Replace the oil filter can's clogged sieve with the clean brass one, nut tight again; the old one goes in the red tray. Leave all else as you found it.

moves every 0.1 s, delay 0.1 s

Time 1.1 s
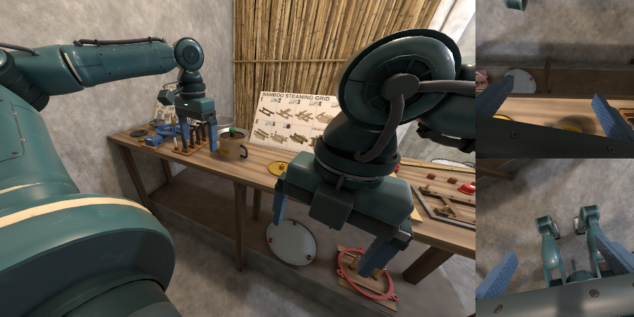C530 R533555283500600500579499439110e599510249 L476548353500600499421500562110e414503311 E538531

hold
E491502
E467507
E434514
E400521
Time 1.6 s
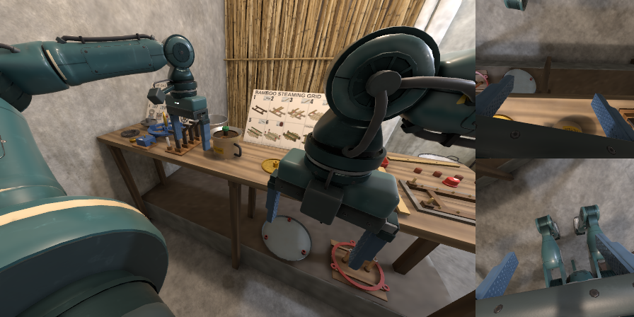C531 R529555285500600500583499445110e597510255 L467548351500600499417500556110e408503305 E534532

E376526
E365529
E369528
E388524
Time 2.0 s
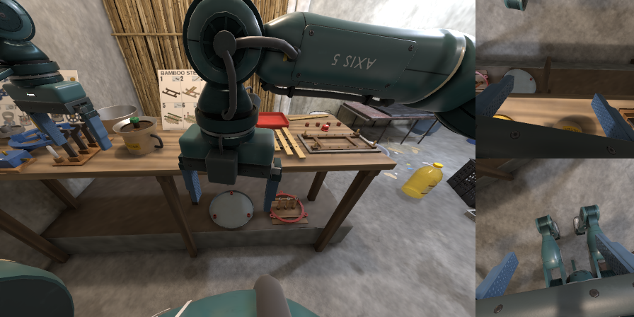C537 R497552290501600500600499493110e571507298 L411545317500600500400500509110e382500249 E505538

E420517
hold
hold
hold
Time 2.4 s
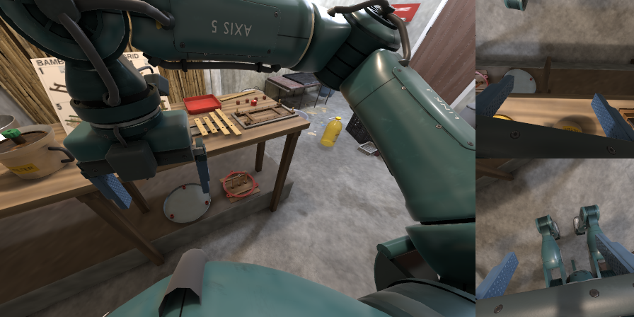C541 R476550285501600500597499526110e544506317 L386543282500600500403500475110e381498208 E486542

hold
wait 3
R500499500 L500499500
R500494500e500494500 L500494500e500494500
R500487500e500486500 L500487500e500487500
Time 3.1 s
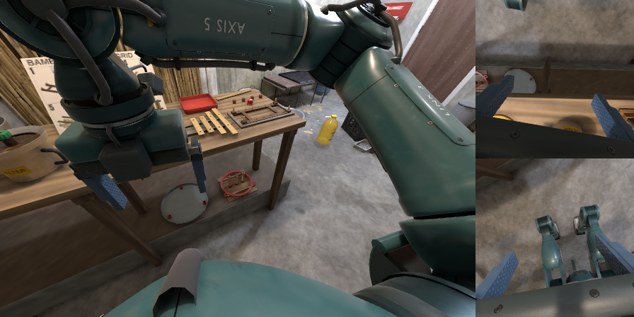C541 R476550285501600500596499527110e543506317 L385543280501600500403500474110e381499206 E485542

R500480500e500480500 L500480500e500480500
R500475500e500477500 L500475500e501477500
R500474500e500477499 L500474500e501476500
R500477500e500478500 L500477500e501478500
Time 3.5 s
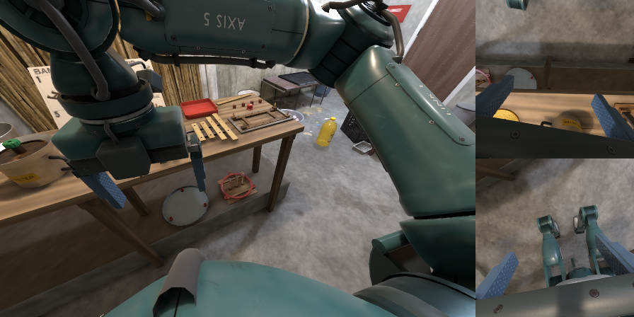C541 R476549285500600500596500527110e543506317 L385542281500600500403500474110e382499206 E485542

R500478500e500479500 L500478500e500479500
R500479500e500479500 L500479500e500479500
R500480500e500479500 L500480500e500480500
R500481500e500480500 L500481500e500480500
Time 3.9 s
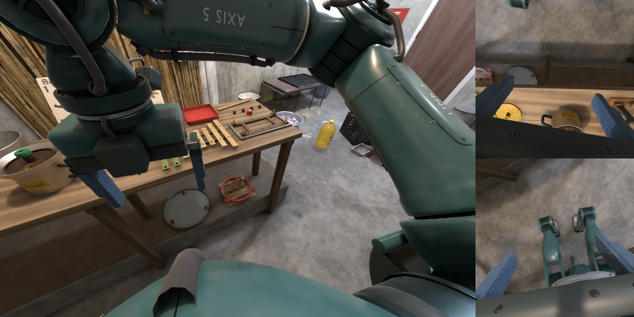C541 R476549285501600500596499527110e543506317 L385541280500600500403500474110e382499206 E485542

R500481500e500480500 L500481500e500480500
R500480500e500480500 L500480500e500480500
R500480500e500480500 L500480500e500480500
R500482500e500481501 L500483500e499481500
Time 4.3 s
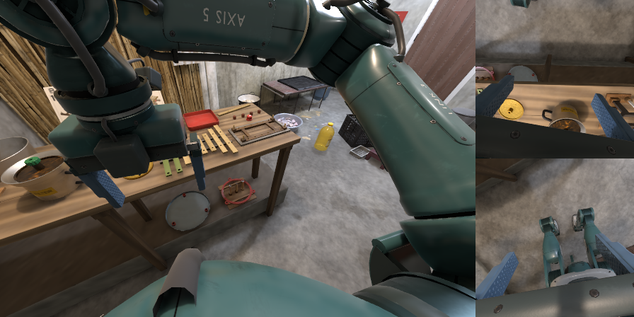C541 R476549285501600500596499527110e543506317 L385541281500600500403500474110e382499206 E485542

R500488500e500484502 L500488500e498484500
R500495500
L500499500
hold
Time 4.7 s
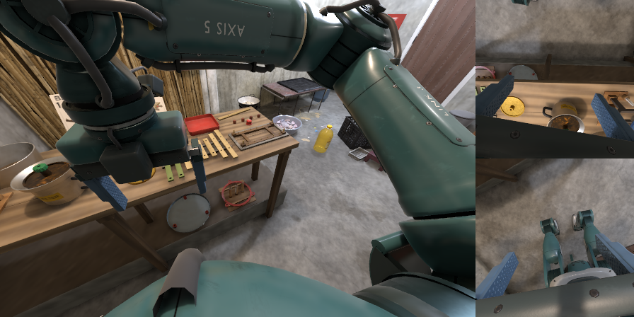C541 R476551285501600500596499527110e542506317 L385544280500600500403500474110e381499206 E485542

hold
hold
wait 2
L500500498500502498500
L501500495500504496500e499504495
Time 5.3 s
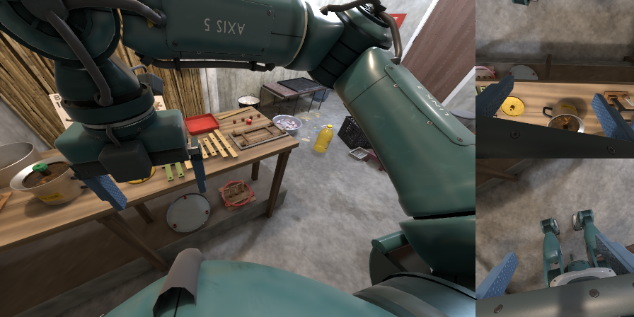C541 R476550285501600500596499527110e543506317 L385543280501600500403500474110e381499206 E485542

L502501493501506495500e498506493
L504501492502509494500e497508491
L505501491502512491500e496511490
L506502489503514489500e496514490
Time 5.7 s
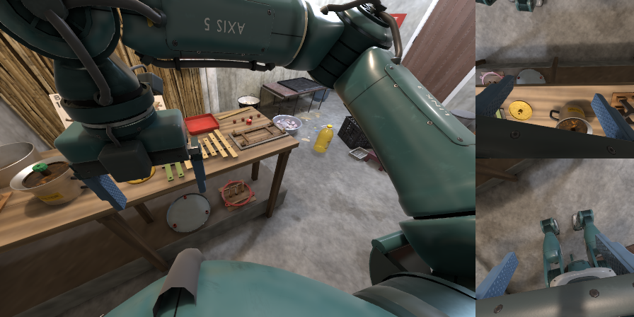C541 R476550285501600500596499527110e543506317 L386544278508600501402508483110e380501203 E485542

L508502489504516488500e495517489
L511501488505519487500e495519489
L514501489507523485500e494522490
L516500490510526483500e494524491
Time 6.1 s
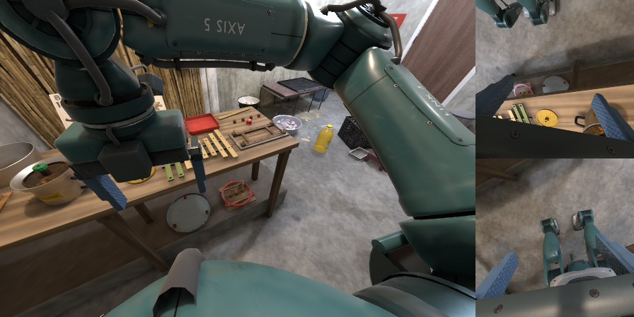C541 R476550285501600500596499527110e543506317 L390544273526597503404525508110e378508198 E485542

L519499490512528482500e493528494
L521498491515531482500e493529498
L524496492518534481500e493531501
L526493493521536481500e493531506
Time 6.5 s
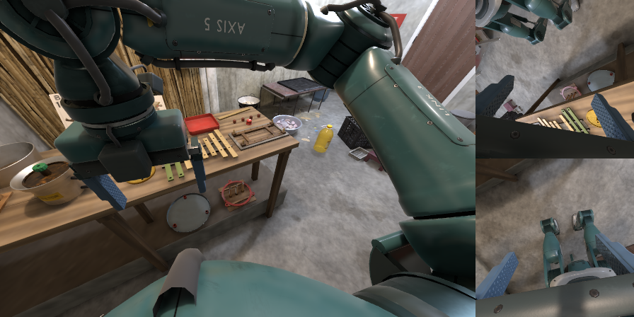C541 R476550285501600500596499527110e543506317 L398544269551586504425542551110e375520196 E485542

L527491494524538480500e493530511
L527489494526540480500
L526487496528539480500e493529522
Re501499500 L523489504529536482500e495526530
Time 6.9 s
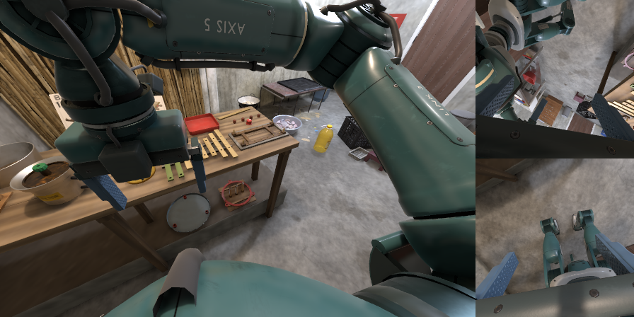C541 R476550285501600500596499527110e543506317 L409540266574567495478531593110e373533200 E485542

L518495520527528488500e496524540
L513502541523516496500e499523551
L512508556519505503500e503519555
L514509563516500507500e507512556
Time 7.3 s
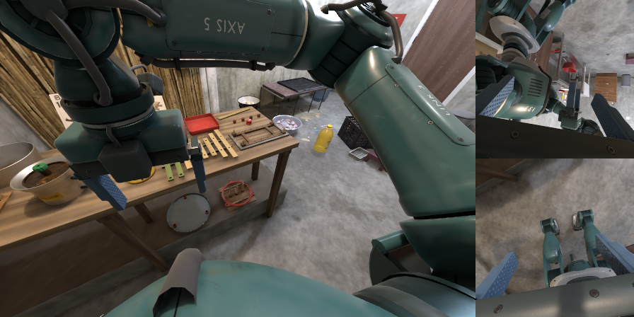C541 R476550285501600500596499527110e543505317 L417538275581558487521492597110e371544217 E485542

L518506564513500508500e510503556
L523505561510501509500e514497556
L527506555508503511500e518491555
L530508548505506513500e522488552
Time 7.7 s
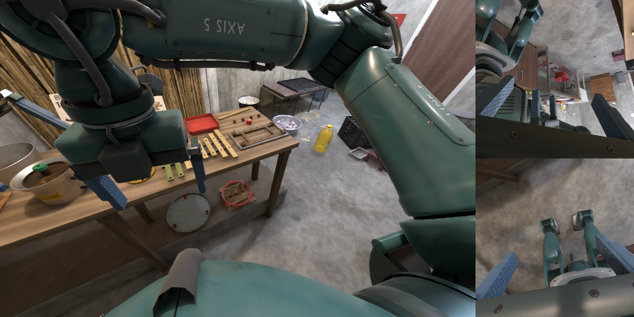C541 R476550285501600500596499527110e543505317 L425540301574568496526476594110e375546242 E485542

L532508541503507515500e525483549
L532508536502507517500e527479544
L530506532503507518500e528475539
L527505529503506519500e529473533
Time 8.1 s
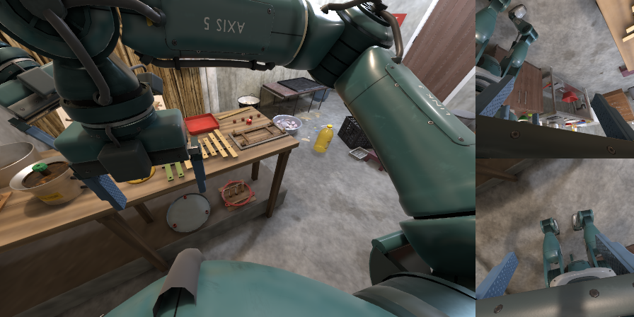C541 R476550285501600500596499527110e543505317 L438544319557582493542479588110e386539263 E485542

L524503525504505519500e528474527
L521501522504504518500e529475524
L518499519504504517500e528476520
L515498516504503517500e526477515
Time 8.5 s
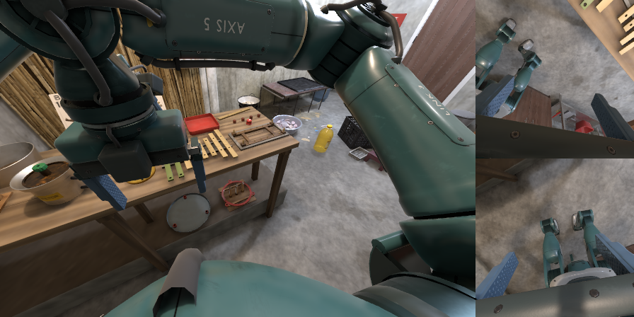C541 R476550285501600500596499527110e543505317 L449545330532594492555488583110e399528276 E485542

L512497514504502515500e524480513
L509497511504502513500e520484509
L507496509504502511500e516486506
L505496507503501508500e513488504
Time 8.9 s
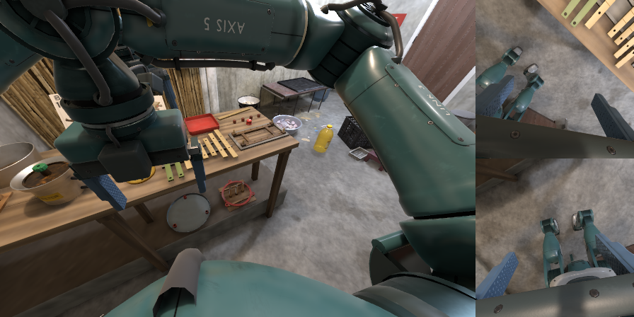C541 R476550285501600500596499527110e542505317 L455544336510599497560497580110e409519282 E485542

L504497505502500506500
L502499503
L501500501501500501500
L500500500
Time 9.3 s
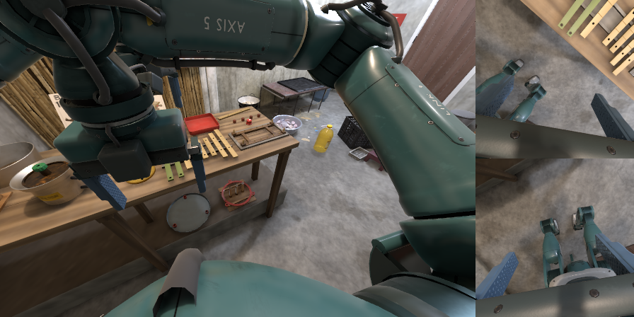C541 R476550285501600500596499527110e543505317 L457542338500600500561500579110e413515283 E485542

hold
hold
B502500502
B508502510
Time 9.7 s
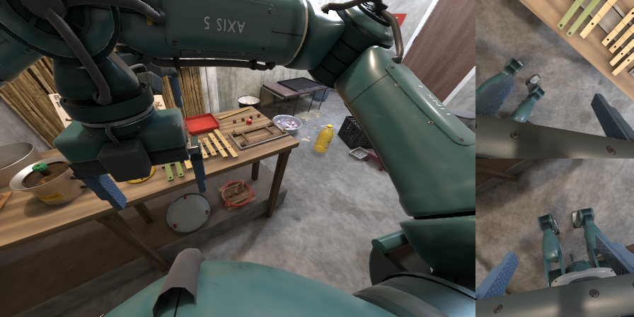C541 R476550285501600500596499527110e543505317 L457542338500600500561500579110e413515283 E485542

B517504523
B527506536
B537509548
L499501501 B544511558
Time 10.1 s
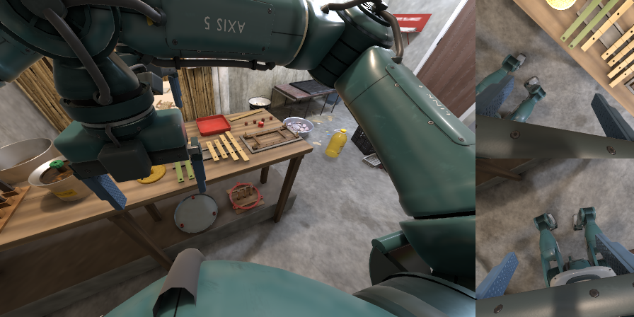C541 R476550285500600500596500527110e545505315 L457542338500600500561500579110e415515283 E485542

B550513566
B554514571
B557515576
B558516578
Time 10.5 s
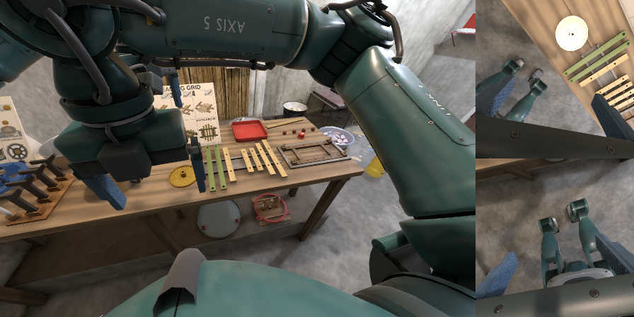C541 R476550285501600500596499527110e546505313 L456542338500600500561500579110e416516283 E485542

B558516577
B556515574
B552514569
B546512562
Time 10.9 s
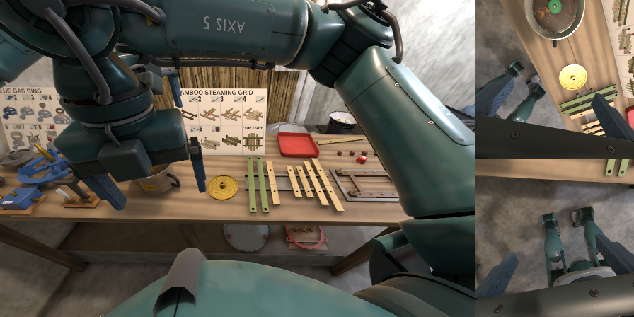C541 R476550285501600500596499527110e546505313 L457542338500600500561500579110e416515283 E485542

B539510553
B532508542
B523505530
B513502518
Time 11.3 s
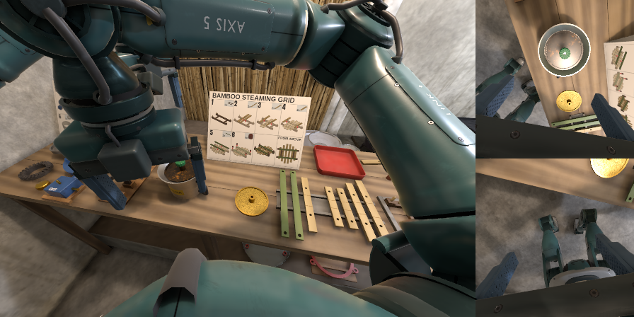C541 R476550285501600500596499527110e544505315 L457542338500600500561500579110e415516283 E485542

hold
hold
hold
hold
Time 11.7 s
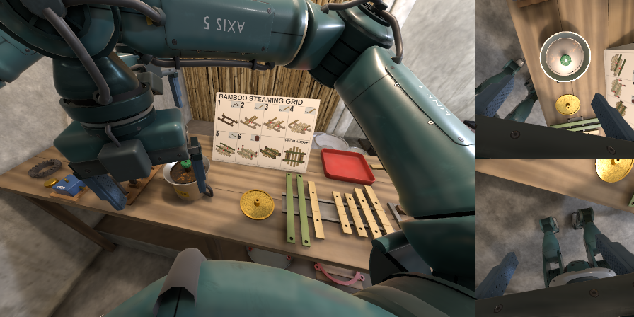C541 R476550285501600500596499527110e542505317 L457542338500600500561500579110e413516284 E485542

hold
R502506506502498501460 L501507501500506500460e499498499
R504514512504495503460 L502516503500514500460e497499498
R506526522508490506460 L503529506500524500460e497502499
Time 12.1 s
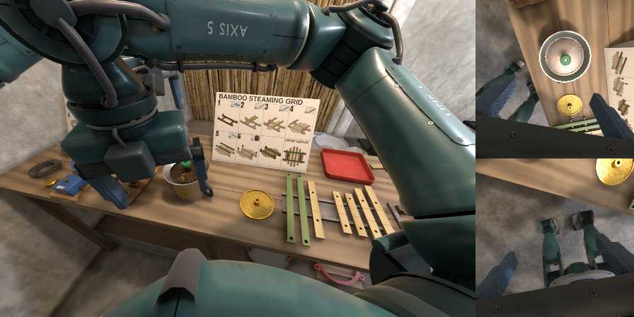C541 R476552286499600502596500529105e543506317 L457544339500600500566500575100e413515283 E485542

R507535530511487508460 L504540508500533500460e498512503
R509541536513485510460 L505549510500540500465e499520505
R510545539514483510461 L506553511500544500500
R511547540515482510500 L506551509500543501500
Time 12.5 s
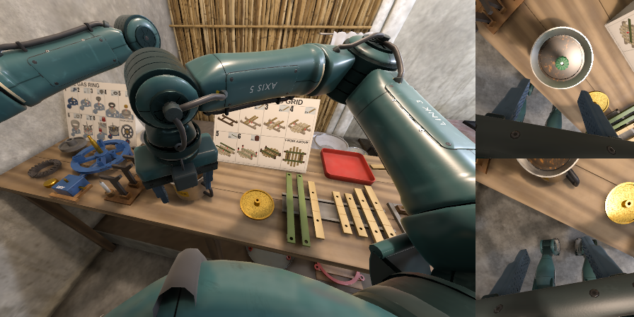C541 R479567300485597516588506548069e554514322 L459562342500600500594500534064e412520284 E485542

R511546540515482511500 L505545508500539500500
R510545540515482511500 L503534506500529500500
R510545539515483511500 L502522504500519500500
R509542536514484510500 L501510502501509500500
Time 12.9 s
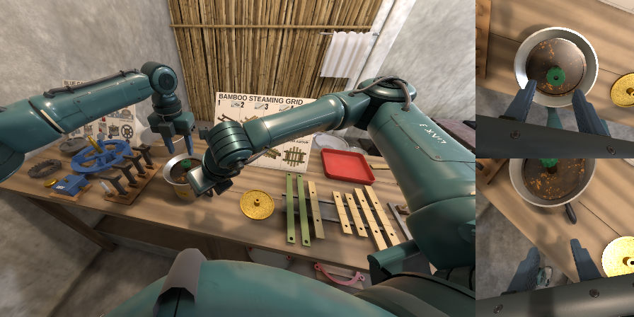C541 R483587316464588529570505571044e572529324 L460579345500600499599500484052e414530286 E485542

R509537531513486509500
R507527524510489507500 L500500500500500500500
R505518516506493504500
R502509508503497502500
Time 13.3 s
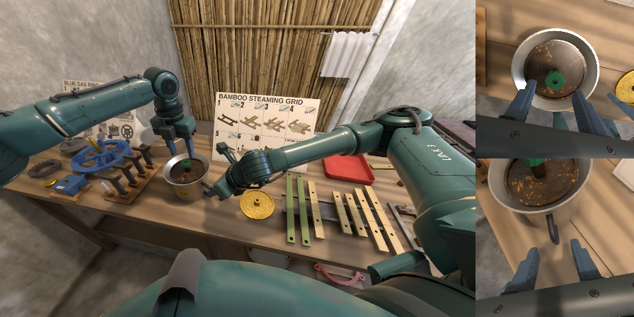C541 R486601328447578534555501583044e587541320 L461581345500600500598500479052e414532287 E485542

R501503503501499501500
hold
hold
R493505501500501500500 L500503500500502500500
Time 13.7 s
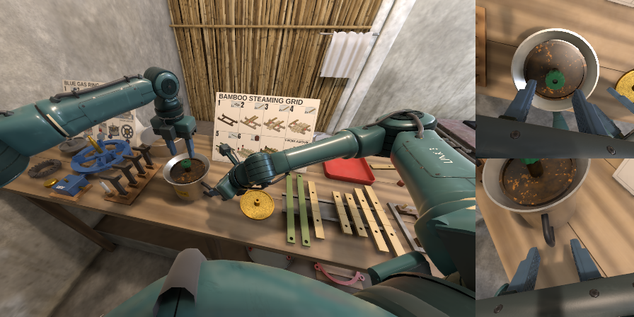C541 R487603329446577534553500584044e589543319 L461581345500600500598500479052e414532287 E485542

R486510503500502500484 L500506500500505500496
R483516505500502500500 L500512500500509500500
R484519507500502500500e480508506 L500516500500512500500
R486519507e483509504 L500519500500513500500
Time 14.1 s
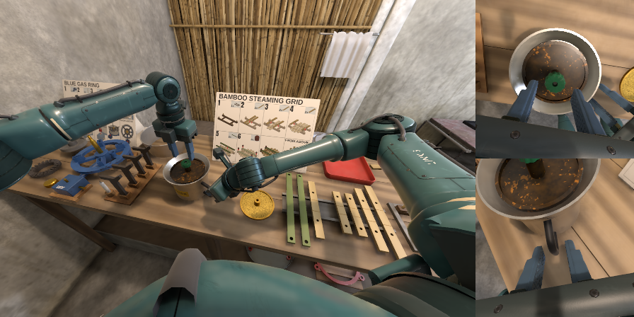C541 R481608331447577536556500583028e584546320 L461585345500600500595500470048e414533287 E485542

R489514507 L500519500500513500500
R495508504 L500515500500510500500
L500511500500507500500
R500500500
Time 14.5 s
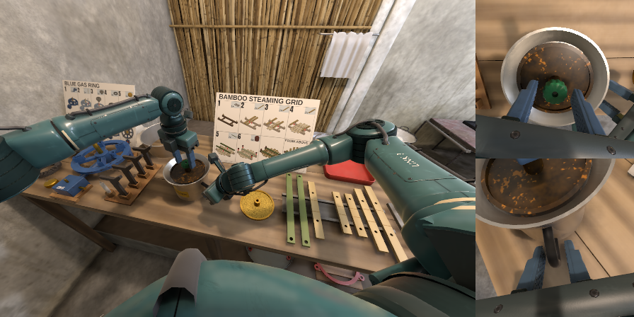C541 R478613333447577536556500583028e578549321 L461592345500600500589500454048e414537287 E485542

hold
L500500500
R500500500500500500472
hold
hold
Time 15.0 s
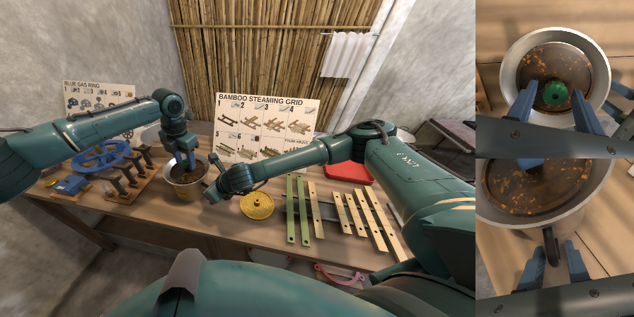C541 R477613333447577536556500583024e578549322 L461593345500600500588500453048e414538287 E485542

hold
hold
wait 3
L501500500500500500493
L501500499500500500473
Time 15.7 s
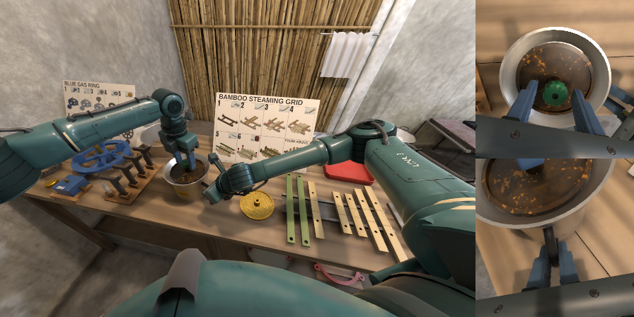C541 R477613333447577536556500583011e578549322 L461593345500600500588500453048e414538287 E485542

hold
hold
hold
hold
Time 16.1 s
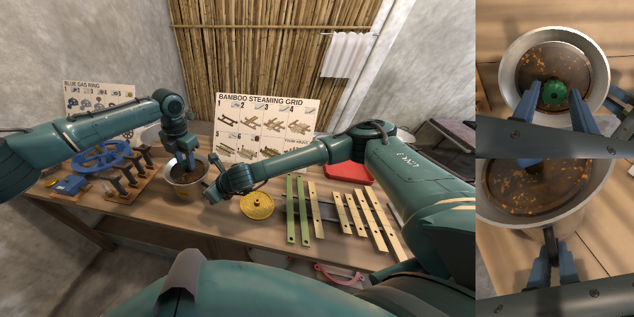C541 R477613333447577536556500583011e578549322 L461593345500600500588500453035e414538287 E485542

hold
L501500500500497500500
L501500500500478500500e500497500
L501500500500456500500
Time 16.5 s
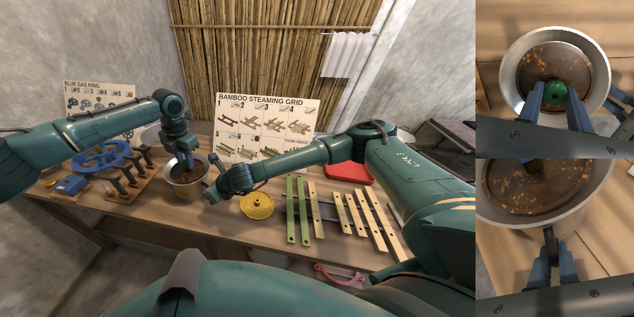C541 R478613333447577536556500583011e579549322 L461593345500600500591500458030e414538287 E485542

L501500500500446500500
L501500500501444500500
L501500500501444500500e500497501
L501500500501444500500
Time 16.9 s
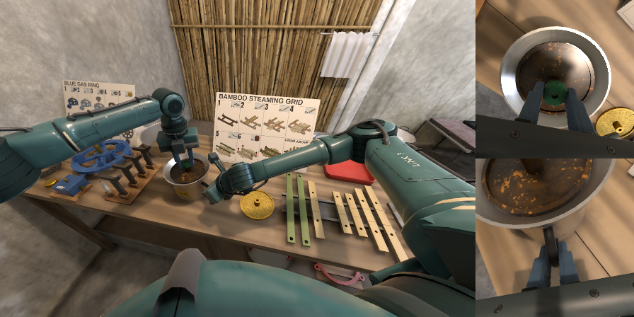C541 R478613333447577536556500583011e579549322 L461592345500600500594500534030e414537287 E485542

L501500500500444499500
L500500500500444499500
L500500500501444499500e499501500
L500500500501444500500
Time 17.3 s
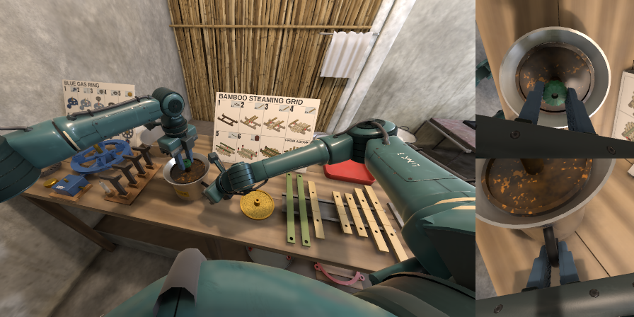C541 R477613333447577536556500583011e579549322 L461592345500600500539501592030e414537287 E485542

L500500500501444500500e499498500
L500500500501443500500
L500500500501444500500
L500500500501444500500
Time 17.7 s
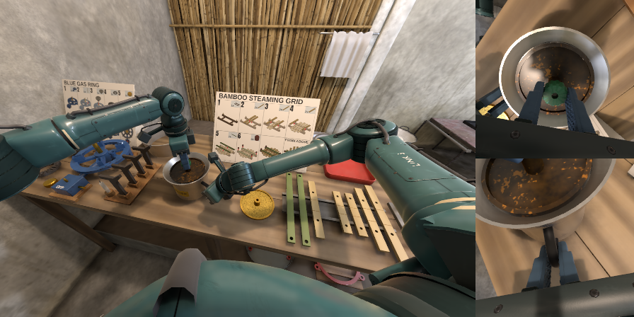C541 R478612333447576536556500583011e579549322 L461592345500600499458500591030e414536287 E485542

L500500500501444500500e499498500
L500500500501444500500
L500500499501444500500
L500500499501444500500
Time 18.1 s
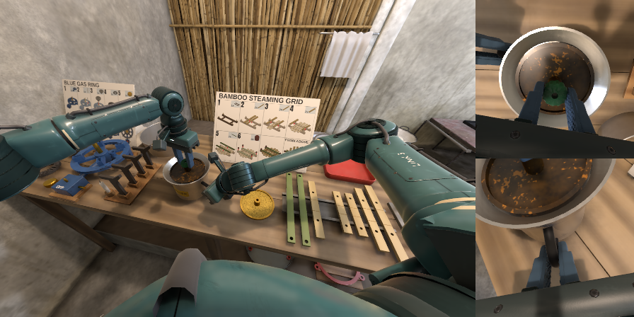C541 R478612333447576536556500583011e579549321 L461592345500600499405500531030e414537287 E485542

L501500499501444500500e500498501
L501500500500443500500
L501500499500443500500
L501500499500444500500
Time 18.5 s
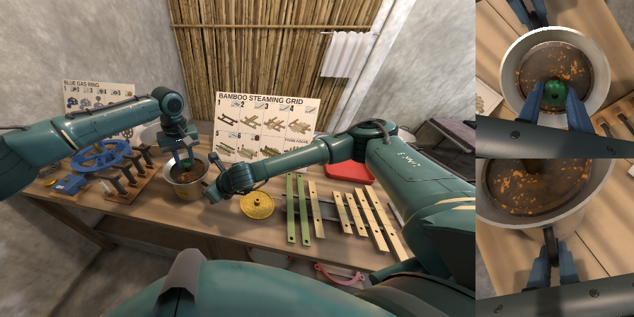C541 R478612333447576536556500583011e579549321 L461592345500600500413500451030e414537287 E485542

L501500499500445500500e500498500
L501500499500444500500
L501500499500444500500
L501500499500444500500
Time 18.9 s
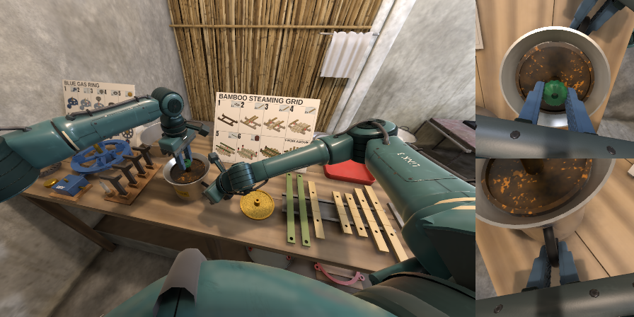C541 R478613333447577536556500583011e579549321 L461592345500600500477500403030e414537287 E485542

L501500500500444500500e500498500
L501500500501448500500
L501500500501467500500
L501500500500487500500
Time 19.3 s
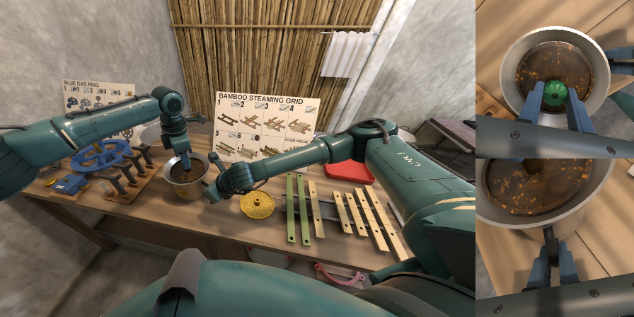C541 R478612333447577536556500583011e579549322 L461592345500600500551500414030e414537287 E485542

hold
hold
L501500500501501500510
L501500500501501500508
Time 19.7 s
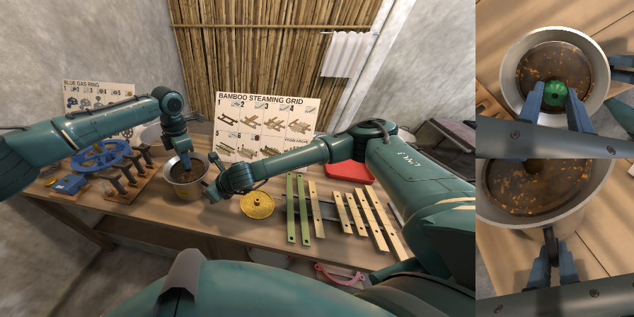C541 R478612333447577536556500583011e579549322 L461592345500600500555500417030e414537287 E485542

hold
L500500500500500500500
L500500500500504500500
L500500500500523500500
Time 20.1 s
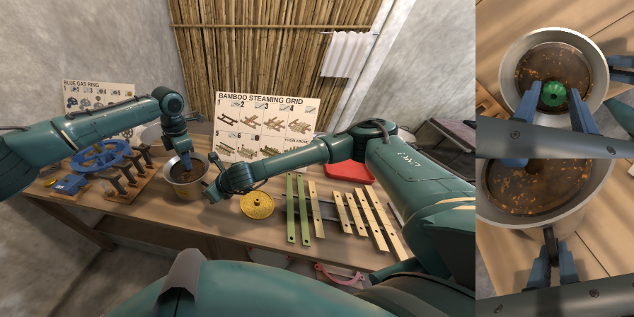C541 R478612333447577536556500583011e579549322 L461592345500600500555500416038e414537287 E485542

L500500500500544500500
L499500500500554500500
L499500500500557501500e500498500
L500500500499557501500
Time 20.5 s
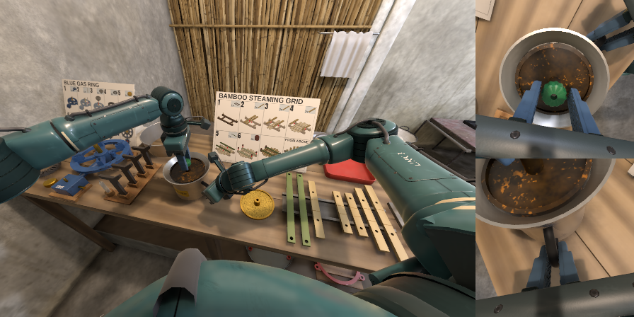C541 R478612333447577536556500583011e579549322 L461592345500600500494500400038e413538287 E485542

L500501500499557501500
L500501500500557500500e499498500
L500500500500556500500
L500499500500556500500
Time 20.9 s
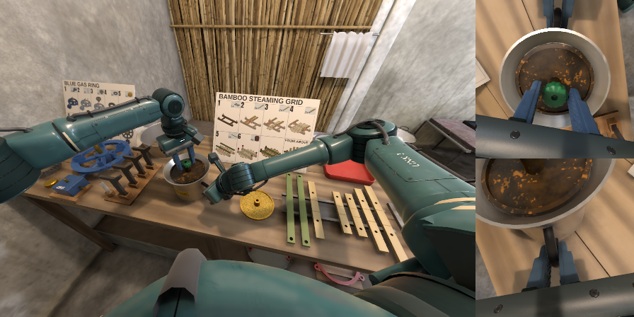C541 R478613333447577536556500583011e579549322 L461592345500600500422500438038e414537287 E485542

L500499501499557500500
L500500500499557500500e501497501
L500501500500557500500
L500500500500557500500
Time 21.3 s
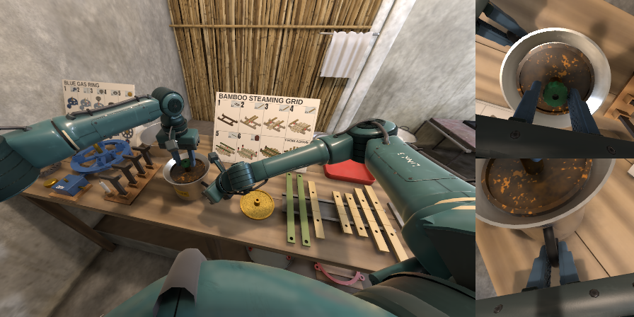C541 R477613333447577536556500583011e579549322 L461592345500600500401500516038e414537287 E485542

L500500500500556501500
L500500500500556501500
L500500500500557500500e500496501
L500500500500557500500
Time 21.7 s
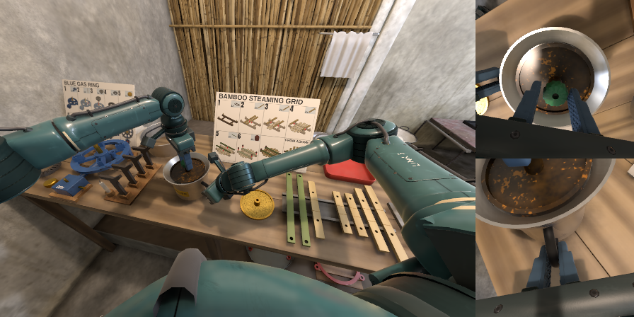C541 R477613333447577536556500583011e579549322 L461592345500600500446500584038e414537287 E485542

L500499500500557500500
L500500500500557500500
L500500500500556500500
L500500500500556501500e500498500
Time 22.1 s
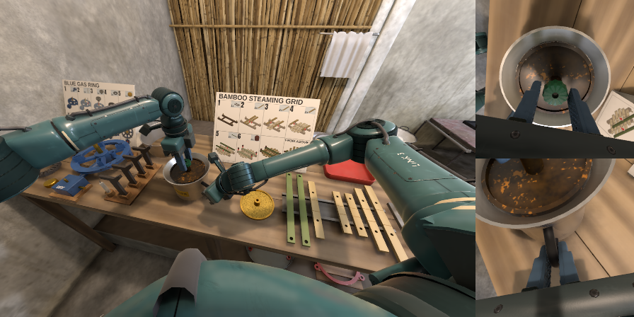C541 R477613333447577536556500583011e579549322 L461592345500600500516500599038e414537287 E485542

L500500500500557501500
L500500500500557500500
L500500500500553500500
L500500500500534500500e500496501
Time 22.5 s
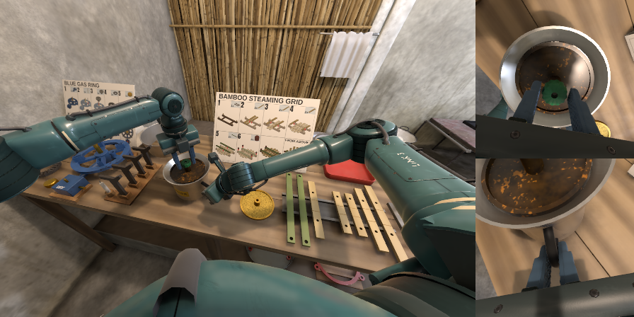C541 R477613333447577536556500583011e578549322 L461592345500600500589500546038e414537287 E485542

L500500500
hold
L499500500500500500482
hold
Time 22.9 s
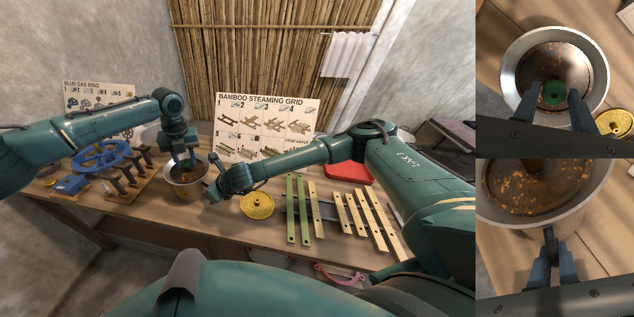C541 R477613333447577536556500583011e578549322 L461592345500600500596500527037e413536287 E485542

L500500500
hold
L501500500500496500500
L501500500500476500500
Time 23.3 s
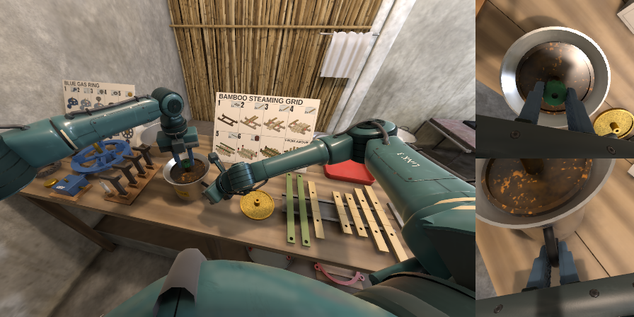C541 R478613333447577536556500583011e579549322 L461592345500600500596500527030e413536287 E485542

L500500500500456500500
L500500500500446500500
L500500500500444500500
L500500500500443500500e500498500
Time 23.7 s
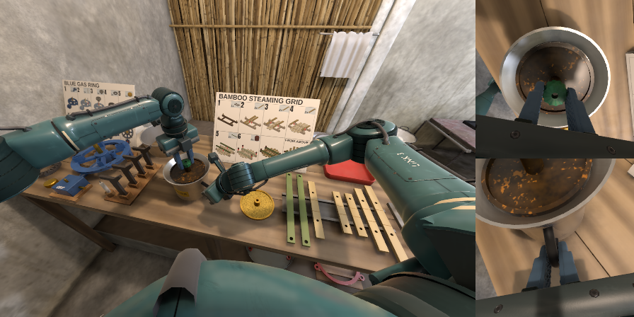C541 R477613333447577536556500583011e578549322 L461592345500600500561500579030e414537287 E485542

L500500500501443500500
L500500500501443500500
L500500500501443500500
L500500500501443500500e499498500
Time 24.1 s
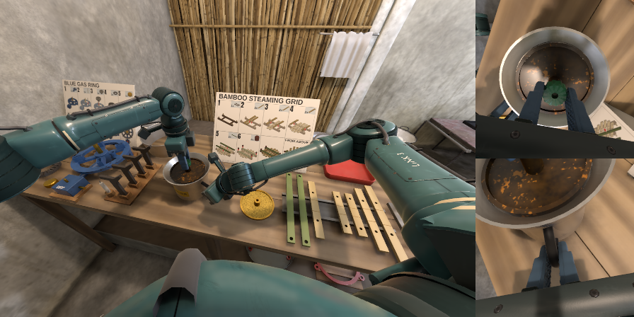C541 R478613333447577536556500583011e579549321 L461592345500600500482500598030e414537287 E485542

L500500500501444500500
L500500500501443500500
L500500500501443500500
L500500499501443500500e499498500
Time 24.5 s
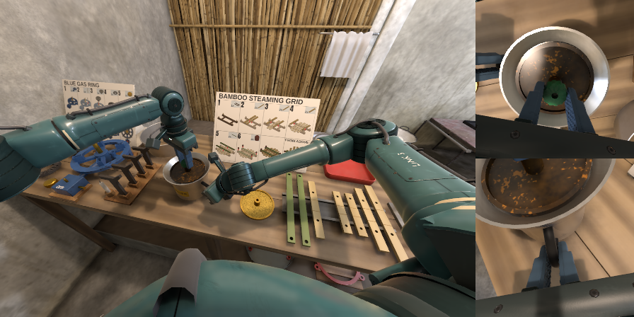C541 R478613333447576536556500583011e579549321 L461592345500600500415500552030e414537287 E485542

L500500499501444500500
L501500499500444500500
L501500500500443500500
L501500499500443500500e500498500
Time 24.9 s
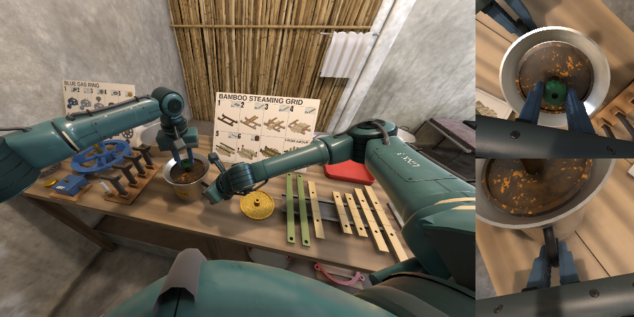C541 R478613333447576536556500583011e579549321 L461592345500600500404500472030e414537287 E485542

L501500499500443500500
L501500499500443500500
L501500500501444499500
L501500500501444500500e499500499
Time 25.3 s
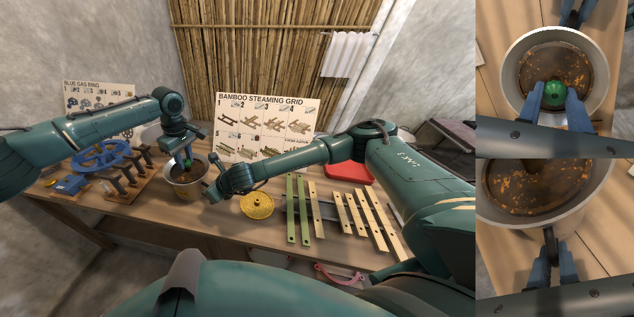C541 R478613333447577536556500583011e579549321 L461592345500600500457500410030e414537287 E485542

L501500500501443500500
L501500500501443500500e499497500
L501500500501447500500
L501500500501467500500
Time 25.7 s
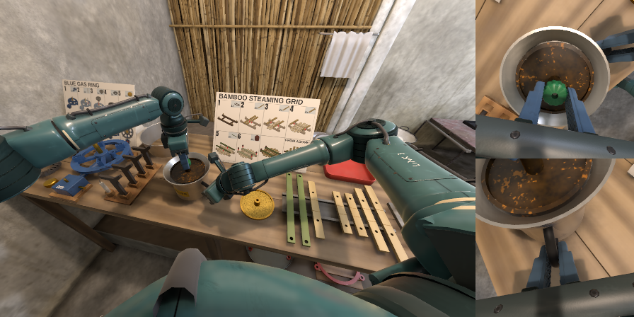C541 R478612333447577536556500583011e579549322 L461591345500600499537499407030e414537287 E485542

L501500500501488500500
L501500500501498500500
hold
L501500500501500500510
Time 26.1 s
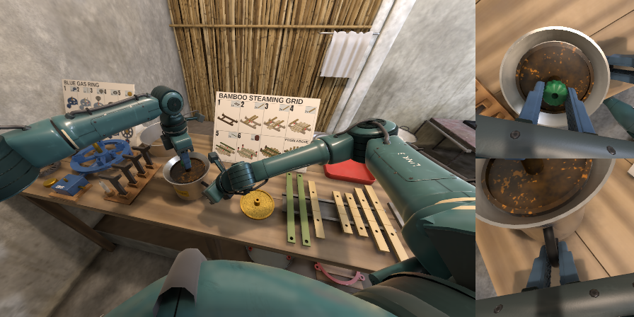C541 R478612333447576536556500583011e579549322 L461591345500600499555499417030e414537287 E485542

L501500500501501500509
hold
hold
L499500501500504500500
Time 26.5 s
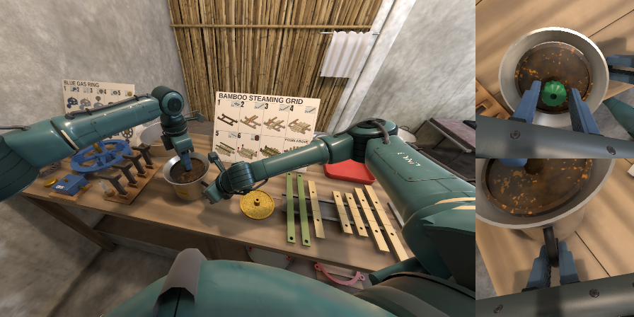C541 R477612333447577536556500583011e579549322 L461591345500600500555500416039e414537287 E485542

L500500501500523500500
L500500500500544500500
L500500499500554500500e500497501
L500500500500556501500
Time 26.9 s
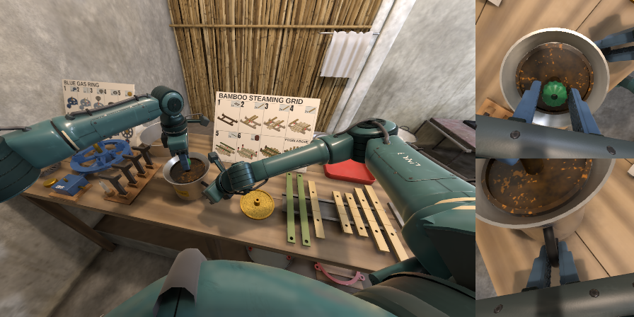C541 R478612333447577536556500583011e579549322 L461591345500600500514500401039e414537287 E485542

L500500500500557501500
L500501500499557500500
L499500500499556500500
L500500500500556500500e500496501
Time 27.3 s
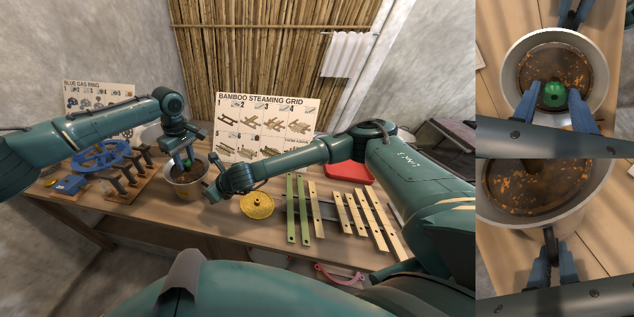C541 R477613333447577536556500583011e579549322 L461592345500600500445500417039e414537287 E485542

L500500500500557500500
L500500500500557500500
L500500500500556500500
L500500500500556501500
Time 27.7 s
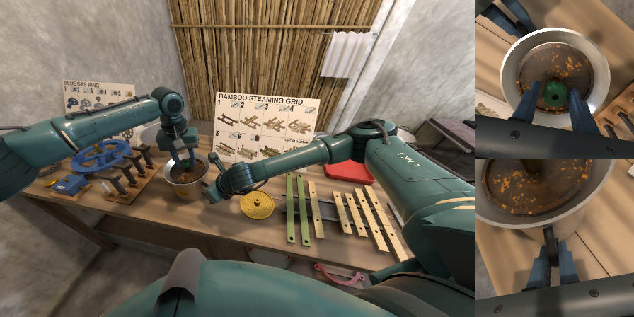C541 R478613333447577536556500583011e579549322 L461592345500600500400500495039e413537287 E485542

L500500500500557501500e501497501
L500500500499557500500
L500500500499556500500
L500500500500557500500
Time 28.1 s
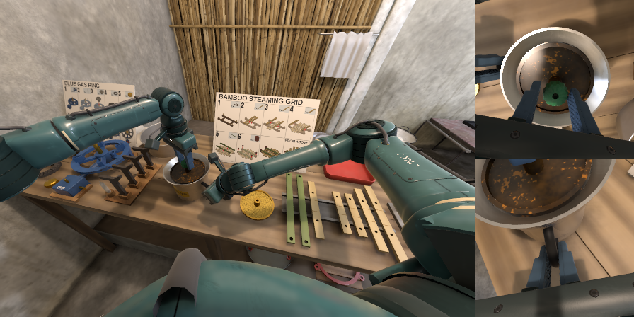C541 R477613333447577536556500583011e578549322 L461592345500600500429500571039e414537287 E485542

L500500500500557500500e500497501
L500500500500556501500
L500500501500556501500
L500500500500557500500
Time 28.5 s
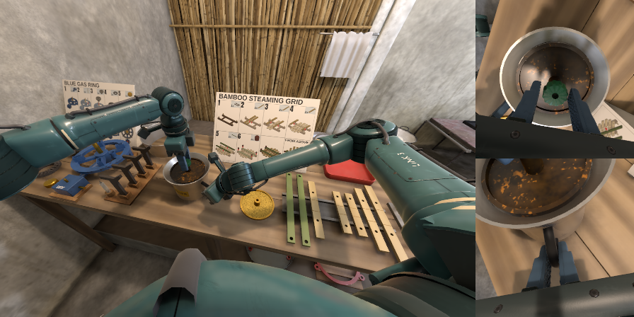C541 R478613333447577536556500583011e579549322 L461592345500600500505500600039e414536287 E485542

L500500500500557500500
L500500500500557500500e500497501
L500500500500557500500
L500500500500553500500
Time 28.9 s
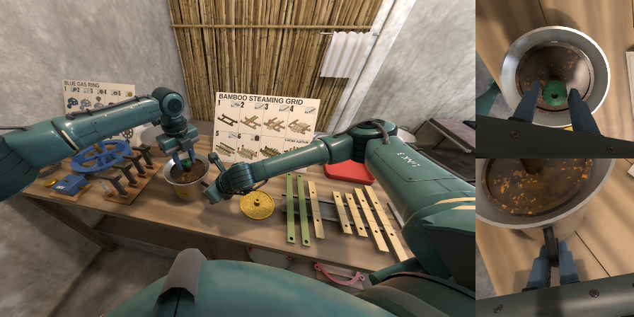C541 R477613333447577536556500583011e579549322 L461592345500600500578500563039e414537287 E485542

L500500500500533501500
L500500500500512500500
L500500500500502500500
L500500500500500500482
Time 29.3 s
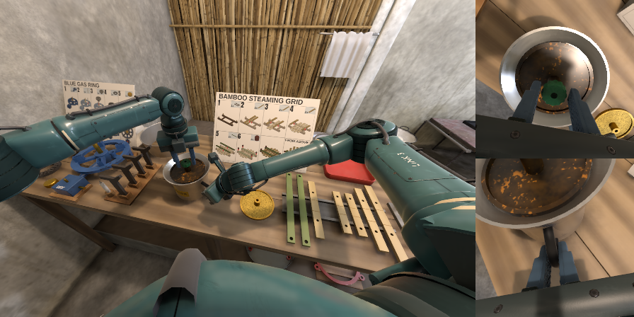C541 R477613333447577536556500583011e578549322 L461592345500600500596500528039e414537287 E485542

hold
hold
hold
L500500500500496500500
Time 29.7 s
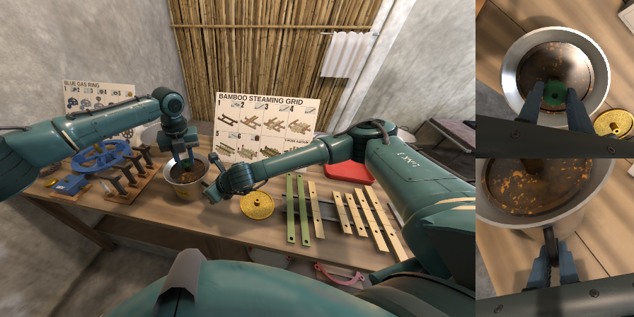C541 R478613333447577536556500583011e579549322 L461592345500600500596500528031e414537287 E485542

L500500500500477500500
L500500500500456500500e500498500
L500500500500445499500
L500500500501443499500
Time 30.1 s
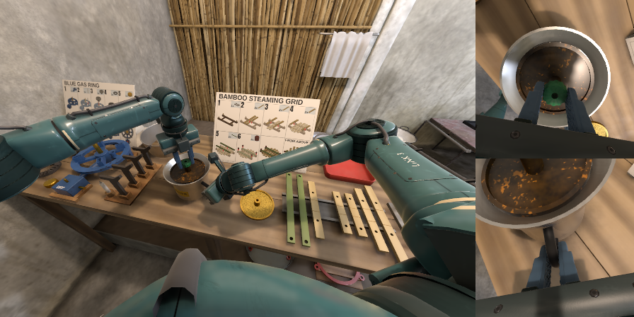C541 R478613333447577536556500583011e579549322 L461592345500600500576500565031e414537287 E485542

L500500500501443500500e499498500
L500500500501444500500
L500500500501443500500
L500500500501443500500
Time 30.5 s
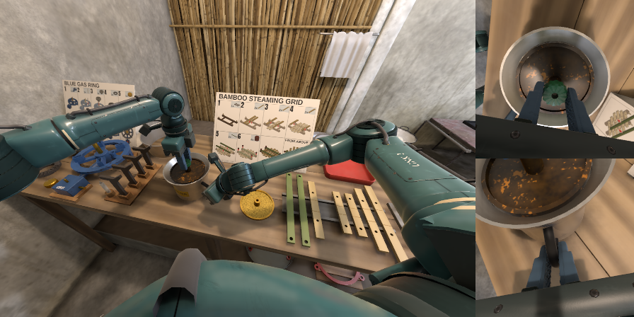C541 R477613333447576536556500583011e578549321 L461592345500600500502500600031e414536287 E485542

L500500500501443500500e499499500
L500500500501443500500
L500500500501444500500
L500500500501443500500
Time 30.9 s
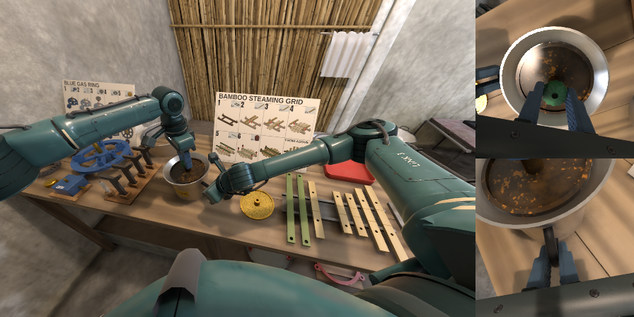C541 R478613333447576536556500583011e579549321 L461592345500600499427500569031e414536287 E485542

L500500500501443500500e499498500
L500500499501443500500
L500500499501444500500
L501500499500444500500
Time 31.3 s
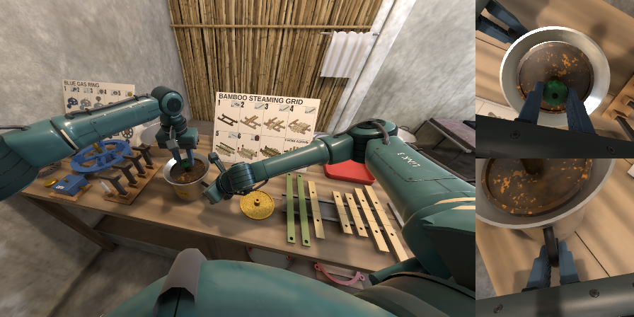C541 R478613333446576536556500583011e579549321 L461592345500600500400500492031e414537287 E485542

L501500500500443500500e501498501
L501500499500443500500
L501500499500443500500
L501500499500443500500
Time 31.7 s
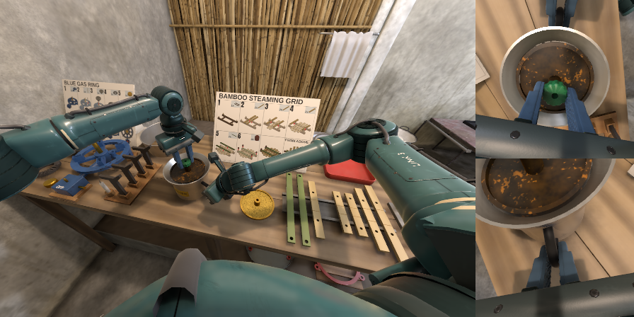C541 R478612333447576536556500583011e579549321 L461591345500600500439500421031e414537287 E485542

L501500500500444500500e500498500
L501500500500444500500
L501500500501443500500
L501500500501447500500
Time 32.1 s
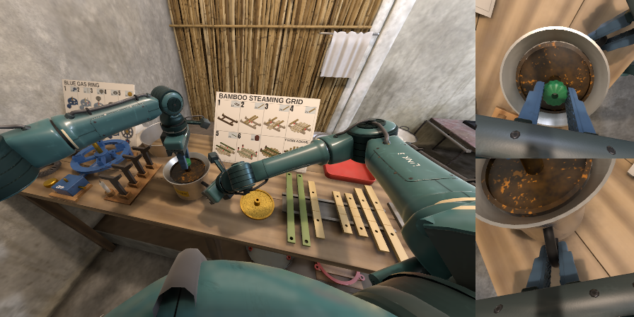C541 R478612333447577536556500583011e579549322 L461591345500600500518500402031e414537287 E485542

L501500500500466500500
hold
hold
hold
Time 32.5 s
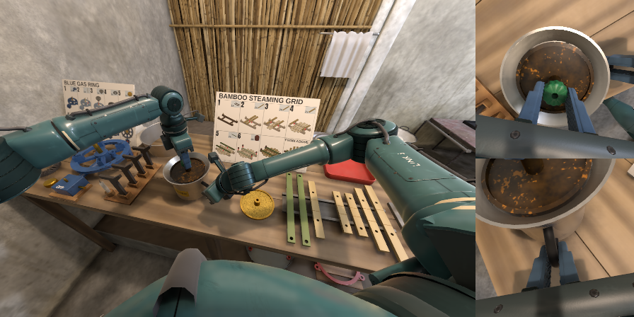C541 R478612333447577536556500583011e579549322 L461591345500600500555500417031e414537287 E485542

L501500500500500500510
L501500500501500500508
hold
hold
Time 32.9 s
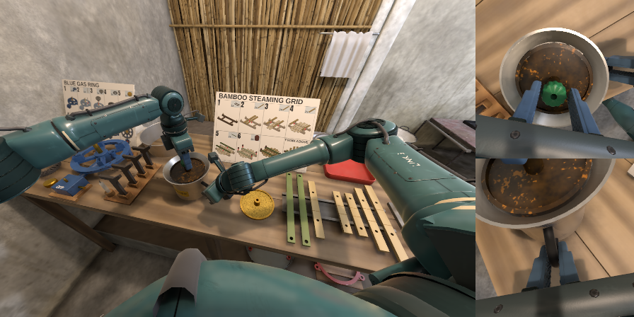C541 R477612333447577536556500583011e578549322 L461591345500600500555500417039e414537287 E485542

L499500500499513500500
L500500500499535500500e501495501
L500500500500551500500
L500500500500556500500
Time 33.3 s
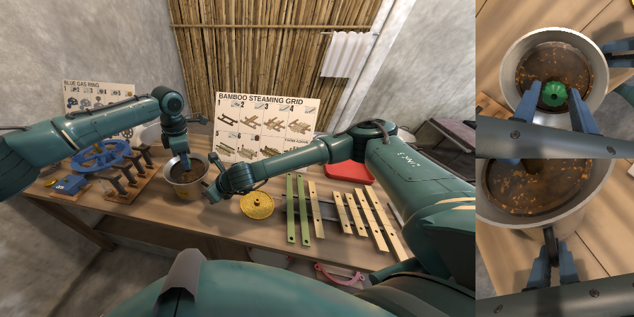C541 R478613333447577536556500583011e579549322 L461592345500600500525500403039e414537287 E485542

L500500500500556500500
L500500501500556501500
L500500500500557501500e500497500
L500500500500557500500
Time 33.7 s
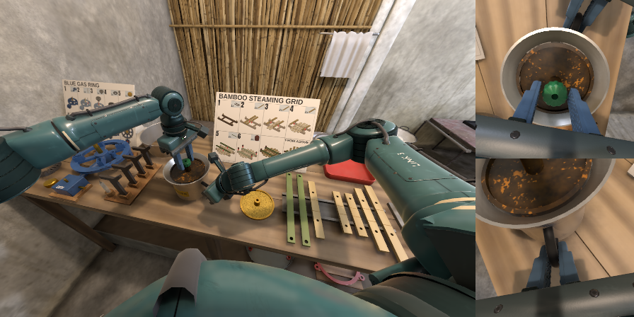C541 R478613333447577536556500583011e579549322 L461592345500600500446500416039e414537287 E485542

L500500500499557500500
L500500500499557500500
L500500500500557500500e500497501
L500500500500556500500
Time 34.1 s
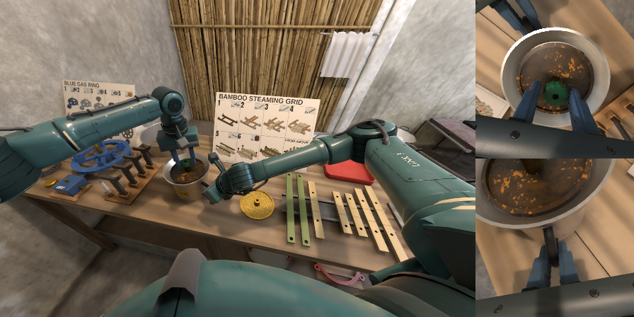C541 R477613333447577536556500583011e579549322 L461592345500600500401500485039e414537287 E485542

L500500500500556501500
L500500500500557501500
L500500500500557500500
L500500500499557500500e500498500
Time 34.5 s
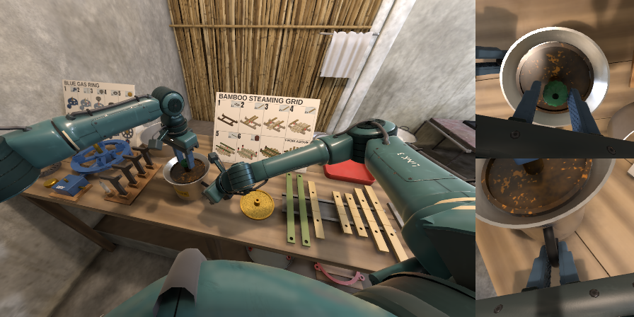C541 R478613333447577536556500583011e579549322 L461592345500600500422500563039e414537287 E485542

L500500500499557500500
L500500500500556500500
L500500500500556500500e499498500
L500500500500557501500
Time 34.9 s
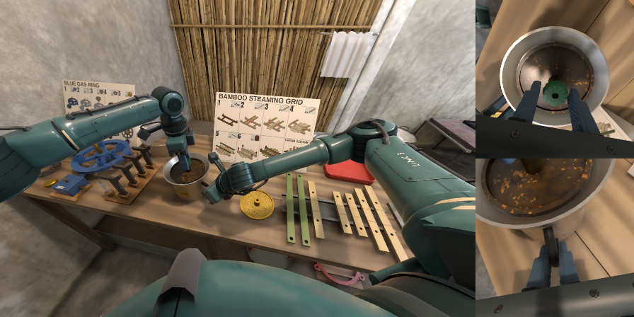C541 R478613333447577536556500583011e579549322 L461592345500600500494500600039e414537287 E485542

L500499501500557501500
L500500500500557500500
L500500500500556500500e498498499
L500500500500556500500
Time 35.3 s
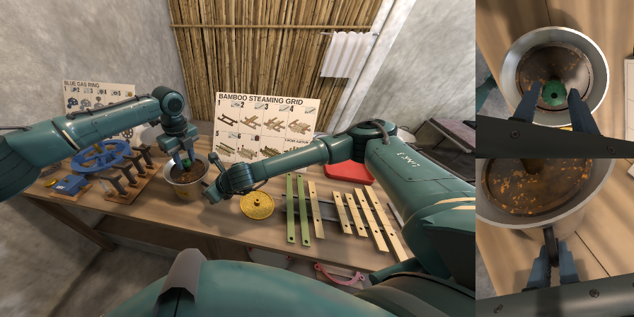C541 R478613333447577536556500583011e579549322 L461592345500600500571500571039e414537287 E485542

L500500500500544500500
L500501500500522500500
L499500500500506500500
hold
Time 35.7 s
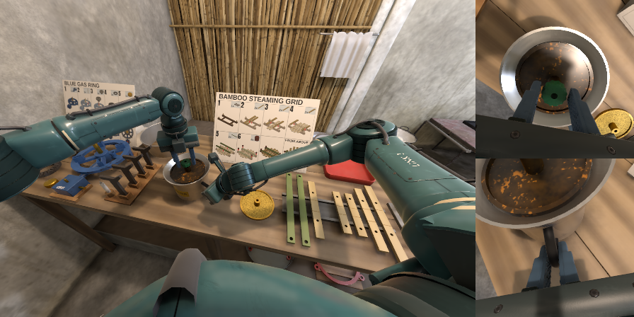C541 R478613333447577536556500583011e579549322 L461592345500600500596500528039e414537287 E485542

L500500500500500500482
hold
hold
hold
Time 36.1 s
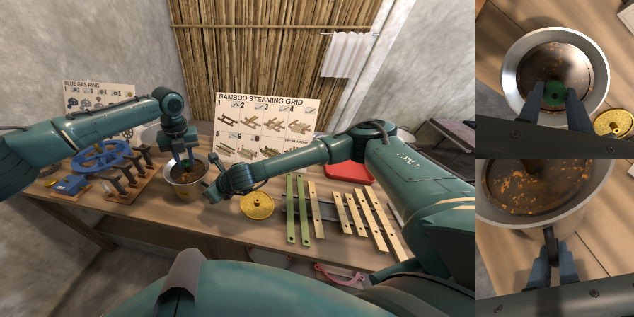C541 R478613333447577536556500583011e579549322 L461592345500600500596500527030e414537287 E485542

L500500500500487500500
L500500500500465500500
L500500500500449500500e500498500
L500500500500444500500
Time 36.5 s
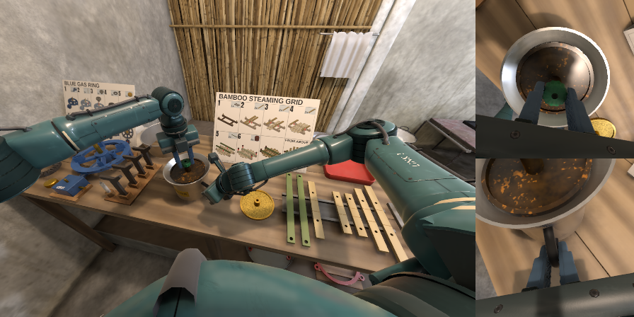C541 R478613333447577536556500583011e579549322 L461592345500600500582500557030e414537287 E485542

L500500500500444500500
L500500500501443500500e500499501
L500500500501443500500
L500500500501443500500
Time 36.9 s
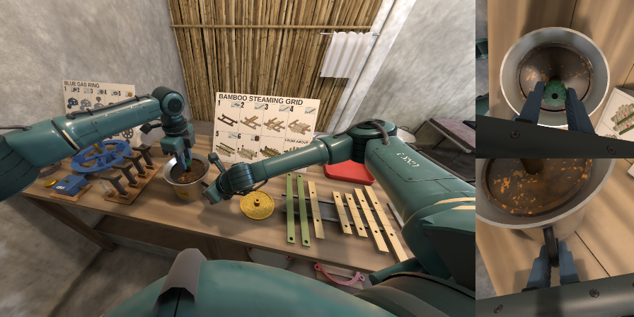C541 R478613333447577536556500583011e579549322 L461592345500600500512500599030e414537287 E485542

L500500500501443500500
L500500500501444500500e499498500
L500500500501444500500
L500500500501443500500
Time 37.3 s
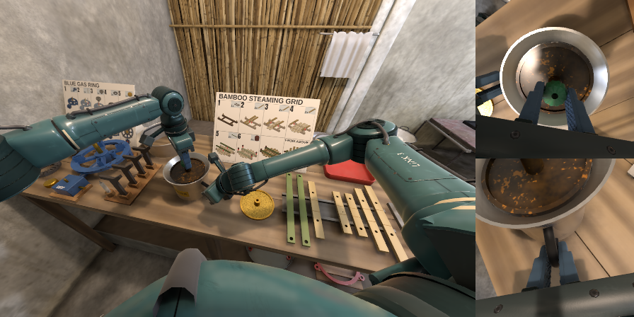C541 R478613333447576536556500583011e579549321 L461592345500600499435501576030e414537287 E485542

L500500500501443500500
L500500500501443500500e499498500
L500500500501443500500
L500500500501443500500
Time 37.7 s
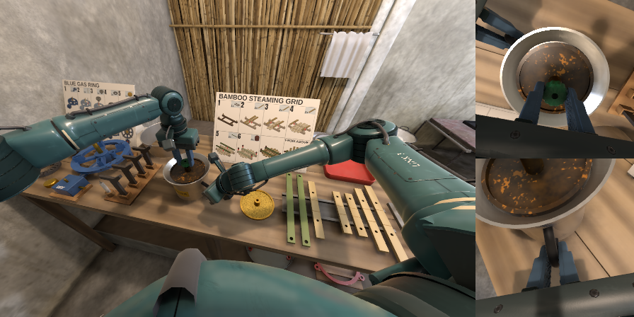C541 R478613333447576536556500583011e579549321 L461592345501600499400501502030e414537287 E485542

L500500500501443501500
L501500500501443501500e500498500
L501500500501444500500
L501500500500444500500
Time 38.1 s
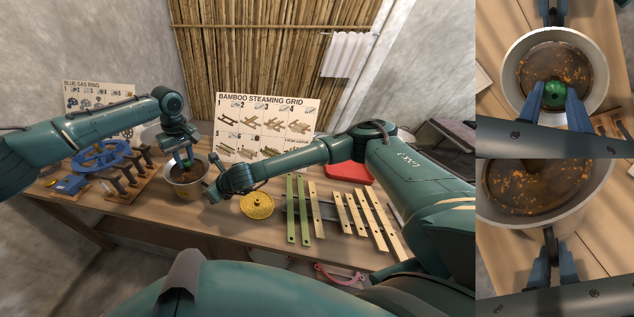C541 R478613333447576536556500583011e579549322 L461591345500600500431500427030e414537287 E485542

L500500500500443500500e500499500
L501500500501443500500
L501500500501443500500
L501500500500443500500
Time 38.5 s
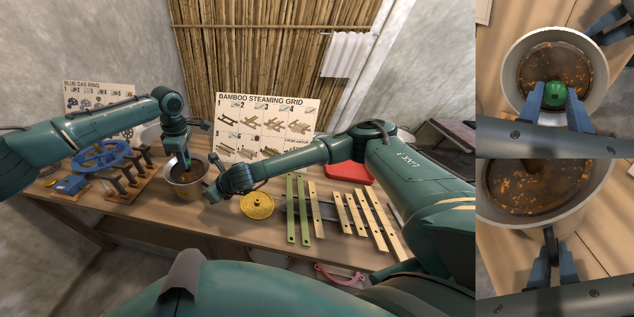C541 R478613333447577536556500583011e579549322 L461592345500600500507500400030e414537287 E485542

L501500500500456500500e500497500
L501500500501478500500
hold
hold
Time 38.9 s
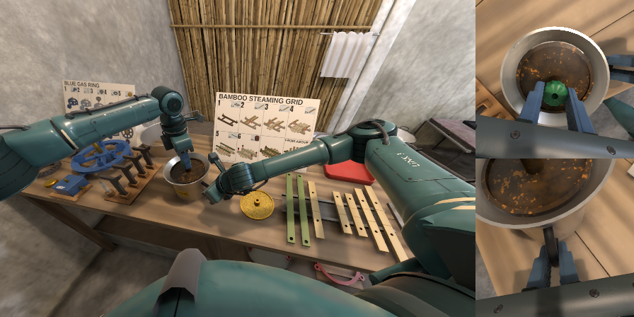C541 R478613333447577536556500583011e579549322 L461592345500600500555500417030e414537287 E485542

hold
L501500500500500500510
L501500500500500500509
hold
hold
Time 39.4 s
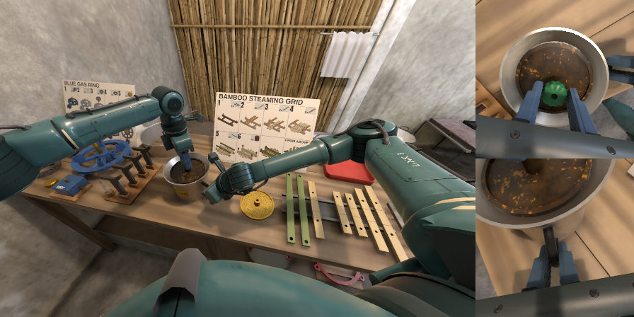C541 R478613333447577536556500583011e579549322 L461592345500600499556499417039e414537287 E485542

L499500500500513500500
L499500500500535500500
L500500500500550500500
L500500500500555500500
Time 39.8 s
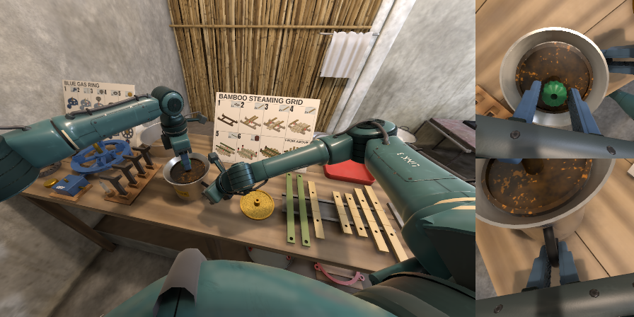C541 R478613333447577536556500583011e579549322 L461592345500600500535500406039e414537287 E485542

L500500500500556501500e500498500
L500500500500556501500
L500500500500556500500
L500500500499556500500
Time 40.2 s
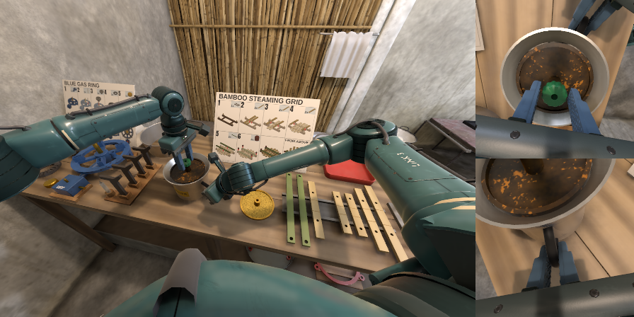C541 R478613333447577536556500583011e578549322 L461592345500600500456500410039e414537287 E485542

L499500500499555500500e499496500
L500500500500556500500
L500500500500556500500
L500500500500556501500
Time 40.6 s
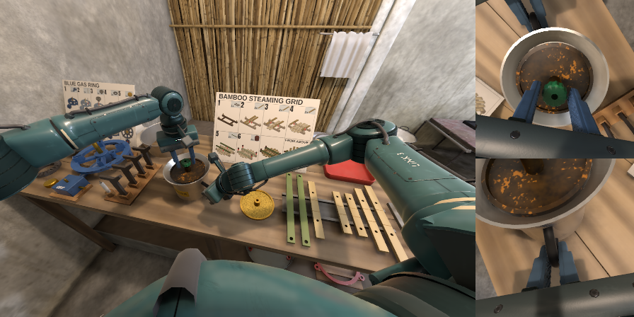C541 R477613333447577536556500583011e578549322 L461591345500600500404500471039e414536287 E485542

L500500501500555501500
L500500500500556500500e499497500
L500500500499556500500
L500499500500556500500
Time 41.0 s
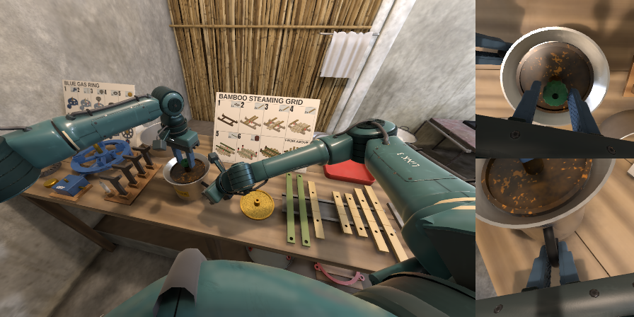C541 R478613333447577536556500583011e578549322 L461592345500600500414500551039e414537287 E485542

L500500500500555500500
L500500500500556501500
L500500500500556501500e500498500
L500500500500556500500
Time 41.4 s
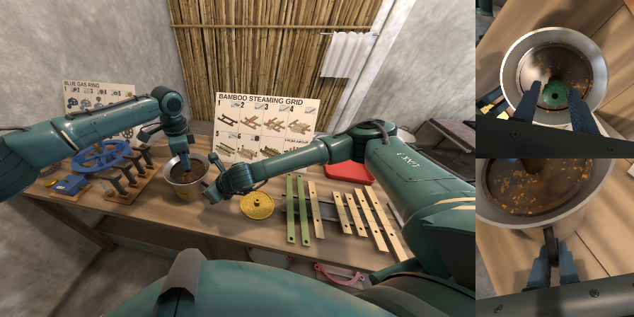C541 R478613333447577536556500583011e579549322 L461591345500600500479500598039e414537287 E485542

L499500500500556500500
L500500500500555501500e501500501
L500500500500555501500
L500500500499556500500e501498501
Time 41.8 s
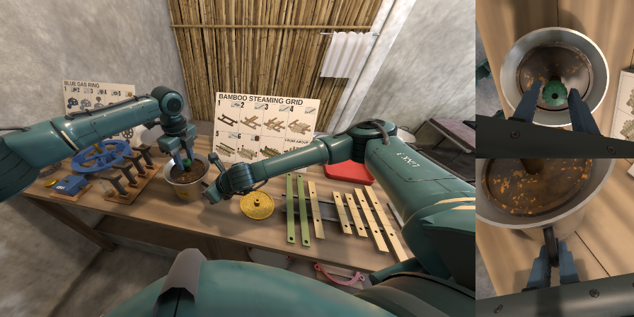C541 R478613333447577536556500583011e579549322 L461592345500600500557500582039e414537287 E485542

L500500500499544500500
L500500500500522500500
hold
hold
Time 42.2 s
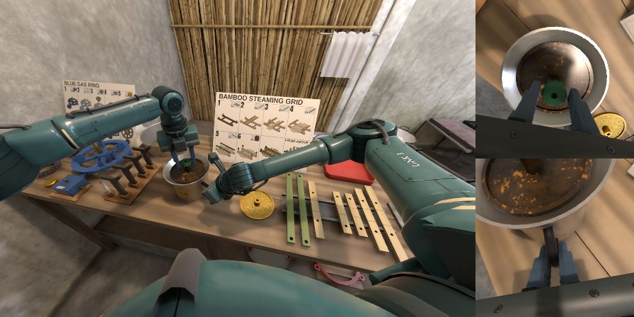C541 R477613333447577536556500583011e578549322 L461592345500600500594500535039e414537287 E485542

L500500500500499500482
hold
L500500500500500500500
hold
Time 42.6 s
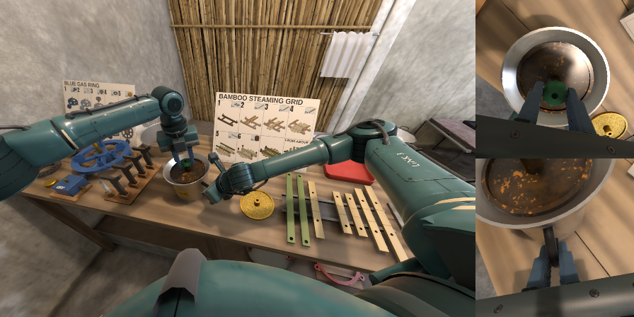C541 R478613333447577536556500583011e578549322 L461592345500600500594500535031e414537287 E485542

L500500500500488500500
L500500500500466500500
L500500500500450500500e500498501
L500500500501445500500
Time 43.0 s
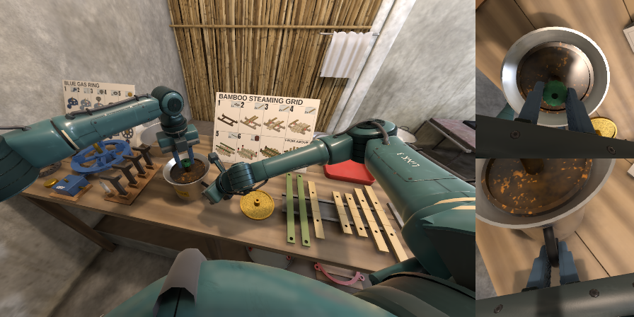C541 R478613333447577536556500583011e578549322 L461592345500600500583500555031e414537287 E485542

L500500500501444500500
L500500500501444500500
L500500500501444500500e499498500
L500500500501444500500
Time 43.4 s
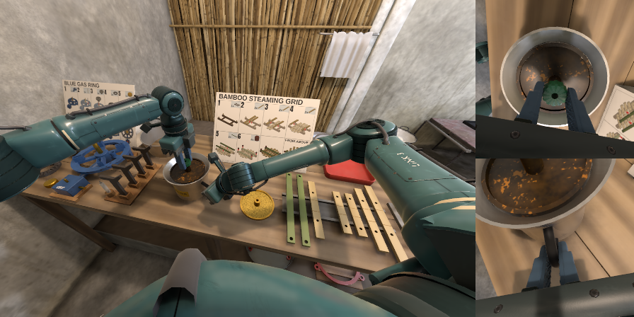C541 R478613333447577536556500583011e579549322 L461592345500600500517500599031e414537287 E485542

L500500500501445500500
L500500500501445500500
L500500500501444500500e499499500
L500500500501444500500
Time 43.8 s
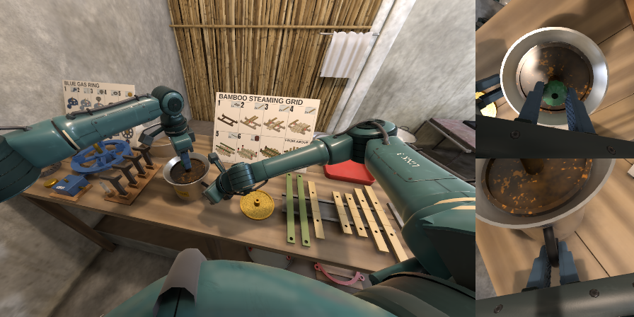C541 R478613333447576536556500583011e579549321 L461591345500600499440500580031e414537287 E485542

L500500500501444500500
L500500500501444500500e499499500
L500500500501444500500
L500500500501444500500
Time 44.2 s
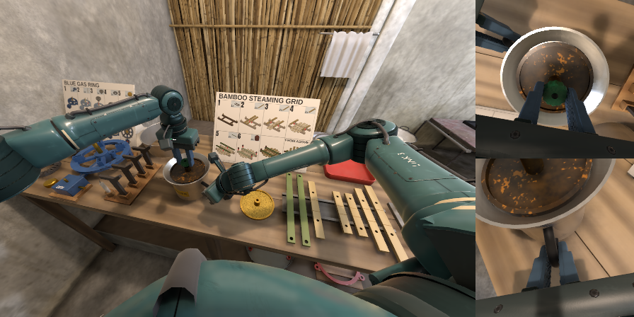C541 R478613333447576536556500583011e579549321 L461591345500600500400500510031e414537287 E485542

L500500500500444500500e500499500
L501500500500445500500
L501500500500445500500
L501500500500444500500
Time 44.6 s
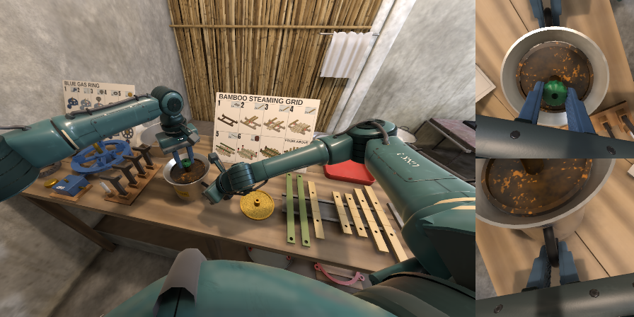C541 R478613333447577536556500583011e579549322 L461592346500600500425500434031e414537287 E485542

L501500500501444500500e499498500
L501500500501444500500
L501500500500444500500
L501500500501444500500
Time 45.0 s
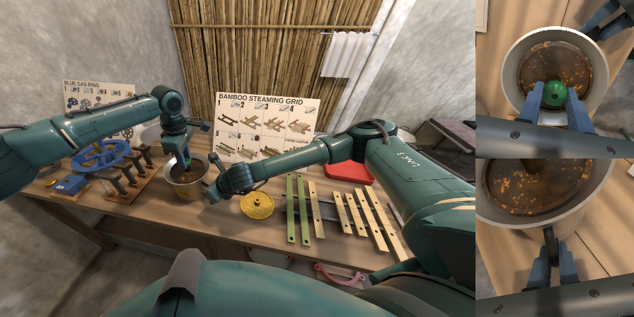C541 R478613333447577536556500583011e579549322 L461591345500600500498500400031e414536287 E485542

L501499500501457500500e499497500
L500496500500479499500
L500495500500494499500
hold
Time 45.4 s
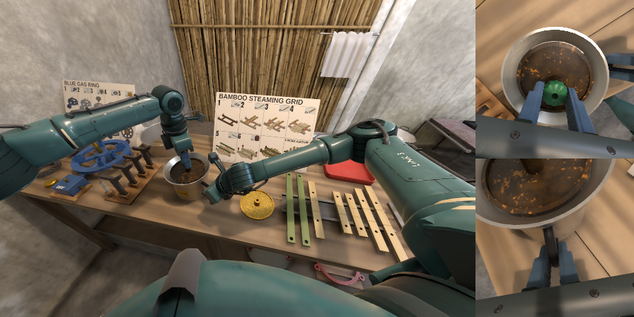C541 R478613333447577536556500583011e579549322 L461591345500600500554500416031e414536287 E485542

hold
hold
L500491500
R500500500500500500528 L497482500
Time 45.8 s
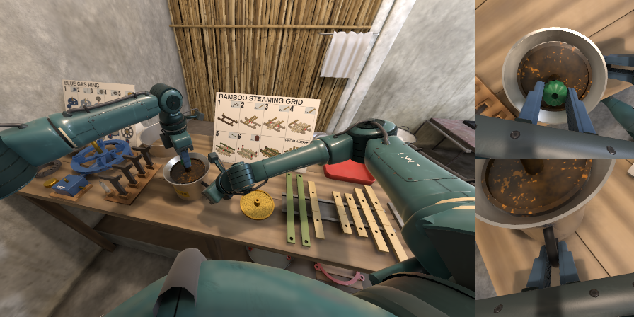C541 R478613333447577536556500583011e578549322 L461590345500600500555500416031e414536287 E485542

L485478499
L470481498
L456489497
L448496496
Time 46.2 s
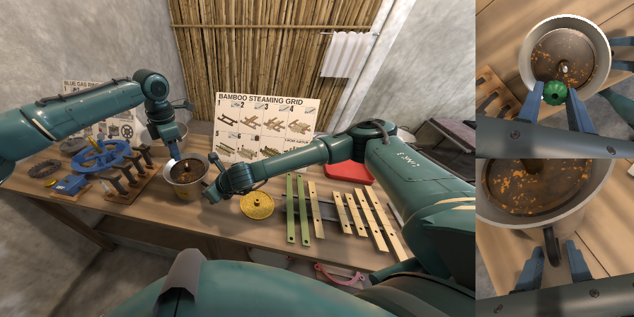C541 R477613333447577536556500583036e578549322 L452581345500600500555500416032e410533285 E485542

L446499496
R501499500 L447500496e475498480
R505491498 L448500496e479498483
R509481495499500499500 L450499496e482498484
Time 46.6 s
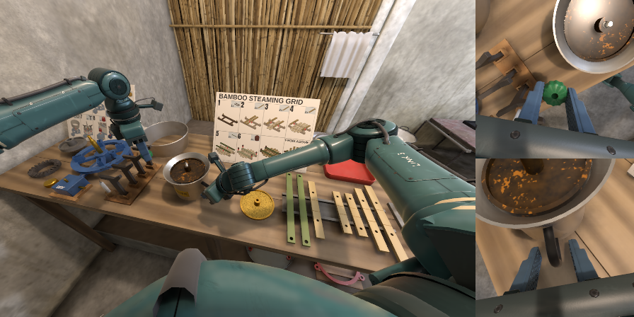C541 R478612333447577536556500583039e579549322 L430581343501600500555500416031e398532276 E485542

R514468491497500496500 L460499497
R515459491495501493500 L473499498
R508455496493502489500 L487500499
R498459502490503486500
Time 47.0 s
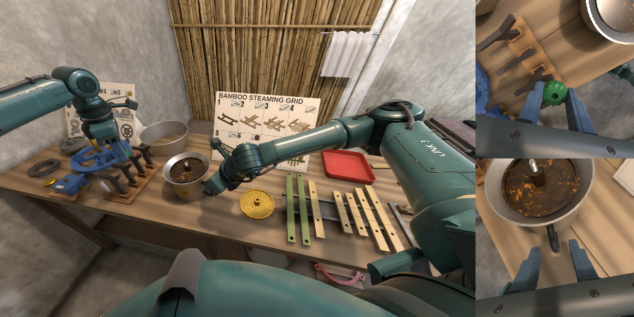C541 R483597330453582533557500582039e583539321 L415580342500600500555500416031e392532271 E485542

R488467508488504485500
R481476513488504484500 L500500500
R473487518488504485500
R467496521488504486500
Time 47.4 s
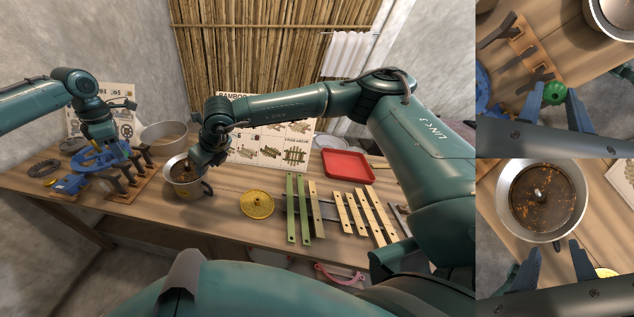C541 R478584334475595520562500579039e570525324 L414580342500600500555500416031e392532270 E485542

R467502521488504487500
R469504521490504488500
R474503518492504490500
R480502515494503492500
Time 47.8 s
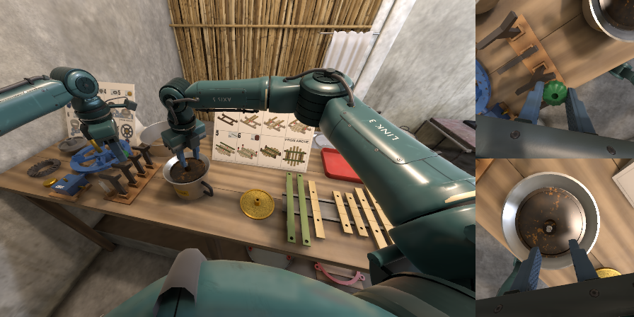C541 R464585343494600505566501575039e544526323 L414580342500600500555500416031e392532270 E485542

R488502510496502495500
R495502505
R499500502
hold
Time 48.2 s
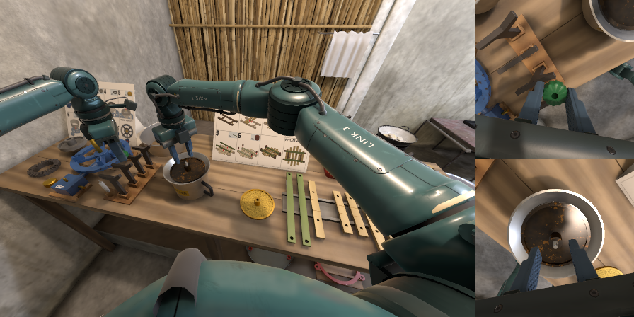C541 R459586346500600499568501574039e529528319 L414580342500600500555500416031e392532270 E485542

hold
R501504500
R502510500501500500493
R502516500
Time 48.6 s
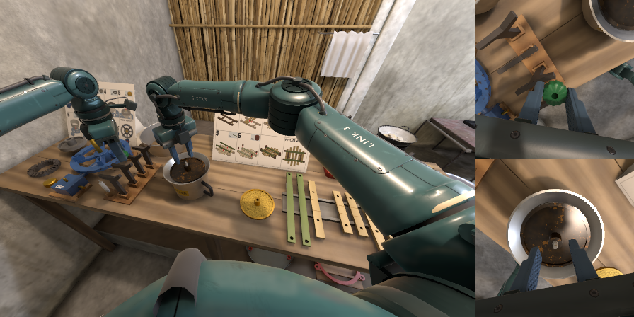C541 R460587346500600500568500574039e530528319 L414580342500600500555500416031e392532270 E485542

R501520500
R500520499
R500517500
R500511500
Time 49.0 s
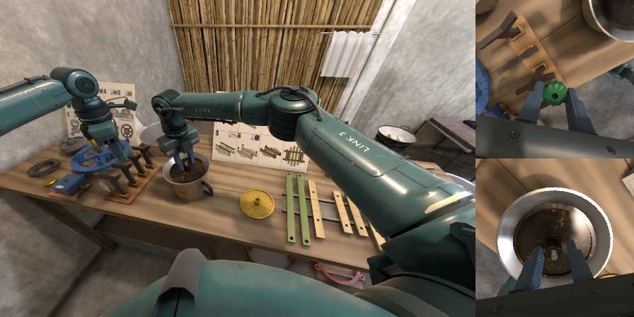C541 R460594346500600500568500574032e530532320 L414580342500600500555500416031e392532270 E485542

R500505500
R500501500
R500500500500501500476
hold
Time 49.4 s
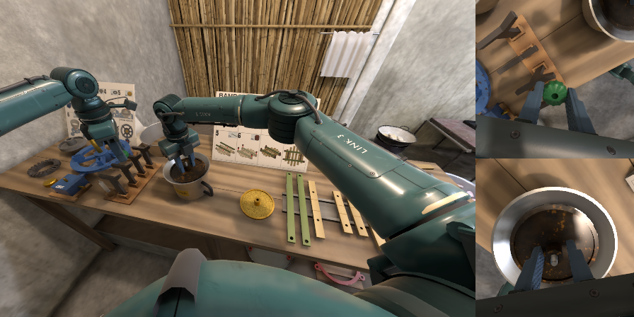C541 R460597346500600500568500574032e530533320 L414580342500600500555500416031e392532270 E485542

R500500500500500500500
hold
hold
hold
R500490500
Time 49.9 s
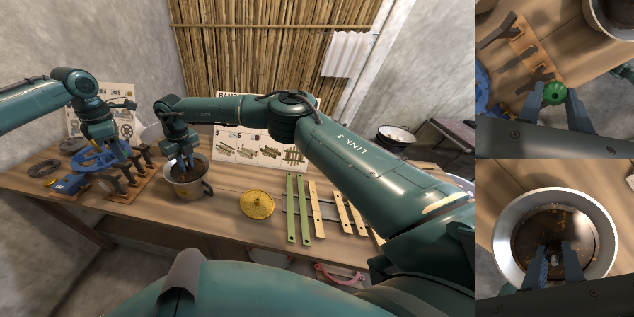C541 R460597346500600500568500573021e530533320 L414580342500600500555500416031e392532270 E485542

R500480500
R500470500
R503466499
R511468498500502500500
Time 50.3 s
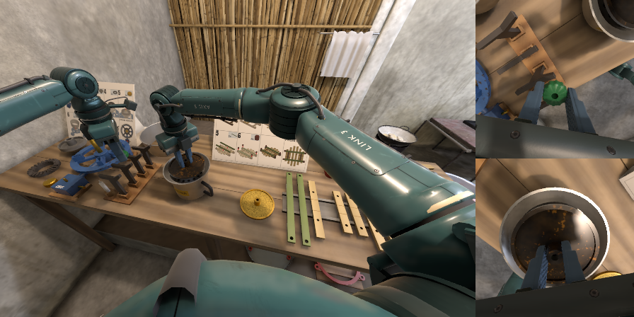C541 R460589346500600500568500573020e531530320 L414580342500600500555500416031e392532270 E485542

R523476496500505500500e527480506
R538489494500507500500
R550499493499509500500
R555505492499511500500
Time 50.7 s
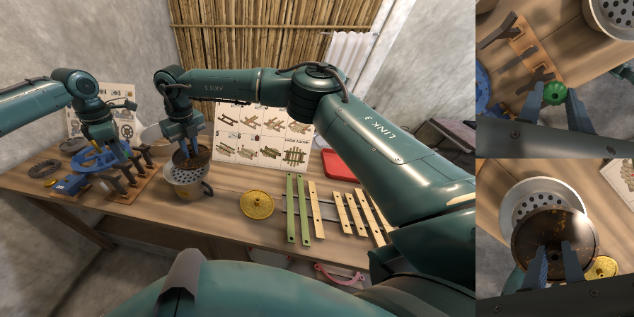C541 R469580344500600501572499569020e542523322 L415581342500600500555500416031e392532270 E485542

R555505492499511500500
R556506491499511499500
R556506491499511499500
R556506492500511500500
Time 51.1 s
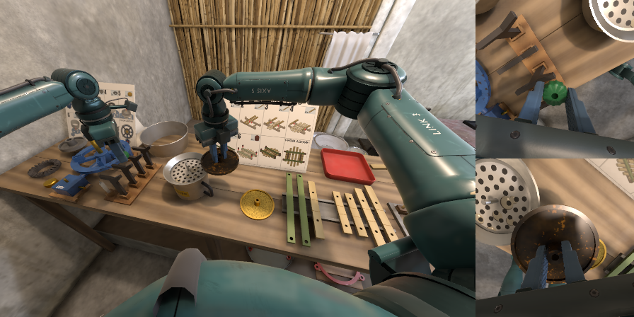C541 R493582341500600501582500557020e566522324 L414581342500600500555500416031e392532270 E485542

R556506492500511500500
R556505491499511499500e551502482
R555505492499510499500e549501478
R555505492500510500500
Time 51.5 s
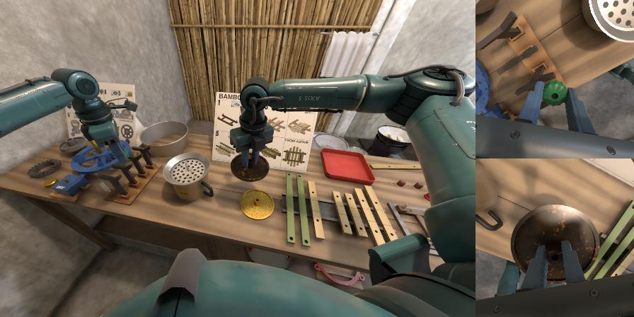C541 R517584337500600501590500543020e589524318 L414581342500600500555500416031e392532270 E485542

R556506492500511500500
R556505491500511499500
R556506491499511499500
R555505492499511500500
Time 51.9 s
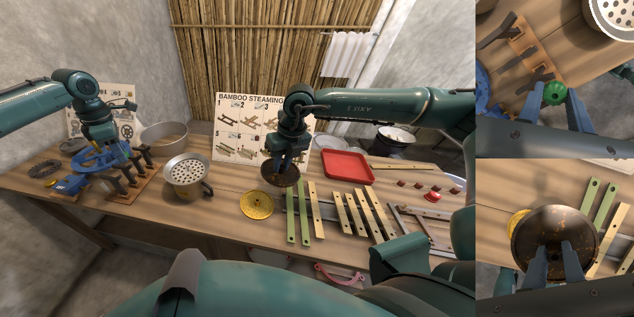C541 R540587334500600501596500528020e610527305 L414581342500600500555500416031e392532270 E485542

R555505492500511500500
R555505493500511499500
R556506495500511499500
R556507499500511499500
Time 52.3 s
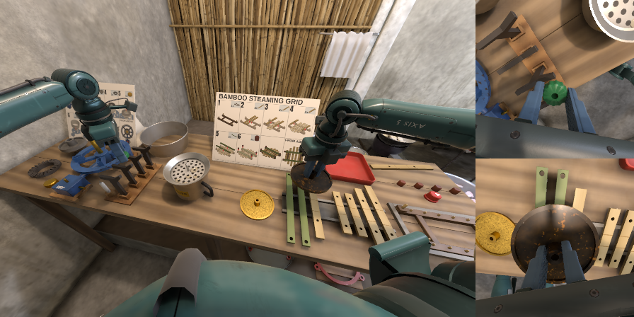C541 R564589331500600501599500512020e625532287 L414581342500600500555500416031e392532270 E485542

R555508503500512500500
R554509508500513500500
R553510514500513499500
R550511521500513499500
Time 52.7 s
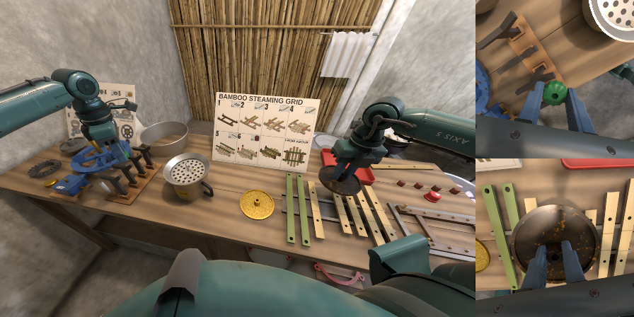C541 R587592332499600500600501494020e633537271 L414581342500600500555500416031e392532270 E485542

R547512527500513500500
R543513532500513500500
R539513537500513499500
R533514542501513499500
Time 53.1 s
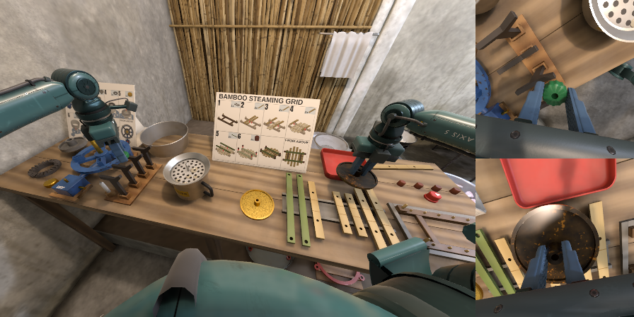C541 R608598343499600500597501475020e632537272 L414581342500600500555500416031e392532270 E485542

R528514546501512499500e482493539 Le501500500
R524514548501511499500e475493545
R520511547501510499500
R514509538501508500500
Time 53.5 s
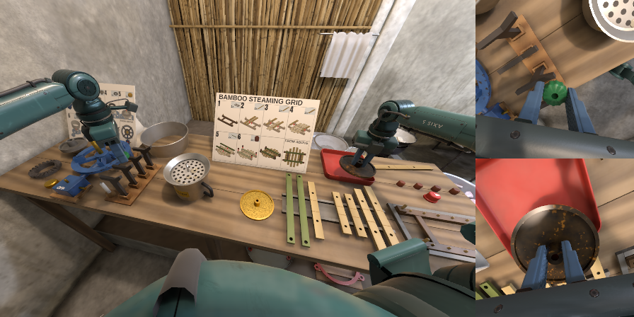C541 R621604362500600500591500458020e625535288 L414581342500600500555500416031e392533270 E485542

R508506527501505500500
R503503514
R499501506
hold
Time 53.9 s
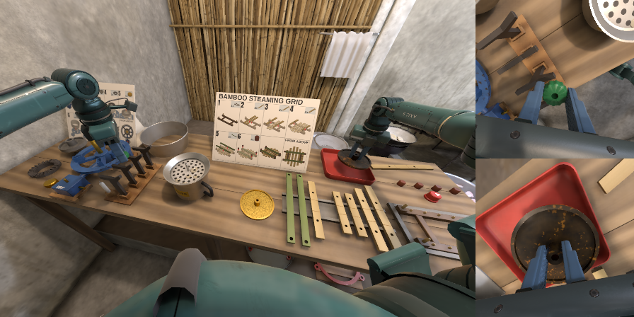C541 R625607373500600500587500450020e616536300 L414581342500600500555500416031e392532270 E485542

hold
R495504501
R491509501
R490518501
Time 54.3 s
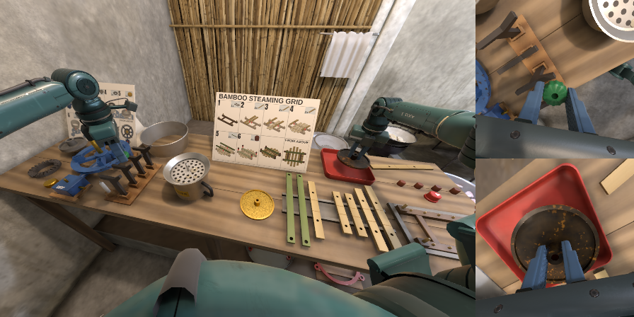C541 R625608374500600501587500451020e616536300 L414581342500600500555500416031e392532270 E485542

R493524500
R496522500
R498517500
R499512500
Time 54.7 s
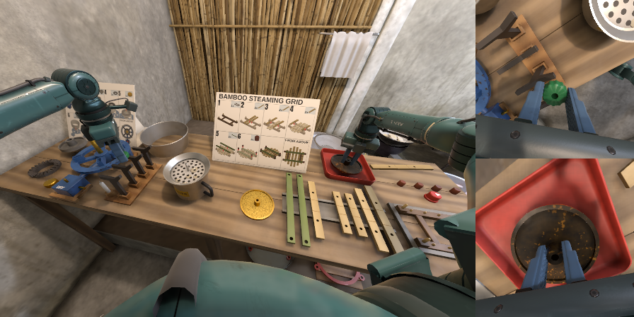C541 R621616374500600500587500451020e614539302 L414581342500600500555500416031e392532270 E485542

R500510500
hold
hold
hold
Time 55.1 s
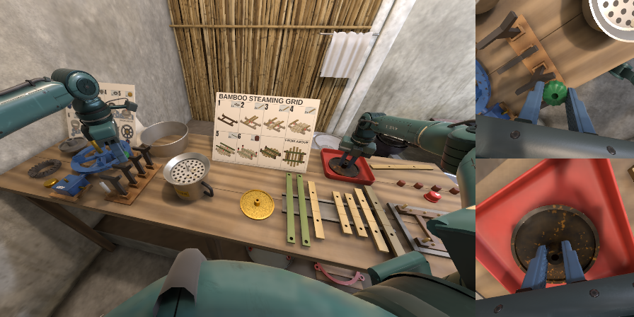C541 R621620374500600501587500451020e613541303 L415581342500600500555500416031e392532270 E485542

hold
R501500500500500500519
hold
hold
hold
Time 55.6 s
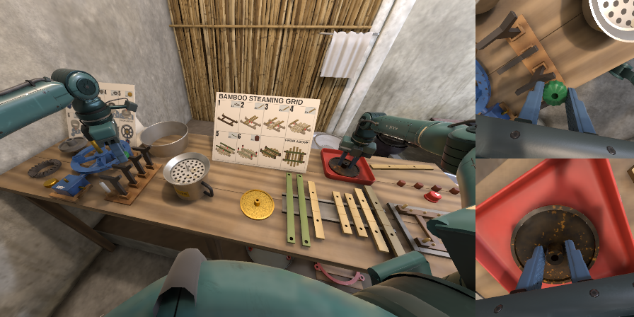C541 R621620374500600500587500451034e613541303 L414581342500600500555500416031e392532270 E485542

hold
hold
R500498500
R499490500
R499479499
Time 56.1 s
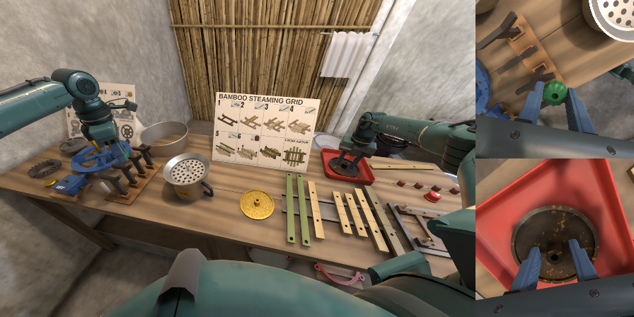C541 R621619374500600500587500451039e613541303 L414581342500600500555500416031e392532270 E485542

R498466495500499500500
R495459488500497500500
R488468473500494500500
R482482459499490500500
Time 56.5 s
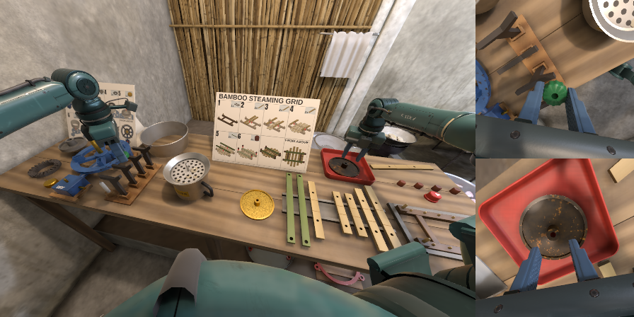C541 R620605370500600501588500453039e618536297 L414581342500600500555500416031e392532270 E485542

R479493451499488500500
R477498449499488500500
R475501449499487500500
R473501451499487501500
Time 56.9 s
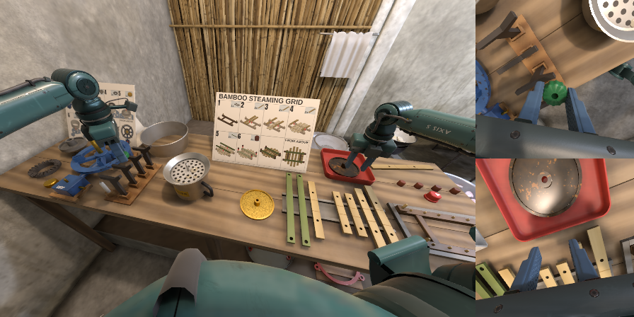C541 R611602349501600501595499469039e630536280 L414581342500600500555500416031e392532270 E485542

R468501455500486501500
R463501459499485501500
R457502466499485500500
R451502474499485500500
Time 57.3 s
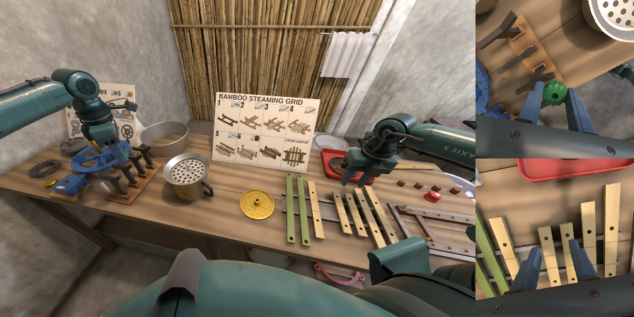C541 R597602331500600501599500490039e634538267 L414581342500600500555500416031e392532270 E485542

R447502484499485501500
R445502491499485501500
R444502498499486500500e484492543 Le501500500
R444502502499487500500e478489549 Le500500499
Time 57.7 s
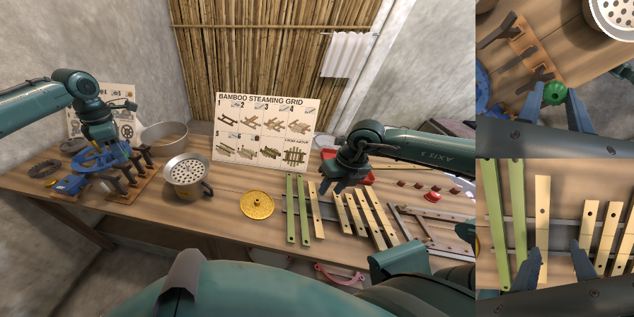C541 R574603325500600501599499512039e632537274 L414581342500600500555500416031e392532270 E485542

R444502505500487501500e473488549
R444502505500487501500
R444501504500488500500
R444501504500488500500
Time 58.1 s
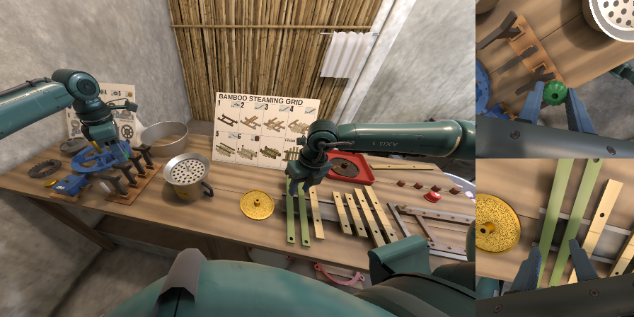C541 R550604326501600500595499530039e620533295 L414581342500600500555500416031e392533270 E485542

R445502505500487501500
R449502504500488501500e456496533
R460501503500491501500
R472500503500494501500
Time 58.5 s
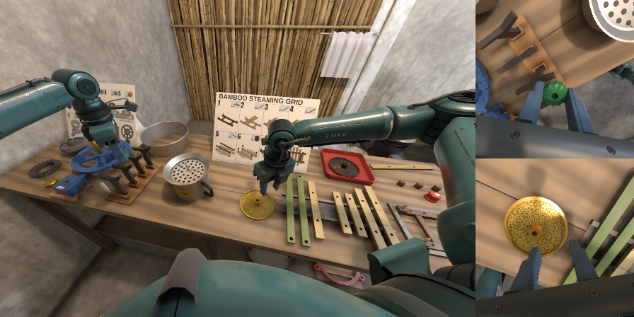C541 R528604328501600500588499547039e601531312 L414581342500600500555500416031e392533270 E485542

R486500501500497501500
hold
hold
hold
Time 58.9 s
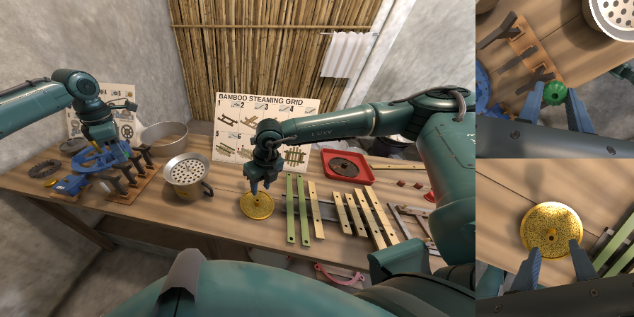C541 R523604328500600500587500550039e595531316 L414581342500600500555500416031e392533270 E485542

hold
hold
R501500500
hold
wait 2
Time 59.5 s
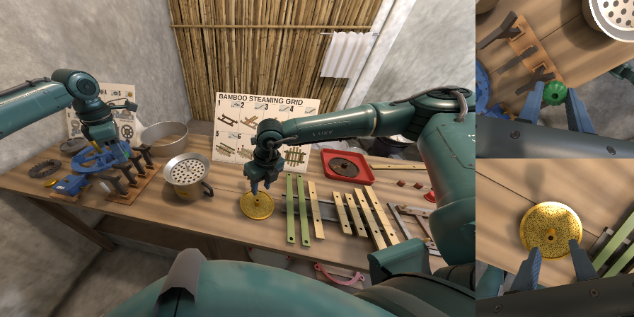C541 R523604328500600500587500550039e595531316 L414581342500600500555500416031e392533270 E485542

R499510499
R498520497500499500493
R497528497
R497530497
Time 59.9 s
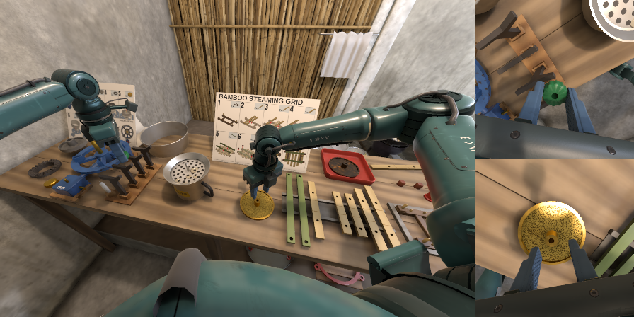C541 R523610327500600500586500551034e594533316 L414581342500600500555500416031e392533270 E485542

R498528498
R499522499
R500512500
hold
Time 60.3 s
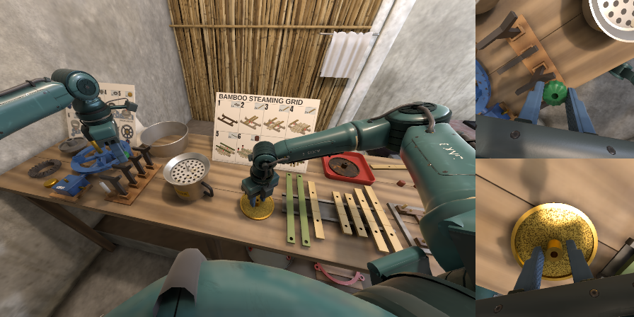C541 R522621326500600500586500551032e592538318 L414581342500600500555500416031e392533270 E485542

hold
R500500500500500499476
hold
R500500500500500500500
hold
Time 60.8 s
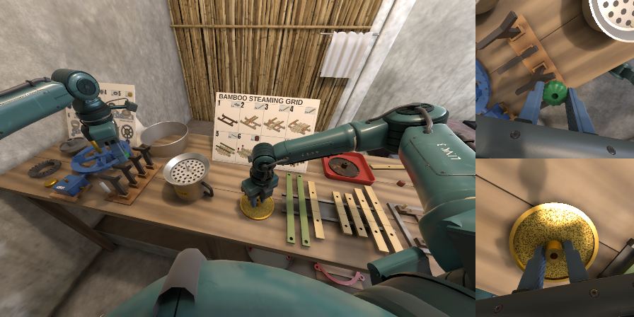C541 R522621327501600500586499551022e591539318 L414581342500600500555500416031e392533270 E485542

hold
hold
R500490500
R500478500
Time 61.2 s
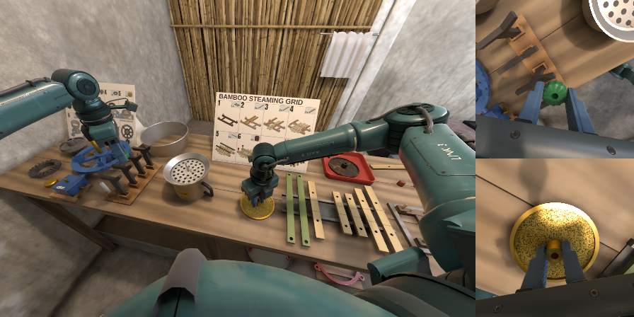C541 R522621326500600500586500551021e592539318 L414581342500600500555500416031e392533270 E485542

R500463500e505480497
R498453500e504474497
R493448502500499500500
R487449504500498500500
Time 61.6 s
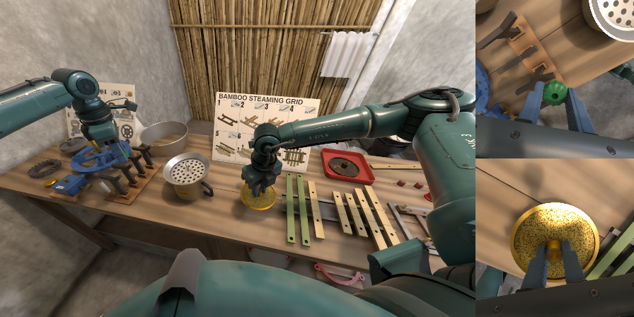C541 R521604327500600500586500551021e594531317 L414581342500600500555500416031e392533270 E485542

R475455508500497500500
R463464511500495500500
R454478514500494500500
R449489516500493500500
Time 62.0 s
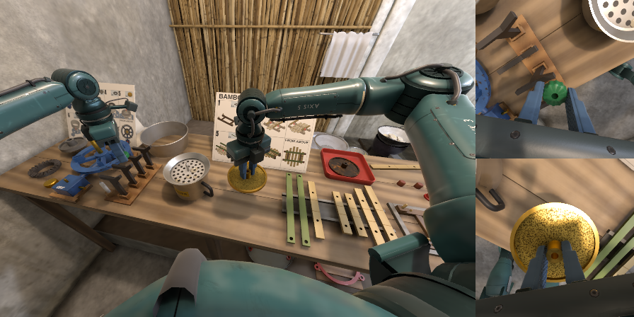C541 R509586330500600500583500556021e586523319 L414581342500600500555500416031e392533270 E485542

R447496517500493500500
R446500516500493500500e445500507
R446501517501492500500
R447501517501492501500
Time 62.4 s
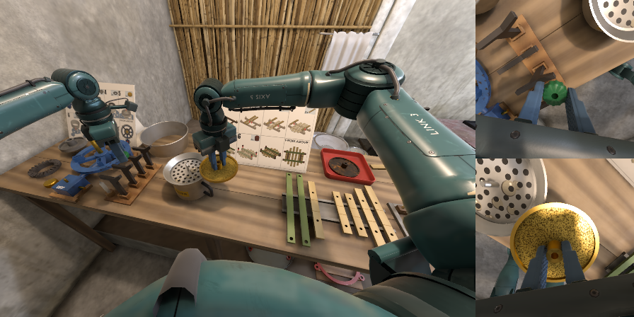C541 R487585337501600500577500564021e563522324 L414581342500600500555500416031e392533270 E485542

R448501517500493501500
R451501516501493501500
R461502513501495500500
R474501509501497500500
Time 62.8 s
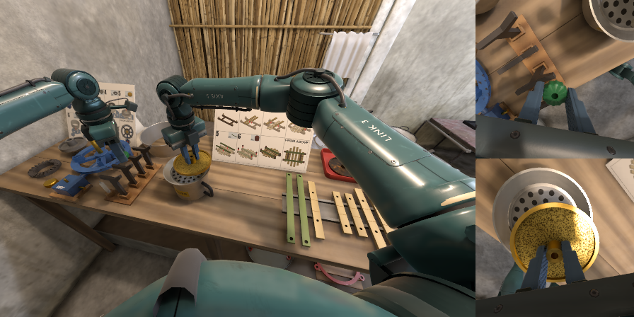C541 R465585344500600499569500572021e539525322 L415581342500600500555500416031e392533270 E485542

R487501505501498501500
R496501503
hold
hold
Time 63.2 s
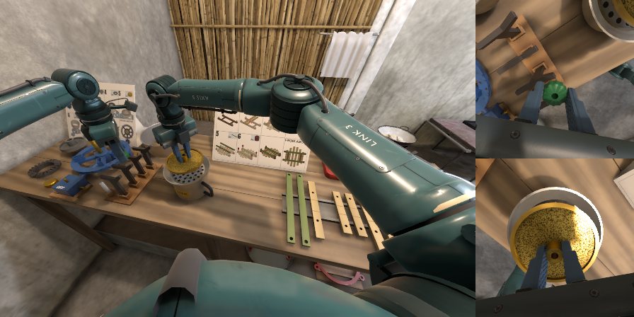C541 R460585345500600500568500574021e530527319 L414581342500600500555500416031e392533270 E485542

R501504500
R501508500
R501510500
R500509500
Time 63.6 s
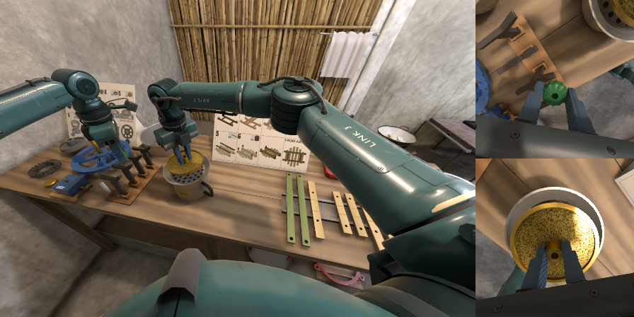C541 R460588345500600500568500574021e531528320 L414581342500600500555500416031e392533270 E485542

R500505500
R500502500
hold
hold
R500506500
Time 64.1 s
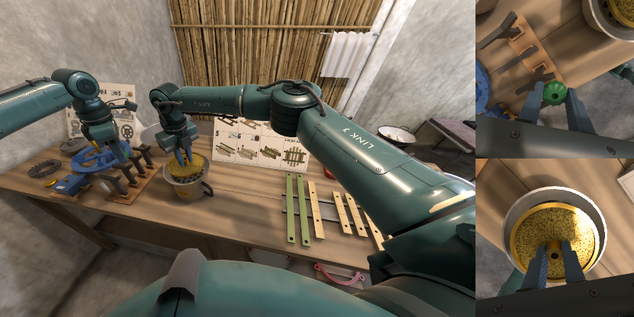C541 R460590345500600500568500574021e531529320 L414581342500600500555500416031e392533270 E485542

R500512500
R500516500
R500519500
R501523500
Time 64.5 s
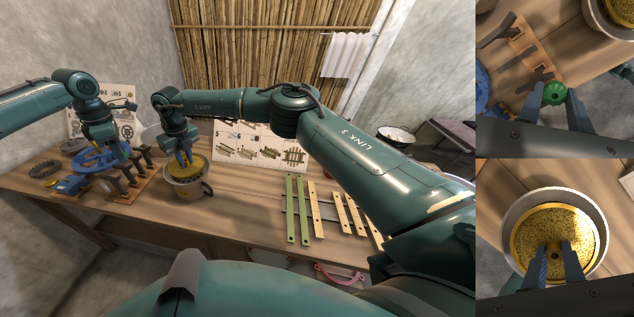C541 R460592346499600501568500573021e530531320 L414581342500600501555500416031e391533271 E485542

R500518501
hold
R500500500
hold
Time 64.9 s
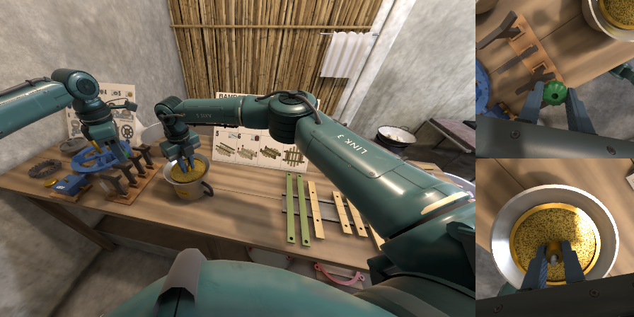C541 R460598346500600500568500574021e531534320 L414581342500600500555500416031e392533270 E485542

R500500500
hold
R500501500
R500502500
hold
R500502500
R500502500499500499500
hold
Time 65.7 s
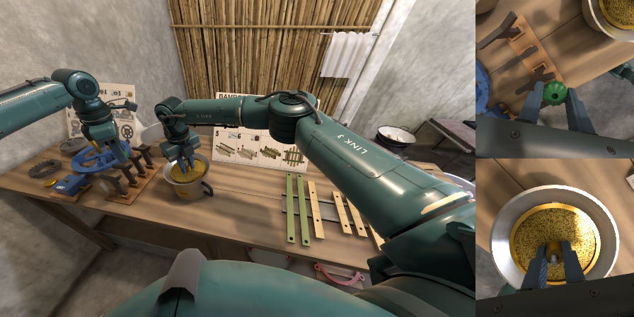C541 R460598346499600501568500574021e531534320 L414581342500600500555500416031e392533270 E485542

hold
R500501500
R500500500500500499519
hold
hold
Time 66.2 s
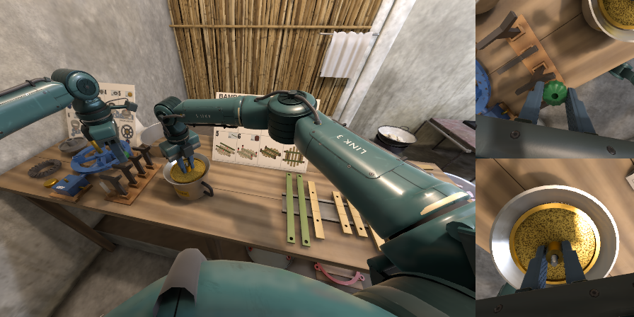C541 R460598346500600501568499573026e530534320 L414581342500600500555500416031e392533270 E485542

hold
hold
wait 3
R500499500500500500504
R500492500
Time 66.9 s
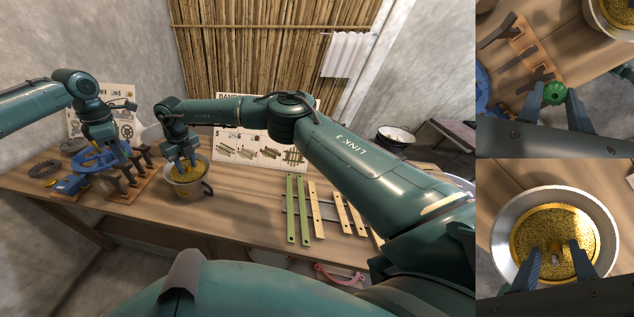C541 R460598346501600500568499573040e530534320 L414581342500600500555500416031e392533270 E485542

R500482499 L501500500
R503470498501499502500 L507501501
R507465495502499503500 L516502501
R516474490505498506500 L526503502500501500500
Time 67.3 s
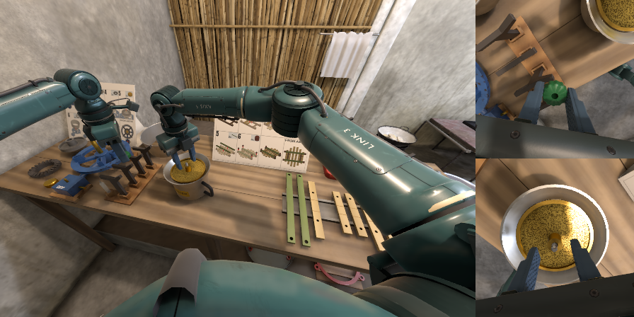C541 R461589345499600502567500574044e532530320 L416581342500600500555500416031e392533271 E485542

R524488484507497509500 L533504502
R530496481509496511500e558488508 L539505503500501500500
R532499479510496512500 L544505503500502500500
R530504479510496513500 L547506503e521498517
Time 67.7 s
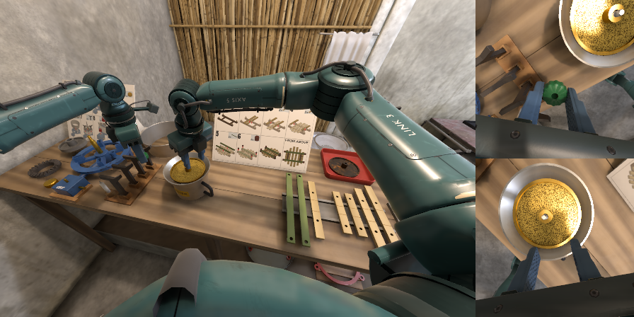C541 R472584338485598513564499577044e551523324 L431583343500600500553500415031e396534275 E485542

R526510481510496513500 L548506504500502500500
R520517485510496513500 L547505504
R514524488510496513500 L544505503500501500500
R510530491509497513500 L536505502500501500500
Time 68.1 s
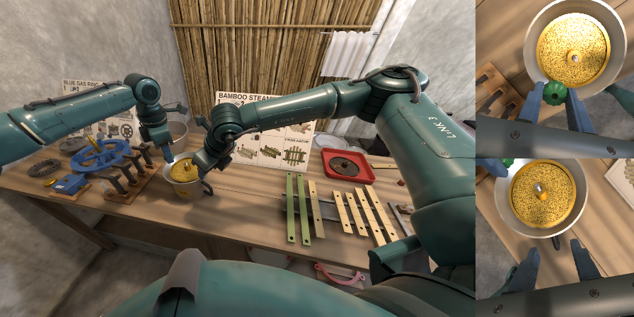C541 R482588331465590526560500580044e573524323 L451584345500600500551500414031e406533283 E485542

R506533494509497513500 L526504502
R503529496508497511500 L515502501
R502521497506498508500 L506501501
R501512499504499504500 L501500500
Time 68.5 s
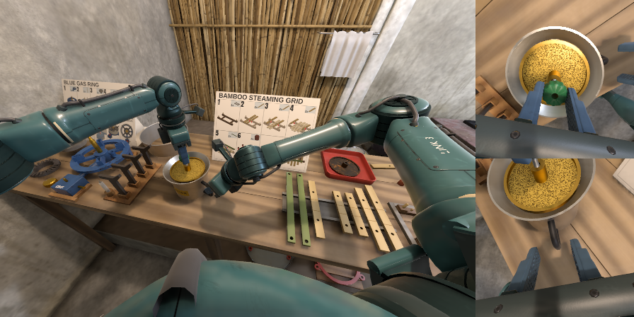C541 R484600329449579535556500583044e583536321 L461586345500600500551500414031e414534287 E485542

hold
R500501500
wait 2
R498503502
R495508505500500500484
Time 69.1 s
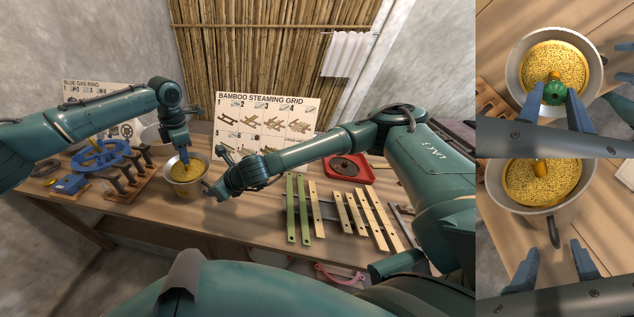C541 R484602328447577536556499583044e585540321 L461586345500600500551500414031e414534287 E485542

R492514508
R489518509e488508503
R489518508e487508503
R490514507e489506503
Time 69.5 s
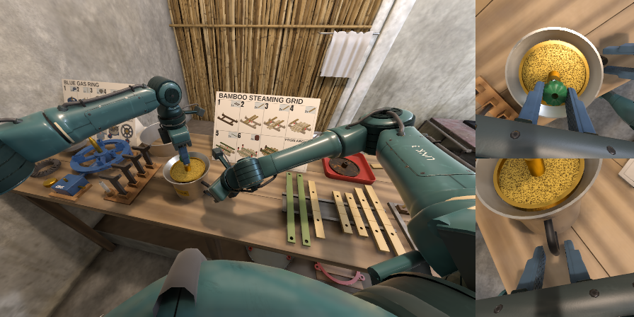C541 R481608331447577536556500583028e581544321 L461587345500600500551500414031e414534287 E485542

R493510505
hold
hold
R501500500500500501472 L500500500
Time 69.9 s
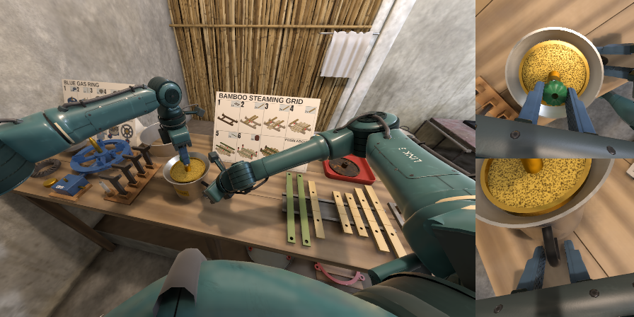C541 R478612333447577536556500583028e578545322 L461586345500600500551500414031e414534287 E485542

R500500500
hold
hold
hold
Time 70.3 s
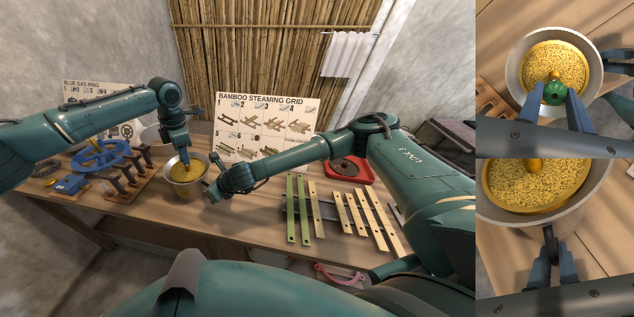C541 R478612333446576536556500583011e578546322 L461586345500600500551500414031e414534287 E485542

hold
L500504500500501500500
L500507501
L500508501
L500508501
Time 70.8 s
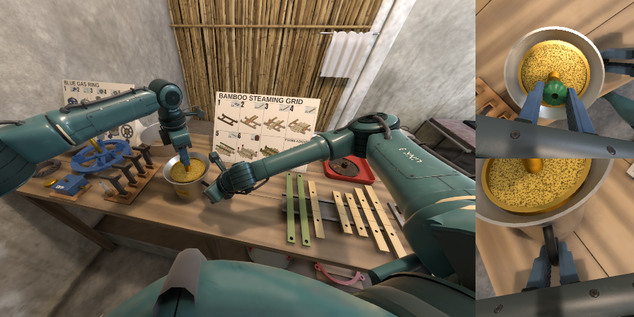C541 R478612333446576536556500583011e578546322 L461588345500600500550500413031e414535287 E485542

L500508500
L500507500
L500504500
hold
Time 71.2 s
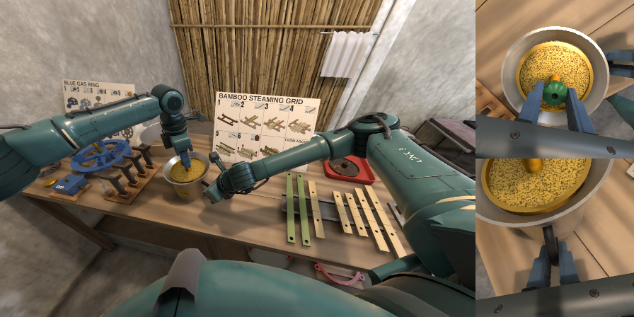C541 R478612333447576536556500583011e578546322 L461591346500600500550500413031e414537287 E485542

hold
L500502500500523500500
L500502500500545500500e499498500
L500502500500555500500
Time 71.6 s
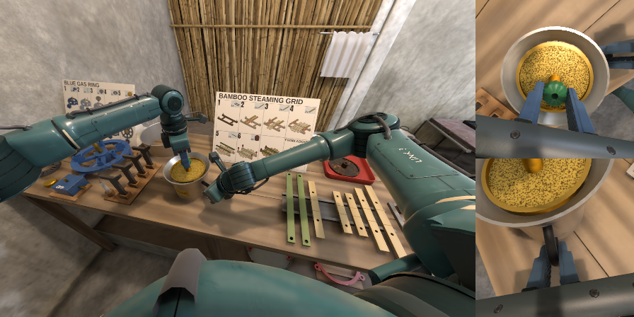C541 R478612333447576536556500583011e578546322 L461591346500600500530500405031e414537287 E485542

L500502500500556500500
L500502499499556500500
L500502499499556500500e500500500
L500502499499556500500
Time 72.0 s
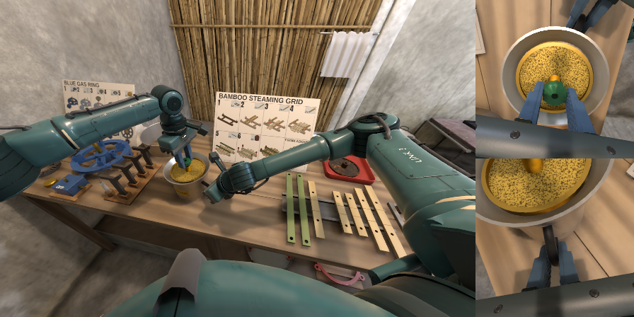C541 R478613333447576536556500583011e578546322 L461591346500600500452500413031e414537287 E485542

L500502499499556501500
L500502499499557501500e501498501
L500502499499557501500
L500502499499556501500
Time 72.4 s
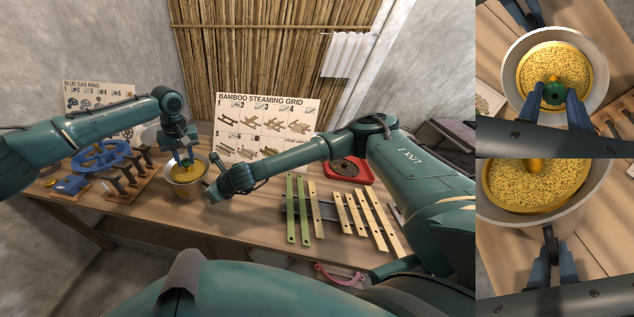C541 R478613333447576536556500583011e578546322 L461591346501600500403501476031e414537287 E485542

L500502499499556501500
L500502499500556501500e500500500
L500502499500556501500
L499502499500556501500
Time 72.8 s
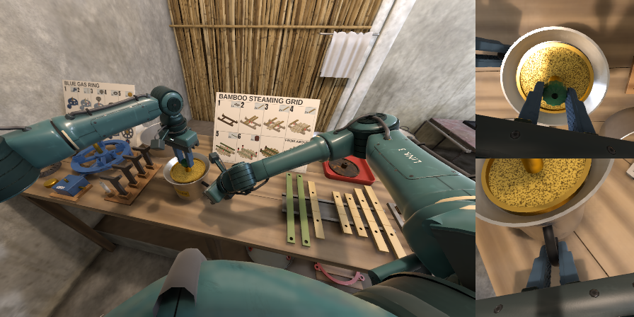C541 R478613333447576536556500583011e578546322 L461592346501600500416501554031e414537287 E485542

Re500501500 L499502499500556501500e501499501
L499502499500556502500
L499502499500556502500
L499502500500556501500
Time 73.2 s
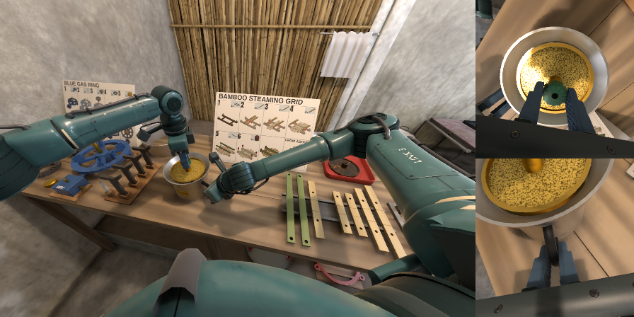C541 R478613333447576536556500583011e578546322 L461591346500600500482500598031e414537287 E485542

L499502500500557501500e499497500
L499502500500556501500
L499502500500556501500
L499502500500556500500
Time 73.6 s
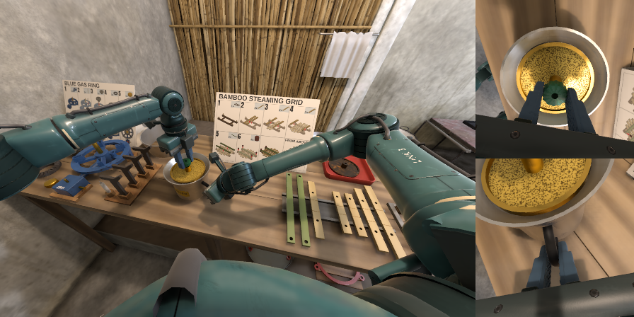C541 R478613333447576536556500583011e578546322 L461592346500600500560500580031e414536287 E485542

L499502500500556501500
L500502500500556501500e500499500
L500502500500556501500
L500502500499556501500
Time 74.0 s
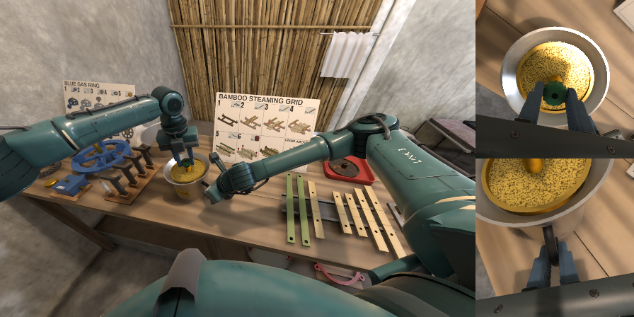C541 R478613333447576536556500583011e578546322 L461592346500600500599500511031e414537287 E485542

L500502500499553501500
L500502500500534501500e500498500
hold
hold
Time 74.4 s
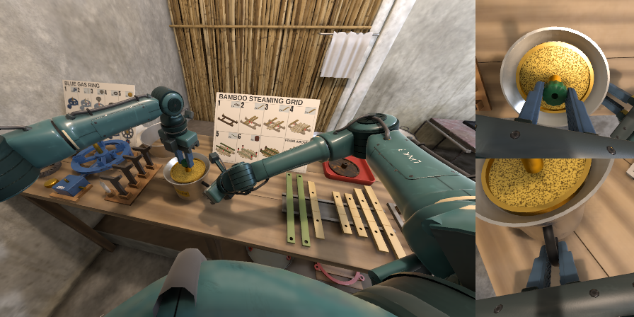C541 R478613333447576536556500583011e578546322 L461592346500600500588500453031e414537287 E485542

hold
L500502500500500500510
L500502500500500500508
hold
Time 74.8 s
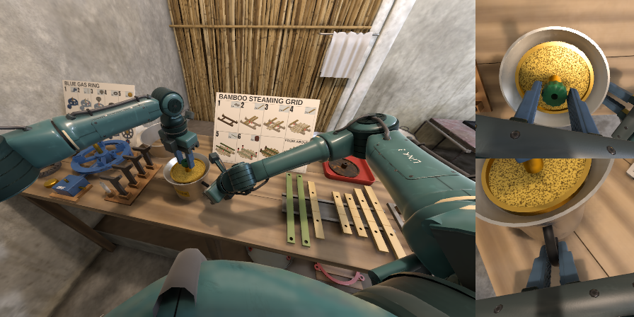C541 R478613333447576536556500583011e578546322 L461592346501600500588499453040e414537287 E485542

hold
L500499500500488501500
L500499500500466500500
L500500500500450500500
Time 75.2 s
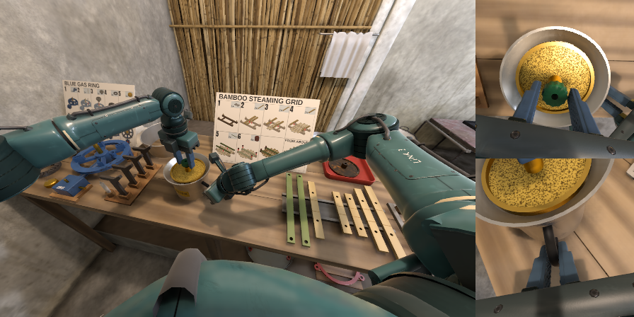C541 R478613333447576536556500583011e578546322 L461592346500600500591500459039e414537287 E485542

L500500500500444500500e500499500
L500500500500444500500
L500500500501443500500
L500500500501443500500e499498500
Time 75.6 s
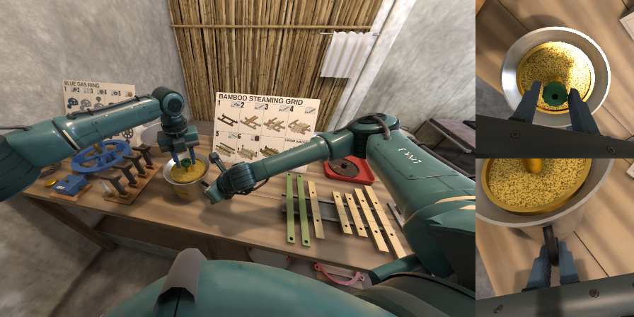C541 R478613333447576536556500583011e578546322 L461592346500600500590500544039e414537287 E485542

L500500500500444500500
L500499500500444500500
L500500500500444500500
L500500500500444500500e500499500
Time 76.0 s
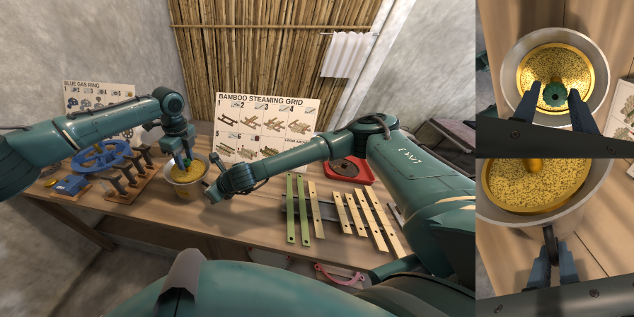C541 R478613333447576536556500583011e578546322 L461592346500600500528500596039e414537287 E485542

L500500500500444500500
L500500500501443500500
L500500500501443500500e499499500
L500500500500444499500
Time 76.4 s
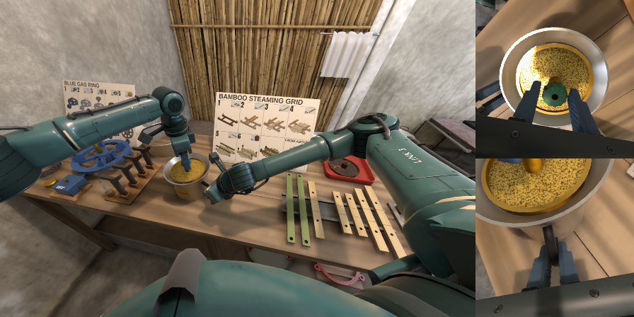C541 R478613333447576536556500583011e578546322 L461592346500600500448500585039e414537287 E485542

L500499500500444499500
L500500500500444500500
L500500500500444500500e500499500
L500500500500443500500
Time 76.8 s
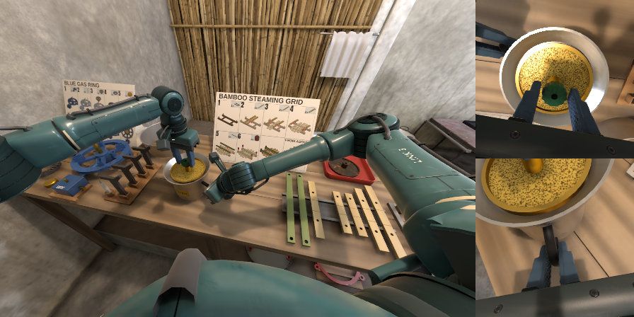C541 R478613333447576536556500583011e578546322 L461592346500600500402500520039e414537287 E485542

L500500500501443500500
L500500500501444500500e499498500
L500500499500444500500
L500499500500444500500
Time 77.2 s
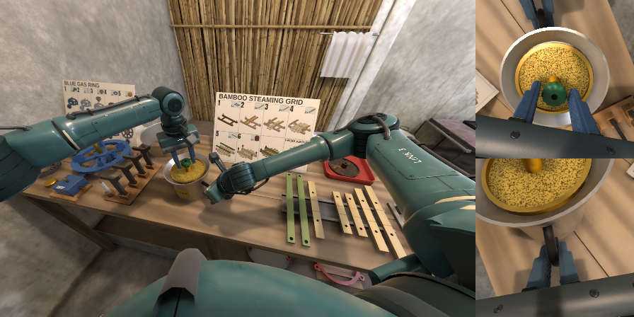C541 R478613333447576536556500583011e578546322 L461592346500600500419500441039e414537287 E485542

L500500500500444500500
L500500500501443499500e499498501
L500500500501443499500
L500499500500456500500
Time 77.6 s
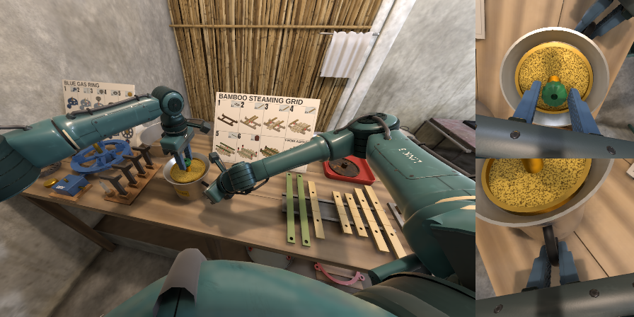C541 R478613333447576536556500583011e578546322 L461592346500600500490500400039e414537287 E485542

L500500500500479500500
hold
hold
L500500500500500500482
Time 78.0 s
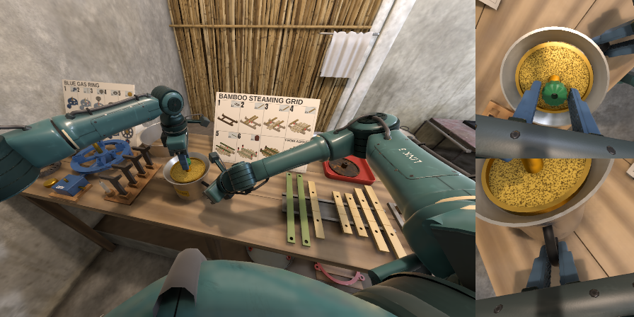C541 R478613333447576536556500583011e578546322 L461591346500600500519500402039e414537287 E485542

hold
hold
hold
hold
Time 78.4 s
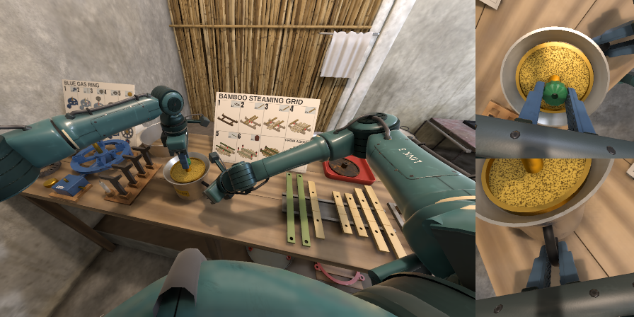C541 R478613333447576536556500583011e578546322 L461591346500600500519500402030e414537287 E485542

hold
L500500500500512500500
L500500500500535500500
L500500500500551500500
L500500500499556500500e501497501
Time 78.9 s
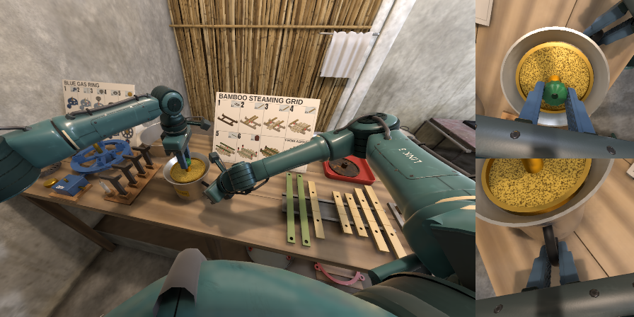C541 R478613333447576536556500583011e578546322 L461591346500600500486500401030e414537287 E485542

L500500499499557501500
L500500499500557501500
L500500499499557501500
L500500499499556501500e501497501
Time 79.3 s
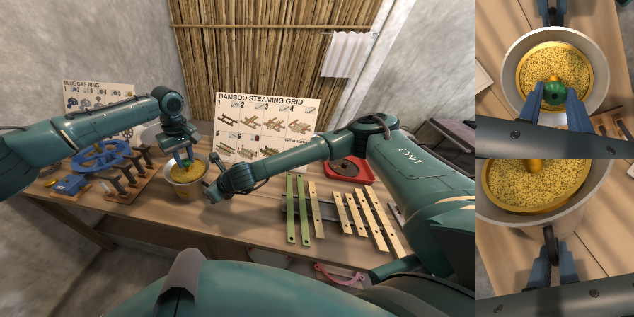C541 R478613333446576536556500583011e578546322 L461592346500600501417501443030e414537287 E485542

L500500499499557501500
L500500499499557501500
L500500500499557501500
L500500500500557501500
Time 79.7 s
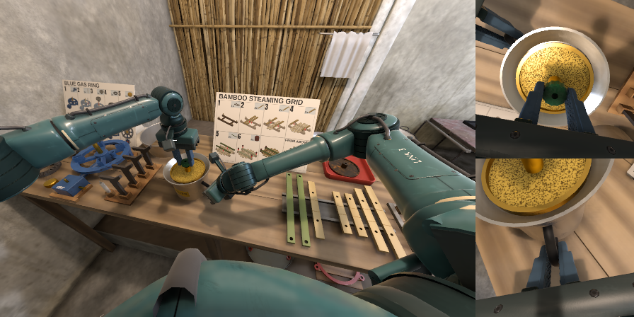C541 R478613333446576536556500583011e578546322 L461592346501600500403501523030e414537287 E485542

L500500500500556501500e500497500
L500500500500556501500
L500500500500557501500
L500500500500557501500
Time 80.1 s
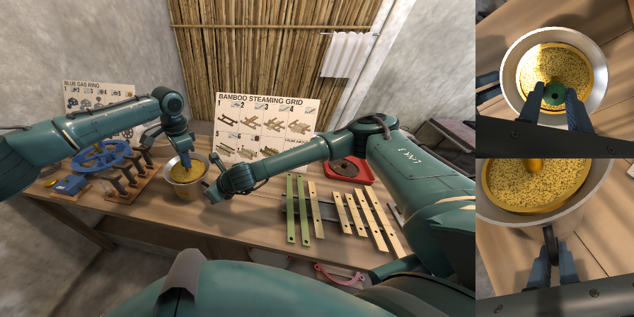C541 R478613333446576536556500583011e578546322 L461592346500600500452500588030e414537287 E485542

L500500500500557501500e500498500
L500500500500557500500
L500500500500557500500
L500500500500556501500e500498500
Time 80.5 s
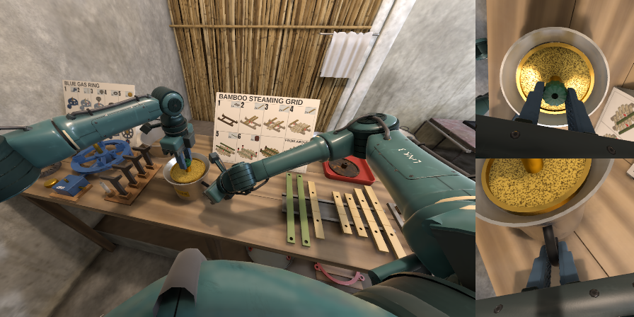C541 R478613333446576536556500583011e578546322 L461592346500600500533500594030e414537287 E485542

L500500500500557501500
L500500500500557500500
L500500500500557500500
L500500500500556501500e500497501
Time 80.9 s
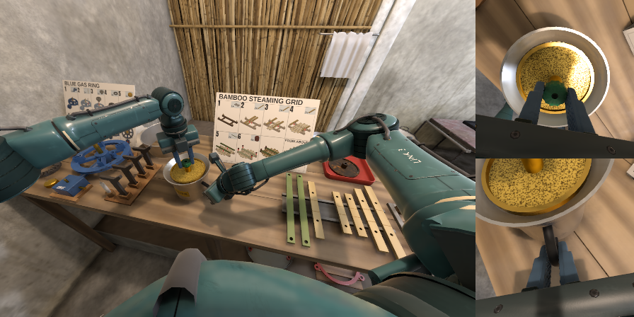C541 R478613333446576536556500583011e578546322 L461592346500600500592500539030e414537287 E485542

L500500500500544501500
L500500500500522501500
hold
L500500500500501501500
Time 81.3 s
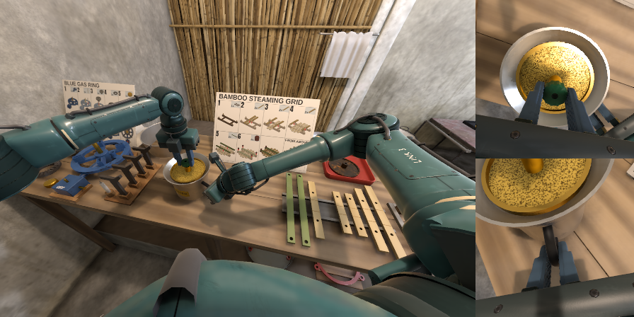C541 R478613333446576536556500583011e578546322 L461592346500600500599500490030e414536287 E485542

hold
hold
L500500500500500500510
L500500500500500500509
hold
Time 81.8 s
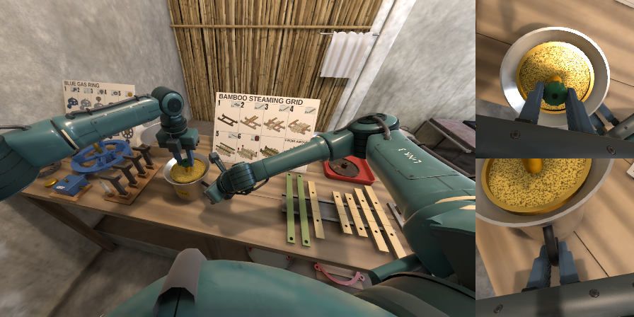C541 R478613333447576536556500583011e578546322 L461592346501600500599499489031e414537287 E485542

L500500500500500501500
L500500500500487501500
L500500500500465500500
L500500500500449500500
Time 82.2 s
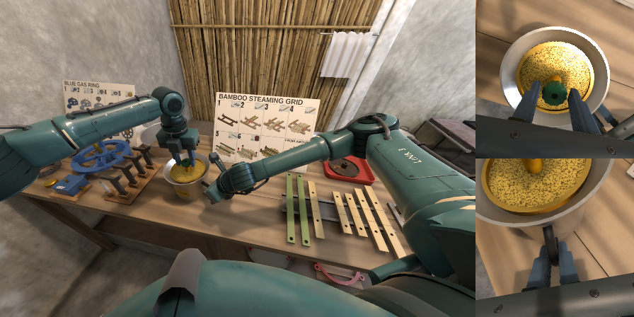C541 R478613333446576536556500583011e578546322 L461592346500600500600500496039e414537287 E485542

L500500500500444500500e500499500
L500500500500444500500
L500500500501444500500
L500500500501443500500e499498500
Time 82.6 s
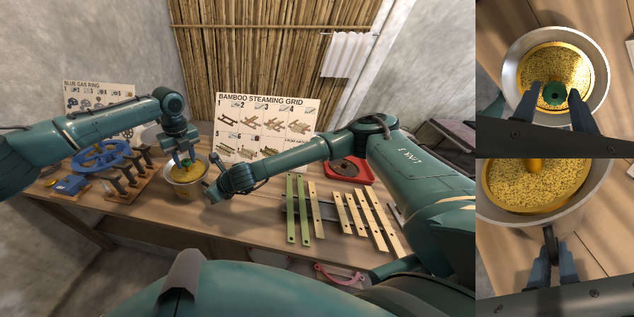C541 R478613333446576536556500583011e578546322 L461592346500600500574500568039e414537287 E485542

L500500500500443500500
L500500500500443500500
L500500500500444500500
L500500500500444500500e500499500
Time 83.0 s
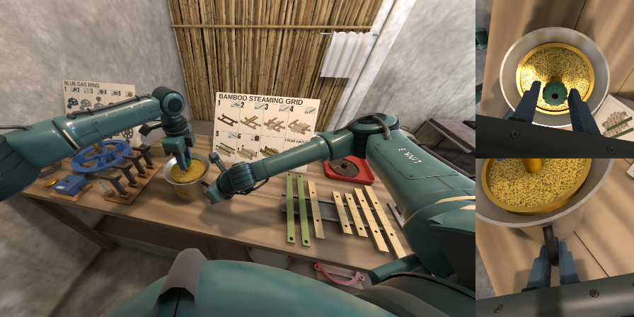C541 R478613333446576536556500583011e578546322 L461592346500600500499500600039e414537287 E485542

L500500500500443499500
L500500500501443500500
L500500500501443500500e500498501
L500500500500443500500
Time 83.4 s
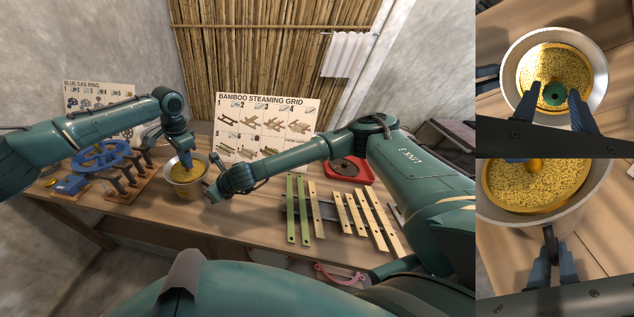C541 R478613333446576536556500583011e578546322 L461592346500600500425500566039e414537287 E485542

L500500500500444499500
L500500500500444500500
L500500500500443500500e500499500
L500500500501443500500
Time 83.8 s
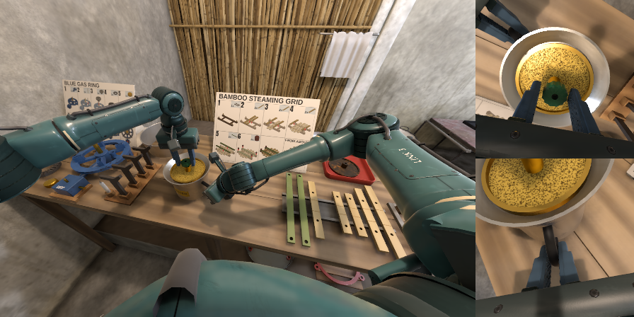C541 R478613333446576536556500583011e578546322 L461592346500600500401500489039e414537287 E485542

L500500500501443500500
L500500500500444500500e500499500
L500500500500444499500
L500500500501443500500
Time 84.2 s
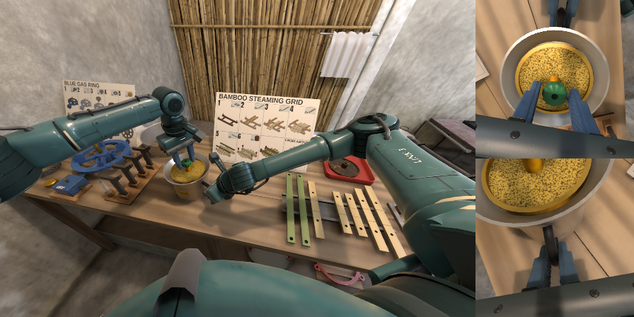C541 R478613333446576536556500583011e578546322 L461592346500600500441499419039e414537287 E485542

L500500500501443500500
L501500500500456500500e500498500
L500500500500478500500
L500500500500494500500
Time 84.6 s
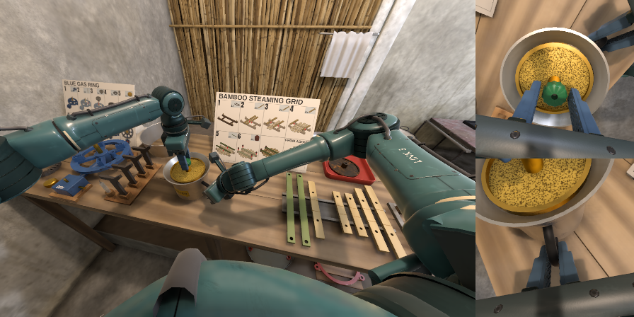C541 R478613333446576536556500583011e578546322 L461592346500600500514500401039e414537287 E485542

hold
L500500500500500500482
hold
hold
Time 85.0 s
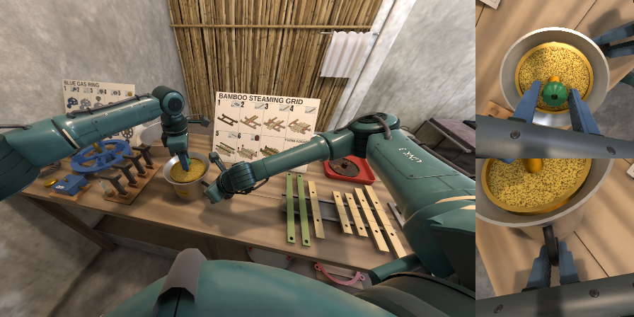C541 R478613333446576536556500583011e578546322 L461592346500600500520500402037e414536287 E485542

hold
L500500500500513500500
L500500500500535500500
L500500500500551500500
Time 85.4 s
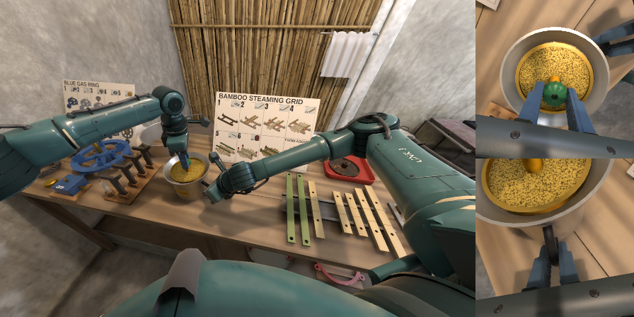C541 R478613333446576536556500583011e578546322 L461592346500600500513500401031e414536287 E485542

L500500500499556500500
L500500500499557500500e500497500
L500500500499557500500
L500500500500557500500
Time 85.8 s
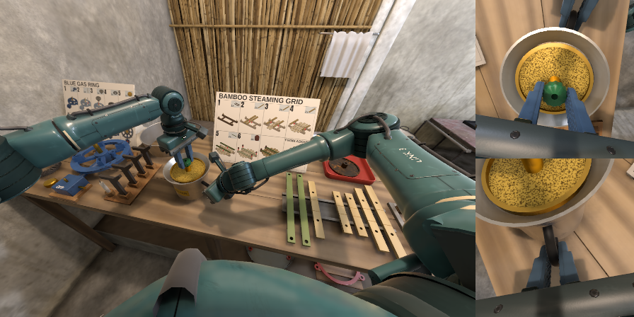C541 R478613333447576536556500583011e578546322 L461592346500600500439500421031e414537287 E485542

L500500500500557501500
L500500500499557501500e501497501
L500500500499557501500
L500500500500557501500
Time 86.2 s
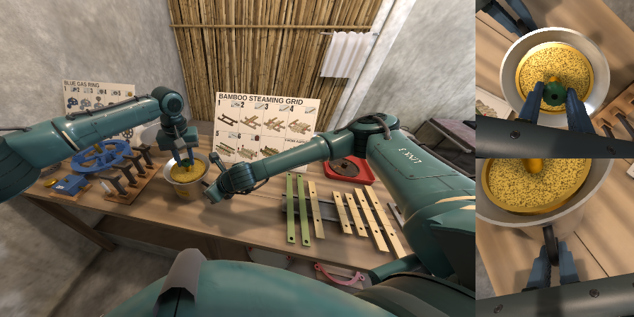C541 R478613333446576536556500583011e578546322 L461592346501600500400501492031e414537287 E485542

L500500500500557501500
L500500500500557501500e501498501
L500500500500556501500
L500500500500556501500
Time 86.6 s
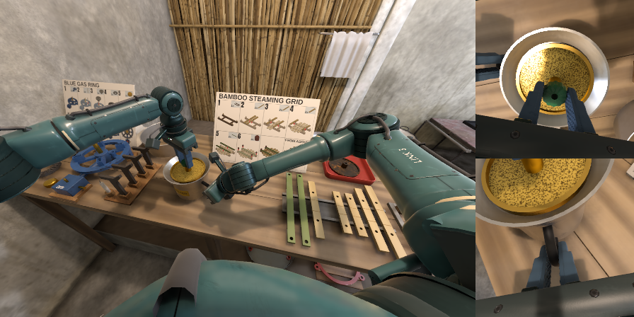C541 R478613333446576536556500583011e578546322 L461592346501600500427501569031e414537287 E485542

L500500500500557501500
L500500500500557501500e501497501
L501500500500557501500
L501500500500557501500
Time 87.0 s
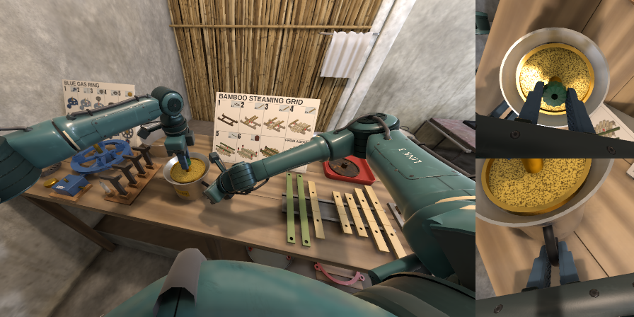C541 R478613333447576536556500583011e578546322 L461592346501600499502501600031e414537287 E485542

L500500499500557500500
L500500499500556500500e499498500
L500500499500557500500
L501500499500557500500
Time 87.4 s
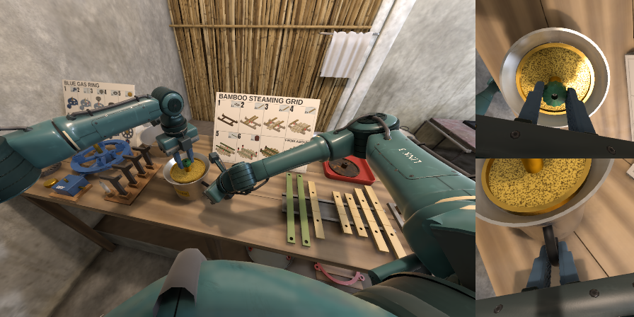C541 R478613333446576536556500583011e578546322 L461592346500600500575500566031e414537287 E485542

L500500500500557500500
L500500500500544501500e500497501
L500500499500522501500
hold
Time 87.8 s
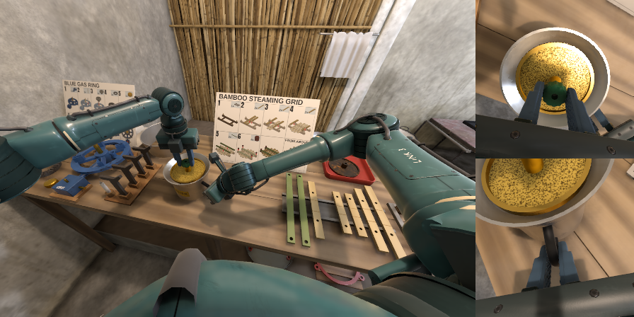C541 R478613333446576536556500583011e578546322 L461592346500600500600500495031e414537287 E485542

hold
L500500500500500500510
L500500500500500500508
hold
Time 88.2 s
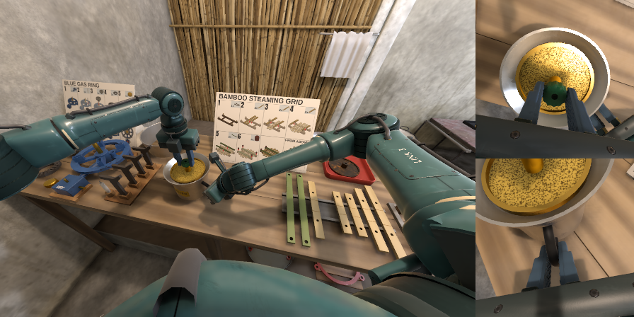C541 R478613333446576536556500583011e578546322 L461592346500600500599500489033e414536287 E485542

hold
L500500500500496501500
L500500500500476501500
L500500500500456500500
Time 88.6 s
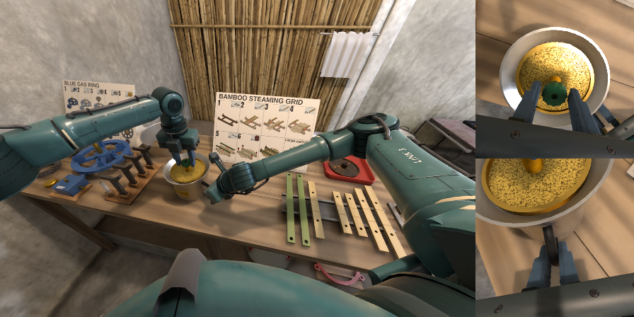C541 R478613333446576536556500583011e578546322 L461592346500600500600500491039e414536287 E485542

L500500500500446499500
L500500500500443500500e499498500
L500500500500443500500
L500500500501443500500
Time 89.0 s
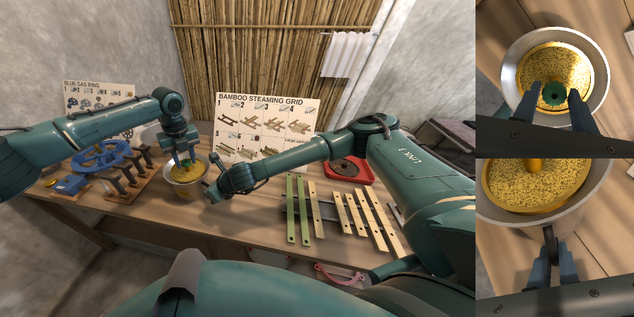C541 R478613333446576536556500583011e578546322 L461592346500600500580500559039e414537287 E485542

L499500500501443500500
L500500500500443500500e500498500
L500500500500443500500
L500500500500444500500
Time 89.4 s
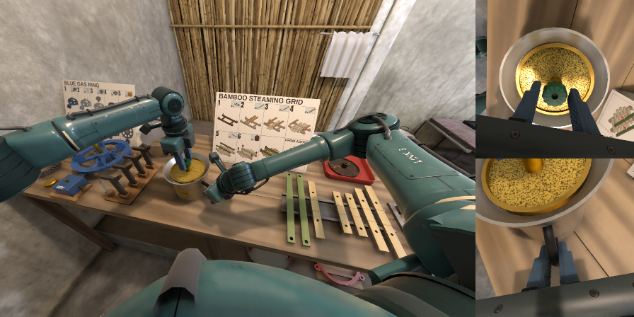C541 R478613333446576536556500583011e578546322 L461592346500600500509500600039e414537287 E485542

L500500500500444500500
L500500500500443500500e500499500
L500500500501443500500
L500500500501443500500
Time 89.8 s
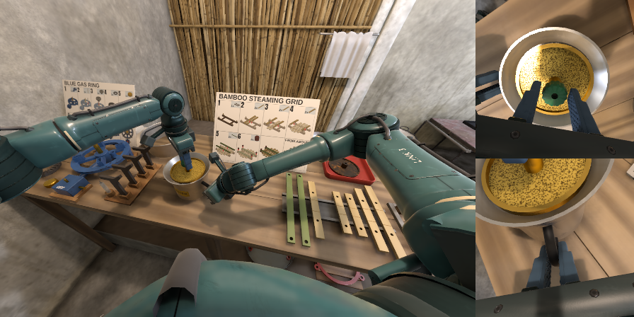C541 R478613333446576536556500583011e578546322 L461592346500600499433500574039e414537287 E485542

L500500500500443499500e499498500
L500500500500443499500
L500499500501444500500
L500500500500444500500
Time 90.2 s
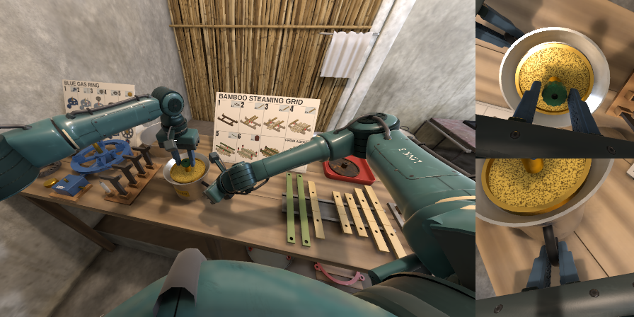C541 R478613333446576536556500583011e578546322 L461592346500600500400500499039e414536287 E485542

L500500500500443500500
L500500500500443500500e500499500
L500500500501443500500
L500500500501443500500
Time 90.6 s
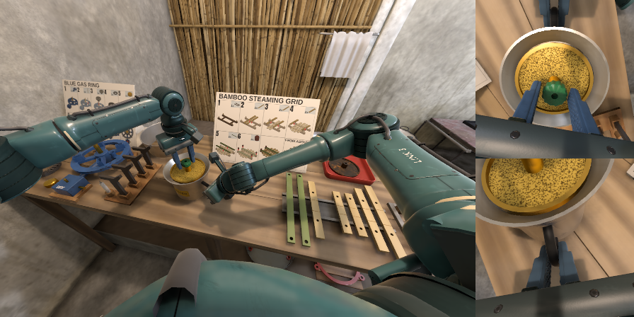C541 R478613333446576536556500583011e578546322 L461592346500600499433499425039e414537287 E485542

L500500500500444500500e500499500
L500500500500447499500
L500500500501467500500
L500500500500488500500
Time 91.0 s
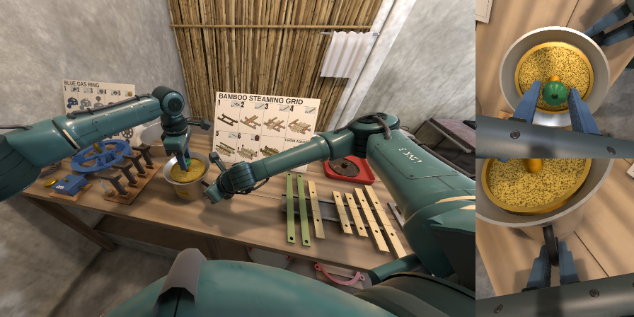C541 R478613333446576536556500583011e578546322 L461592346500600500509500400039e414537287 E485542

L500500500500498500500
L500500500500500500482
hold
hold
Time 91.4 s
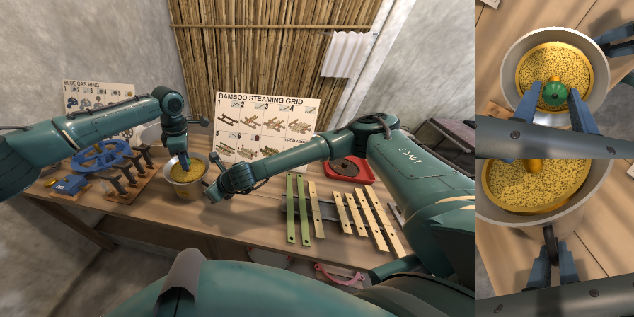C541 R478613333446576536556500583011e578546322 L461592346500600500520500402034e414537287 E485542

hold
L500500500500504500500
L500500500500523500500
L500500500500544500500
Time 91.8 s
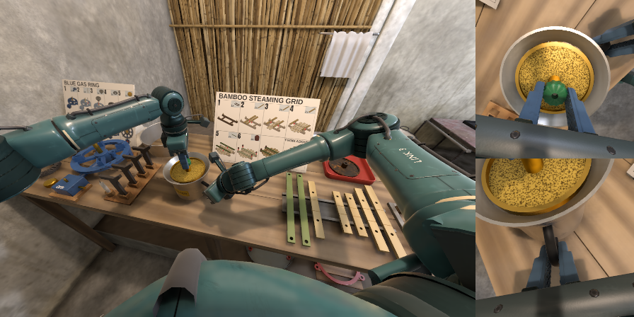C541 R478613333446576536556500583011e578546322 L461592346500600500518500402030e414537287 E485542

L500500500500555500500e500497501
L500500500499557500500
L500500500499557500500
L500500499499557500500
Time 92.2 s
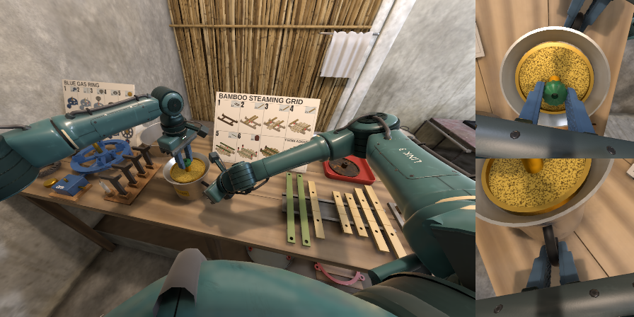C541 R478613333446576536556500583011e578546322 L461592346500600500448500415030e414537287 E485542

L500500499499556501500e501497501
L500500499499556501500
L500500499499557501500
L500500499499557501500
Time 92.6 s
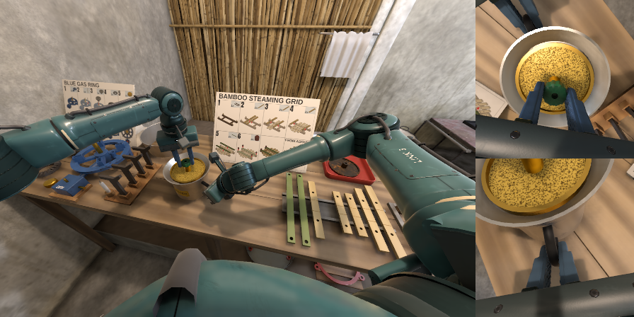C541 R478613333446576536556500583011e578546322 L461592346501600500402501481030e414537287 E485542

L500500499500557501500e501499501
L500500499500557501500
L500500500500557501500
L500500500500557502500e502499501
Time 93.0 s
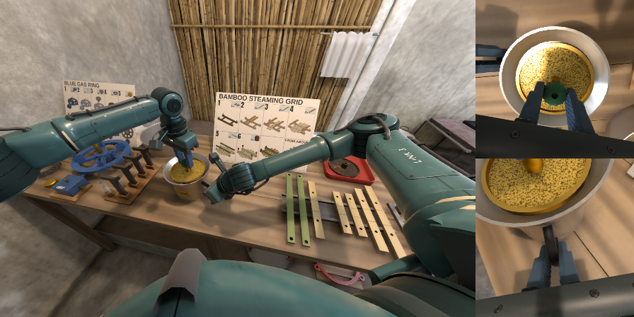C541 R478613333446576536556500583011e578546322 L461592346501600500420501560030e413537287 E485542

L499500500500557501500
L499500500500557501500
L499500500500557501500e500497500
L500500500500556501500
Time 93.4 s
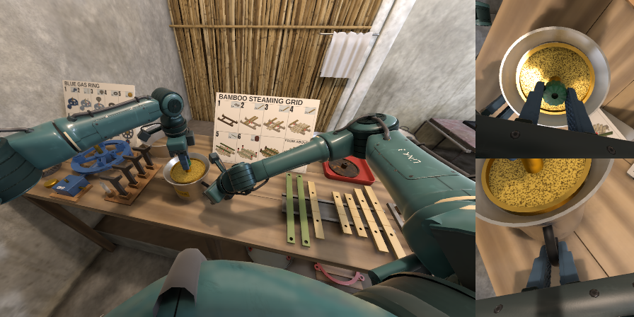C541 R478613333446576536556500583011e578546322 L461593346501600499492501600030e414538287 E485542

L500500500501556501500
L500500500501557501500
L500500500500557501500e500498500
L500500500500557500500
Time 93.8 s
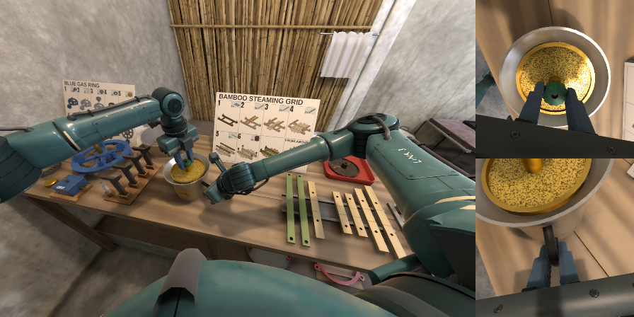C541 R478613333446576536556500583011e578546322 L461592346500600499568500573030e414538287 E485542

L500500500500556500500
L500500500500553500500e500497501
L500500500500534500500
hold
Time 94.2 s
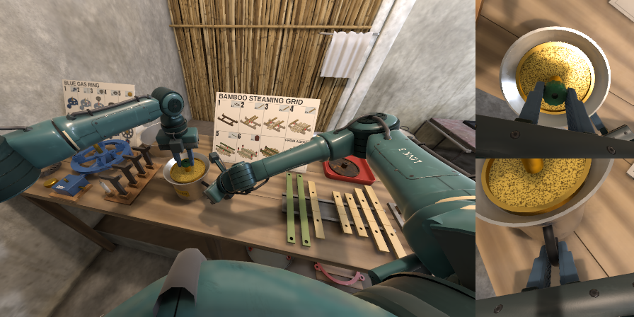C541 R478613333446576536556500583011e578546322 L461592346500600500600500501030e414537287 E485542

L500500500500502500500
hold
hold
L500500500500500500510
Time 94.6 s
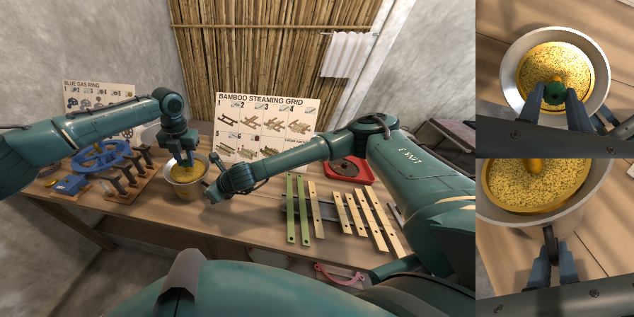C541 R478613333446576536556500583011e578546322 L461592346500600500599500489030e414536287 E485542

L500500500500500500509
hold
hold
L500500500500496500500
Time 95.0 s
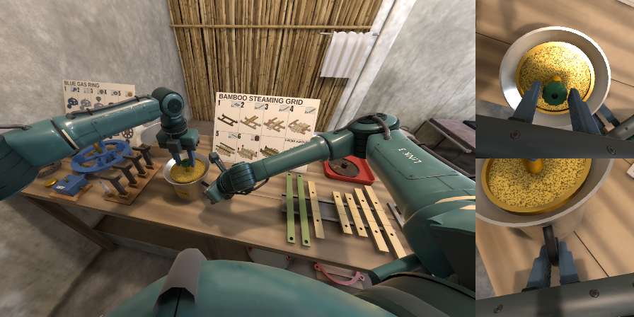C541 R478613333446576536556500583011e578546322 L461592346500600500599500489039e414536287 E485542

L500500500500478500500
L500500500500458500500
L500500500500449500500
L500500500501447500500e500498501
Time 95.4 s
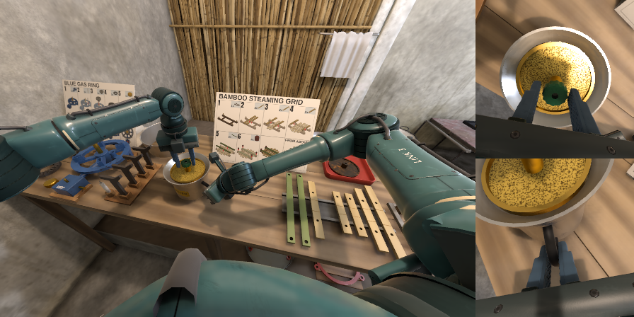C541 R478613333446576536556500583011e578546322 L461592345500600500595500530039e414537287 E485542

L500500500501446500500
L500500500500447500500
L500500500500447500500
L500500500500447500500e501499501
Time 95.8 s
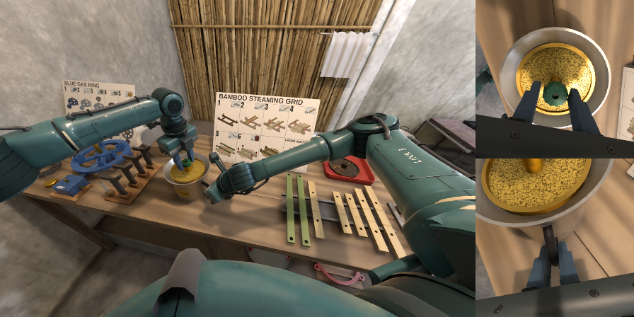C541 R478613333446576536556500583011e578546322 L461592346500600500546500589039e414537287 E485542

L500500500500447500500
L500500500500447500500
L500500500500447500500e500499500
L500500500500446500500
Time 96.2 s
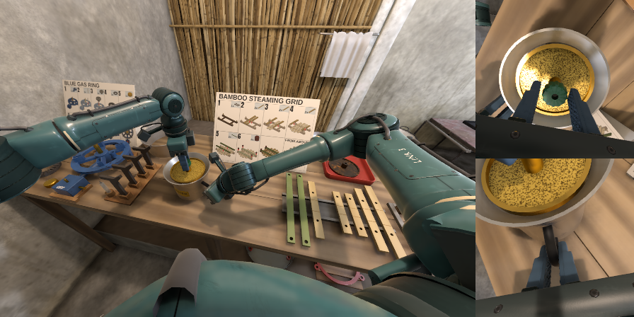C541 R478613333446576536556500583011e578546322 L461592346500600500470500595039e414537287 E485542

L500500500501446500500
L500500500501447500500
L500500500500447499500e500498501
L501500500500447499500
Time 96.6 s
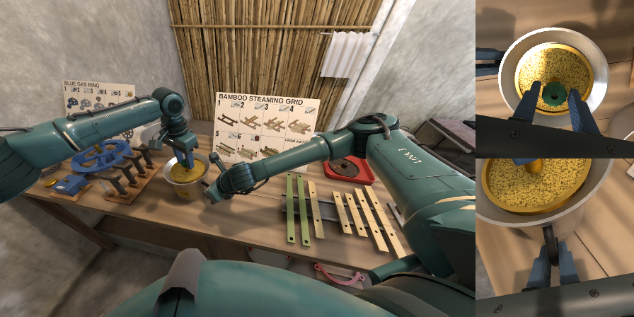C541 R478613333446576536556500583011e578546322 L461592346500600500411500546039e414537287 E485542

L500500500500446500500
L500500500500446500500
L500500500501447500500
L500500500501447500500e500497501
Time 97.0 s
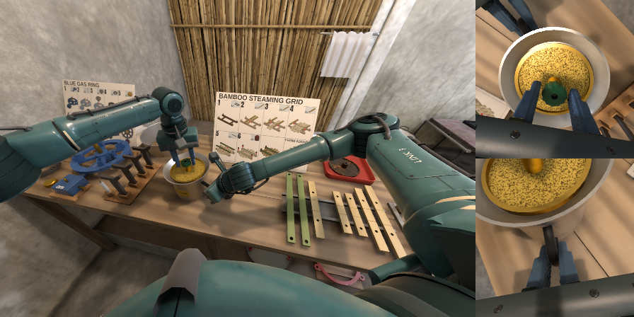C541 R478613333446576536556500583011e578546322 L461592346500600500405500469039e414537287 E485542

L500500500500447500500
L500499500500447500500
L500500500500447500500
L500500500501446500500
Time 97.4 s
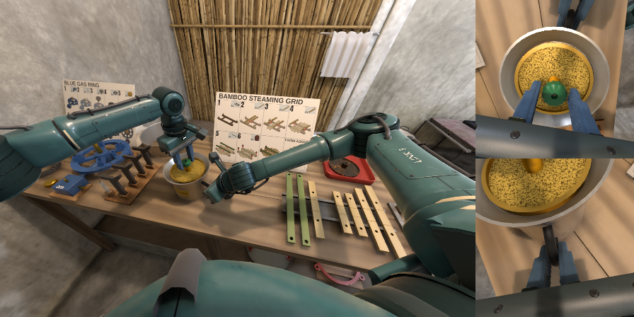C541 R478613333446576536556500583011e578546322 L461592346500600500454499411039e414537287 E485542

L500500500501446500500e499498500
L500500500500450499500
L500500500500469499500
L500500500500488500500
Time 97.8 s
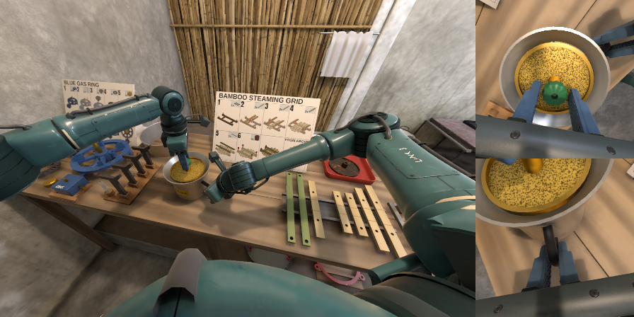C541 R478612333446576536556500583011e578546322 L461592346500600500526499403039e414537287 E485542

hold
L500500500500501500482
L500500500
hold
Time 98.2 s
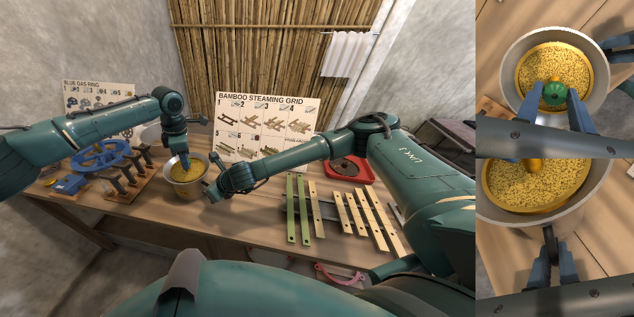C541 R478612333446576536556500583011e578546322 L461592346500600500529500404031e414537287 E485542

hold
L500500500500503500500
L500500500500522500500
L500500500500543500500
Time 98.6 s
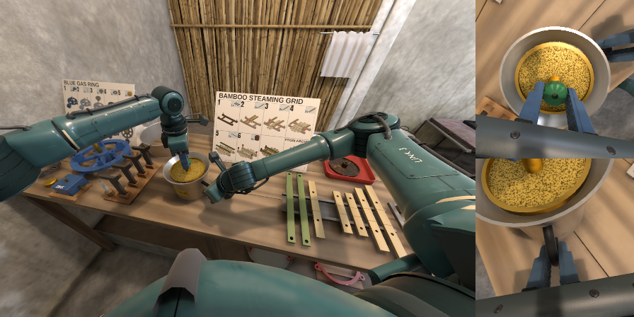C541 R478612333446576536556500583011e578546322 L461592346500600500524500403030e414537287 E485542

L500500500500553500500e500499500
L500500500500554500500
L500500500500554500500
L500500499500554501500e500497501
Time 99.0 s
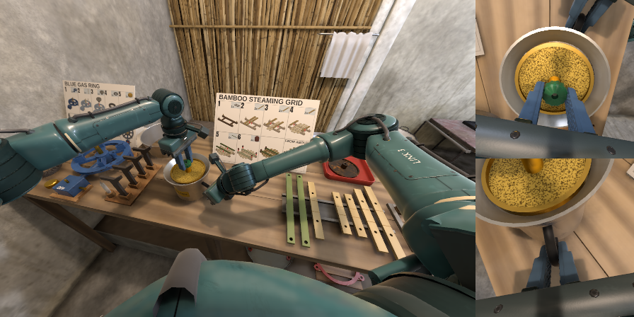C541 R478614333446576536556500583011e578546322 L461593346500600500451500413030e414538287 E485542

L500500499500555501500
L500500499499555501500
L500500500499554501500
L500500500499554501500e501497500
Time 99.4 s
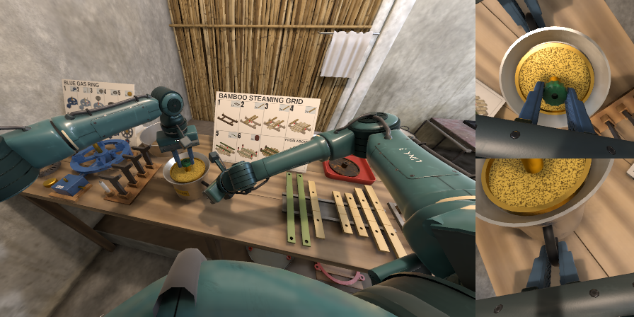C541 R478612333446576536556500583011e578546322 L461592346500600500403500475030e414537287 E485542

L500500500499555501500
L500500500500555501500
L500500500500554501500
L500500500500554501500
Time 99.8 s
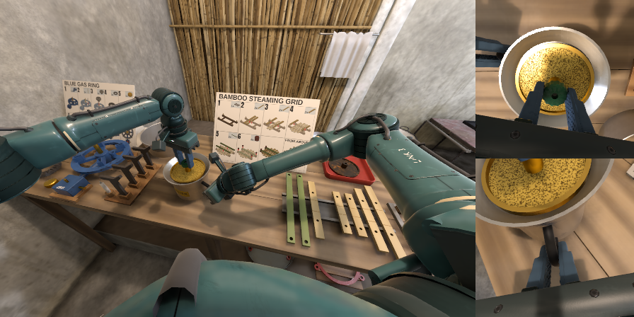C541 R478613333446576536556500583011e578546322 L461593346500600500415501553030e414537287 E485542

L500500500500555501500e500497500
L500500500500555501500
L500500500500554501500
L500500500500554500500
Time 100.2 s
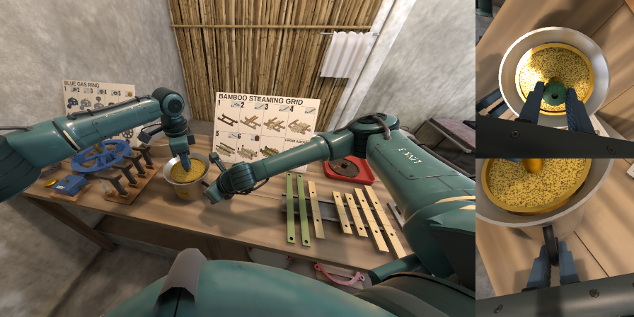C541 R478613333446576536556500583011e578546322 L461592346500600500479500598030e414537287 E485542

L500500500500554500500e500497501
L500500500500554500500
L500500500500555500500
L500500500500555501500
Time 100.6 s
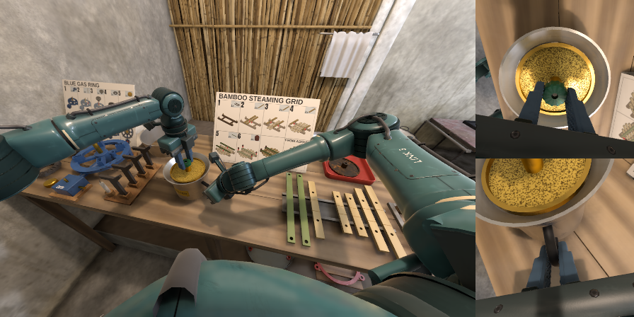C541 R478613333446576536556500583011e578546322 L461592346500600500555500584030e414537287 E485542

L500500500500555501500e500498500
L500500500499554501500
L500500500499555501500
L500500499500552501500
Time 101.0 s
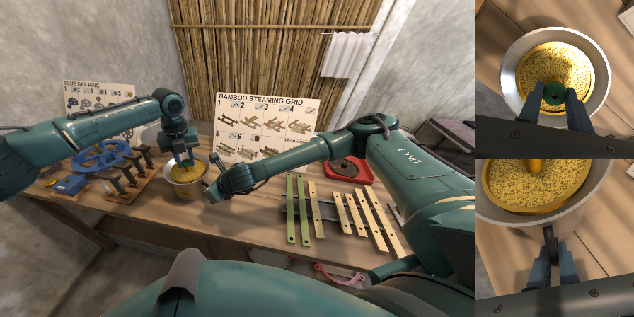C541 R478613333447576536556500583011e578546322 L461593346500600500598500520030e414537287 E485542

L500500499500534500500
L500500500500514500500
hold
hold
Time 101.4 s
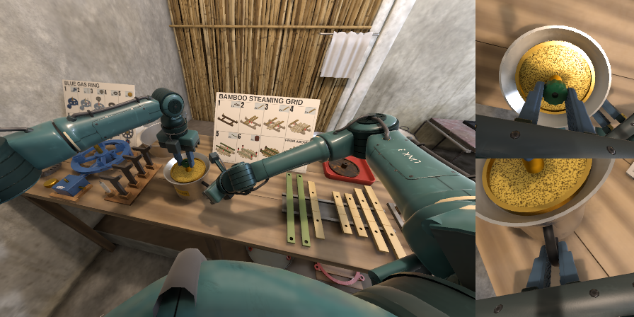C541 R478613333447576536556500583011e578546322 L461593346500600500598500480030e414538287 E485542

R501500500500499499524 L500500500500500500515
hold
hold
hold
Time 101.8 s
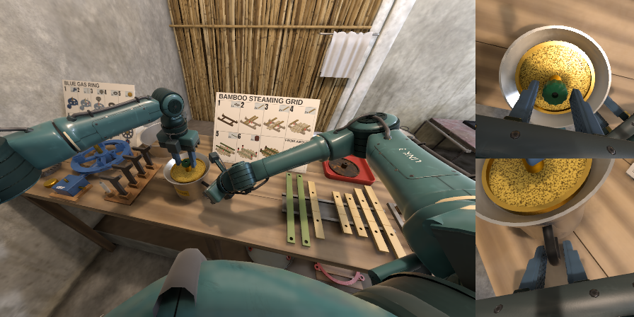C541 R478613333447577536556500583028e578546322 L461593346500600500598500480045e414538287 E485542

hold
hold
R500499499500500500534 L500499500
R503494497 L500492500
R508488495 L500482500500500500524
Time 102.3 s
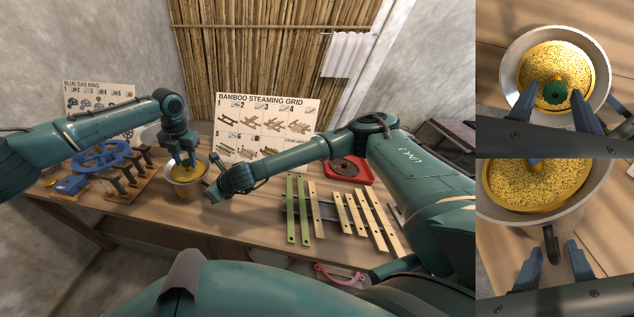C541 R478613333447577536556500583039e578546322 L461593346500600500598500480045e414538287 E485542

R515479491 L498469500e501482501
R519472487 L496460501e501477500
R521469485 L491457502e500475498
R521471485 L487460503e500480498
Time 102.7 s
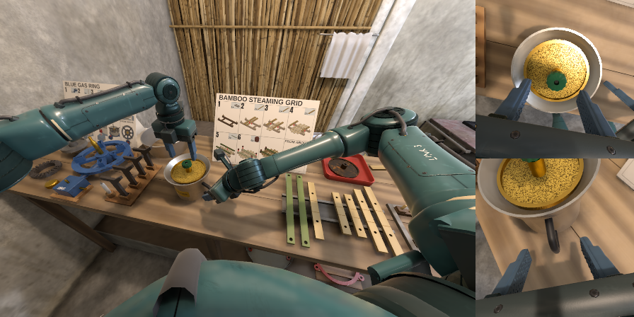C541 R484605330447577536556500583069e584541321 L460582346500600500598500480069e414532287 E485542

R516476489 L487467504
R511484492 L491478503
R505493496 L495490501
hold
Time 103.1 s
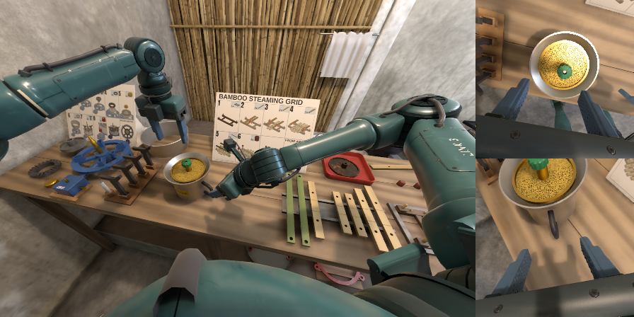C541 R491594325447577536556500583069e592535318 L455567347500600500598500480069e414524286 E485542

hold
hold
R500500500
hold
L501501500
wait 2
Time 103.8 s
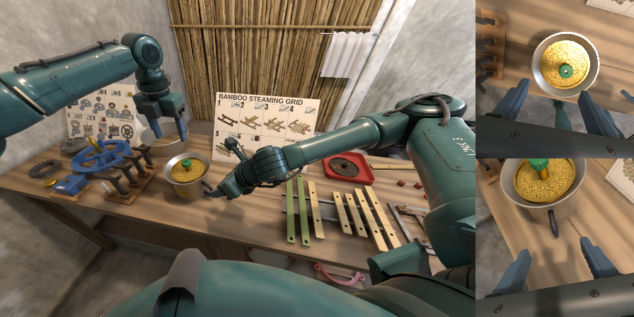C541 R491594324447577536556500583069e593534317 L455566347500600500598500480069e414524286 E485542

hold
hold
hold
hold
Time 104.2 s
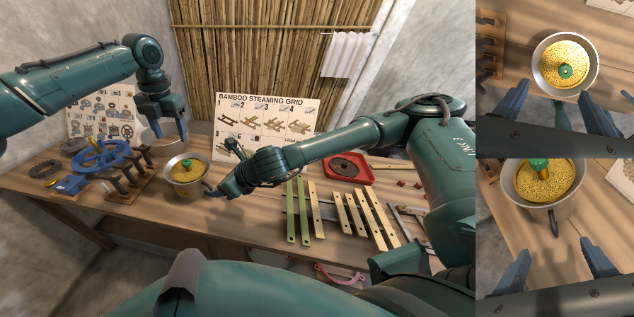C541 R491594324447577536556500583069e593534317 L455566347500600500598500480069e414524286 E485542

hold
hold
hold
hold
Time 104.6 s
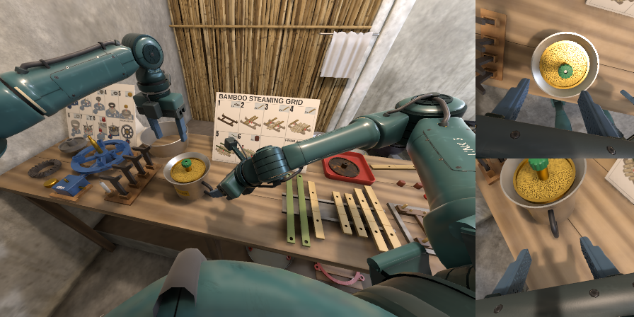C541 R491594324447577536556500583069e593534317 L455566347500600500598500480069e414524286 E485542

done
